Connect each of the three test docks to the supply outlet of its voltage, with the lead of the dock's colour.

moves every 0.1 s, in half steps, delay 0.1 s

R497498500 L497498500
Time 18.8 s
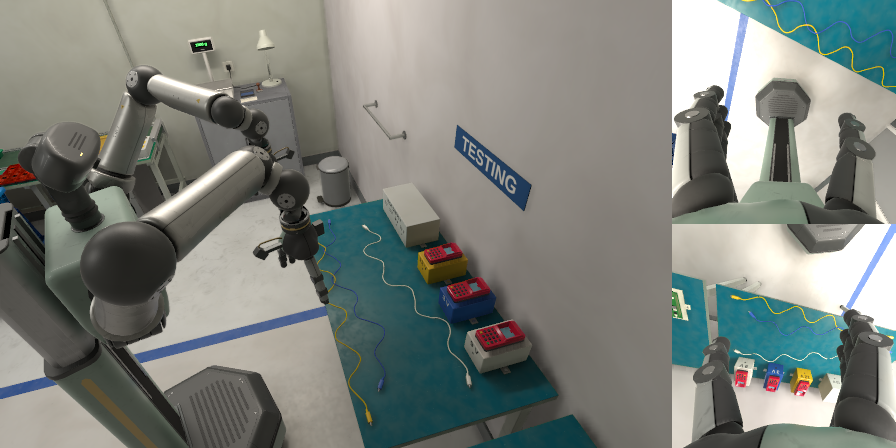C539 R466651393499600500446500584126t500425645i523574647m500574647r477574647e429572328 L436653473499600500554501416126t500576645i523426647m500426647r477426647e364571499

Li500498499r500498499
Li500490495r500490495
Li500486493r500486493
Li500480489r500480489
Li500485491r500485491
Li500487491r500487491
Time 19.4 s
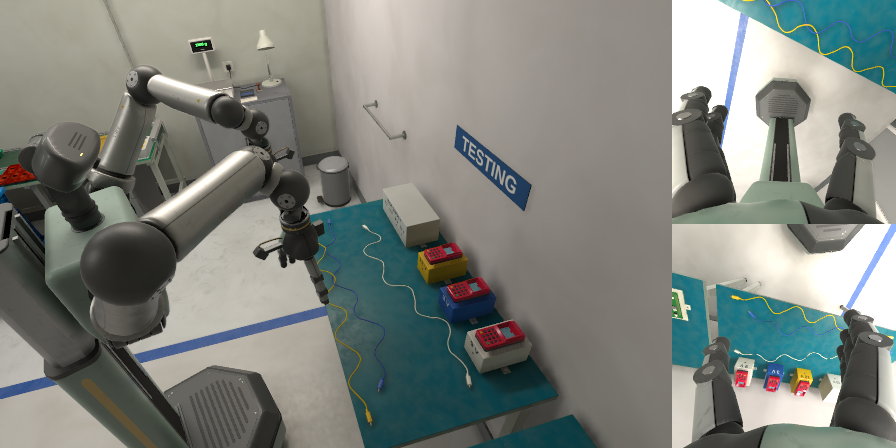C539 R467651393499600500446500584126t500425645i523574647m500574647r477574647e429572328 L436653473499600500554501416126t500576645i523412640m500426647r477412640e364571498

Li500491493r500491493
hold
hold
Ri500503499r500503499
Ri500511495r500511495
Ri500517491r500517491
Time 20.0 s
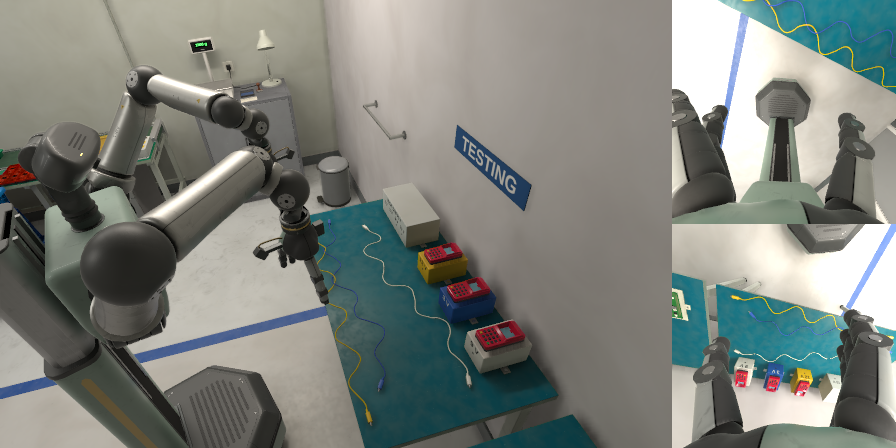C539 R466651393499600500446500584126t500425645i523574647m500574647r477574647e429572328 L436653473499600500554501416126t500576645i523398630m500426647r477398630e364571498

Ri500521487r500521487
Ri500516489r500516489
Ri500511492r500511492
Ri500507495r500507495
Ri500505496r500505496
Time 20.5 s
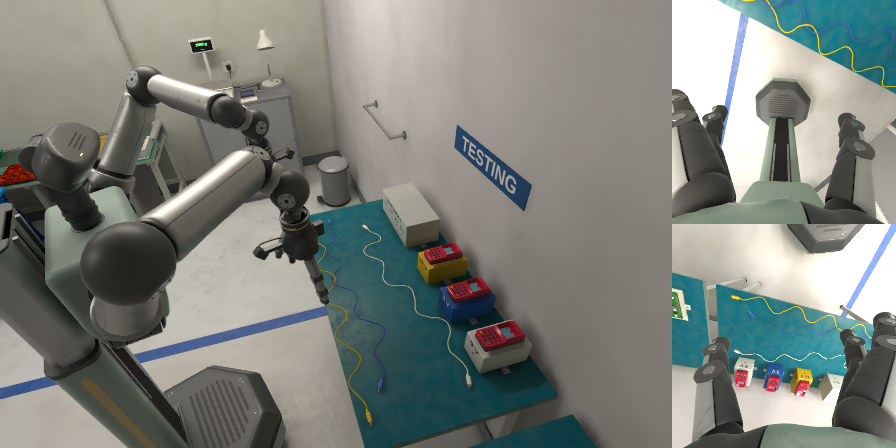C539 R467651393499600500446500584126t500424645i523598633m500574647r477598633e429572328 L436653473499600500554501416126t500576645i523398630m500426647r477398630e364571498

hold
R496496501 L496496501
R496488501i500502498r500502498e502490503 L496490501e503492500
R497478502e502480503 L497480502e503482500
R498470501e504470505 L498470501e503472500
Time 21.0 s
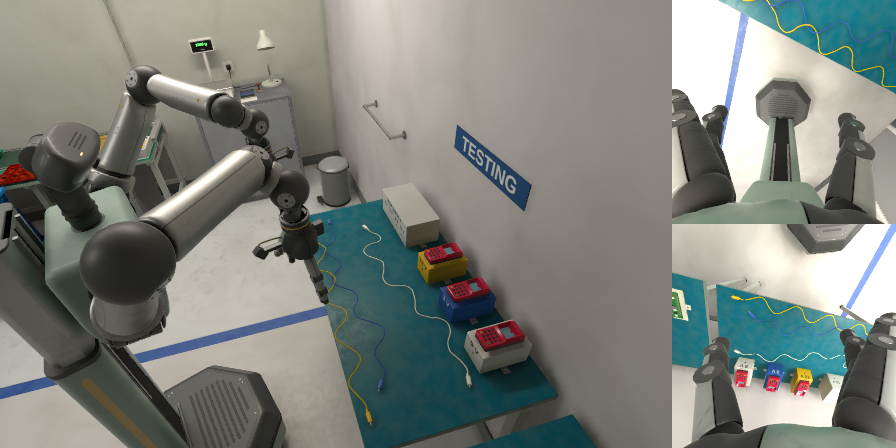C539 R466650393499600500446500584126t500424645i523600632m500574647r477600632e429571327 L436652473499600500554501416126t500576645i523398630m500426647r477398630e364571498

R497464500e502462503 L497462500e503464500
R497454500e501456504 L497454500e502458499
R496446501i500503497r500503497e499454506 L496448501e502456496
R496446501e498454507 L496448501e501456494
R497452500e499456506 L497452500e502458496
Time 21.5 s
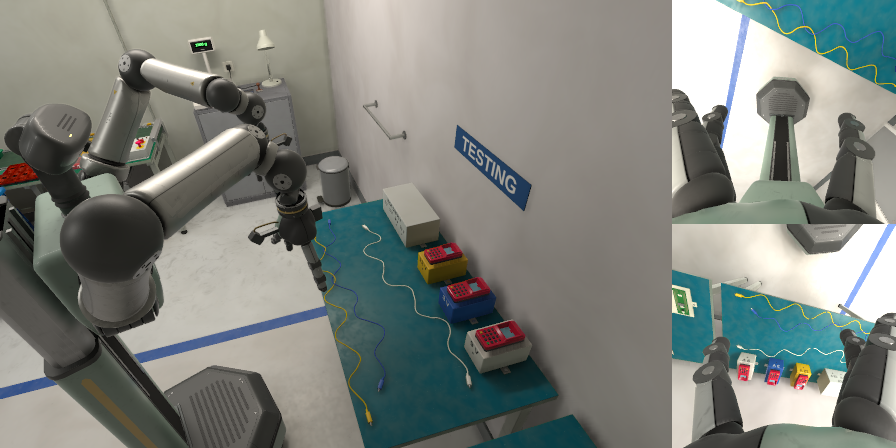C539 R466640393499600500446500584126t500424645i523601631m500574647r477601631e429560328 L436641473499600500554501416126t500576645i523398630m500426647r477398630e363560498

R497456500e502458503 L497458500e503460498
R498458501e502458503 L497460500e503460500
R497456502e502458503 L496458501e503460500
R496458501e502460503 L496458501e503462500
R496460501e502460503 L496460501e503462500
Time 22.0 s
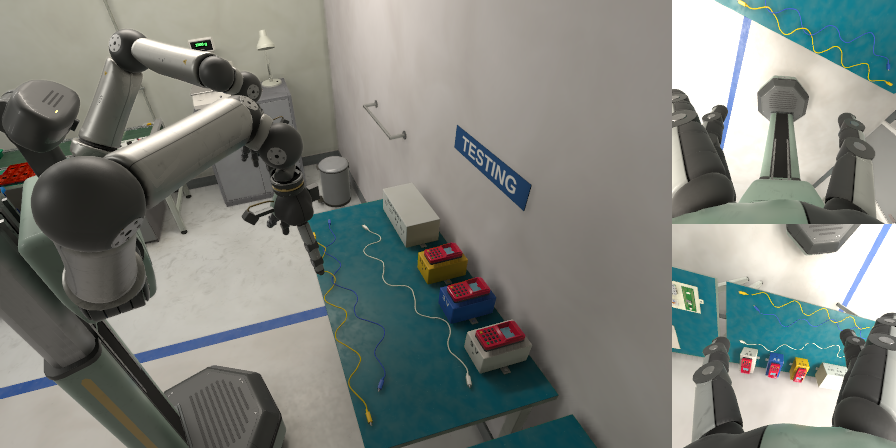C539 R467627393499600500446500584126t500424645i523600631m500574647r477600631e428549328 L436629473499600500554501416126t500576645i523398630m500426647r477398630e363549498

R497458500e502458503 L497458500e503460500
R497458500e502458503 L497460500e503460500
R497456500e502458503 L496458501e502460499
R496458501e504460505 L496458501e503460500
R496456501e504458505 L497456502e503460500
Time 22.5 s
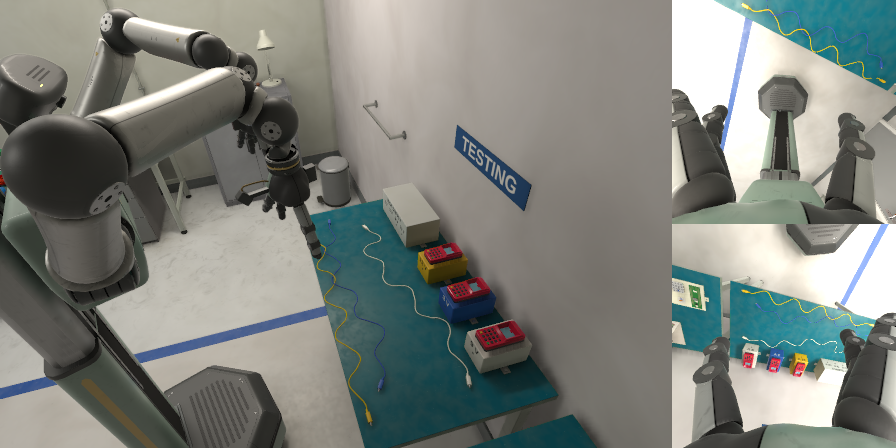C539 R467616393499600500446500584126t500424645i523600631m500574647r477600631e428538328 L436618473499600500554501416126t500576645i523398630m500426647r477398630e363538498

R496456501e502458503 L498456501e504460499
R496456501e501458504 L496456501e503460498
R496456501e501458504 L496458501e502460499
R497458500e504458505 L496458501e502460499
R498458501e504458505 L497458500e504460499
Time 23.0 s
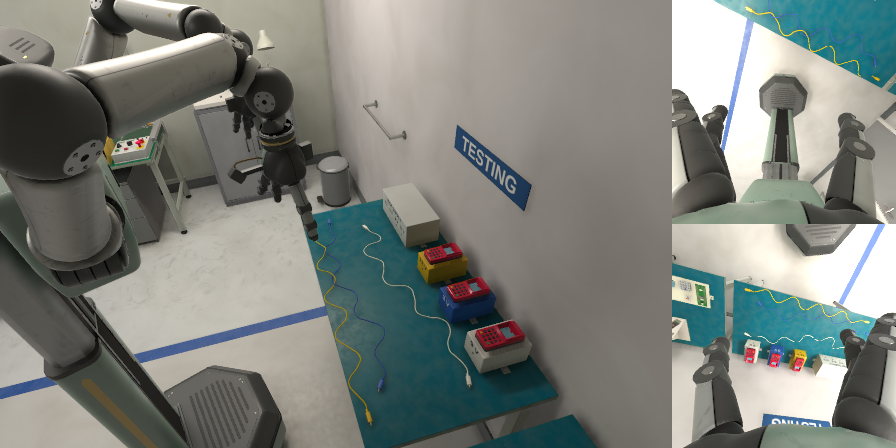C539 R466605393499600500446500584126t500424645i523600631m500574647r477600631e428526328 L436607473499600500554501416126t500576645i523398630m500426647r477398630e363526498

R497458502e504458505 L497458500e504460499
R496456501e502458503 L497458500e503460500
R496458501e502458503 L496458501e503460500
R496458501e502458503 L496458501e503460500
R497462500e505460503 L496464501e504462502
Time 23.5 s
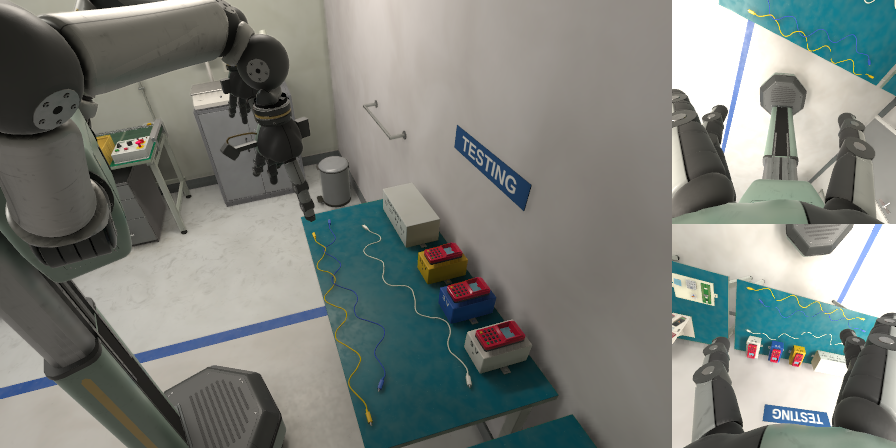C539 R467594393499600500446499584126t500424645i523600631m500574647r477600631e429515328 L436596473499600500554501416126t500576645i523398630m500426647r477398630e363515498

R497472500e508466501 L496472501e505468503
R496482501e507478502 L496482501e505480503
R496490501
hold
hold
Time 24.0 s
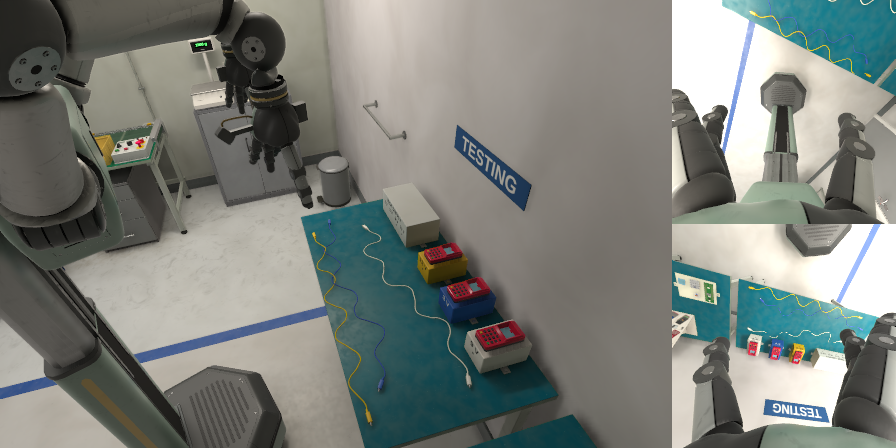C539 R466588393499600500446500584126t500424645i523600631m500574647r477600631e429508328 L436590473499600500554501416126t500576645i523398630m500426647r477398630e364508499

hold
L496496501
hold
B504500498
B511500495
B519500490
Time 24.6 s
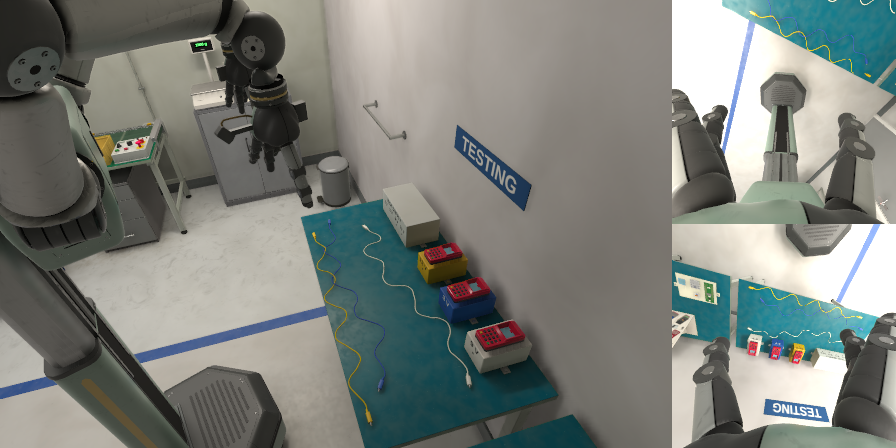C539 R467587393499600500446500584126t500424645i523600631m500574647r477600631e430508328 L436589473499600500554501416126t500576645i523398630m500426647r477398630e364508499

B526501486
B534501482
L502500503 B540500479
B546500476
R496498498 B550500474
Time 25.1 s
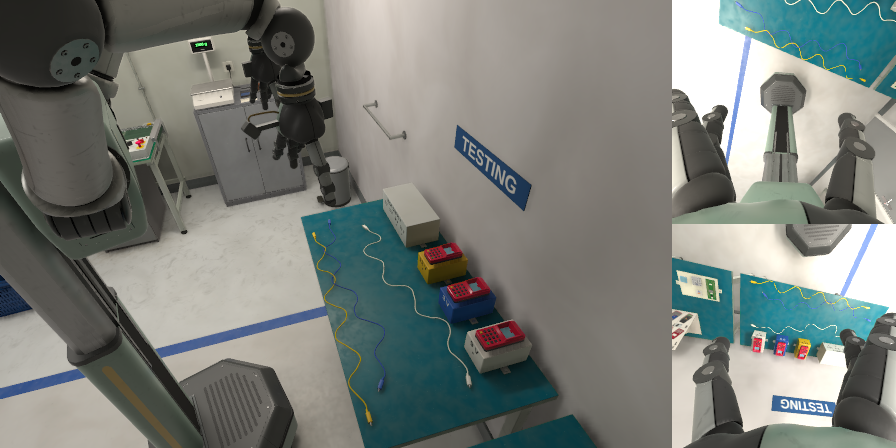C539 R479588395499600500451500587126t500424645i523600631m500574647r477600631e438508331 L453590476499600500549500413126t500576645i523398630m500426647r477398630e383508505

B552500473
B554500472
B555500471
B555500472
B552500473
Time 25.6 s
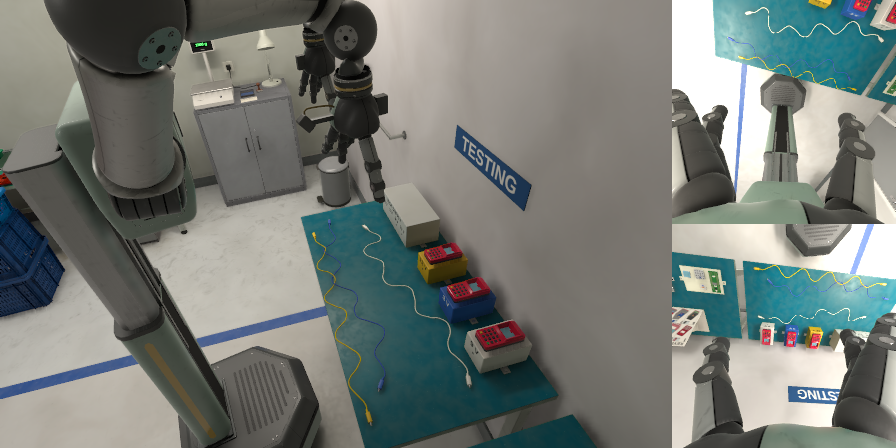C539 R502588395499600500460500592126t500424645i523601631m500574647r477601631e454508336 L485589478499600500540501408126t500576645i523398630m500426647r477398630e418508515

B549500474
B543500477
B539500480
B533500483
B525501487
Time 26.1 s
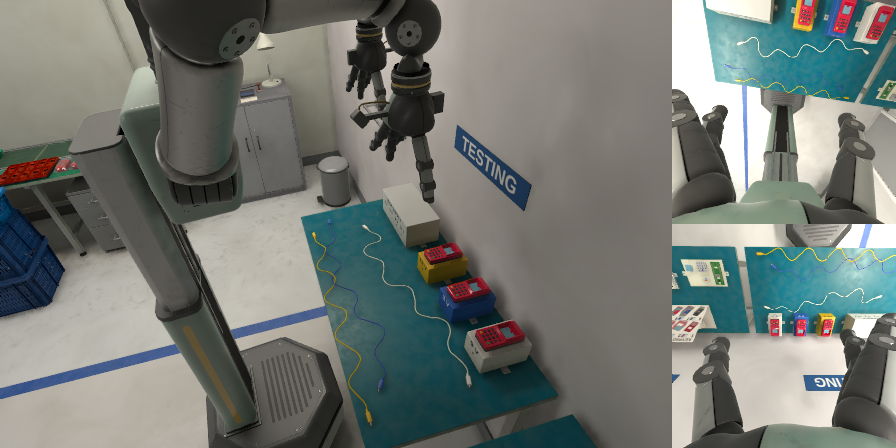C539 R522588393499600500469500595126t500424645i523601631m500574647r477601631e469508338 L513590478499600500531501405126t500576645i523398630m500426647r477398630e449508521

B517501491
B509500495
hold
hold
R494502499t500502500i500502498m500499500r500502498 L493504501498494501500t500498500m500502500 B500500500
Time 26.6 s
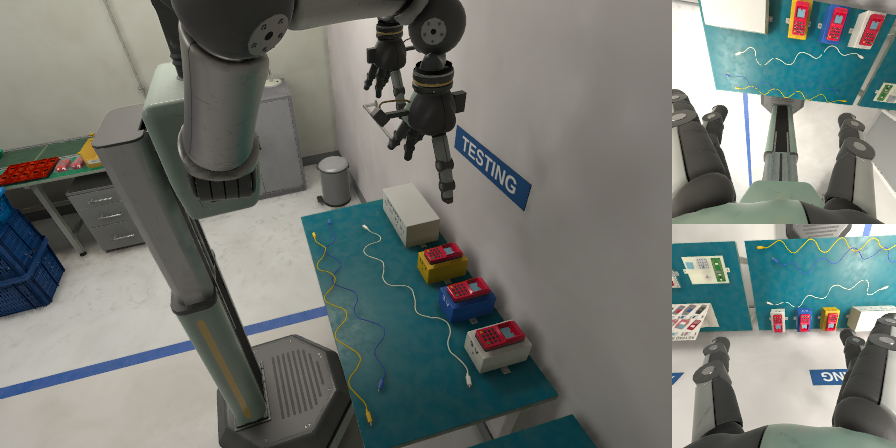C539 R529588392499600500472500596126t500424645i523601631m500574647r477601631e474508339 L522590477499600500528501404126t500576645i523398630m500426647r477398630e459508522

R501508502502502499500t500505500m500495500 L495516507498486504500t500495500m500505500
R508518504502506499500t500508500m500492500 L498534514497472510500t500492500m500508500e514512504
R508526501504508499500t500510500m500490500 L495548517497460512500t500490500m500510500e517518512
R506534498506510498500t500510500m500490500 L488554517494452515500t500490500m500510500e523534533
R503540495508512497500t500509500m500490500 L481558518491446515500t500491500m500510500e525550551
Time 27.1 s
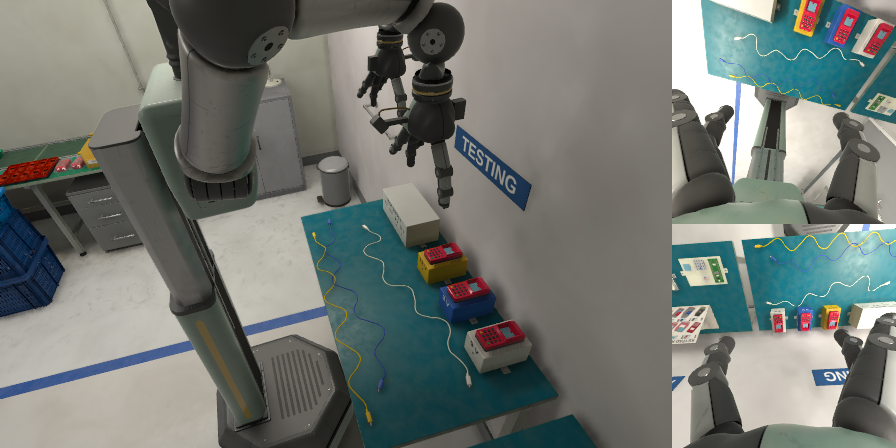C539 R529591392500600502475498597115t500432645i523600631m500565647r477600631e476510337 L521596479493600498546501411115t500568645i523398630m500435647r477398630e462511524

R502548493506516495500t500507499m500489499 L478562520490444513500t500493500m500511500
R505556493508518494500t500506499m500489499 L479562522489444512500t500494500m500511500
R507562492509520493500t500506500m500489500 L480562523487444513500t500494499m500511500
R507568489512520493500t500507500m500490497 L480566523486444511500t500493499m500511496
R506568485511520491500t500508500m500489492 L481566521486444508500t500492499m500511491
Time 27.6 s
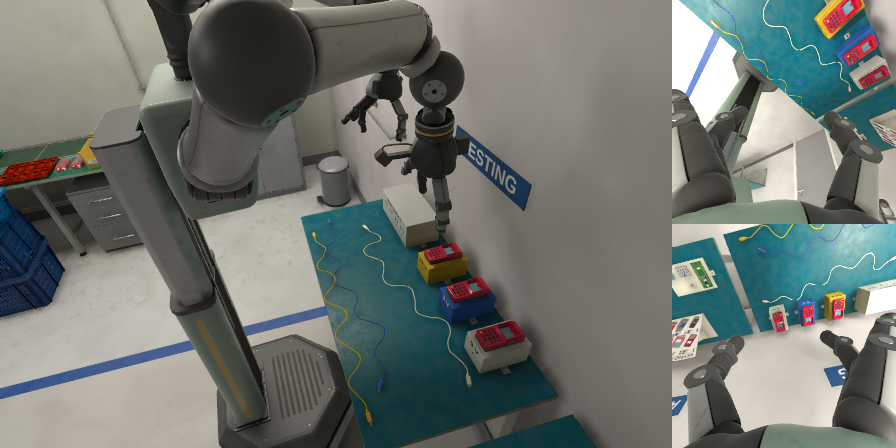C539 R532606390505599509490492599088t500443645i523600631m500549646r477600631e479521328 L516613483485597483584503446088t500557646i523398630m500451647r477398630e466526542

R503568485511522491500t500509500m500489488 L481564521485444507500t500492499m500511487
R502566486510522490500t500509497m500490487 L477564523485442504500t500491498m500510488
R502564486510522490500t500509494m500490491 L477562523484442502500t500491494m500510492
R500566484508522488500t500509492m500496496 L477562523484442502500t500491491m500504496
R499566483508522488500t500509489m500497499 L479564525486444501500t500491489m500503499
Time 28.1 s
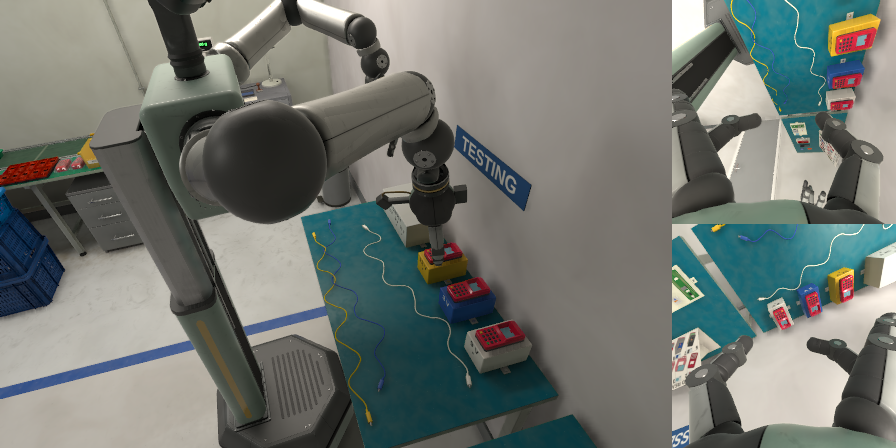C539 R534625386515597517509482598058t500455643i523600631m500531632r477600631e479538316 L512631488495593463600504497058t500545643i523398630m500469632r477398630e458547564

R498568481507524489500t500509488m500498500 L479566525486442498500t500490489m500502500
R498568481507524489500t500509491 L477564523486442496500t500490492m500502500
R495562481506524488500t500504500i500502498m500497499r500502498e487594474 L477560523488444494500t500496501i500500499m500506498r500500499
R495560481504522489500t500502504i500500499m500489496r500500499e483612475 L477562523491442495500t500505504i500499499m500501500r500499499
R493556482503520490500t500496501i500503498m500499500r500503498e477628480 L477564523492442493500t500502499
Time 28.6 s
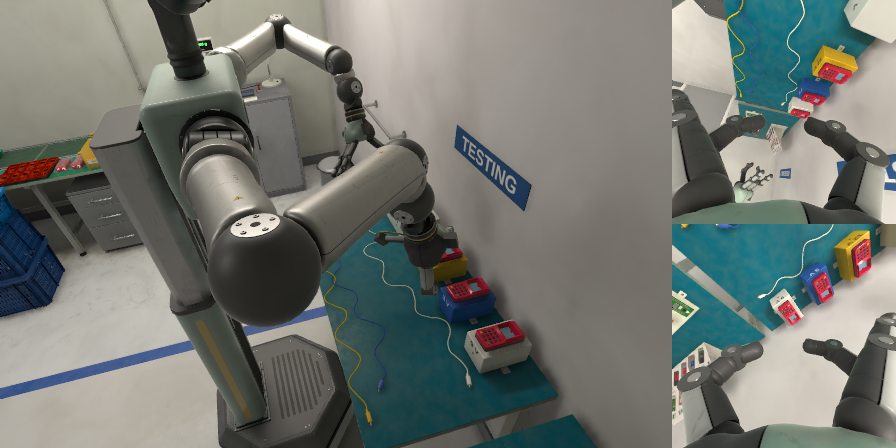C539 R535643381529594519528473592041t500469629i523600632m500527630r477600632e476561307 L507648494519587455588506548039t500531629i523399630m500474630r477399630e442564578

R493554482503520490500t500501498m500502501 L477564523492442493500t500498497
R493554482503522490500t500502497e466600499 L479560525494442492500
R491560479501524492500 L477560526495442491500t500497499m500499500
R491564479498526491500t500502499 L479558525495442491500t500497499m500501499
R492566481500528490500t500502499i500502498r500502498 L479558525497442492500t500498500i500498498m500499500r500498498e486544498
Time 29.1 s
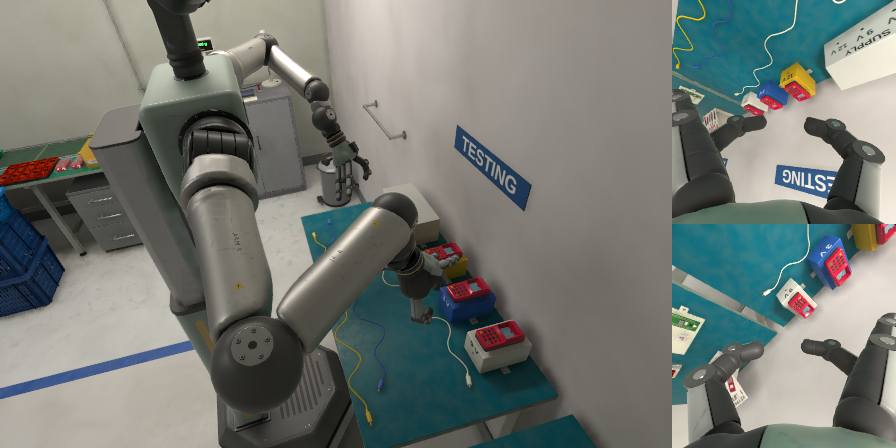C539 R535659377540590515543467584039t500469629i523601631m500526630r477601631e467592305 L502665501546582467550506587039t500531629i523399631m500474631r477399631e428578583

R491568479498528491500t500502500 L480558526499440493500e501544494
R490566477497528492500 L480554523502442493500e510552490
R491568479495530491500i500503497r500503497 L480556523502442493500e517556486
R491568482495530494500i500503497r500503497 L482554525502442496500i500497497r500497497
R491566482495532497500 L480552526503442498500
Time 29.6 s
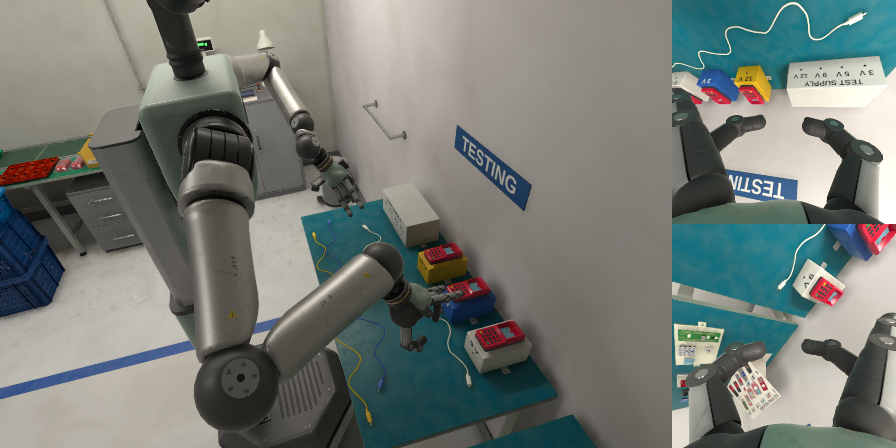C539 R533678371549587501561465571037t500472629i523600631m500526630r477600631e457607307 L497680508561579497497506600038t500529629i523399631m500473631r477399631e428591581

R492566483493532498500 L482550525503442498500
R494560487493530501500 L483542521503448500500
R494550489492526503500 L487536518503454500500
R495546491492526503500 L483536521503454500500
R498548494492528506500 L486538521501452502500
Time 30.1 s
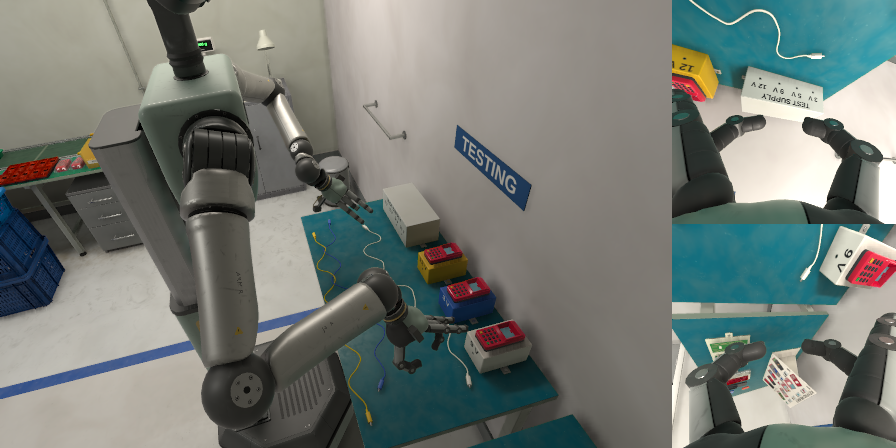C539 R532695367547587482579469553037t500472629i523600631m500526630r477600631e452624315 L493693515554579529448504586038t500529629i523399631m500473631r477399631e428612574

R502548496492530509500 L485542522499448506500e450592450
R504546499494528512500 L483542524499444506500e455586444
R504544502494528515500 L483540524498444507500e468574441
R507542505495528517500 L486538524496444508500
R508538507498528520500 L487536523495444507500
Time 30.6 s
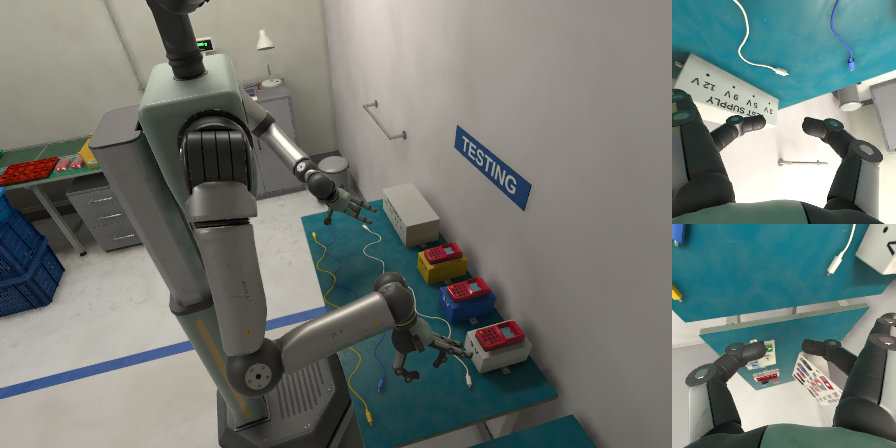C539 R533708365531589466593480531037t500472629i523600631m500526630r477600631e449647339 L489704522529581550413501550038t500529629i523399631m500473631r477399631e417634561

R512536508499526521500 L487534523493442508500
R514534512500526523500 L487534523491442507500
R518530513500524523500 L487532523488442507500
R518528516503522523500 L490530523487444506500
R517524515505520519500 L490530523484444505500
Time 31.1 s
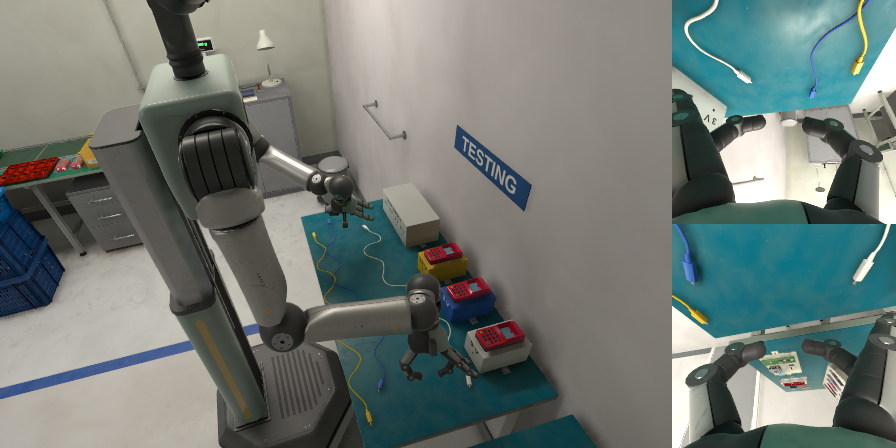C539 R536719368503592462600500508037t500472629i523600631m500526630r477600631e458657366 L485714528494587549400494498038t500529629i523399631m500473631r477399631e412648543

R516522513504516515500 L492530522482446504500
R512520511504510512500 L492530519483448501500
R509518508503508508500 L494530515484456500500
R504514505502504503500 L496528511490472500500
R500508500 L497522505494486499500
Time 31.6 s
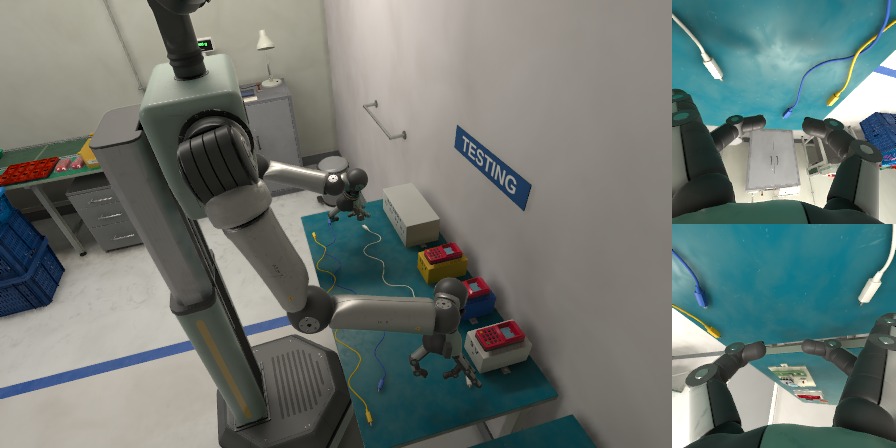C539 R540725372485593466599514495037t500472629i523600631m500526630r477600631e470655373 L483723533472592525413486452038t500529629i523399631m500473631r477399631e412656526

R499502498500500500500
hold
hold
hold
hold
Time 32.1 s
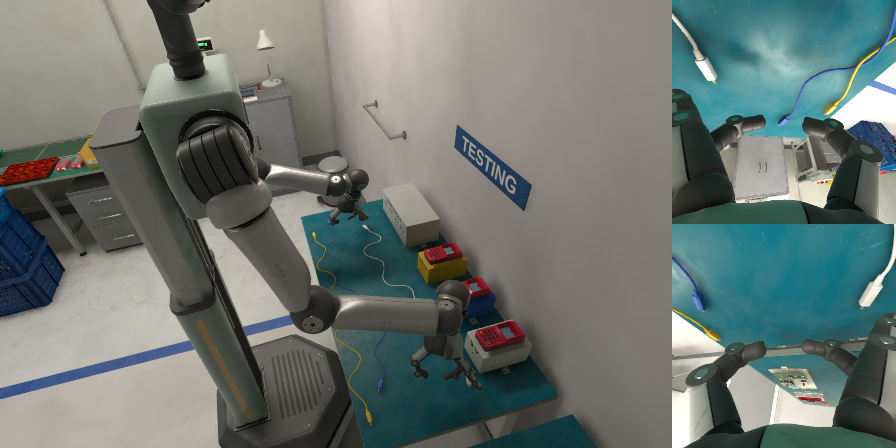C539 R541726372484593467599515495037t500472629i523600631m500526630r477600631e471654373 L482726533470593521416485447038t500529629i523399631m500473631r477399631e412657523

hold
R496496501
hold
L497498500
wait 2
R510502510498500504500 L505508496501500507500
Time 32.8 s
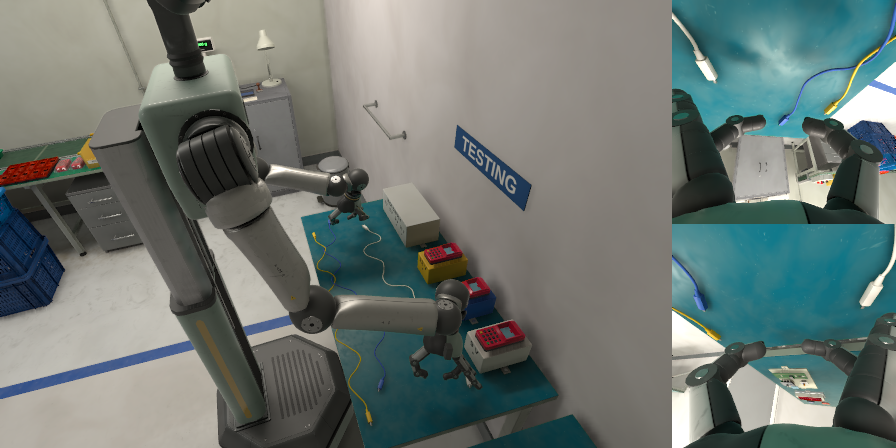C539 R540726372484593467599515495037t500472629i523600631m500526630r477600631e471655373 L482726533470593521416485447038t500529629i523399631m500473631r477399631e412657524

R521506517495500509500 L511516491500500513500
R517518512 L512520493501502517500
R505528503 L507520499501502517500
R496530498500500500500 L501518502501502517500
R495526497 L500516500500502513500
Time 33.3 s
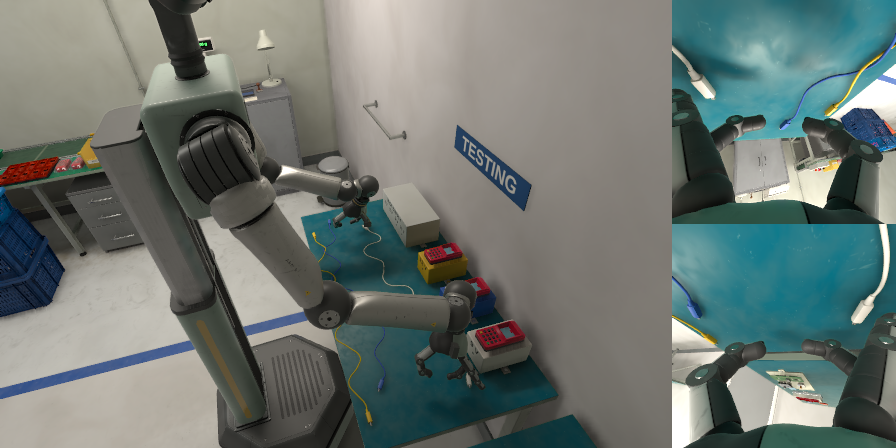C539 R544731374480591464598519494037t500472629i523600631m500526630r477600631e478651373 L485731533458588522418475448038t500529629i523399631m500473631r477399631e421657522

R493516498 L496510498501502507500
R490506500 L492504496
R478500502i500502498 L483500491i500498499
R467498503i500502498 L476498486i500498498
R463498504i500502498 L473498483i500498498
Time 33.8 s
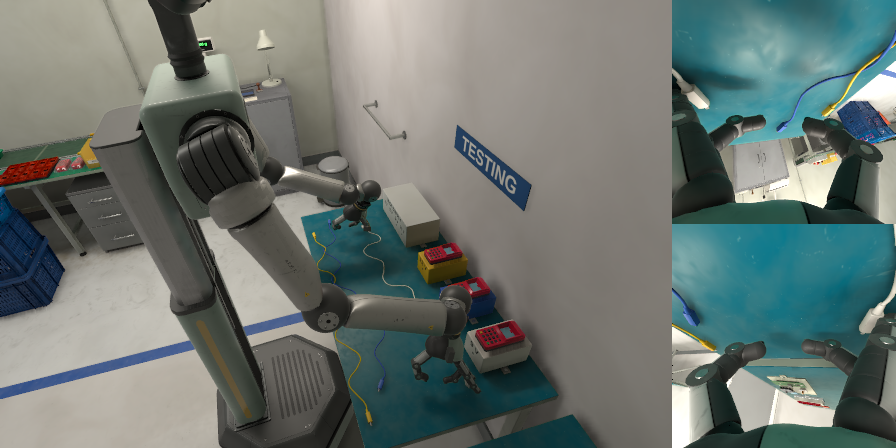C539 R541734374480591464598519494037t500472629i523601631m500526630r477600631e478651371 L482733531454586523419471449038t500529629i523398629m500473631r477399631e424656521

R464498506i500503497 L478498485i500499499
R465498507 L485494491499498496500
R466498509 L496486498500498490500i500501501
R467498511i500499500 L499482498499498486500
R466498512i500503496 L503482500499496483500
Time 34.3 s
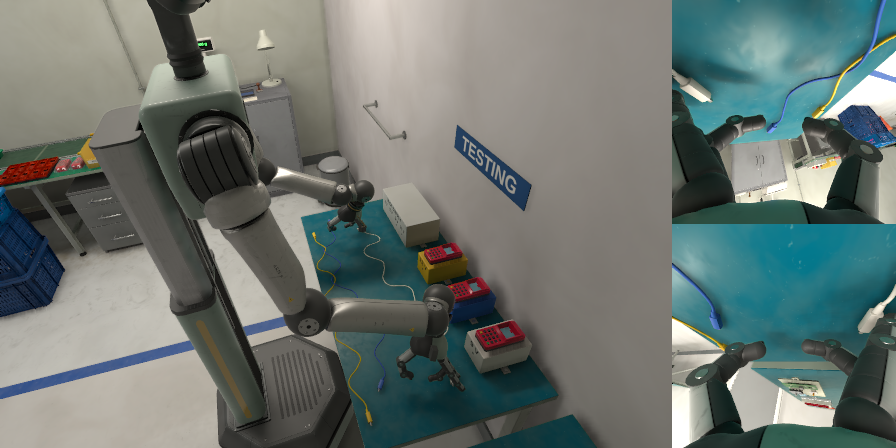C539 R532734376480591464598519494037t500472629i523601631m500526630r477600631e468656372 L479731528458588523418475448038t500529629i523397629m500473631r477399631e418657521

R466498515i500503497 L532490505500488474500
R468500518i500505495 L567502510500480464500
R471500518 L590510513500478464500
R471500518i500500499 L591514515501480469500
R472498520 L570512511501486476500
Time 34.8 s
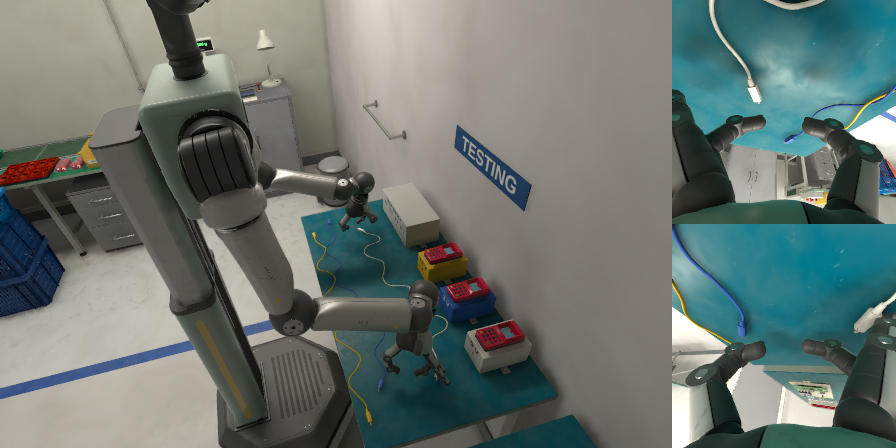C539 R523734380480591464598519494037t500472629i523600631m500526630r477600631e459658374 L494731531480596518423496437038t500529629i523397629m500473631r477399631e418658517

R474496518 L542508508502490483500
R484490512i500504496 L517502502
R494482505
R501472502500500500500i500505495e497502525
R505470503502506496500i500504496 L498500501
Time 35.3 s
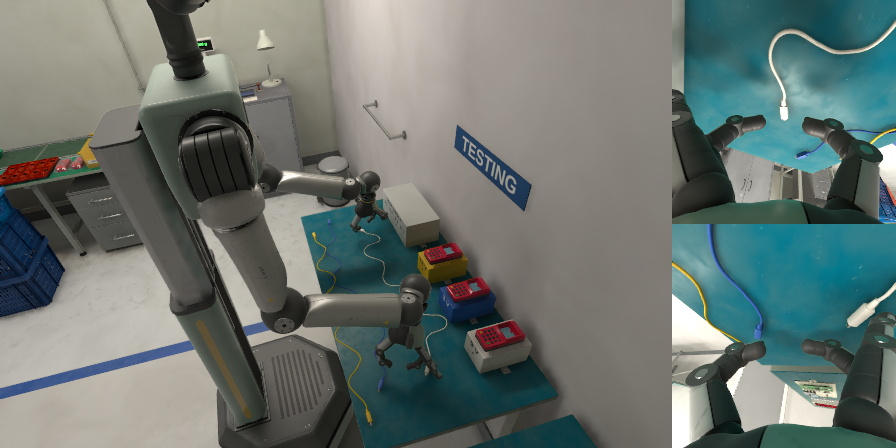C539 R519732383480591464598519494037t500472629i523597634m500526630r477600631e454659377 L503733532488598518427504432038t500529629i523397629m500473631r477399631e423658513

R522476508505522491500
R537486514506536488500
R549498517506546485500
R554506516505548483500
R554508516503548482500
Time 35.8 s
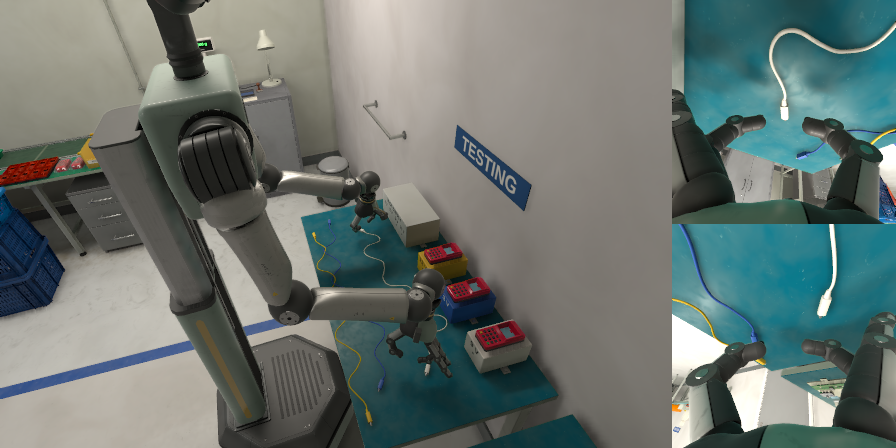C539 R528728387481595474594510467037t500472629i523597634m500526630r477600631e457659382 L503733532488598518427504432038t500529629i523397629m500473631r477399631e423658513

R552510517501548482500
R551510519501546482500
R547508514499542483500
R536504513500532487500
R522502508498520491500
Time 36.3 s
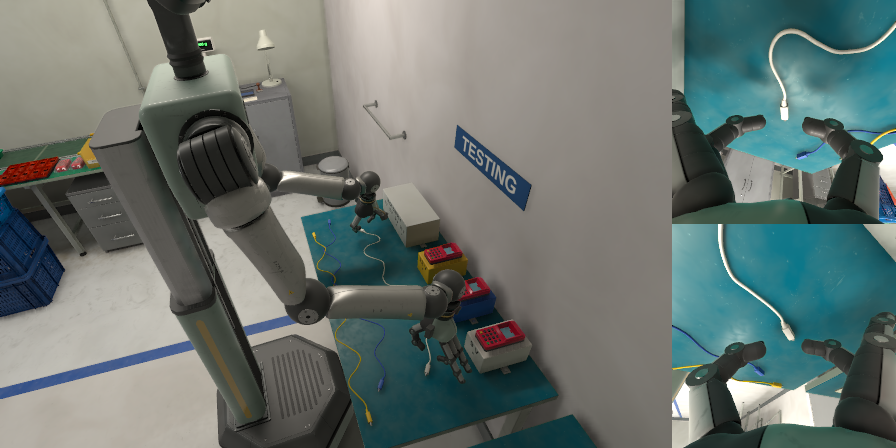C539 R543731391486597482572498431037t500472629i523597634m500526630r477600631e467657380 L503733532488598518427504432038t500529629i523397629m500473631r477399631e423658513

hold
R500498500500502497500
hold
hold
hold
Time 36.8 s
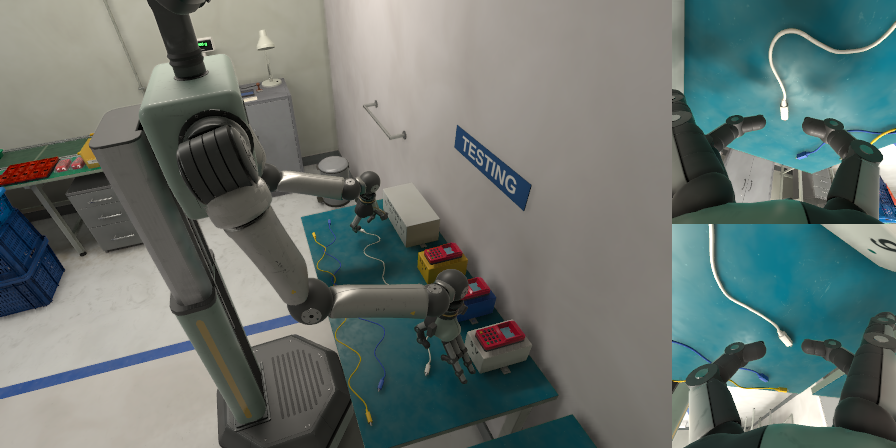C539 R545731392488598483568496427037t500472629i523597634m500526630r477600631e469656380 L503733532488598518427504432038t500529629i523397629m500473631r477399631e423658513

hold
R492492499
R480484498500498500500
R457480494499496498500
R437478489499492498500
R429482482499480498500
R441488478499466498500
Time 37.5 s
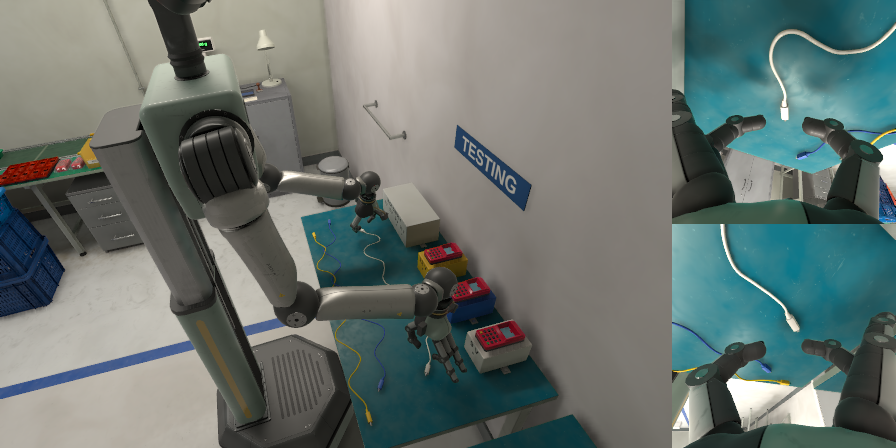C539 R537728390489598482570495429037t500472629i523597634m500526630r477600631e458659380 L503733532488598518427504432038t500529629i523397629m500473631r477399631e423658513

R486496488500456500500
R535500503500454503500
R557508511501460504500
R552516515501468504500e571484490
R532520511501482502500
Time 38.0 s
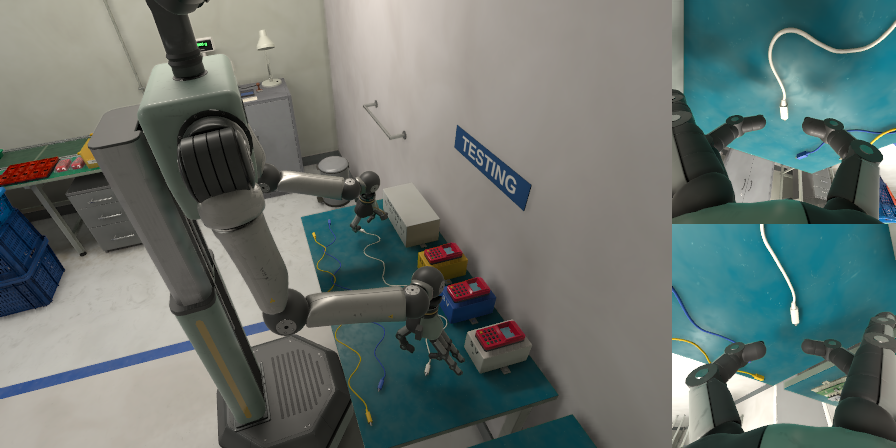C539 R537727389496598479591495459037t500472629i523597634m500526630r477600631e458659375 L503733532488598518427504432038t500529629i523397629m500473631r477399631e424658513

R512518506500492500500
R501510502
hold
hold
hold
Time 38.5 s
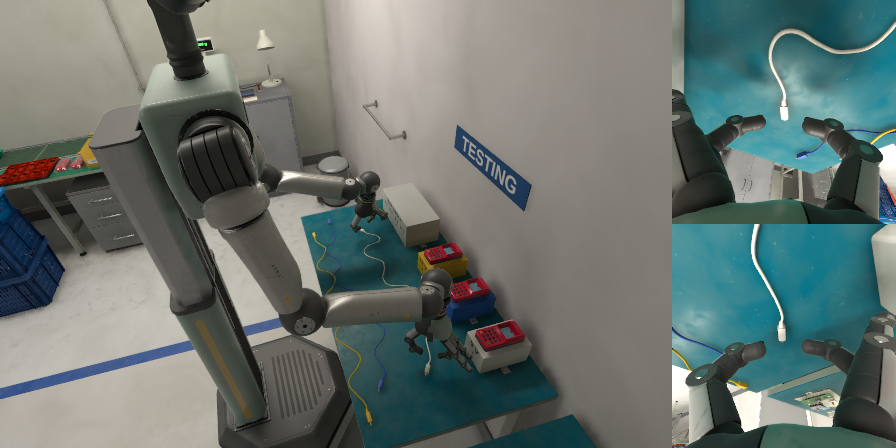C539 R541731390497598479595496468037t500472629i523597634m500526630r477600631e465656373 L502733532488598518427504432038t500529629i523397629m500473631r477399631e423658513

R496514498t500502500i500506495m500499501r500502498 L498514504500498500500t500498500m500502500r500498498
R495530497502500499500t500505500m500495501 L498530507500496500500t500495500m500505500
R495540494m500495500 L498538507500496500500
R496540495t500504500m500494500 L498538507500496497500t500496500m500505500
R498534497t500503500m500494500 L497534502t500497500m500505500
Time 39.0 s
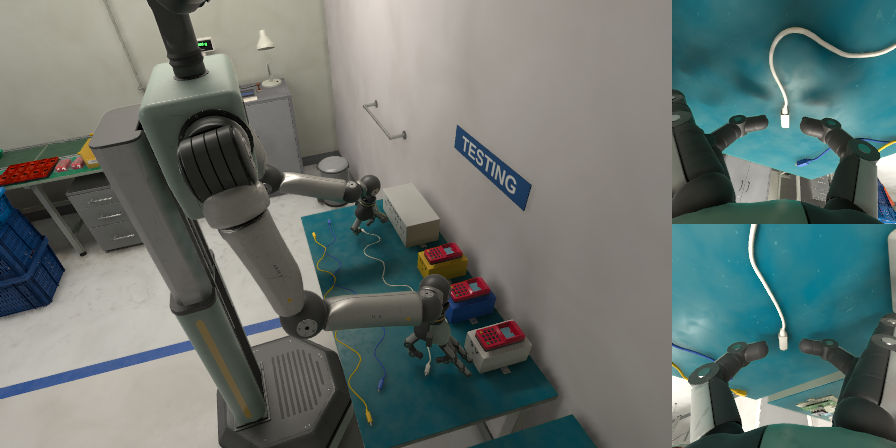C539 R541737390497598479594496468031t500475629i523602630m500523631r477600632e466656370 L502738533488598518428503430032t500526629i523397629m500477631r477400632e425658511

R499524498m500495500 L497524500t500497500m500505500
R497514500t500503500m500494500 L498512501500500500500m500505500
Rt500503500m500494499 L500512503t500498501m500505500
Rt500503501m500495500 L500510503t500498501m500505500
R500504500t500503501m500495500 Lt500497502m500504501
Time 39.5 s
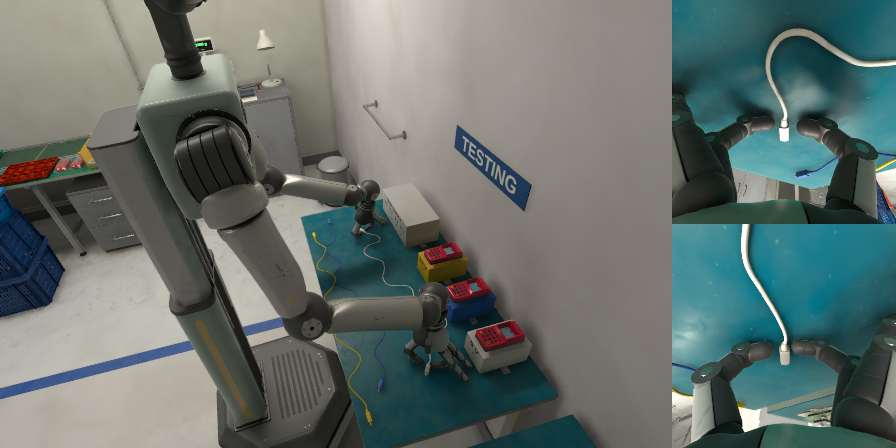C539 R540742390497598480595496468019t500478628i523603629m500515631r477600632e468654368 L502743533488598517429503430021t500522627i523397629m500483630r477400632e427658508

R500504500t500503501m500495500 Lt500497502m500504501
Rt500504501m500495500 Lt500496502m500504501
Rt500504501m500495500 Lm500504501
Rt500504501m500495500 Lt500496502m500504501
R499502498t500504501 L497506502m500504501
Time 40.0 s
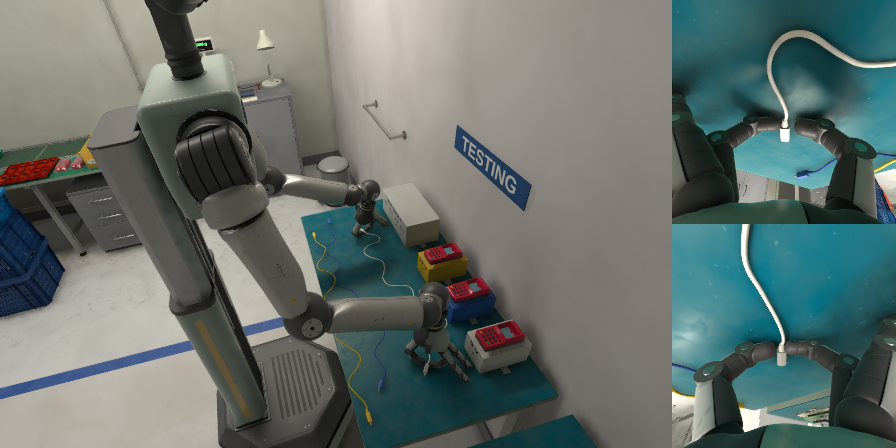C539 R541742390497598480595496468008t500482628i523603629m500508630r477600632e468655369 L502743533488598517429503430012t500519627i523397629m500489630r477400632e427658508

R499500498t500499501m500500501 L497504502t500496501m500504500
R499496498t500505498i500498501m500492495r500501499 L497502502t500496501m500504500
R496490498t500510495i500495504m500484489r500499501 L496496501t500496501
R490480497t500512494i500494505m500482488r500495504 L490486500502502499500t500498500i500501501m500504498
R482472497500494500500t500508496i500494505m500488493r500493505 L483474498502508499500t500494496i500504504m500512491r500501500
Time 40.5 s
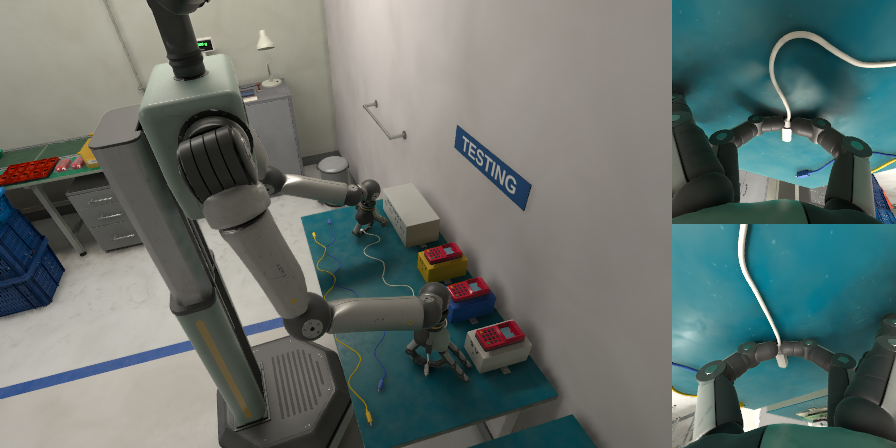C539 R541741389497598480595496468000t500485628i523600631m500503629r477599633e468655368 L503742533488598517429504430005t500516629i523397629m500493631r477400632e427658509

R471462492500480500500t500506498i500494505m500491495r500493505 L473460496501522502500t500492494i500506505m500516488r500504503
R460458488500464500500i500494505r500493505 L467454491501538502500t500494497i500507506m500510494r500506505
R462462484500452500500t500507497i500493505m500489493r500493504 L468460489500550500500t500494497i500508506m500509496r500505504
R471468482500444500500t500509496i500494504m500487492 L476468489500558500500t500492496i500506504m500511494r500503502
R483476485498440501500t500510495m500485490r500497502e493490459 L487474490500562500500t500490495m500514492r500503502
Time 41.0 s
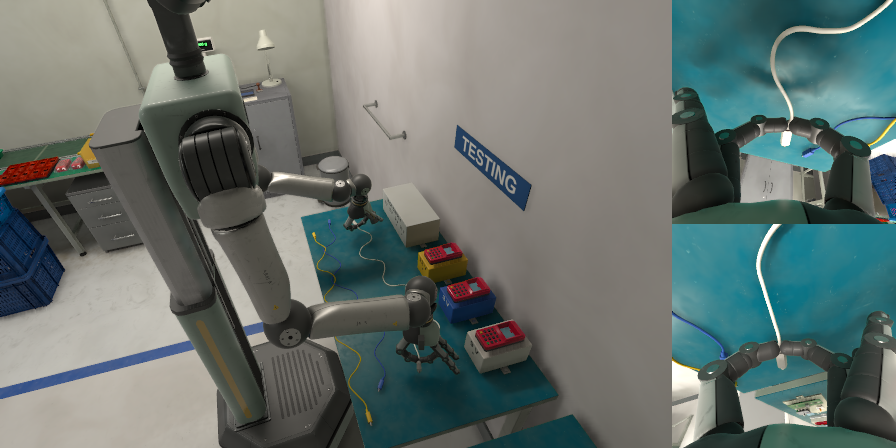C539 R533732387503598480600495491000t500486628i523592638m500503630r477589640e457657365 L496733532493598520413504451000t500515628i523406636m500496629r477408638e413659514

R494482489498440501500t500511494i500497502m500483488r500495502 L497478492498562501500t500489494i500505503m500516490
R501484492501442502500t500513492i500497502m500480485 L502482493498560501500t500487493i500506504m500518488r500503502
R505486493501440502500t500514492m500479484r500497501 L505484493498560501500t500486492i500506504m500520486
R509488495501440502500r500496502 L509488495498560501500t500488493i500504502m500517488
R513490497501440502500m500478483 L515490496497562500500t500490495i500500499m500515490r500499499
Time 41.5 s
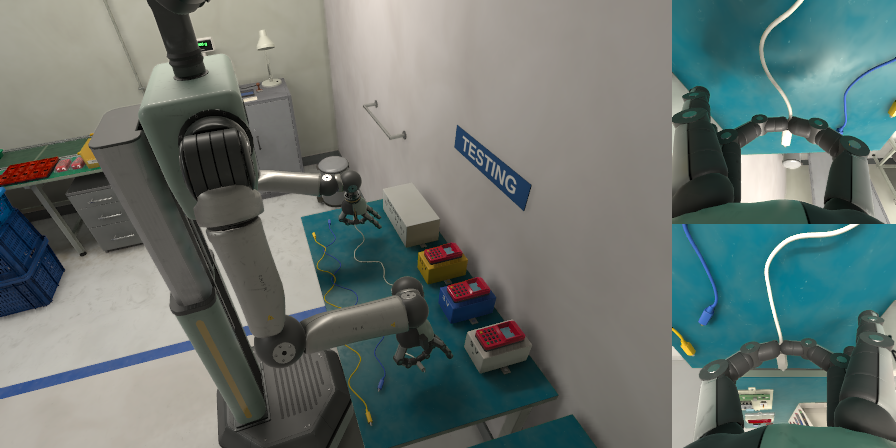C539 R532727384513598484589496546000t500487629i523586642m500503631r477581643e457652352 L496728530505598520400504506000t500513628i523414642m500497630r477412641e403659516

R517492499501440502500 L516494495497560500500t500493497i500497498m500511493r500497498
R521496501501442502500 L519496495498560501500t500495498i500497498m500508496
R525498503501442502500 L523500497498560501500t500496499i500495497m500506497r500497497
R528502503501440502500 L526504497497560500500t500496498i500494496r500495496
R531506506501440502500 L527508496498560501500i500494496r500496497
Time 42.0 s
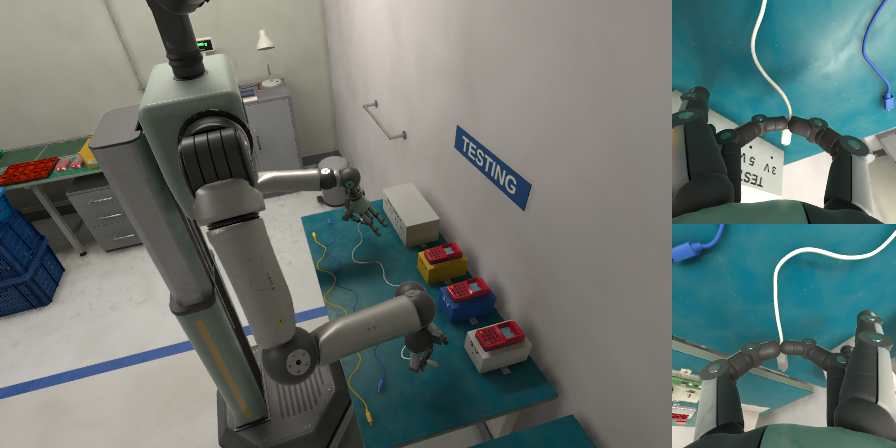C539 R537726384519598493550496586000t500488629i523585642m500503631r477578645e465644340 L501726528514598513420503559000t500513629i523413641m500497631r477410639e404660511

R532510508501440502500 L532512495500560500500i500495497
R534518511501440502500 L535518495500560500500i500496497e543500499
R538524513501442502500 L537526496498560501500r500499499
R540528514500446503500 L542532498498554501500
R542528515498456501500 L541534500499544498500
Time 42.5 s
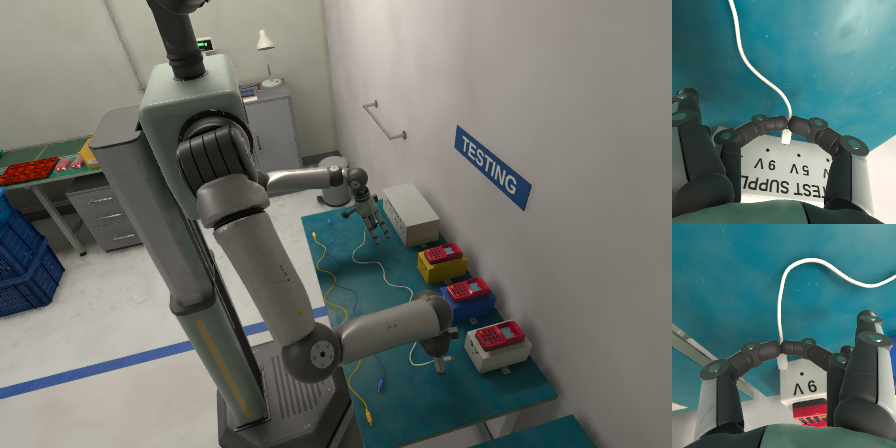C539 R547730387518598505497496600000t500488629i523585642m500503631r477578645e475638338 L511731527518598503464504593000t500514630i523406636m500496631r477406636e414660510

R537520514500474500500 L537526504499528498500
R529508510502490499500 L529512508
R514500504t500513492m500480485r500499500 L515500503
R501498502t500509495m500485490r500498500 Li500500501r500501501
Rt500507496m500488492 L497498500i500502502r500502502
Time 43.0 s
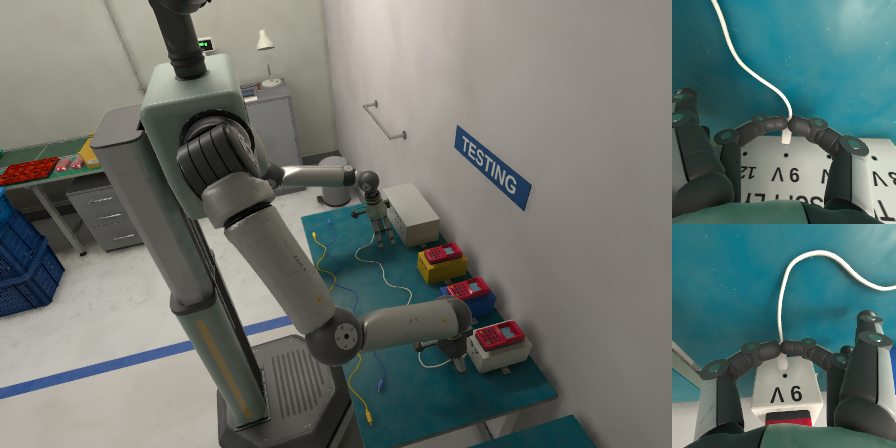C539 R556735390516598509475496597000t500488629i523585642m500503631r477578645e483638344 L520737527518598498486504599000t500514630i523405635m500496631r477405635e424658515

Li500503502r500503502
Rm500488492r500501500 Li500501501
Li500501500
R498498501498500501500 L501498502502500499500
R500496503498500504500 L504494502502498496500i500501500r500501501
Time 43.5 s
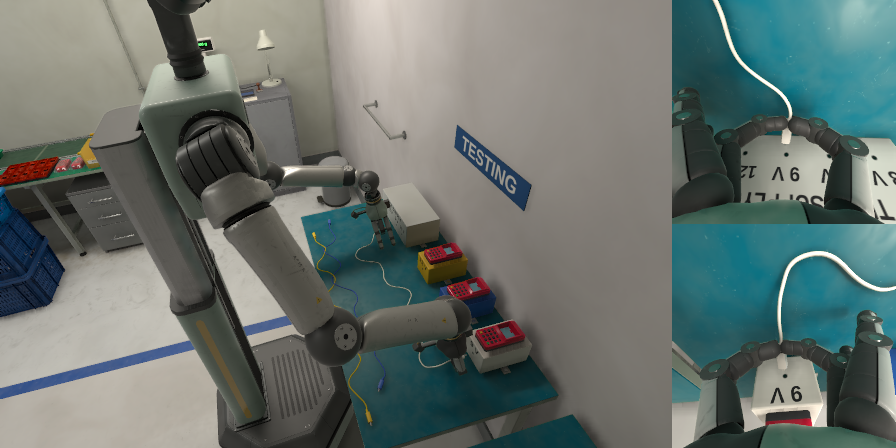C539 R556735390517598509475496597000t500487629i523585642m500503631r477577645e483638344 L520737527518598498486504599000t500514630i523407637m500496631r477408637e424658515

R501496504499502506500 L507494505501496494500i500501501
R504494505 L508496507499496496500
R505496503500502503500 L512496506
R511496504 L515496503
R514498504 L514498504
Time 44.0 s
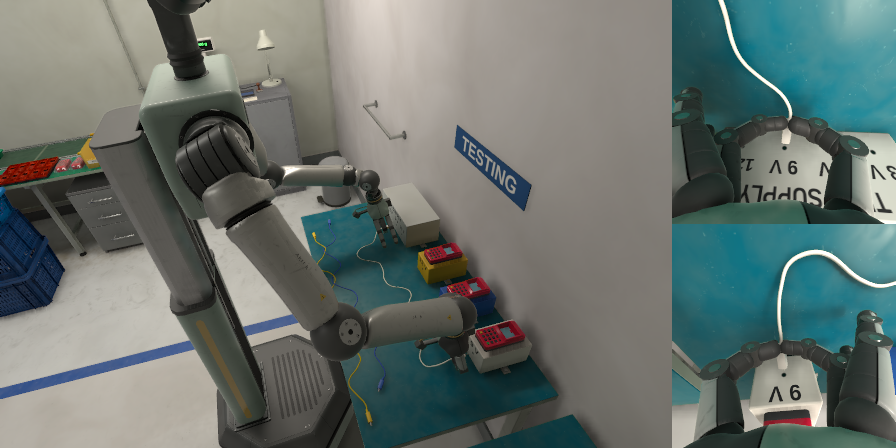C539 R557735391513599508477495597000t500487629i523585642m500503631r477577645e486638347 L522736528521598499484504599000t500514630i523408638m500496631r477409638e425657516

R511500504 L514498504
R510496503 L510498503
R508492501 L507496499
R507492502 L507494499
R504492502 L512494498500500497500i500500499r500499499
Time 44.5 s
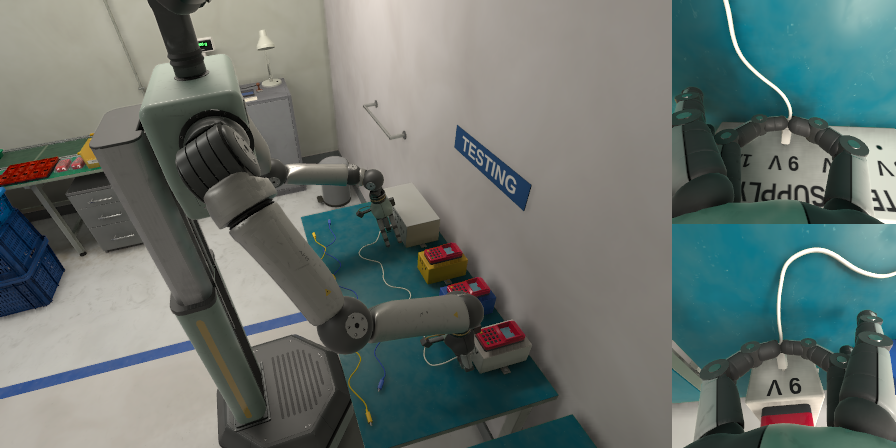C539 R560734392513599508477495597000t500487629i523585642m500503631r477577645e489637350 L525736529521598499483504599000t500514630i523409638m500496631r477409638e428656517

R508490504t500508495m500487491r500501500 L514494499i500499499
R514490504t500509494m500485489 L518490501i500498498r500498498
R518492506t500511493m500483487 L524488504i500497498r500498498
R523492507t500512492m500481485 L529488505r500497498
R527490509t500513491m500479483 L534486504t500495497i500498499
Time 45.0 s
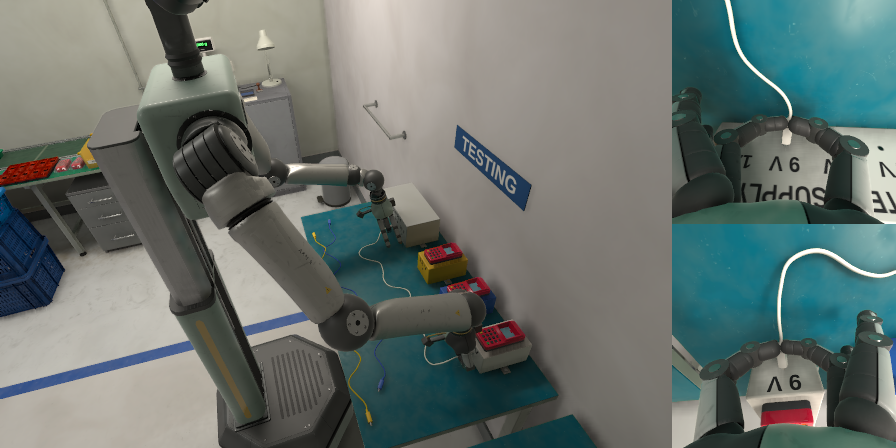C539 R560734392512599507477496597000t500487629i523585642m500504632r477578645e490637351 L526736529521598499483504598000t500514630i523408637m500497631r477408637e430656517

R530488509t500515490m500477481 L532484502m500507495
R530488512 L534484504m500507496
R527490512 L531488504
R526488510 L530486502t500494497m500508495
R523484510 L527484502t500495498m500507496
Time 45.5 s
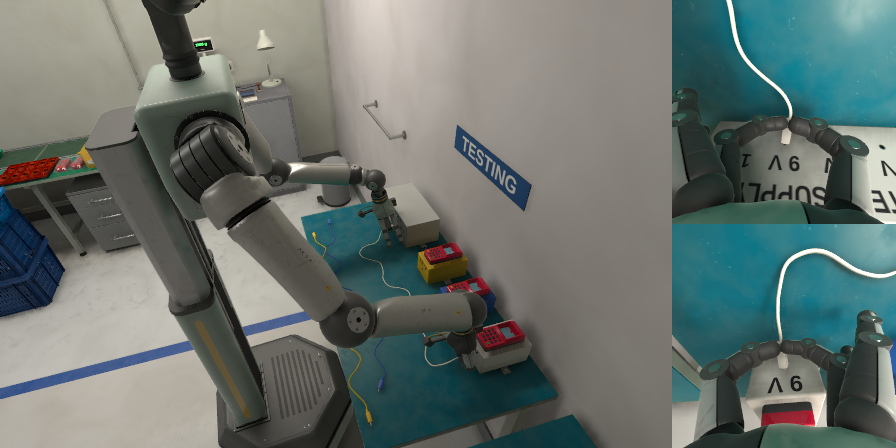C539 R561734391512599507477496597000t500487630i523585642m500504632r477578645e491637352 L526736529520598499483504598000t500514629i523405636m500496632r477405635e431655517

R520484509 L521484501
R513490507 L516488500
R511494507 L513492500t500494497i500501501m500508495r500501501
Li500502501m500509494r500502501
Lt500493496m500510493r500503502
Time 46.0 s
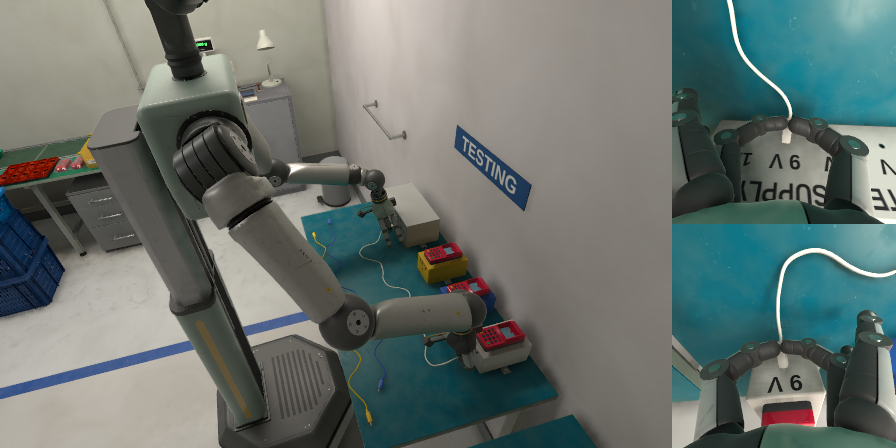C539 R561734391512599507477496597000t500487630i523585642m500504632r477578645e490637351 L526736529521598500483504598000t500514630i523406636m500496632r477405636e430656517

L513492500i500502501m500511493
Lt500492495i500502501m500512492r500502502
hold
R508490504 L510492500t500491495i500503502m500513491r500503502
R502490503 L504492499m500514491r500501501
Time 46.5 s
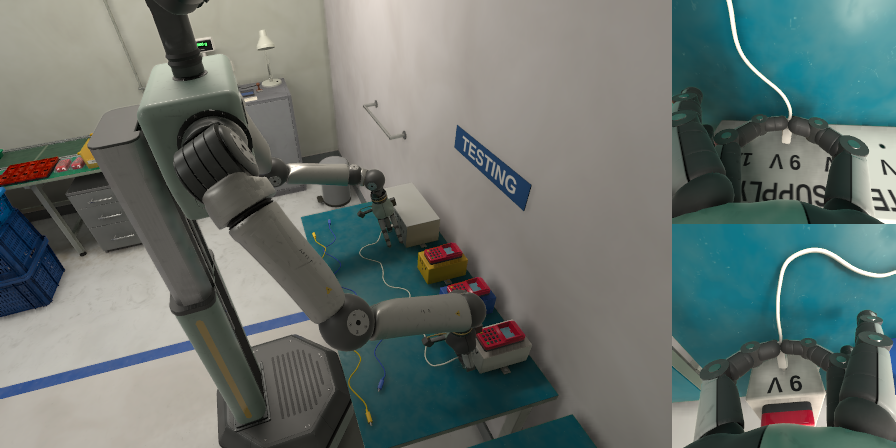C539 R561734391512599507477496597000t500487630i523585642m500504632r477578645e490637351 L526736529521598500483504598000t500514629i523409638m500497631r477408638e430656517

R501492502 L502492499t500490494i500503502m500514490r500501500
R505492503 L503492500m500515489r500501500
R510492503 L504492502t500489493i500503502m500516488
R517488505 L505494503i500503502m500517488r500504502
R523488507
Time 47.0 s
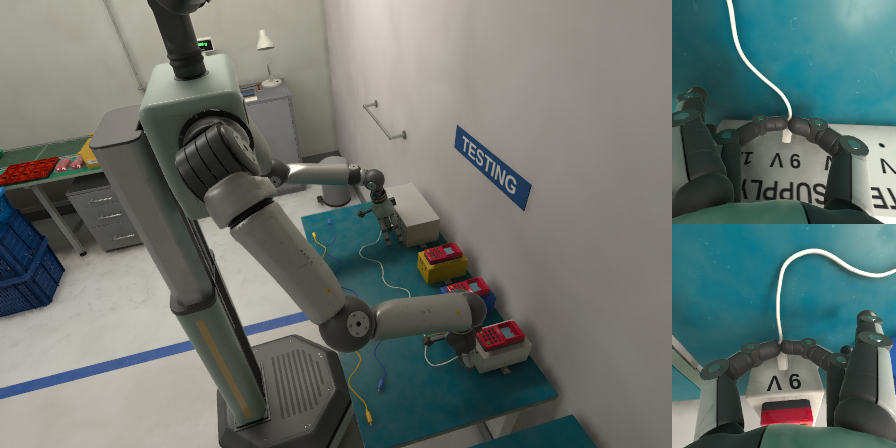C539 R561733392512599507477496597000t500487630i523585642m500504632r477578645e489637350 L526736529522598499483504598000t500513630i523412640m500497632r477411639e429656517

R530486509 L507496502t500488492i500503501m500518486r500504503
R530488509 L508496501
R526488510 L509494498t500486492i500503501m500520485r500503502
R522486508 L513492500
R521482507 L521490504t500486491i500502502m500521484
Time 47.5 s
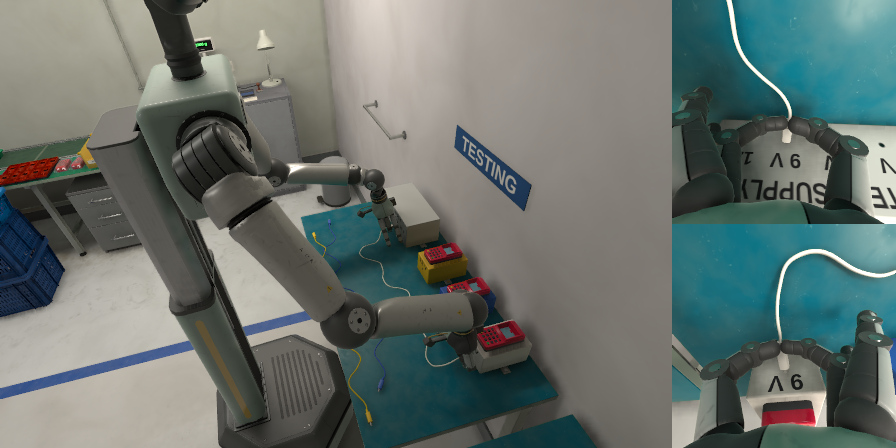C539 R561734391512599507476496597000t500487630i523585642m500504632r477578645e491637352 L526736529521598499483504599000t500513630i523417642m500497632r477416642e430656517

R515484506 L528488506t500485490i500503502m500522482r500502501
R507490505 L535486508
R504496505 L535486508t500485490i500503501r500503501
L531488506
L528486506i500502501r500503501
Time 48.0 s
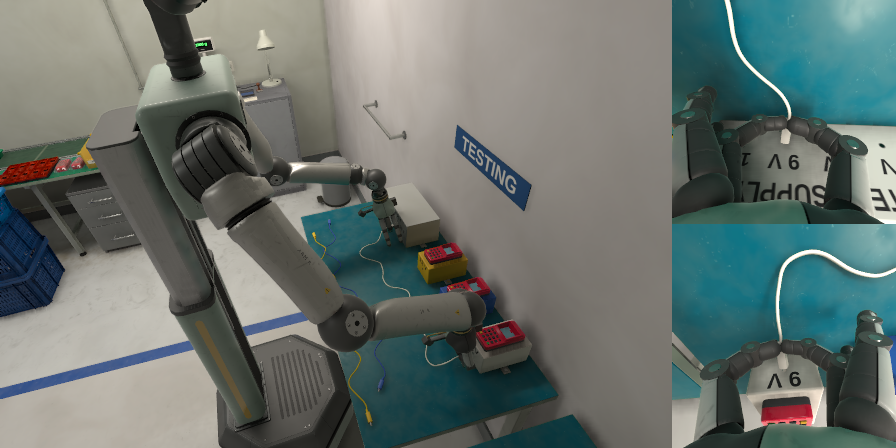C539 R561733392513599508477496597000t500487630i523585642m500504632r477578645e490637351 L527736529520598499483504598000t500512629i523420644m500496632r477419644e432655517

R505498503 L525482506
L520482502
L513488500
L510492500
hold
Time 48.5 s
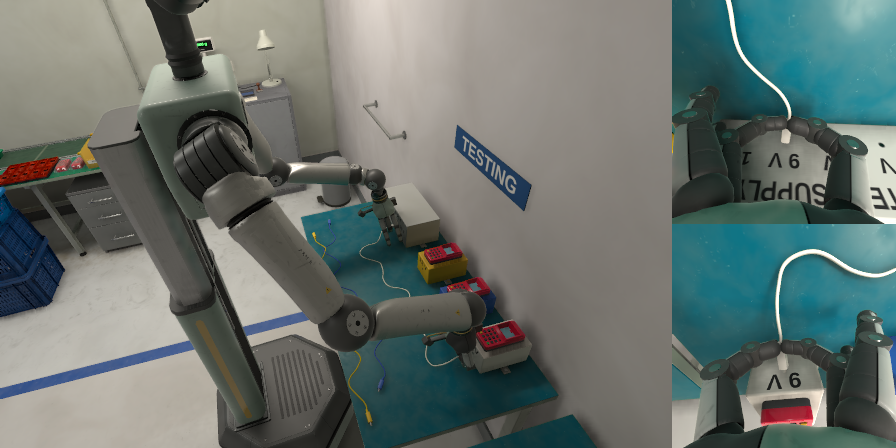C539 R561733392513599508477496597000t500487630i523585642m500504632r477578645e490637350 L527736529521598499483504598000t500512629i523422645m500496632r477421644e430656517

hold
L506492498
L502492499
L504492499
L508492501
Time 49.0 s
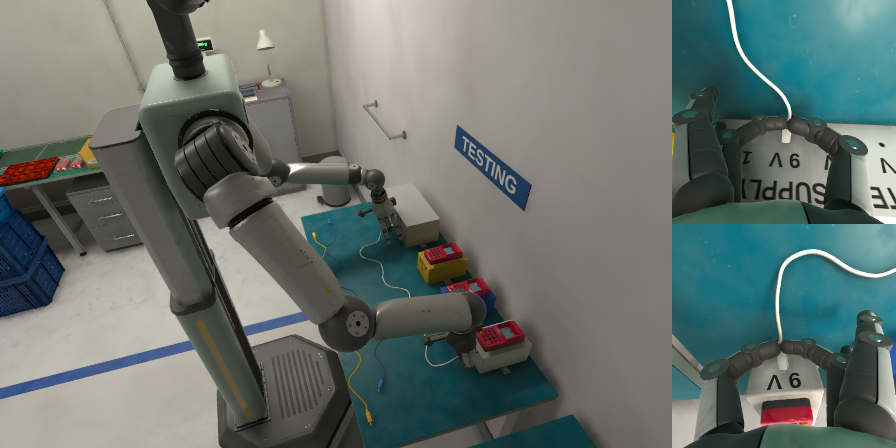C539 R561733392513599508477496597000t500487630i523585642m500504632r477578645e489637350 L527736529522598499483504598000t500513630i523422645m500497632r477421644e430656517

L517488502
L524486504
L531484506
L537484509
L535486508
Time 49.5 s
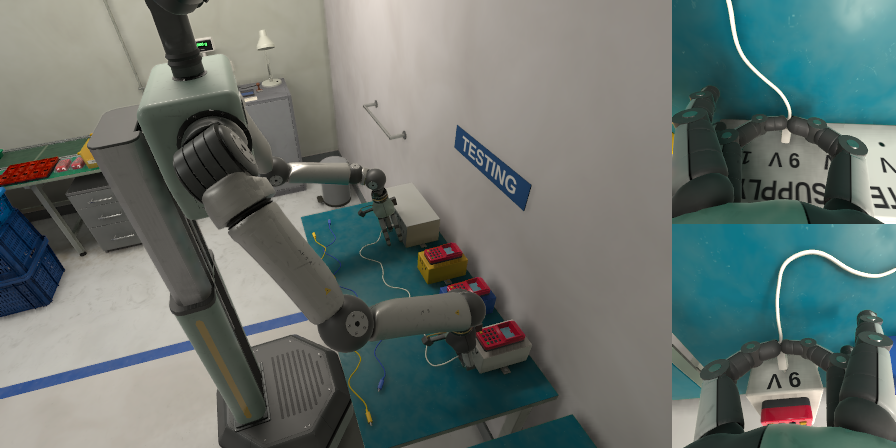C539 R561733392513599508477495597000t500487630i523585642m500504632r477578645e489637350 L527736529520598499483504599000t500512629i523422645m500496632r477421644e431655517

L532488508
L528484506
L524482504
L517486502
L510492500
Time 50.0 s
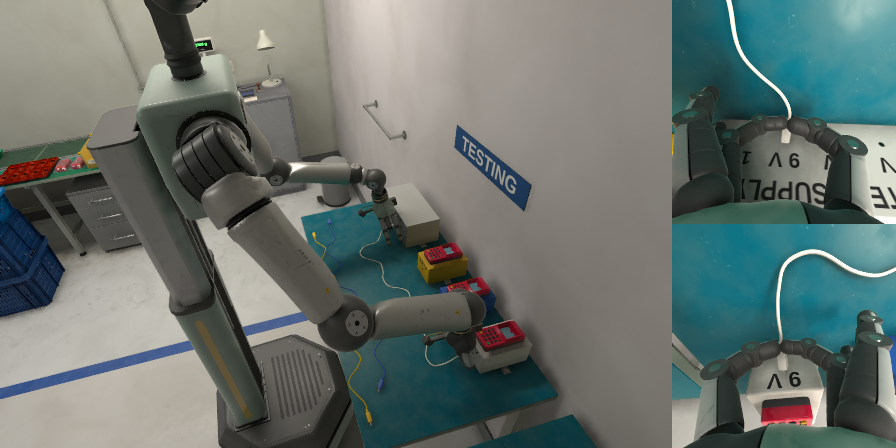C539 R561733392513599508477495597000t500487630i523585642m500503632r477578645e490637350 L527736529520598499483504598000t500512629i523422645m500496632r477421644e431655517

L508492501
hold
L510492500
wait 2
Lt500490493i500494497m500515487r500495497
Lt500498497i500486492m500500495r500484491
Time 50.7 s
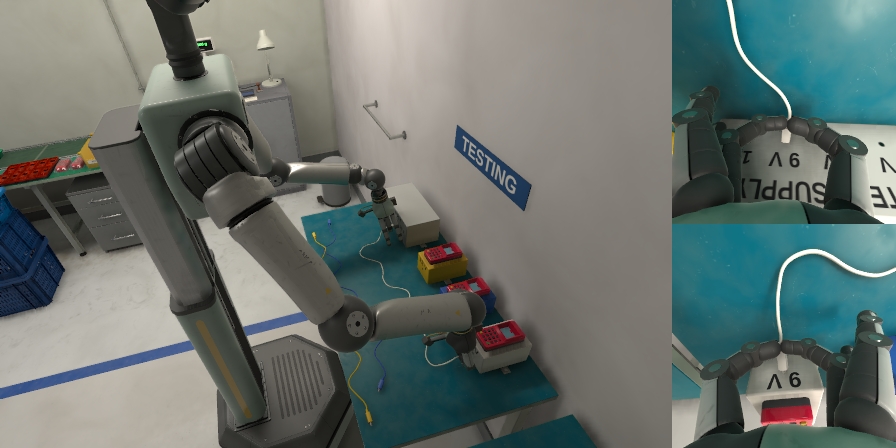C539 R561733392513599508477495597000t500487630i523585642m500503632r477578645e489637350 L527736529521598499483504598000t500512630i523422645m500496632r477421644e430656517

Lt500504499i500482489m500489498r500482489
Lt500505500i500482488m500488500r500486491
Lt500506501i500487490m500488501r500489492
Lt500505501m500495501
Lt500505501
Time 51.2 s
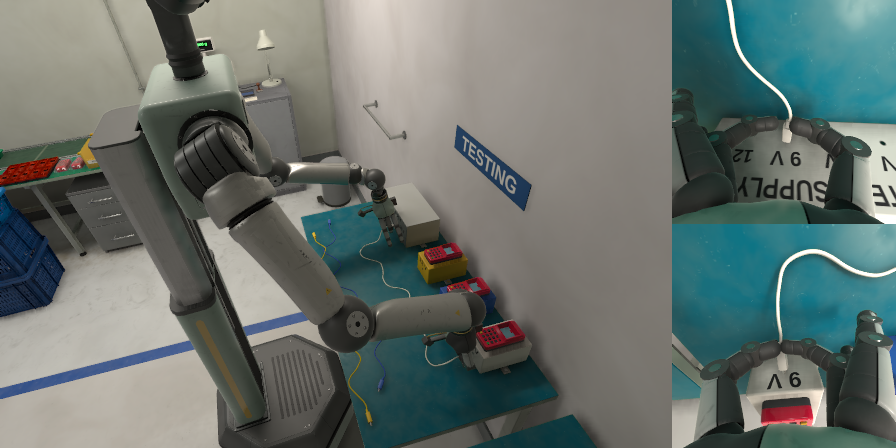C539 R561733392513599508477495597000t500487630i523585642m500503632r477578645e489637350 L527735529522598499483504599013t500515628i523401632m500485630r477402633e430656517

L505496503
L498496501t500504502
L493496498
L492504499
L492510499t500499500
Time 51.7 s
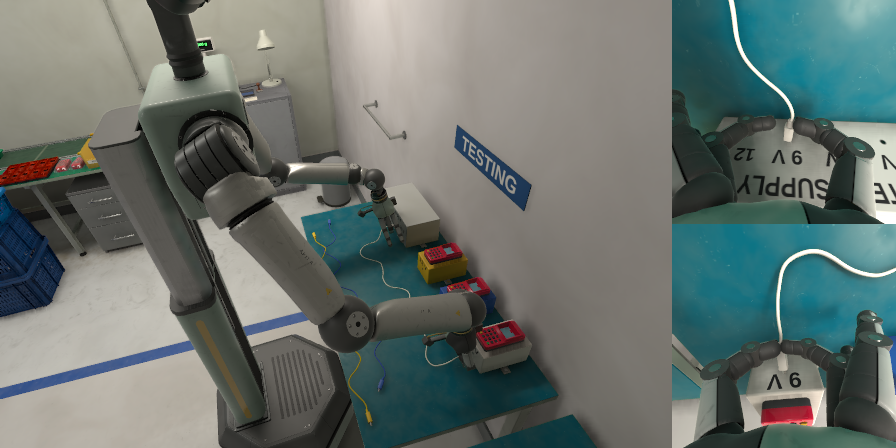C539 R561733392513599508477495597000t500487630i523585642m500503632r477578645e489637350 L527735528522597499483504599018t500519629i523398629m500484631r477398629e429656517

L496508501
Lt500498500
Lt500498500
hold
hold
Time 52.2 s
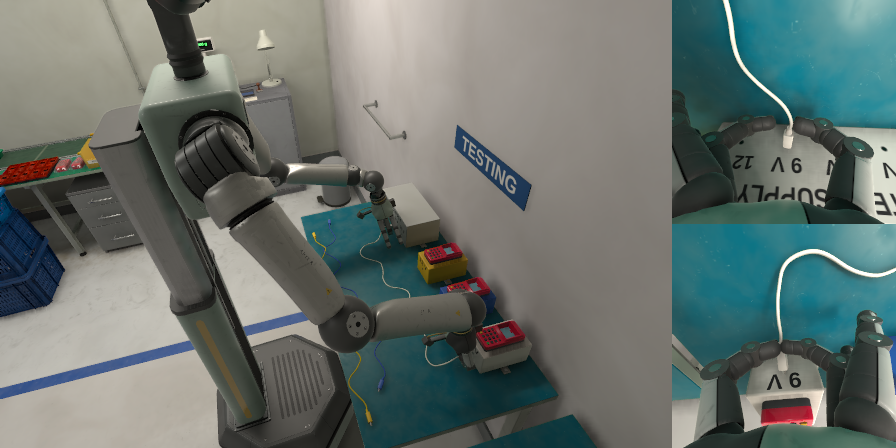C539 R561733392513599508477495597000t500487630i523585642m500503632r477578645e489637350 L526737528522598499484504599017t500518629i523398629m500484631r477398629e429656518

hold
hold
hold
hold
hold
Lt500500499
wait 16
Lt500500501
hold
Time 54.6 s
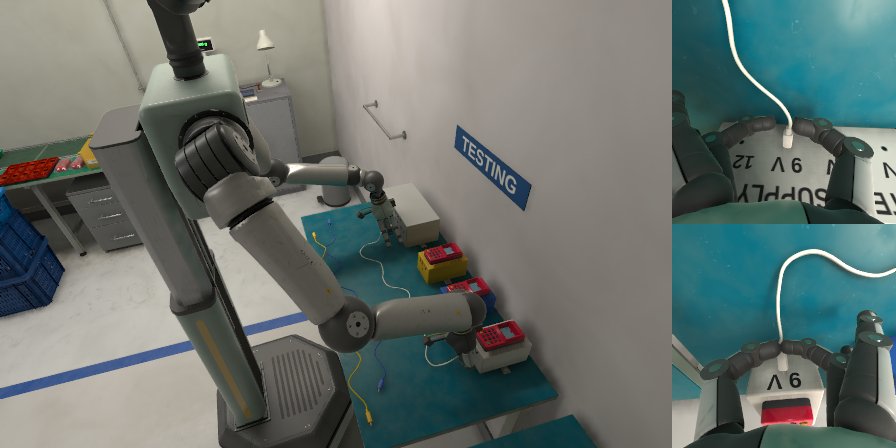C539 R561733392513599508477495597000t500487630i523585642m500503632r477578645e489637350 L526737528522598499484504599017t500518629i523398629m500484631r477398629e429656517

hold
hold
hold
hold
hold
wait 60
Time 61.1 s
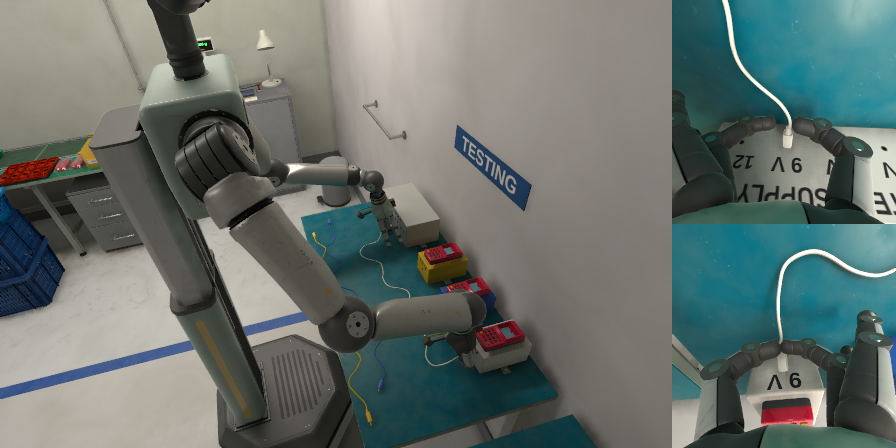C539 R561733392513599508477495597000t500488630i523585642m500503632r477578645e489637350 L526737528522598499484504599017t500518629i523398629m500484631r477398629e429656517

hold
hold
hold
hold
hold
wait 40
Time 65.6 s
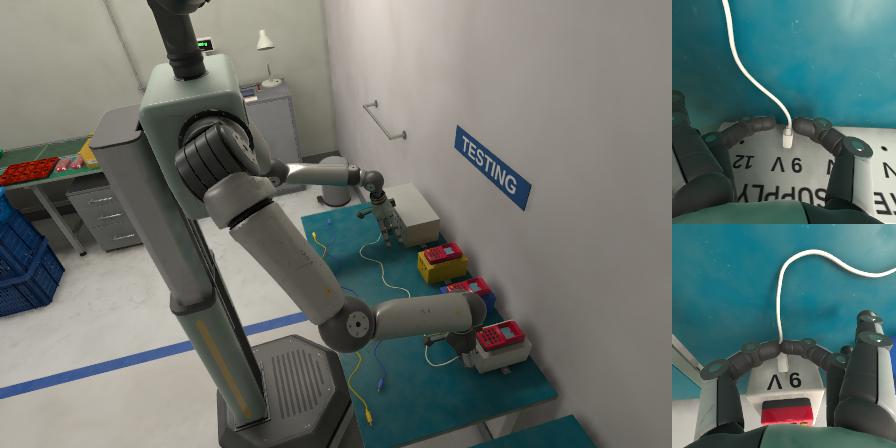C539 R561733392513599508477495597000t500488630i523585642m500503632r477578645e489637350 L526737528522598499484504599017t500518629i523398629m500484631r477398629e429656517

hold
hold
hold
hold
hold
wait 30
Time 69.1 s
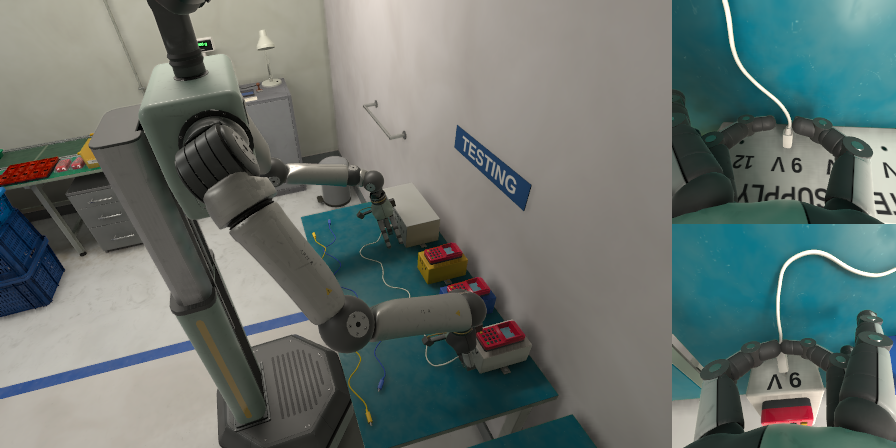C539 R561733392513599508477495597000t500488630i523585642m500503632r477578645e489637350 L526737528522598499484504599017t500518629i523398629m500484631r477398629e429656517

hold
hold
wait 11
R494496499500500503500
R486498498499500506500
R482510497500500510500
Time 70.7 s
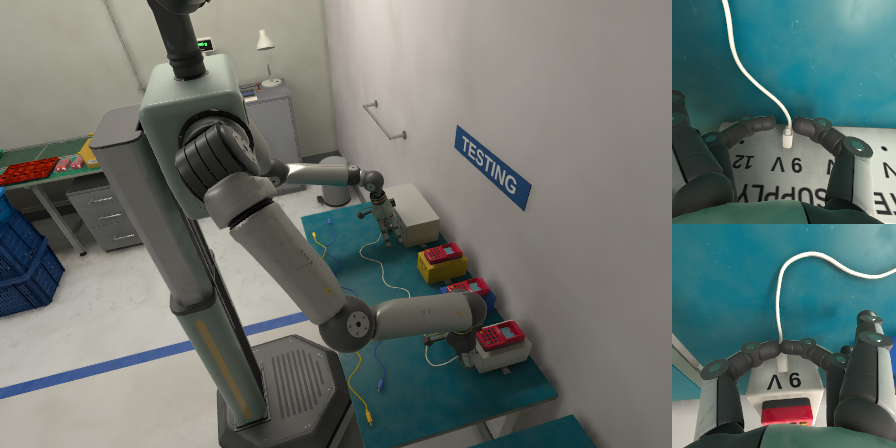C539 R560733391512599508477495597000t500488630i523585642m500503632r477578645e489637350 L526737528522598499484504599017t500518629i523398629m500484631r477398629e429656517

R482520497500500513500t500512492m500481486r500499500
R488520497499500511500t500508495i500499500m500487491r500498500
R490514497499500508500m500487492r500499500
R497504500499500506500
R501498502i500497501r500501500
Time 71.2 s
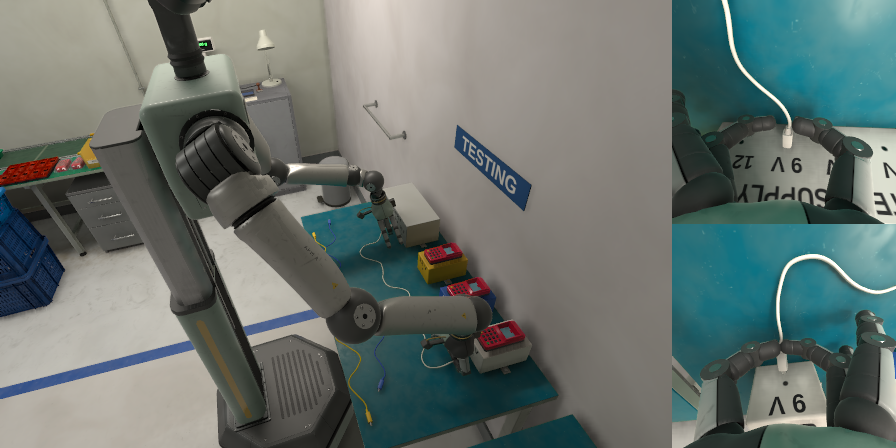C539 R557737391502600507477493597000t500487630i523584643m500503632r477576646e492637354 L526737528522598499484504599017t500518629i523398629m500484631r477398629e428656517

R504494502
R503494500t500508495i500496502m500487491
R501496502i500496502
hold
hold
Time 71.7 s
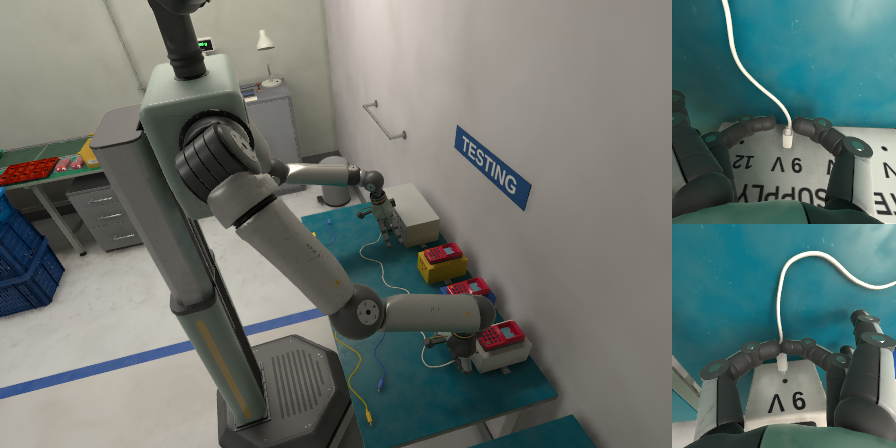C539 R558737391502600507477493597000t500487630i523579645m500503632r477577645e494636356 L526737528522598499484504599017t500518629i523398629m500484631r477398629e428656517

hold
hold
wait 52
R501494502
R505492503
R508492504
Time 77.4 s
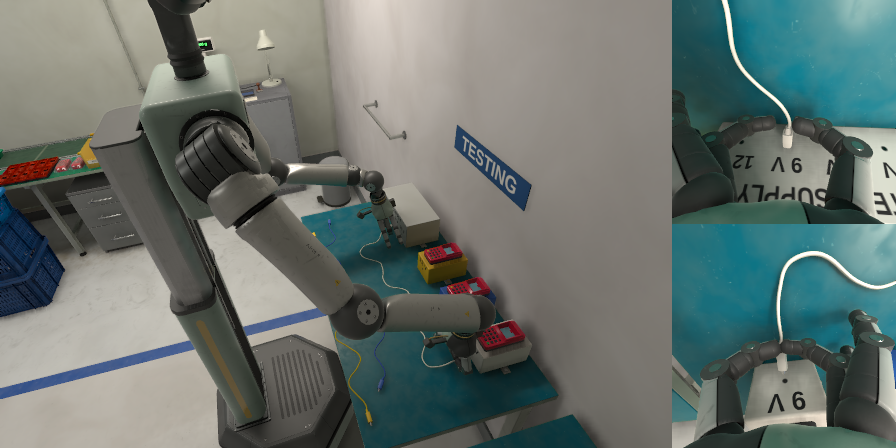C539 R559737391502600507477493597000t500487630i523578645m500503632r477577645e494636356 L526737528522598499484504599017t500518629i523398629m500484631r477398629e428656517

R505494503
R504496502
R504496502
R504496502
R504496502t500509495m500486491
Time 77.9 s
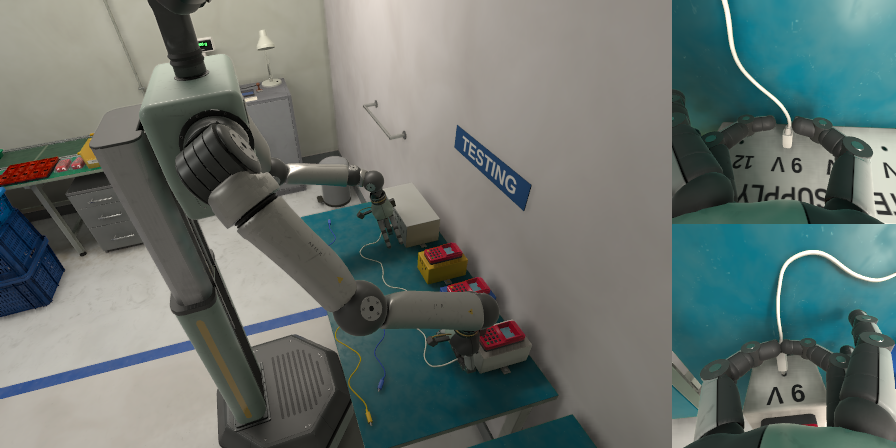C539 R560736391502600507477493597000t500487630i523578645m500503632r477577645e495636357 L526737528522598499484504599017t500518629i523398629m500484631r477398629e428656517

Rt500510494m500484489
R502496503t500511493m500482487
Rt500513492m500480485
Rt500514491m500478483
Rt500515490m500477481
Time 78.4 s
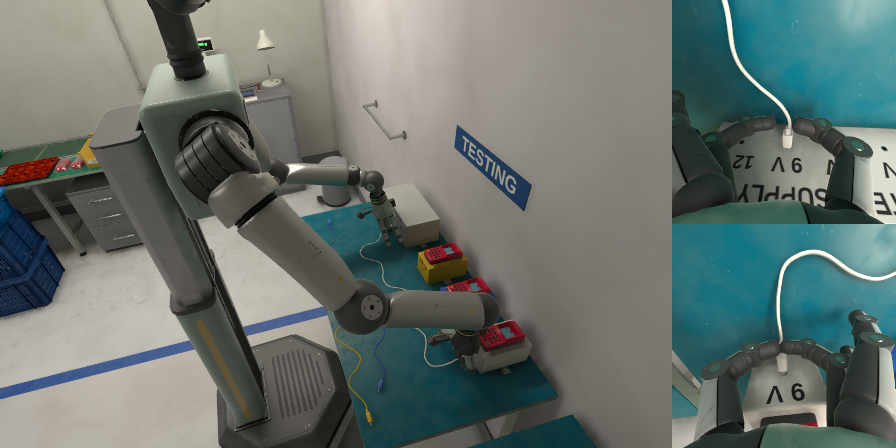C539 R561736392502600507477493597000t500487630i523578645m500503632r477577645e496635358 L526737528522598499484504599017t500518629i523398629m500484631r477398629e428656517

R502492503
R504490505t500516489
R505488503
R508486504
R508484504
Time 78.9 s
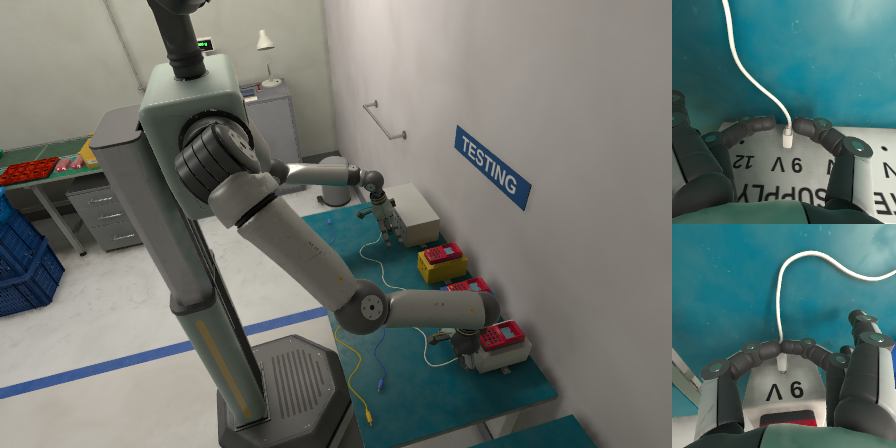C539 R560735392501600507477493597000t500488630i523578645m500503633r477577645e496635358 L526737528522598499484504599017t500518629i523398629m500484631r477398629e428656517

R509484505
R514484504
R518486506
R520486509
R524486511502500496500
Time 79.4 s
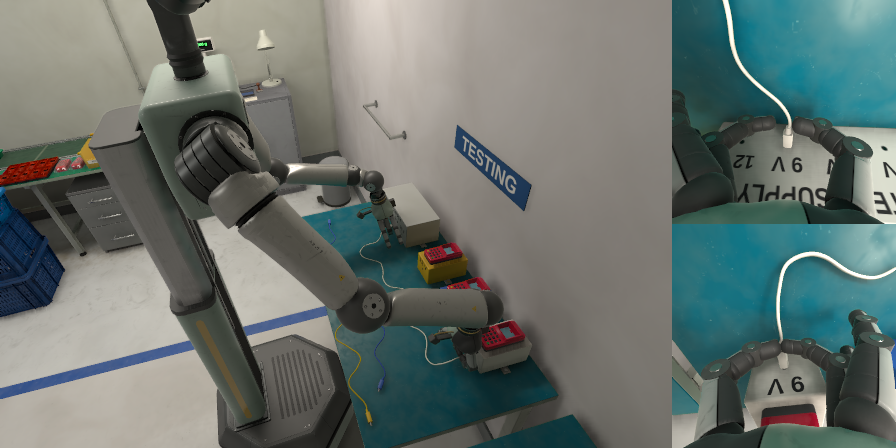C539 R561734391500600507477494597000t500488630i523578645m500504633r477577645e497635358 L526737528522598500484504599017t500518629i523398629m500484631r477398629e429656517

R523488510
R527486509
R526488510
R523492510
R522490508
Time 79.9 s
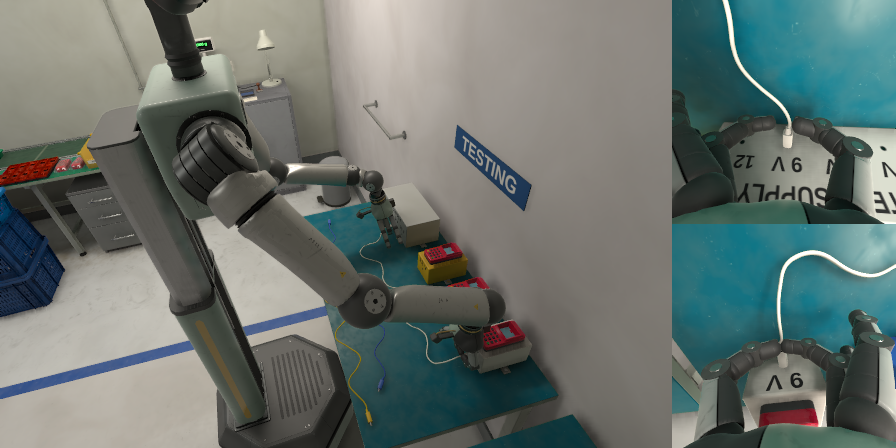C539 R562734392500600507477493597000t500488630i523578645m500504633r477577645e498634360 L526736528522597499484504599017t500518629i523398629m500484631r477398629e429656518

R518486506
R512490506
R507494505
R507496505
R507496505
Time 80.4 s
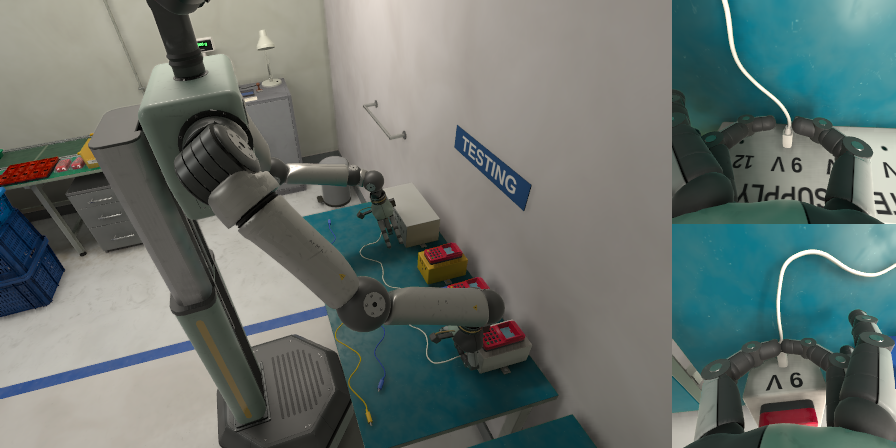C539 R562733392501600507477493597000t500488630i523578645m500504633r477577645e497634358 L526737528522598499484504599017t500518629i523398629m500484631r477398629e429656518

hold
R507494505
Rr500501500 Lt500502500m500498500
Rt500509492i500506497m500486487r500507497 Lt500505500m500495500
R504492505t500495497i500514492m500507496r500517490 L497498500t500509500m500492500
R497484502t500485499i500523485m500518498r500518489 L494492499t500510501m500491500
R488472494502504499500t500483500m500520499r500514491 L490484500500498500500
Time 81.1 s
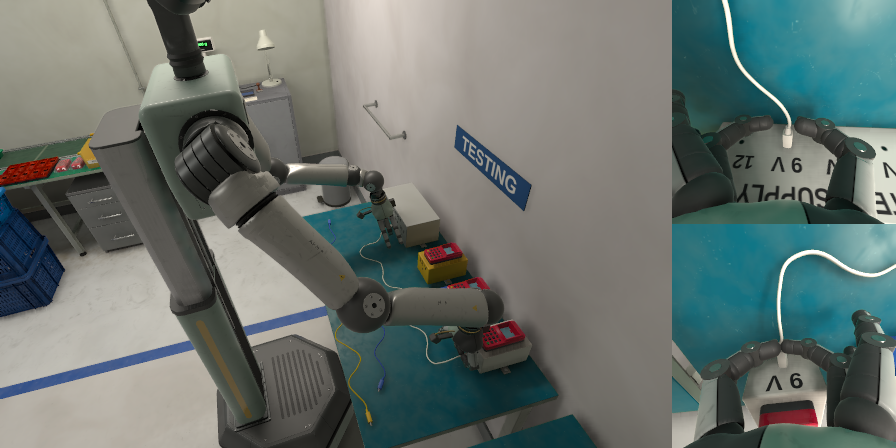C539 R562734392501600507477493597000t500487629i523584643m500505631r477584642e497635358 L526737528522598500484504599025t500522629i523398629m500480631r477398629e428656517

R465466482502514499500t500485501i500511491m500519501r500511492 L482476499500494500500t500504500e482508484
R442466469502524496500t500493500i500504496m500510500 L472470500500490500500
R425474463502538493500t500498500r500504496e420518431 L460468501500482500500
R416484462502552493500 L450472504500472500500
R419494469502560493500 L442482510500464500500
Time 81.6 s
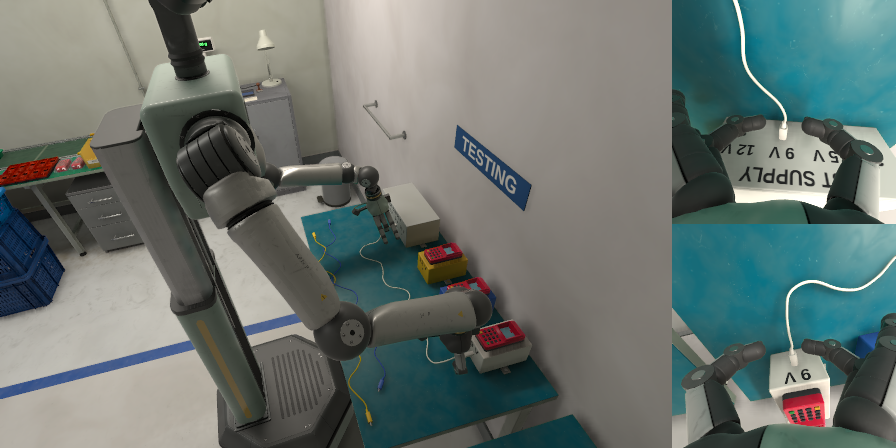C539 R552726386506600508495492600038t500471629i523602630m500526631r477601630e484637344 L520730528522598501476504597038t500528629i523398629m500473631r477398629e421658513

R428498480502562493500r500501499 L438488516499460498500
R438502490501560492500 L438494519499458498500
R444504494498560491500 L437498520500458500500
R446504497497562492500 L435500521500458500500
R450502501498562494500 L438500521500458500500
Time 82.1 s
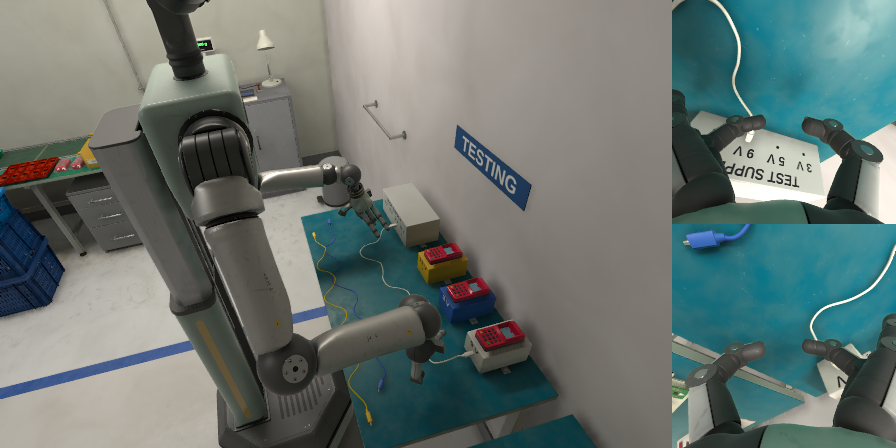C539 R533726381516599503549490587038t500471629i523602629m500527631r477602629e462640333 L504727532521597509442505581038t500528629i523398629m500473631r477398629e405660509

R453502505498562494500 L436500523500456500500
R457502506495560494500 L437500524500458500500
R458502508495562497500 L439500526498458501500
R461500508494562499500 L439500526498458501500
R462500507494560499500 L439502526501456502500
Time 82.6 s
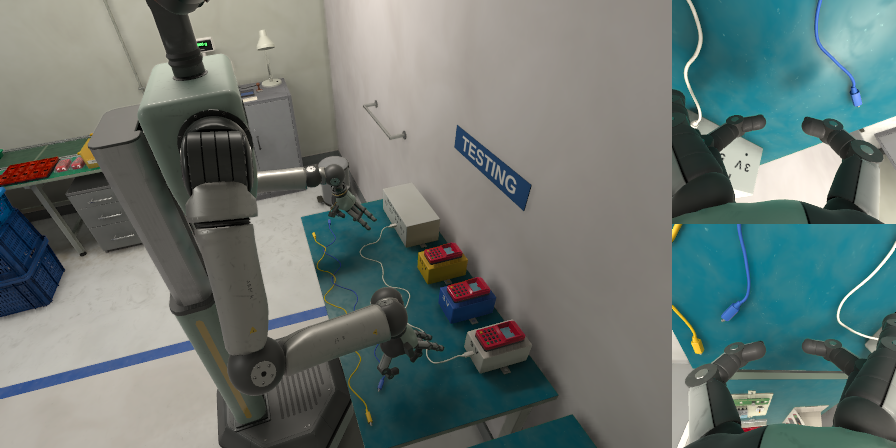C539 R522727381518598489588489546038t500471629i523602629m500527631r477602629e448647339 L487727539516598515415506552038t500528629i523398629m500473631r477398629e392659507

R465500507493560501500 L440502525501458502500
R465500505495560504500 L443502522500460500500
R467500503497560505500 L448506521500462500500
R469506496499558506500 L458512518501468502500
R474510493499550506500 L470516511501478502500
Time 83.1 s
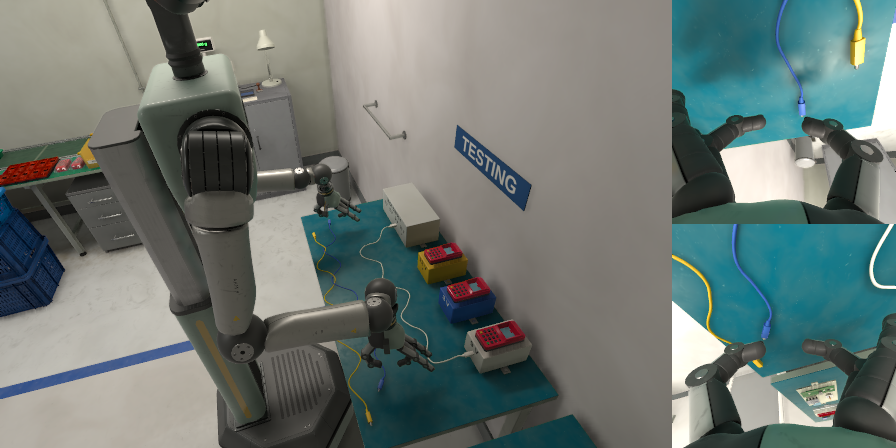C539 R512727382506598479599492491038t500471629i523602629m500527631r477602629e435657361 L471729545508598520401505515038t500528629i523398629m500473631r477398629e383657506

R481516492501534504500 L484518505500488500500
R489520493501518502500 L491516502500494500500
hold
hold
R498500501
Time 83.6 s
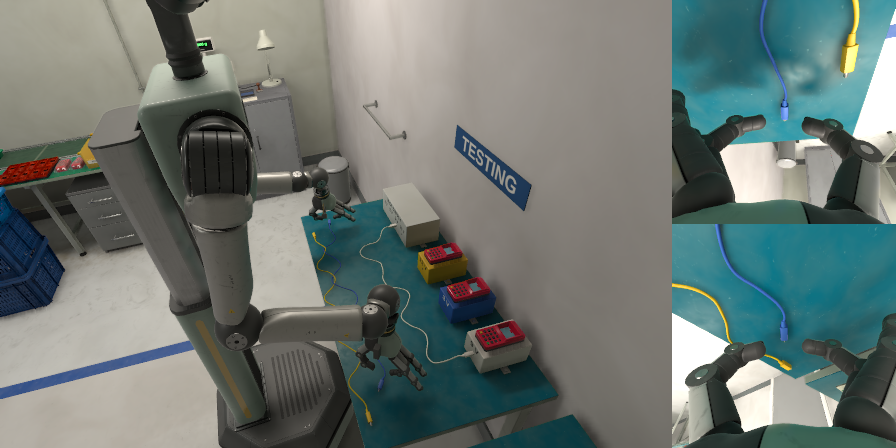C539 R508731380496598479593496463038t500471629i523602629m500527631r477602629e432658367 L467733547505598521400504504038t500528629i523398629m500473631r477398629e381657506

hold
R499498498500500500500
hold
R500498500
hold
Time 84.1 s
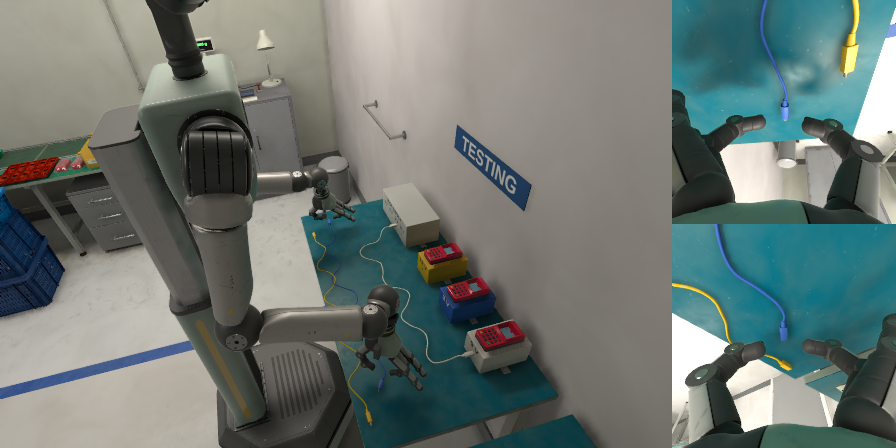C539 R508731380496598479593496464038t500471629i523602629m500527631r477602629e432658367 L467733547505598521400504504038t500528629i523398629m500473631r477398629e381657506

hold
R498516497t500504500m500497500 L501516504t500494500m500504500
R499532493t500505500m500495500 L502532509t500492500m500505500
R503542490t500505500m500495500 L502542509m500505500
R502542493m500495500 L501542504500498500500t500497500m500505500
R499536496t500503500m500495500 L500536503t500499500m500505500
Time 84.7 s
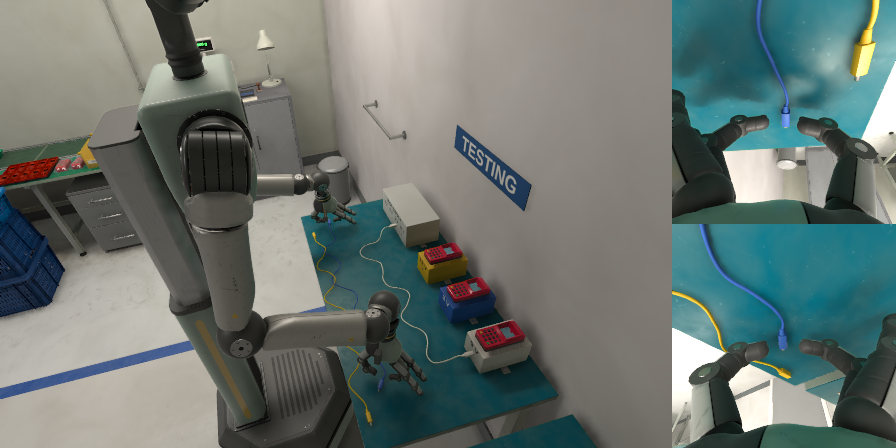C539 R508737380496598479593496464031t500475629i523602629m500523631r477602629e436657361 L468738548505598521400504504028t500522629i523398629m500477631r477398629e384657506

R498526497m500495500 L498524501t500499499m500505500
R496514498t500503499m500495500 L497516500t500498500m500505500
Rm500495500 Lm500505500
Rt500502502 Lt500498502
Rt500503502m500496501 L500512500t500498502m500504501
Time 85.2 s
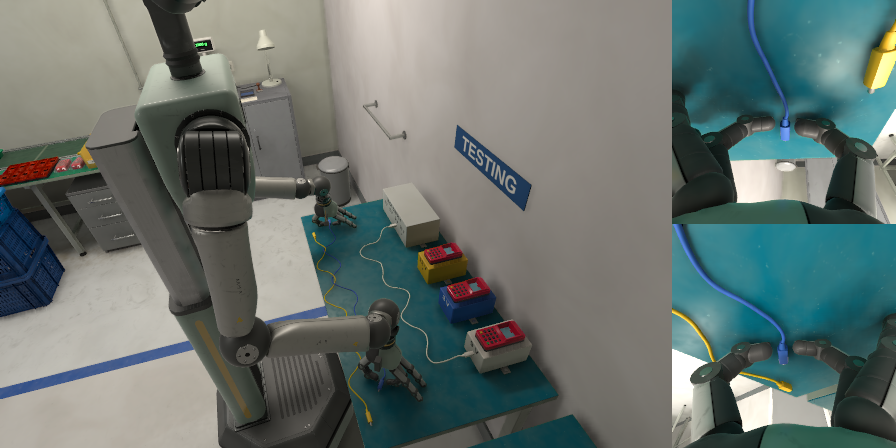C539 R508742379496598480593496464020t500478627i523602629m500516630r477602629e439655356 L468743549505598521400504503019t500520627i523398629m500484630r477398629e386658507

Rm500496501 Lt500498502m500504501
R502510499t500503502m500496501 L500512500t500497502m500504501
R502508499t500504502m500496501 Lm500504501
Rm500496501 Lt500497502m500504501
R500506500t500504502m500496501 L502510499t500497502m500504501
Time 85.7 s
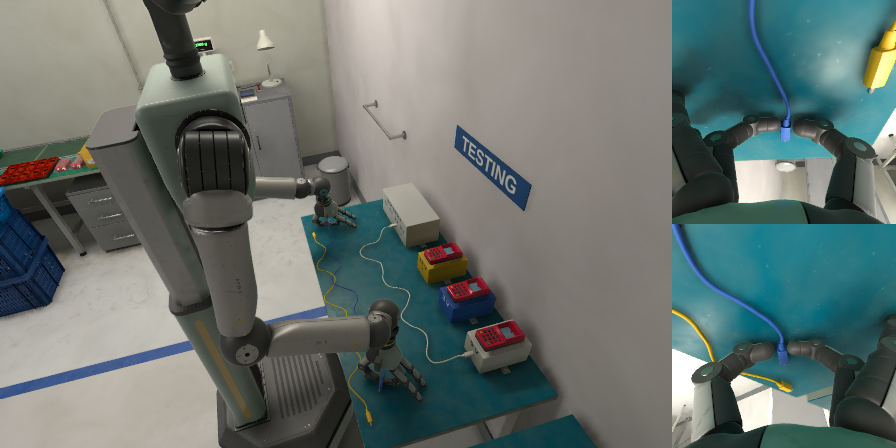C539 R508742379496598480593496464012t500481627i523603629m500511630r477602629e439656357 L468743549504598521400504503011t500518627i523397629m500489629r477398629e386658507

R500504500m500496501 L502506499t500497502m500504501
R502500499t500499501m500500501 L500504500t500499501i500500501m500503499
R500496500t500503499i500498502m500493496r500498502 L499500498t500494498i500502502m500510494r500503502
R500484500498498501500t500508495i500496504m500486490r500495504 L499492498t500490495i500506505m500516488r500506505
R502472503500492500500t500511494i500494505m500484488r500494505 L500484500500502500500t500489494i500506505m500517487r500506505
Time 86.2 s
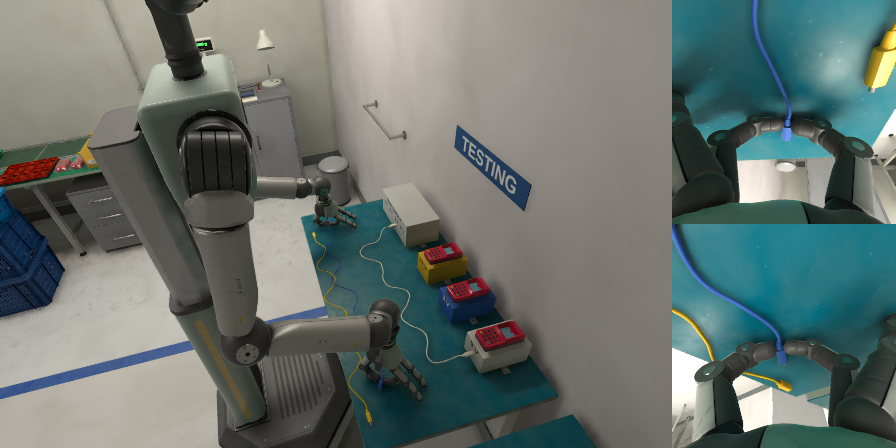C539 R508742379496598480593496464007t500483628i523602629m500507630r477602629e438656357 L468743549504598521400504503006t500516627i523397629m500493630r477398630e386658506

R510462515500476500500t500507496i500494505m500490493r500494505 L506472501500508500500t500490495i500506505m500515490r500506505
R517458528500460500500t500507497i500494505m500491495r500494505 L513464500500516500500t500494498i500506505m500510495r500506505
R524462537500450500500i500494505r500493505 L525462503502526499500i500507505r500507505
R528470542500442500500i500493505m500490494r500493504 L535464505500536500500i500507504r500507505
R531476542500440500500t500508496i500493505m500487492r500493504e544498488 L541466506500540500500i500507504r500504503
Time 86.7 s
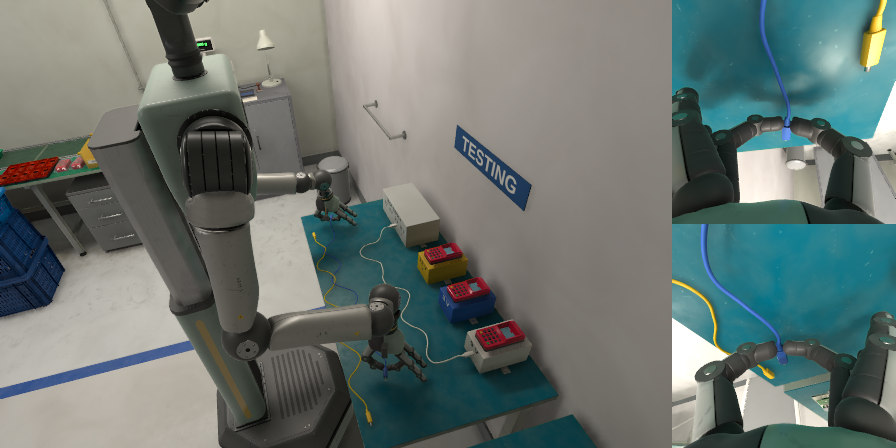C539 R512733384502598479599496490005t500484628i523595636m500507630r477593637e439657361 L471736549507598520401504515005t500516628i523407637m500493630r477408638e385658507

R529480543503440500500t500510495m500485491r500493504e550496486 L542472508500542500500t500493496i500507504m500512492r500503502
R529484543503440500500t500511494i500496502m500484489r500493504e550492486 L543476509500544500500t500491495i500507504m500514491r500501500
R529486546501440502500t500512493i500499501m500482487r500493504e552490485 L543478509500544500500t500490494i500507504m500516489
R529488549501442502500t500513492i500499500m500480485r500493503e557488485 L539482510500542500500t500489494i500507503m500518488r500501501
R529488549503440500500i500498501e562482481 L540486512499544498500t500490495m500516490r500505503
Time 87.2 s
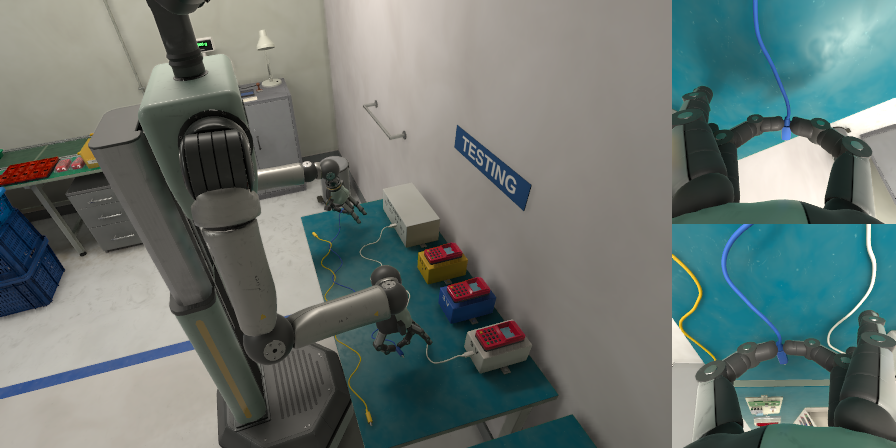C539 R521728397513598484589496545005t500484628i523587641m500507630r477583643e451655357 L483728551514598516415503552005t500515628i523417643m500492630r477413641e393659508

R529492549503440500500i500498501e561480480 L542492510499544498500t500489494m500518488r500504502
R529496549501440502500i500497502r500499501 L540496509499544498500t500488493i500501501m500519486r500499499
R527498547501440502500 L537500509500542500500t500489493e549500510
R529500549501440502500 L539506510498542501500t500492495i500502501m500513491r500493496
R529506549501440502500i500500499 L539512510498544501500t500495497m500509494
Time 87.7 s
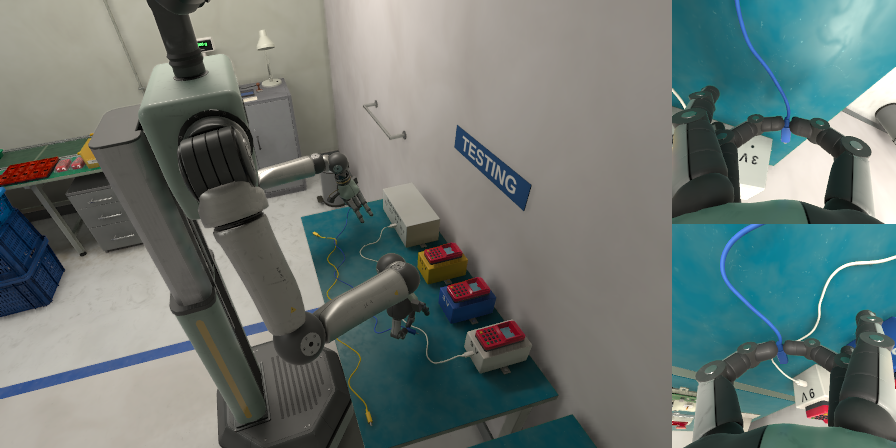C539 R529726410519598494551496586005t500484628i523584643m500507630r477578645e468650353 L495727554520598509443504582004t500515628i523422645m500493631r477418644e406660509

R530512548501440502500 L539520510498544501500i500501500
R530516548501440502500i500499500 L539528507500540503500i500499500
R530522548501440502500i500496502 L541532506500536503500t500494497m500511493r500498499
R534528542500448500500 L538528506500526500500t500493496m500513492
R537532537500456500500 L535522505500518500500t500491495m500515490
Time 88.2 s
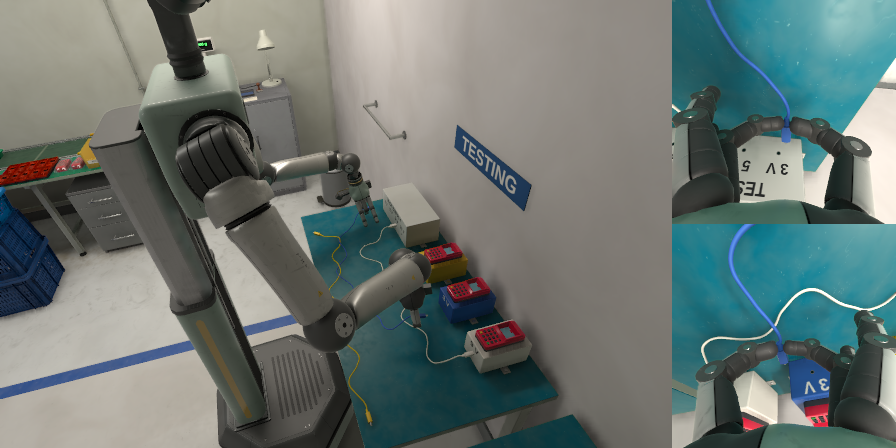C539 R537730424518598504497496600005t500484628i523582643m500507630r477578645e482645356 L506734556519598500478504597005t500515628i523423645m500493631r477412641e419658519

R534522527500472500500 L527512504t500492495m500513491
R528508513i500498501 L518502503t500494496i500501500m500511493
R517500505t500512493m500482488 L507498502t500495497m500509494
Rt500508495i500498501m500487492r500499500
Rt500506497m500490495 Li500499500
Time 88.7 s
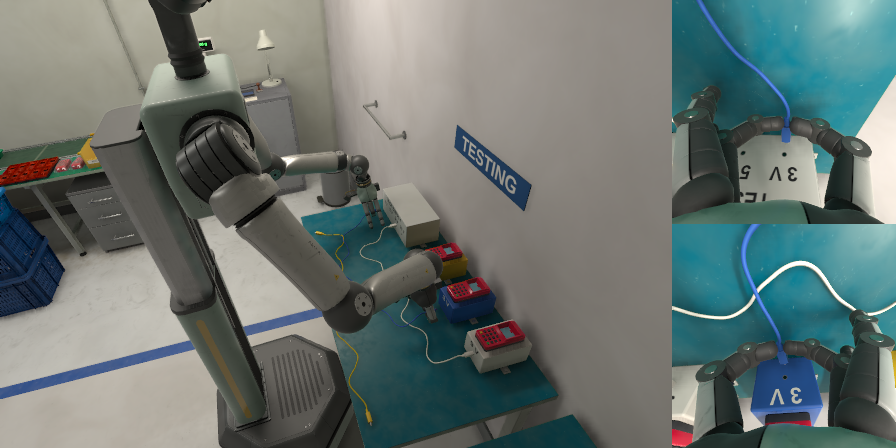C539 R545735430516598508475496597005t500484628i523578645m500507630r477578645e489643364 L513737557519598498486504599005t500515628i523424646m500493631r477412641e425655525

hold
hold
Rr500501500
R499498498502502499500 L502498499
R500496500502504499500 L503496500500502503500
R502494503502508496500 L504494499
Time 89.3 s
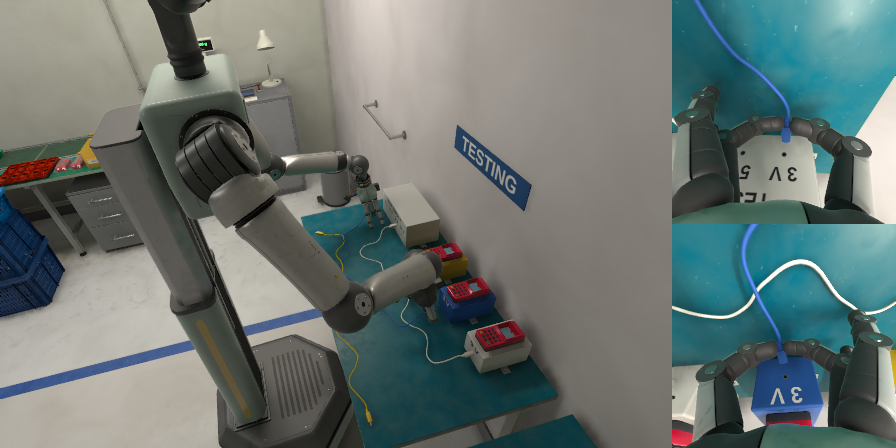C539 R545735430517598508476496597005t500484629i523577646m500506631r477577645e489643363 L513737557519598498486504599005t500515628i523422646m500493631r477412641e425655525

R507494505501512494500 L507492499501502504500
R508494504501512494500 L510494500499502506500
R509496505501508494500 L512496503500502503500
R514498504500506497500 L514496504
R515498503 L514498504
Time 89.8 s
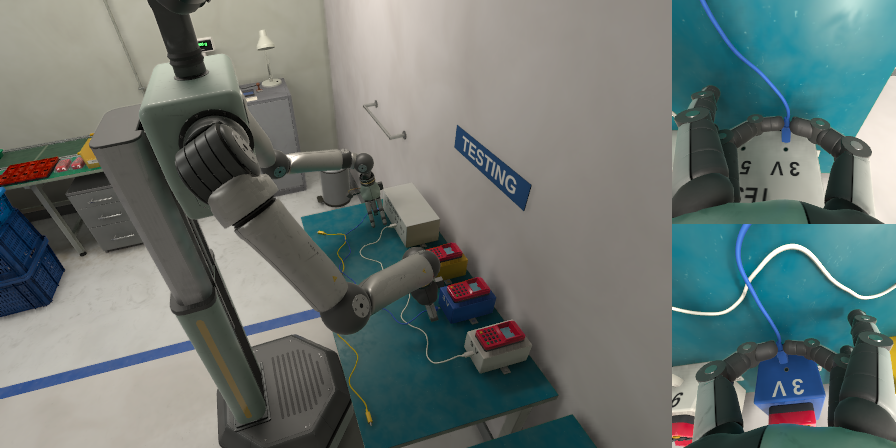C539 R548734431522597507484496599005t500484629i523577646m500506631r477577645e488643363 L516736557515599498488504599005t500515628i523422646m500493631r477412641e430653526

R514496504 L515496503500500500500
R511498504 L512498503
R510496503 L511496501
R508496501 L510492500
R511494501t500507495i500500499m500490493 L512490498t500493496m500512492
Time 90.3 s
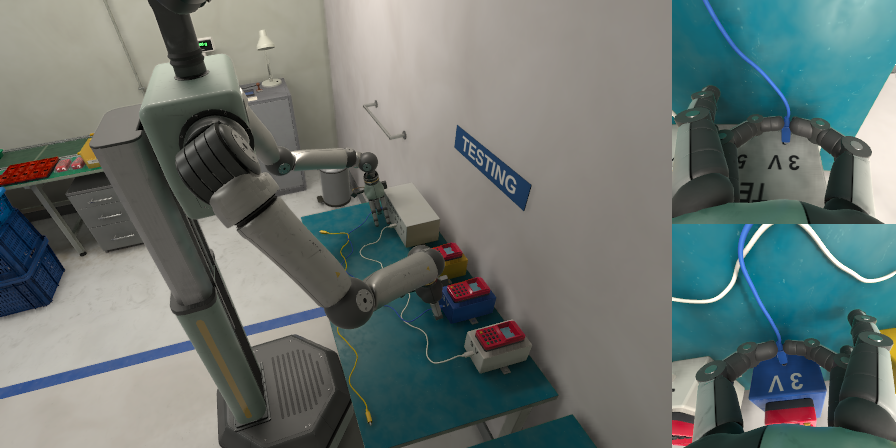C539 R551734432522597507485496599005t500484629i523577646m500506631r477577645e490643366 L519736558514599498488504599005t500515628i523422646m500493631r477412641e434651528

R515494503t500509495m500488492 L514492499t500492495m500514491
R518496503t500510494m500486490 L518494501t500490494m500516489
R521496504t500511493i500501500m500484488 L521494504t500489494m500518488
R522494505t500512493m500482487 L521494504t500488492m500519486
R525492508t500513492m500480485 L524492504t500487492m500520485
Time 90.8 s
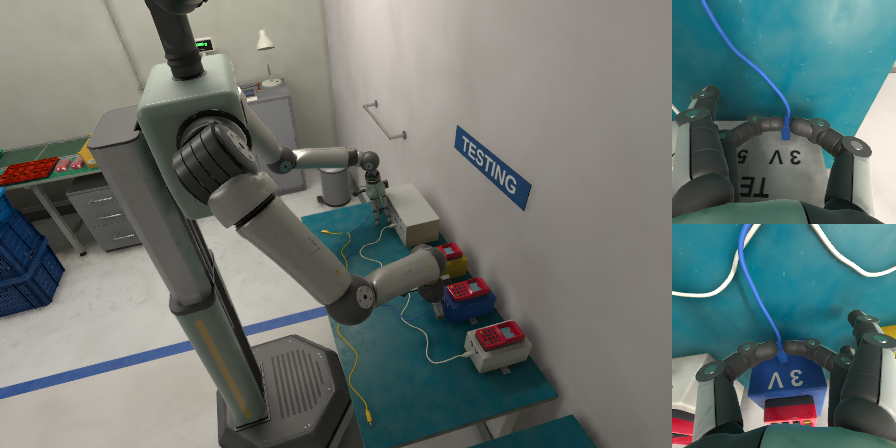C539 R553734432521597507485496599005t500484628i523577645m500507631r477577645e492642368 L520735558514599498488504599005t500515628i523422646m500492630r477412641e436650528

R523494507 L524494501
R518496506 L520496502t500488493
R514494504 L514494502
R512490503 L511490501
R507490502 L507490499
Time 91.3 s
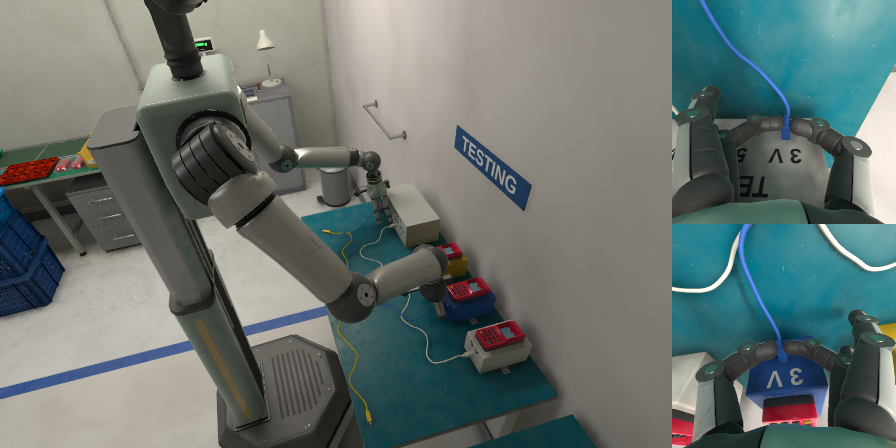C539 R554734433521597507485496599005t500484628i523578645m500507631r477577645e492642369 L521735558514599498488504599005t500515628i523422646m500492630r477412641e437650529

R501494502 L502494499
R498496501 L502496499
L502496499
R500498500
hold
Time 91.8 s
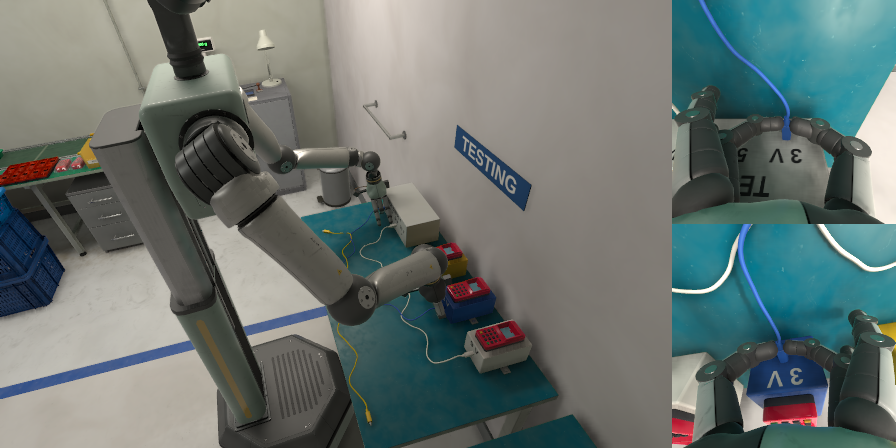C539 R554734433522597507486496599005t500484628i523578645m500507631r477577645e492642368 L521735558515599498488504599005t500515628i523422646m500492630r477412641e436651528

hold
Rt500507496m500489493 L502496499t500494496m500511493r500499500
R497496500t500500499m500499500 L499494498t500501500m500501500
R494490499t500499500m500501500 L493486498m500499500
R492484496t500499500 L488474494500496500500t500501500
R481476489499504498500t500499500 L472464487500484500500t500501500
R469472481499508498500t500498500i500506497m500504500r500506497 L454462478502470499500t500503500i500490495m500494500r500494496
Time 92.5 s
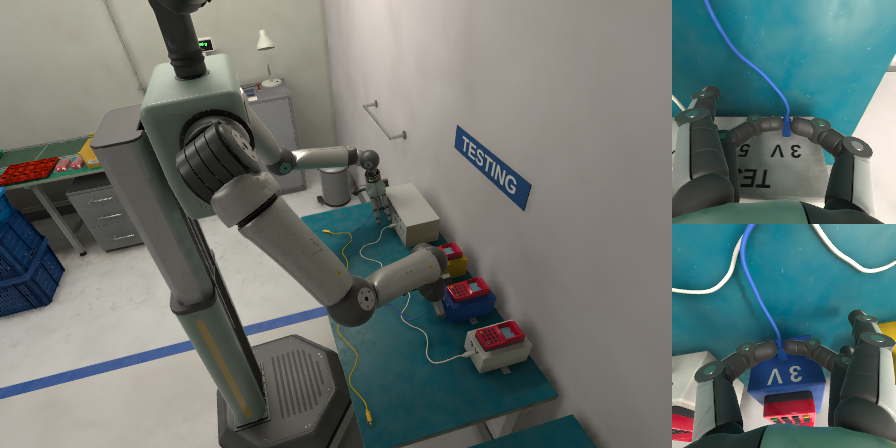C539 R553732433522597507485496599007t500483628i523578645m500507631r477577645e491642366 L520733558515599498487504599006t500516628i523422646m500492631r477412641e434652527

R454474471500514500500t500495500i500514492m500509500r500514492 L442468475502456499500t500506500i500483490m500490500r500490493
R445476460500520500500t500492501i500516490m500512500r500514492 L439478472500446497500t500509501i500483489m500488500r500490492
R436484451497528500500t500490501i500513491m500513500r500513491 L442486472500442497500t500511501i500485489m500488500r500493494
R432488444497534500500t500489501i500511493m500512500r500511492 L447492476502442499500t500510501i500490492m500490500
R430492438500536500500t500492500i500507495r500509493 L451496477500440500500t500506501i500493495r500494495
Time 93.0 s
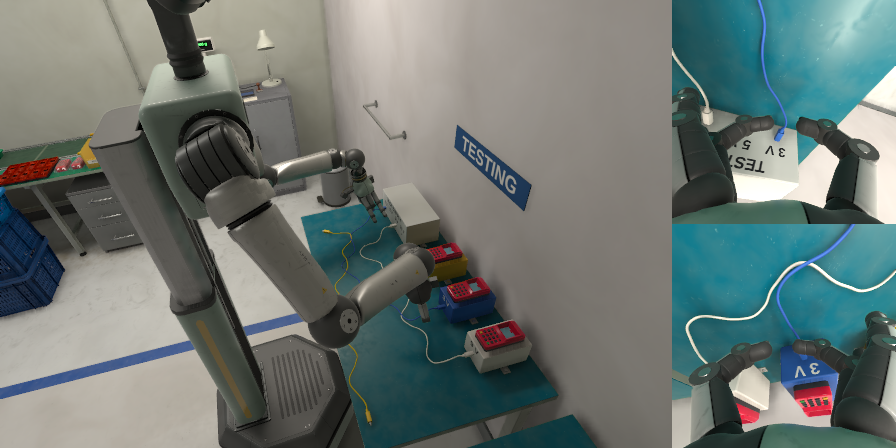C539 R541726423523597502501497600025t500477629i523593636m500519631r477592637e482645356 L506725552516599505448504585026t500524629i523405635m500480630r477404635e417659513

R434496433500538500500t500496500i500506496r500507495 L453500479500440500500t500502501
R437498430500540500500t500499500i500504497 L455500479502442499500t500499500r500493494
R438500429500544500500t500502500r500502498 L455500482503442500500t500499500r500497497
R441500429500544500500t500502500r500501499 L458500482502440499500
R446500428500544500500 L459500484502440499500
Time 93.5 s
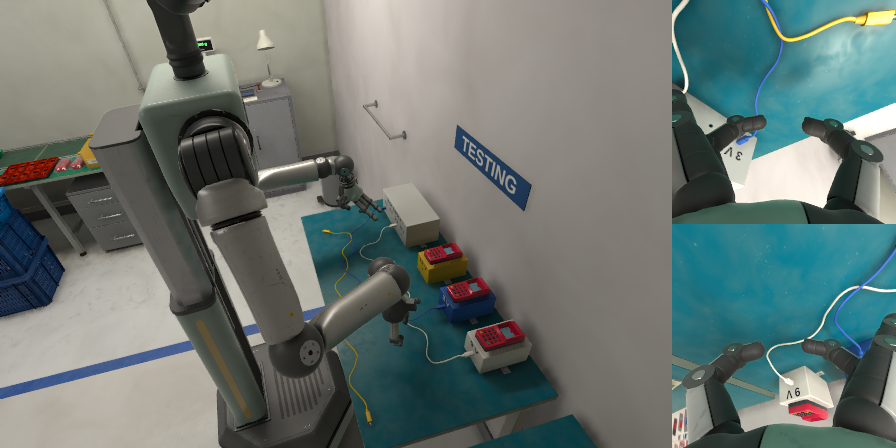C539 R523725405523597494538497592039t500470629i523603629m500527631r477602630e464646343 L493725546511598514410504544037t500528629i523398629m500474631r477398630e403660509

R449500426502544499500 L458502482500440500500
R451500426502544499500 L462502484502442499500
R454498426503544500500 L463502483503442500500
R457500427503544500500 L462502484501442502500
R460500427500542500500 L463504486500442500500
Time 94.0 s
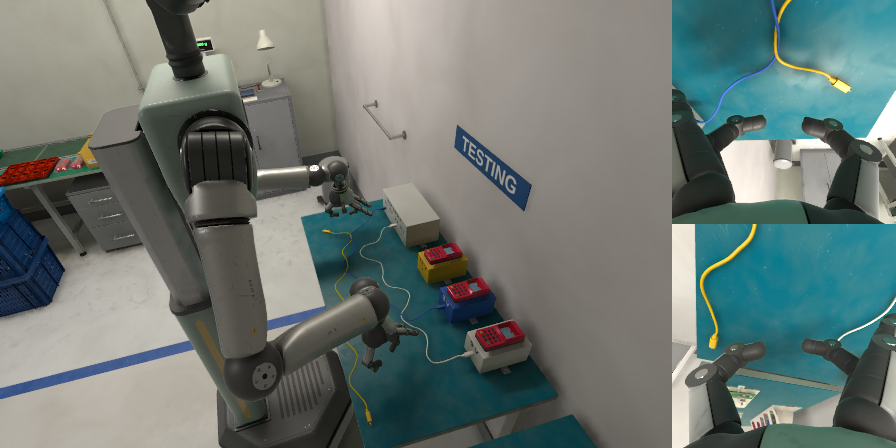C539 R510726385518598488572495569038t500472629i523602630m500527631r477603629e447643333 L483726542502598519401504489037t500528629i523398629m500474631r477398629e394659512

R459502426500542500500e456476471 L463504486502440499500
R462506430500540500500 L463506483503440500500
R469510438500536500500 L465508485501442502500
R473516450498528501500 L466514486501444502500
R479520463498518501500 L470520488501452502500
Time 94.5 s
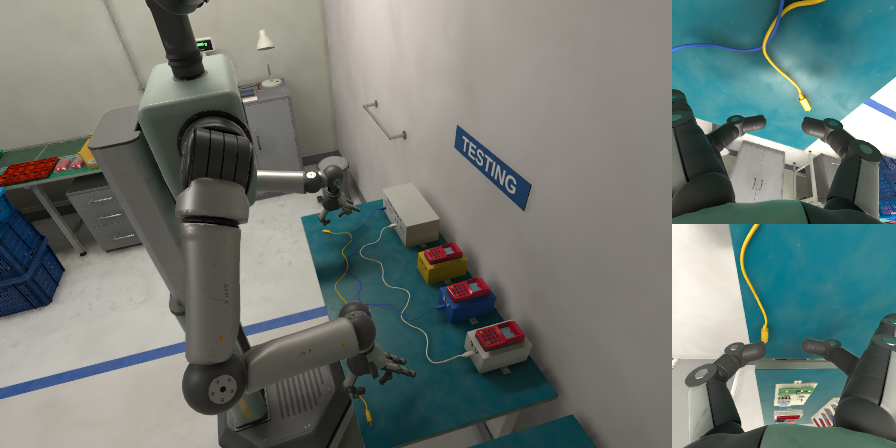C539 R500727366512598483593495537038t500472629i523602630m500527631r477603629e436637326 L473727537491598518422504438037t500528629i523398629m500474631r477398629e391658515

R487520480500510500500 L481524492500468500500
R493516491 L489522496500484500500
R496508498 L493512498500494500500
L497504500
hold
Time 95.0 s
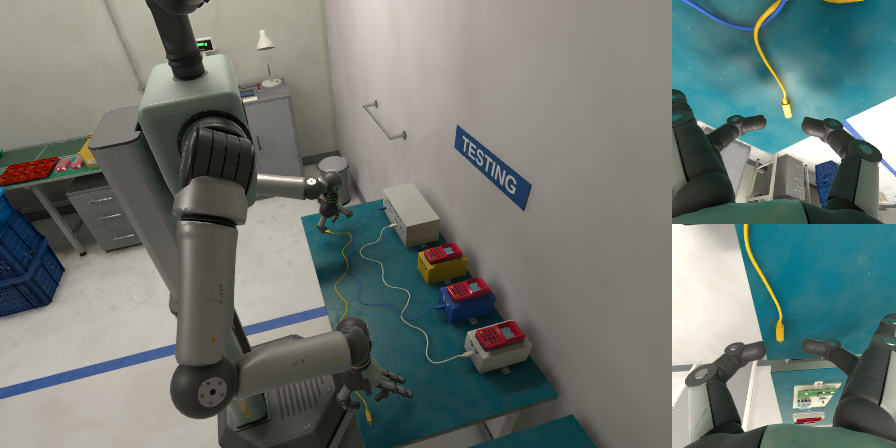C539 R497732360510598482596496528038t500472629i523602630m500527631r477603629e434634323 L468732535486598516441504420037t500528629i523398629m500474631r477398629e391658513

hold
R499514498498504501500t500501500m500498499 L497514502500488500500t500498500m500502500
R498530494498506501500t500505500m500495499 L497530505500478500500t500495500m500505500
R498538494500506500500m500495500 L498540504500476500500
R498540494m500495500 L498540504500480500500t500496500m500505500
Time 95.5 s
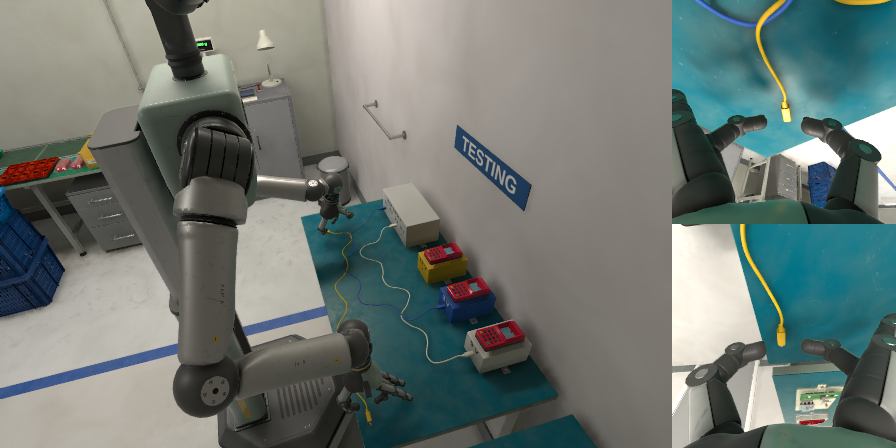C539 R497735360509598481597496526035t500473629i523602630m500525630r477603629e434635324 L468736535484598514447504415034t500527629i523398630m500475631r477398629e393659511

R500532497499502498500t500503500m500495500 L498532501502490499500t500497500m500505500
R499522498m500495500 L496524501m500505500
R497512500t500503500m500495500 L496514501t500497499m500505500
R498508501m500495500 L498512504500500500500t500498501m500505500
R498506501t500503501m500495500 L498510504t500498501m500505500
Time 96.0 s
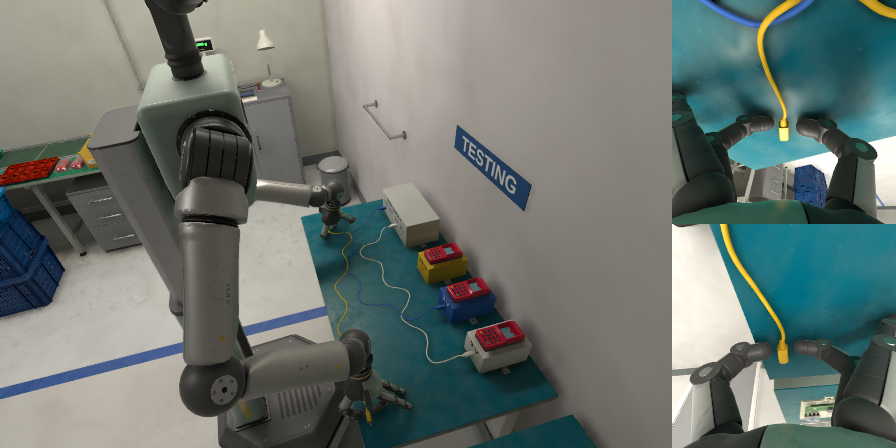C539 R497742359509598480597496524023t500478628i523603629m500518630r477603629e436636325 L468743535483598513456504411021t500522627i523398630m500483630r477398629e397660507

Rm500496501 Lt500498502m500505501
Rt500503502m500496501 Lt500497502m500504501
Rt500503502m500496501 Lt500497502m500504501
Rt500504502m500496501 Lt500496502m500504501
R501504502t500504501m500496500 L498508504m500504501
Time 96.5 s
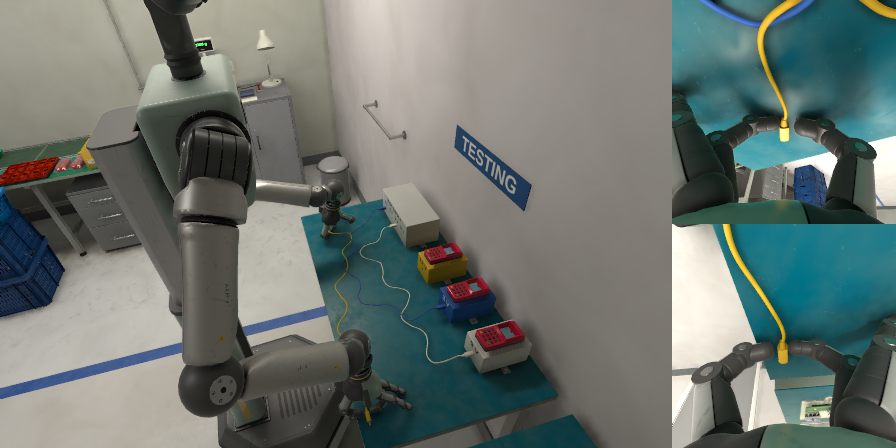C539 R496742359509598480597496524014t500480628i523603629m500511630r477603629e436636325 L468743535483598512456504410013t500520627i523398629m500489630r477398629e397660507

Rt500504501m500496500 L498506504t500496502m500504501
R501502502t500499501m500500501 L498504504t500496501m500505500
R501496502t500503499i500498501m500493496r500497502 L497502502t500501501m500501500
R500492503t500508496i500495504m500486491r500494505 L498496501t500496498i500502501m500508495r500502502
R500486503t500513493i500493506m500481486r500494505 L498484501500504500500t500492495i500505504m500515489r500506505
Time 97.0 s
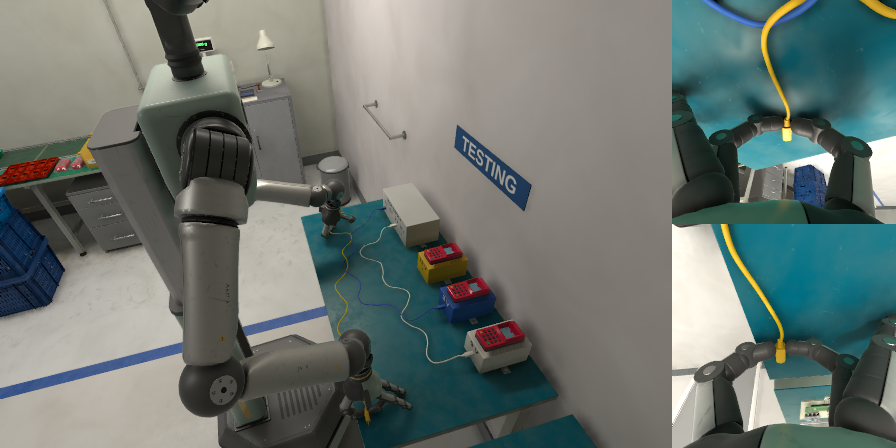C539 R497742359509598481597496524008t500482628i523602630m500508630r477602629e436636325 L468743536483598513456504410006t500516628i523398629m500493631r477398629e397660507

R499480506500498500500t500511494i500493506m500484489r500494505 L503472498500510500500t500490494i500506505m500517488
R504472518500492500500t500510495i500494505m500486490r500494505 L513464490500524500500t500493497i500506505m500512492r500506505
R511466533501484502500t500506497i500494504m500491494r500493505 L524460486499540498500t500494498i500506505m500509495r500506505
R520466551501474502500t500504498m500493496r500493504 L535462483499552498500i500507505r500507505
R525470567500468503500r500493504 L538470480500558500500t500493498i500507504m500510494r500507505
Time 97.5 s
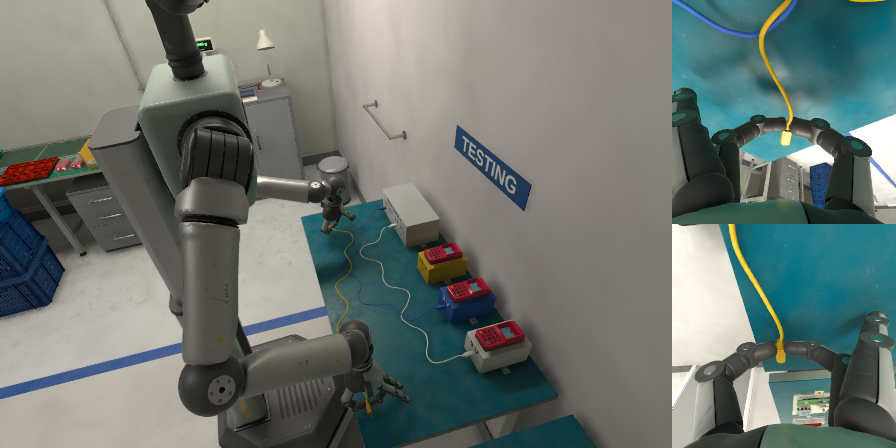C539 R498736363510598481595496530006t500484628i523590639m500507629r477593637e436637325 L471735534486598515441504420002t500515627i523405636m500496629r477405635e394659512

R531472580498462501500r500493504 L539476479500562500500t500492497i500507504m500512493r500507504
R534476588500456500500r500493504 L539480479498562501500t500490496i500507504m500515491r500506504
R535478592501454502500r500493504e551528539 L541482478497562500500t500489494i500507504m500517488r500505503
R536482594501456502500t500506497m500491495r500494503e553530544 L539484479499562498500t500488493i500507504m500519486r500505503
R537486591500456500500t500507496m500489493e551528549 L539488479499560498500t500487492m500521485r500502501
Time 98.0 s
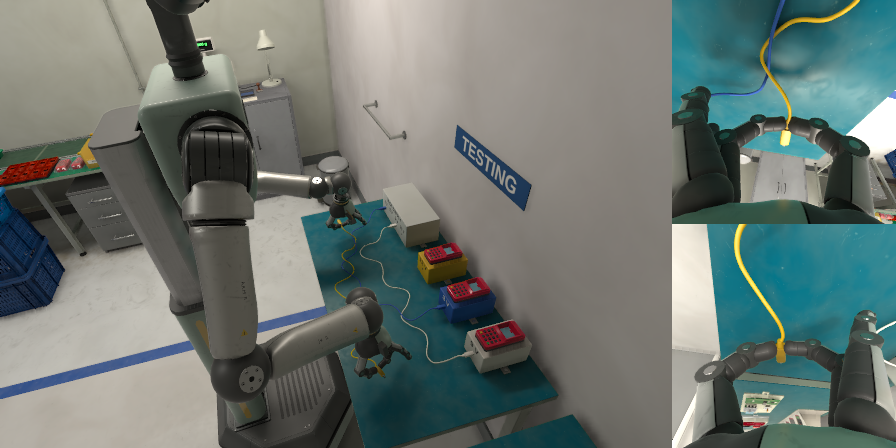C539 R507729384515598486578497563006t500484628i523585643m500507630r477582643e446644334 L483729528496598520407504465000t500513628i523416642m500496630r477414642e396658516

R534488591500456500500t500508495m500487491e551524549 L541490480500560500500i500504502r500502501
R535488592503454500500t500507496m500488493r500498501 L541492480500560500500
R535490592503456500500t500508496m500487492 L539494482499560498500t500486492r500502501
R534496591500456500500t500509495m500485490 L538496480497560500500
R534500591501454502500m500486491 L539498479498560501500
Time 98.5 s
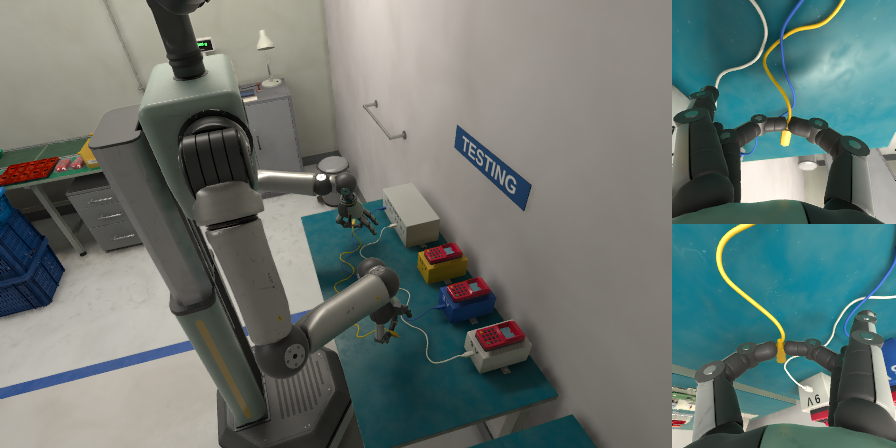C539 R517726409520598494545496589006t500484628i523585643m500507630r477578645e460650347 L494727523508598519402504521000t500513628i523421645m500496630r477418643e400659516

R535502592503454500500t500507496i500503498m500489493 L539502479500560500500
R535506589503456500500t500508496i500504498m500487492 L541506480499560498500
R535512589501456502500t500509494m500485490 L541510480499560498500e533504484
R537518588501456502500t500511494m500483489 L542514479498560501500
R535524579501460502500t500511493m500482488 L543520481498560501500
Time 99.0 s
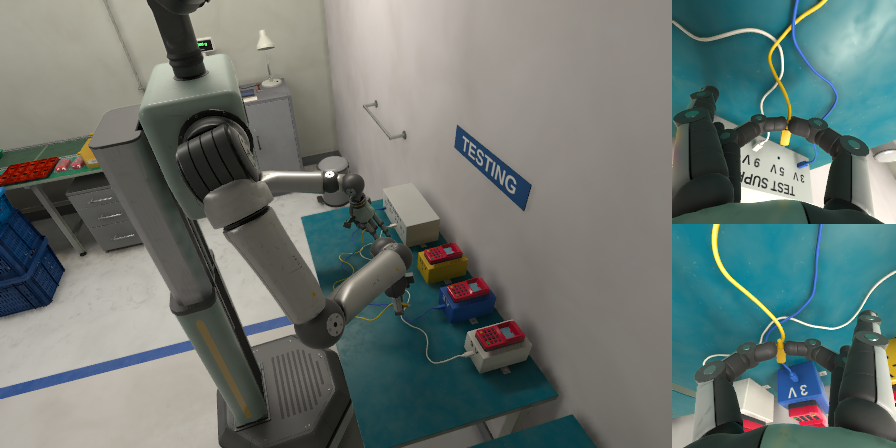C539 R527728434519598503504496600006t500484628i523587641m500507630r477577645e477649362 L506728517517598511429504571000t500513629i523422645m500496630r477419644e407660513

R534526568501466502500t500514493m500480487 L546524484500560500500
R532524553500476500500i500499500 L547530485500554500500
R531520539500484500500 L547532488500544500500
R526512523500492500500i500498501 L540522496498526501500
R519502508t500512493i500495503m500481487 L531508504500510500500
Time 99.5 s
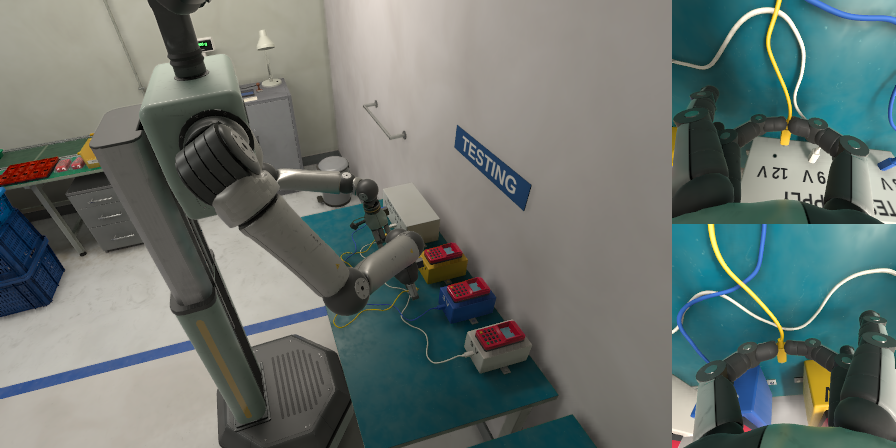C539 R537735452517598508476496597005t500485628i523587641m500508630r477577645e489646378 L519736513519598501474504596000t500513629i523422645m500496630r477419644e422658515

R508498501t500508495i500494503m500486492r500499500 L517500502t500488493i500501500m500519486r500501500
Rt500506497i500496502m500490495 Lt500491495i500502500m500514491r500502501
Ri500498501 Lt500493497m500511494
Ri500498501r500501500 Lr500502501
Rm500489494 Li500499500r500501500
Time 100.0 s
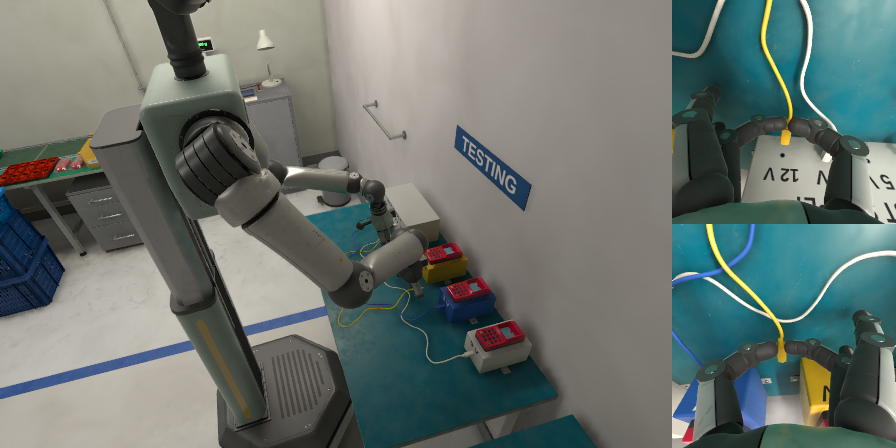C539 R539735453517598508475496597006t500485629i523582644m500508631r477576646e491645380 L523737513519598500478504598000t500513629i523424645m500496631r477420645e427657516

L500498500498498501500
L503496498500496503500
L506494498500494503500r500501500
L507494499498492504500
L510494500498494504500
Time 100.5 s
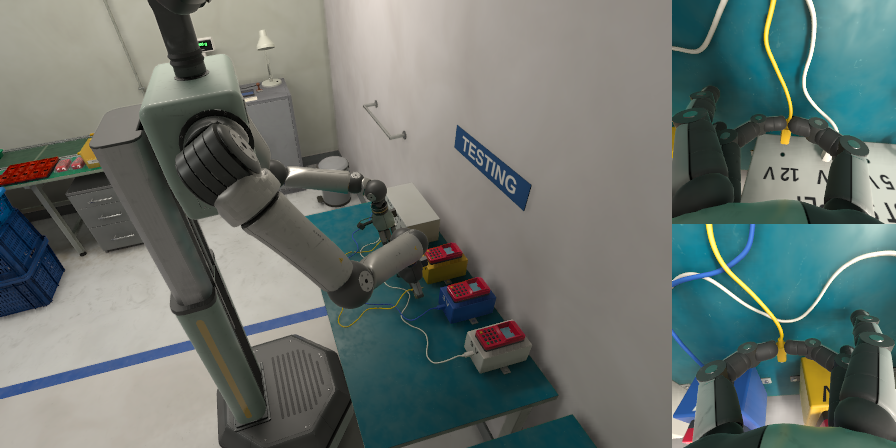C539 R539735453517598508475496597006t500484629i523580645m500508631r477577646e491645380 L524737513517599500476504597000t500514629i523422645m500496631r477422645e429657515

L513494500500496503500
L512496503
L514498504
L512498503
L511498501
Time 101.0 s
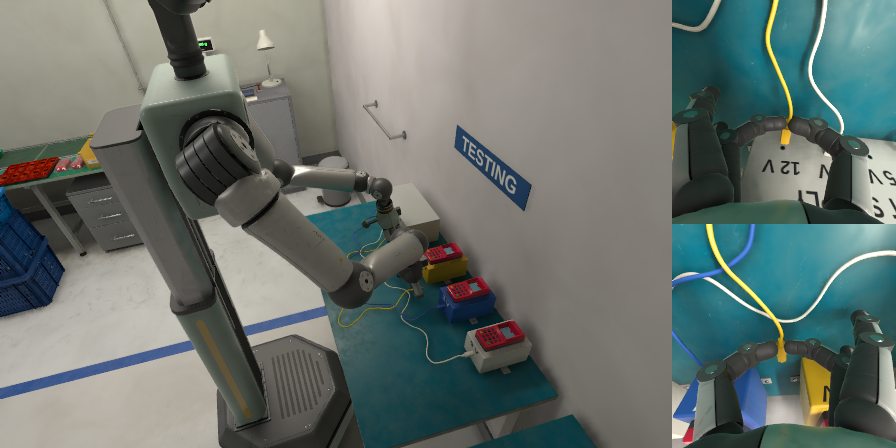C539 R539735453517598508475496597006t500484629i523580645m500508631r477577646e491645380 L528736514515599500472504596000t500514630i523423645m500496631r477423645e434655514

L508496501
L506494501
L507492502t500491495m500514491
R500498500 L508490504t500490494m500516489
L512490503t500488493m500518487
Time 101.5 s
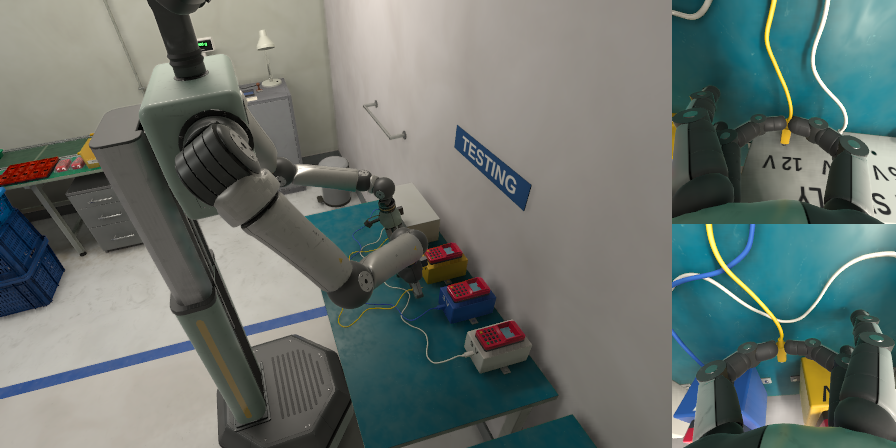C539 R539735453517598508475496597006t500484629i523580645m500508631r477577646e491645380 L530736514514599500472504596000t500514630i523423645m500496632r477423645e436655514

L518490503t500487492m500520485
L522488505t500486491m500522483
L525488506t500485490
L522488505
L522486505
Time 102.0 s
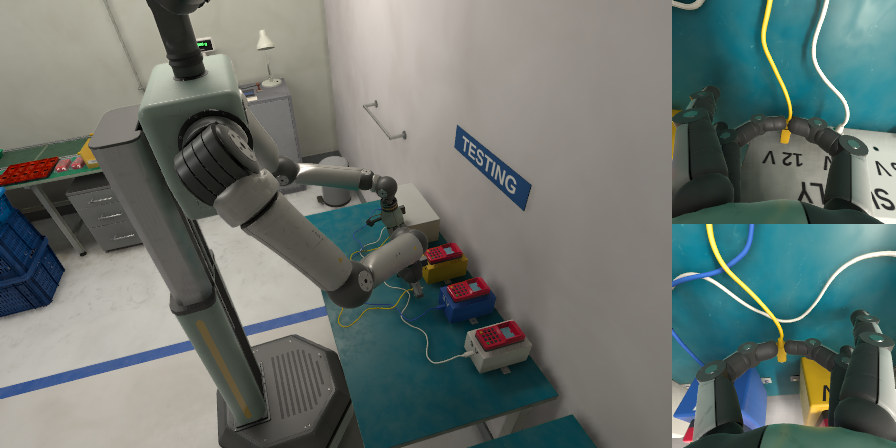C539 R539735453517598508475496597006t500484629i523580645m500508631r477577646e491645380 L531735514514599500473504596000t500513629i523423645m500496631r477423645e438654515

L522490505
L519490505
L517488505
L514486504
L508488501
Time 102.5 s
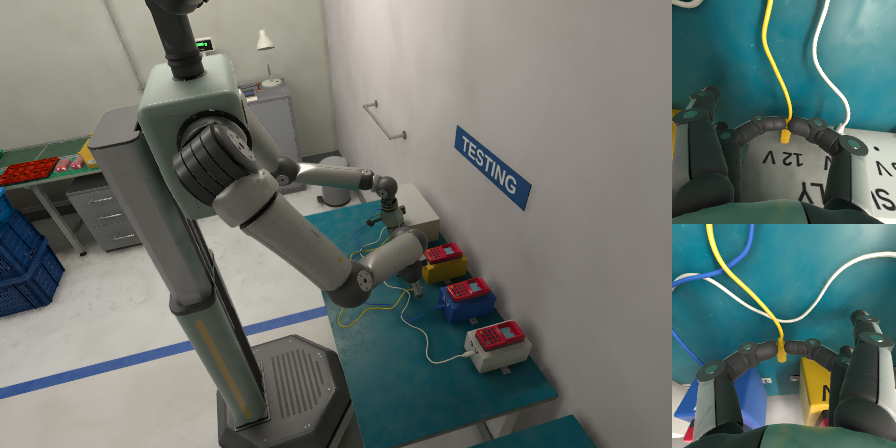C539 R539735453517598508475496597006t500484629i523580645m500508631r477577646e491645380 L531735514514599500472504596000t500513629i523423645m500495631r477423645e439653515

L503492500
L503494500
L503494500
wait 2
L503494500t500488492i500497499m500520485r500497499
L500492500t500496497i500488494m500506493r500489494
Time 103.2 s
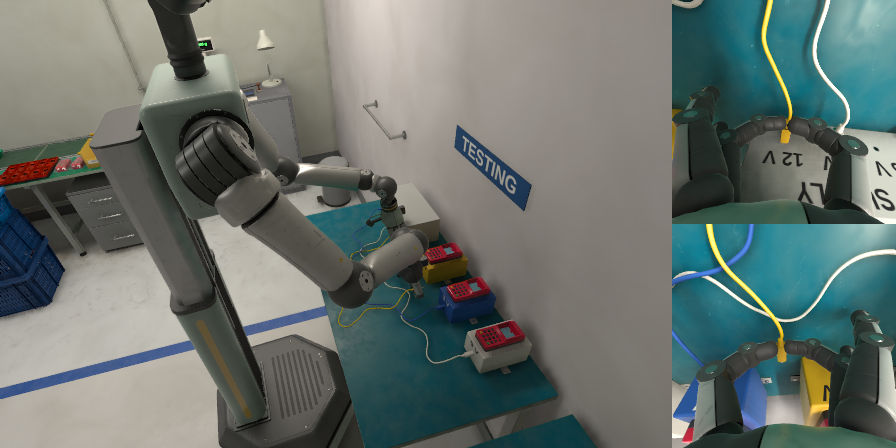C539 R539735453517598508475496597006t500484629i523580645m500508631r477577646e491645380 L531735514514599500472504596000t500513629i523422645m500495632r477422645e437654515

R497498505 L496484498t500506499i500483490m500490498r500484491
R494498512 L489472499t500510501i500479485m500484499r500482489
R492498522 L476458501t500510501m500484499r500484489
R491498530 L455452508t500506500i500491493m500490500
R488498543 L438444521m500497500
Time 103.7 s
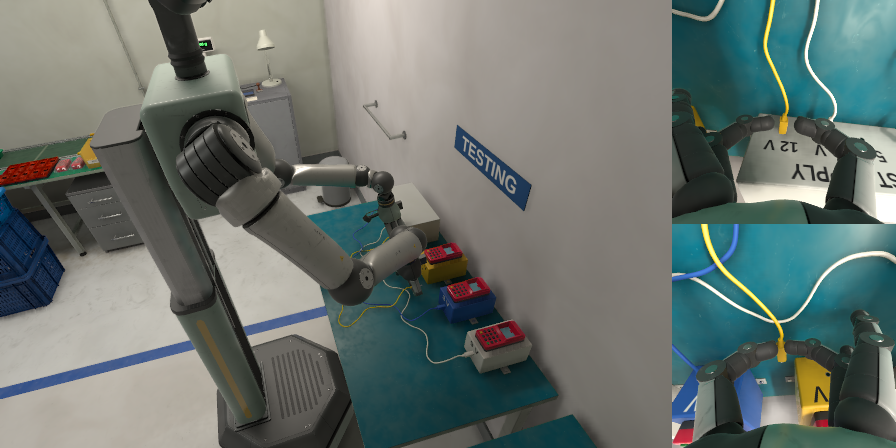C539 R539736456517598508475496597006t500484629i523580645m500508631r477577646e491645382 L528729515515599500472504596023t500521630i523400631m500480630r477400632e433656513

R486498550 L423442535
R485498548 L424454543r500499499
R488498543 L431468542
R494498528 L450480530
R497498515 L468488518
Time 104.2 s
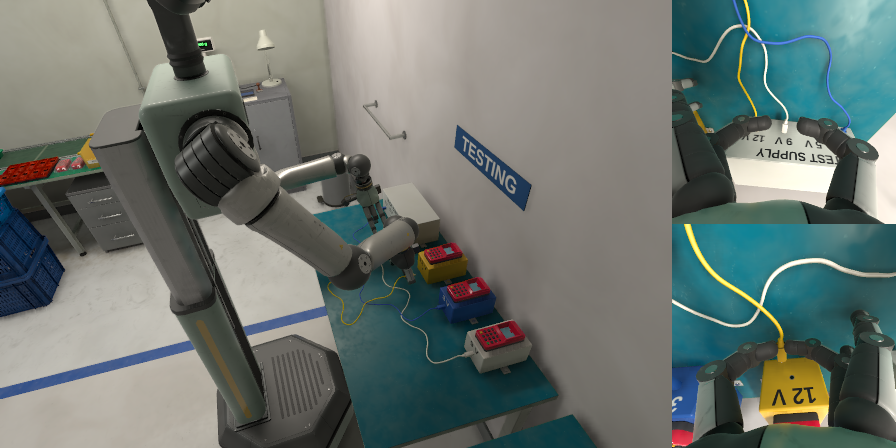C539 R535735469517598508475496597006t500484629i523580645m500508631r477577646e491645392 L509717525515599500472504596026t500523629i523397629m500479630r477398630e419660503

R497498505 L486494508
hold
R497498500
hold
hold
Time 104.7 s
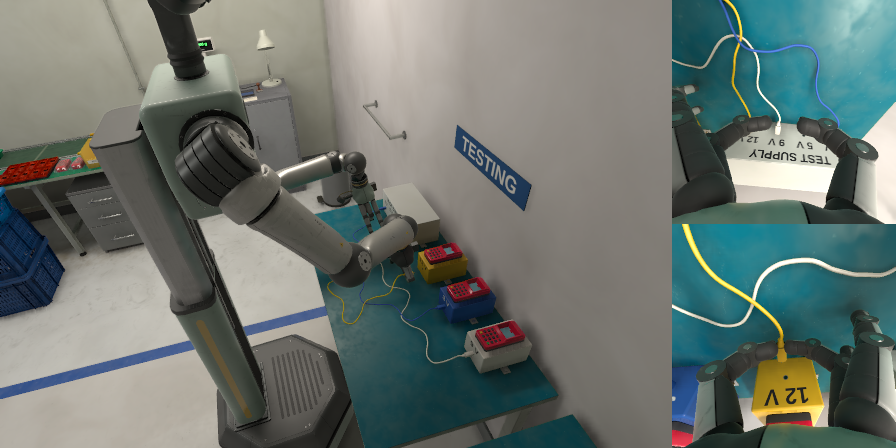C539 R535735470517598508475496597006t500484629i523580645m500508631r477577646e491645394 L507716526515599500472504596026t500523629i523397629m500479630r477399630e418660500

R506494501500498497500
R511492504502496496500
R517490505502494496500
R519492505
R519494505500498497500
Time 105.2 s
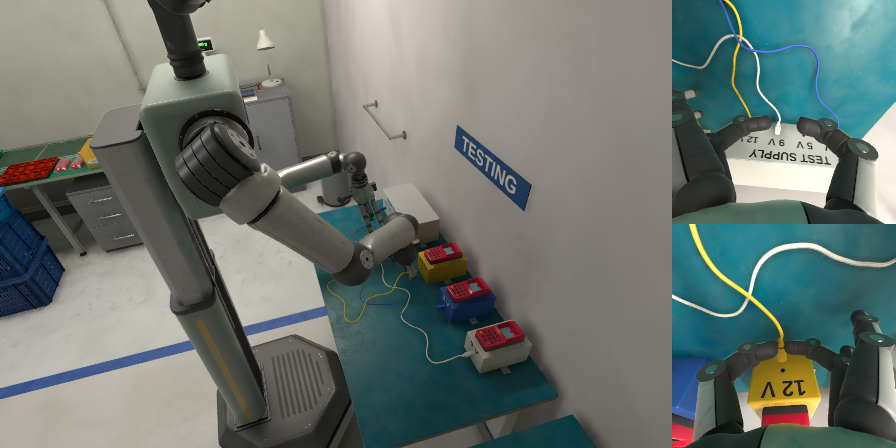C539 R538734471519598509472496596006t500484629i523580645m500508631r477577646e492644394 L507716526515599500472504596026t500523629i523397629m500479630r477399630e418660500

R517496505
R512498503
R511498501
R510496503
R510496503
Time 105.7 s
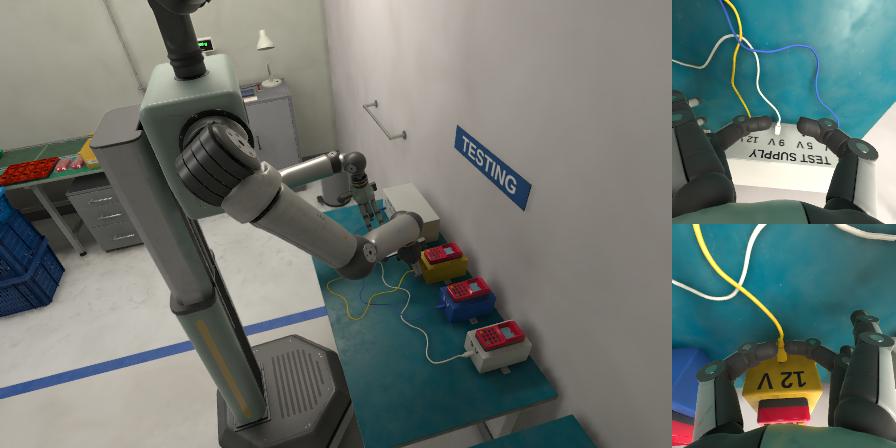C539 R542734472519598509472496596006t500484629i523580645m500508631r477577646e494642397 L507716526515599500472504596026t500523629i523397629m500479630r477399630e418660500

R511494501t500508495i500499500m500488492
R515494503t500509495m500486491
R517494505t500510494i500499500m500484490
R517496505t500512493i500499500m500482488
R519494505t500513492m500480486
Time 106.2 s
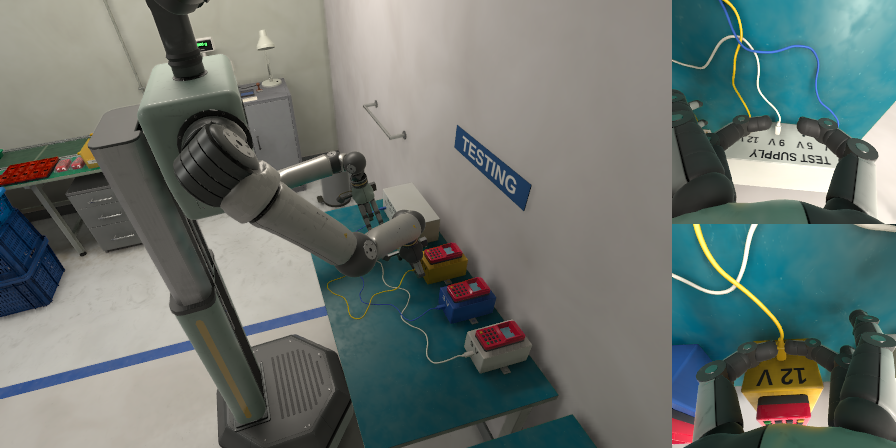C539 R543733473519598509471497596006t500484628i523578645m500508631r477577646e495641398 L507716526515599500472504596026t500523629i523397629m500479630r477399630e418660500

R519494505m500479485
hold
R512496503
R511494504
R510490503
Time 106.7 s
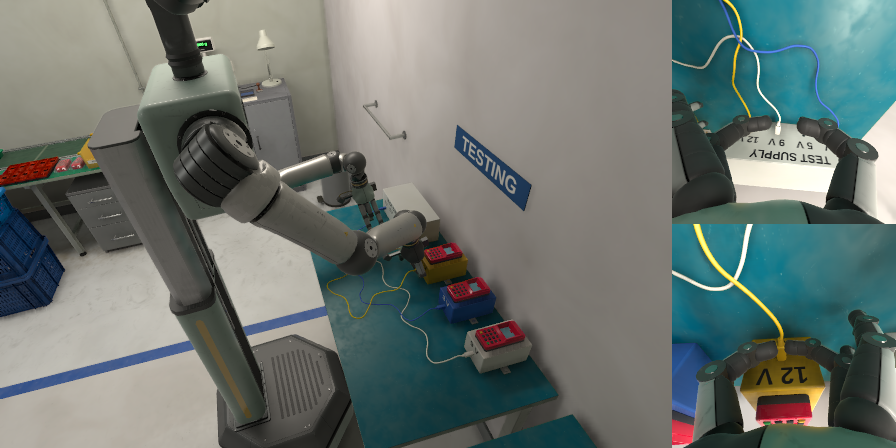C539 R544734473519598509471497596006t500485628i523578645m500508631r477577646e495641399 L507716526515599500472504596026t500523629i523397629m500479630r477399630e418660500

R504492502
R501496502
R500496500
hold
hold
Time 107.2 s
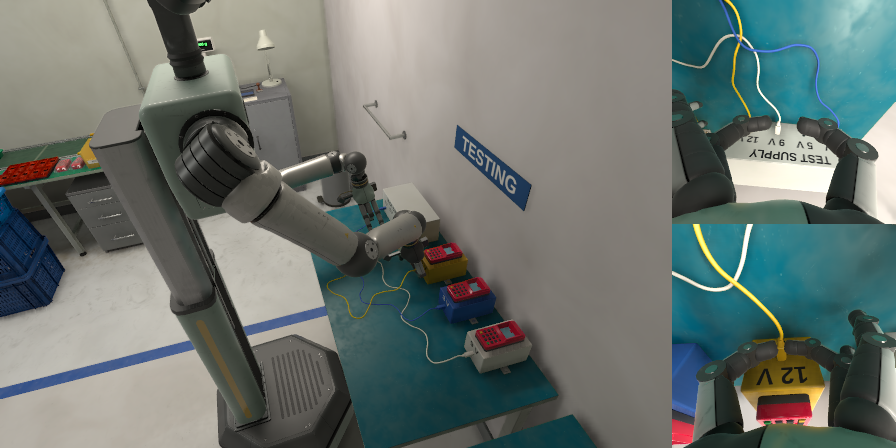C539 R544734473520598510472496596005t500485629i523578645m500507631r477577646e495641398 L507716526515599500472504596026t500523629i523397629m500479630r477399630e418660500

Rt500510494m500483489
R498494501t500504498m500494497
R492484499t500499500m500500501
R485470497m500501500
R464452493
R446438487t500497500i500507497m500505499r500507496
R428434483t500494500i500516491m500509500r500514492
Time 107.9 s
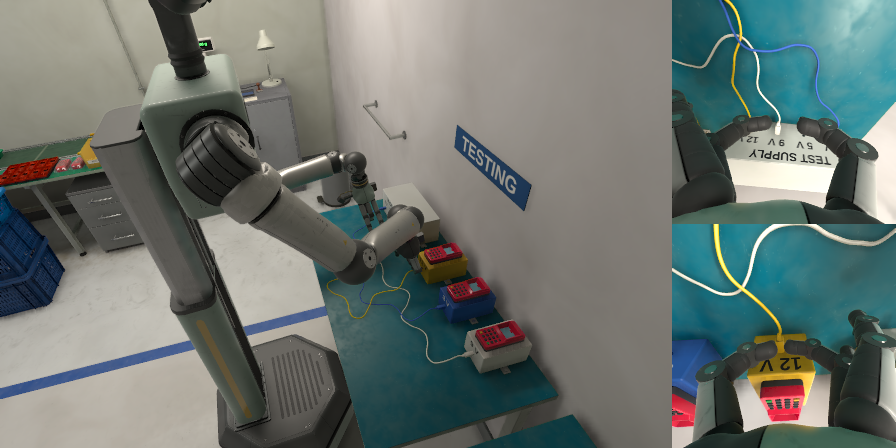C539 R539726472520598510472496596007t500484629i523578645m500508631r477577645e493643394 L507716526515599500472504596026t500523629i523397629m500479630r477399630e418660500

R424442481t500492500i500516491m500512500r500514492
R436458484t500490500i500515490m500512500r500513491e463524491
R458476490t500489500i500511492m500512500r500511492
R481490495t500488503m500512500r500509493
Rt500491502i500504496r500505496
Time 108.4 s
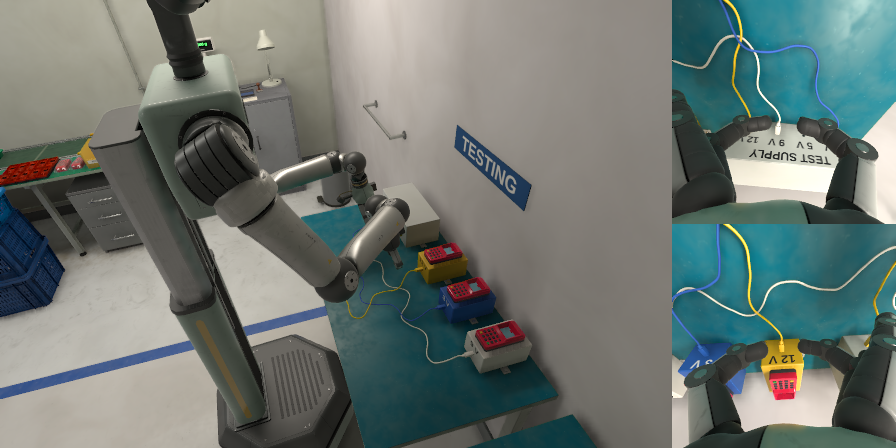C539 R524715468520597510471496596035t500472629i523600632m500524631r477597634e483650388 L507716526515599500472504596026t500523629i523397629m500479630r477399630e418660500

Rt500496500i500502498r500504497
Rt500499500
Rt500501499r500502498
R497498500
hold
hold
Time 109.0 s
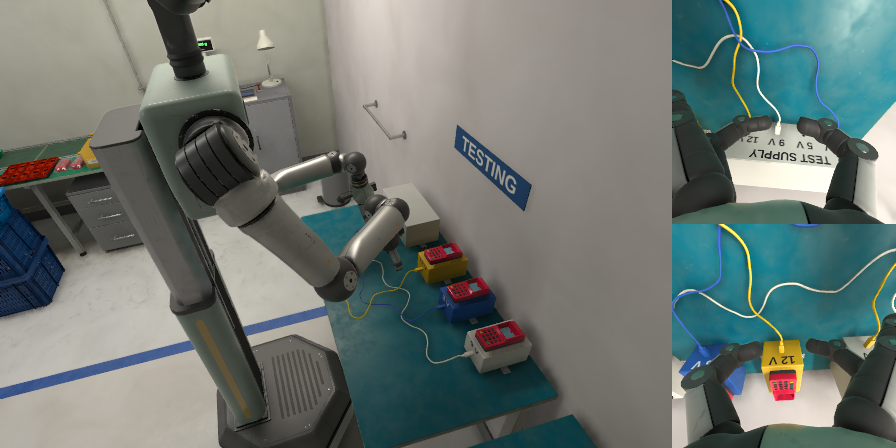C539 R524715468520598509472496596046t500467629i523602629m500531631r477602629e483650389 L507716526515599500472504596026t500523629i523397629m500479630r477399630e418660500

Rr500500501
hold
Rr500500501
hold
R499498498
Rr500501499
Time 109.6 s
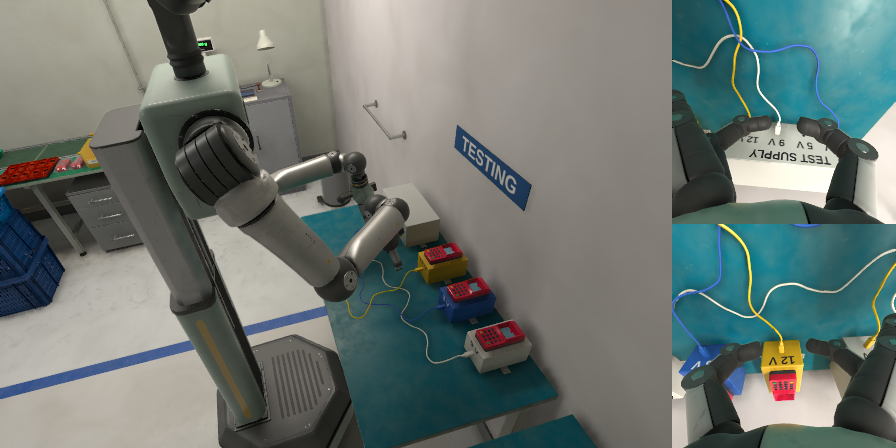C539 R524715468520598509472497596046t500467629i523602629m500531631r477602630e483650389 L507716526515599500472504596026t500523629i523397629m500479630r477399630e418660500

Rr500502498
hold
hold
hold
hold
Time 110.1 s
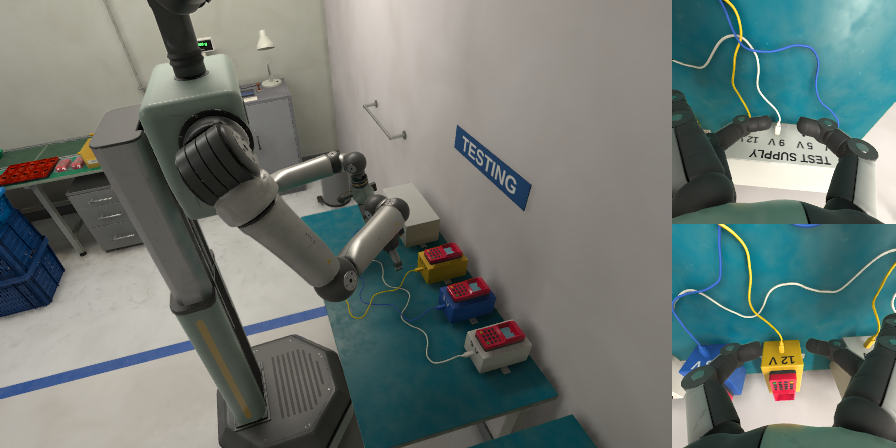C539 R524715468520598509472496596046t500467629i523602629m500531631r477601631e483650389 L507716526515599500472504596026t500523629i523397629m500479630r477399630e418660500

done
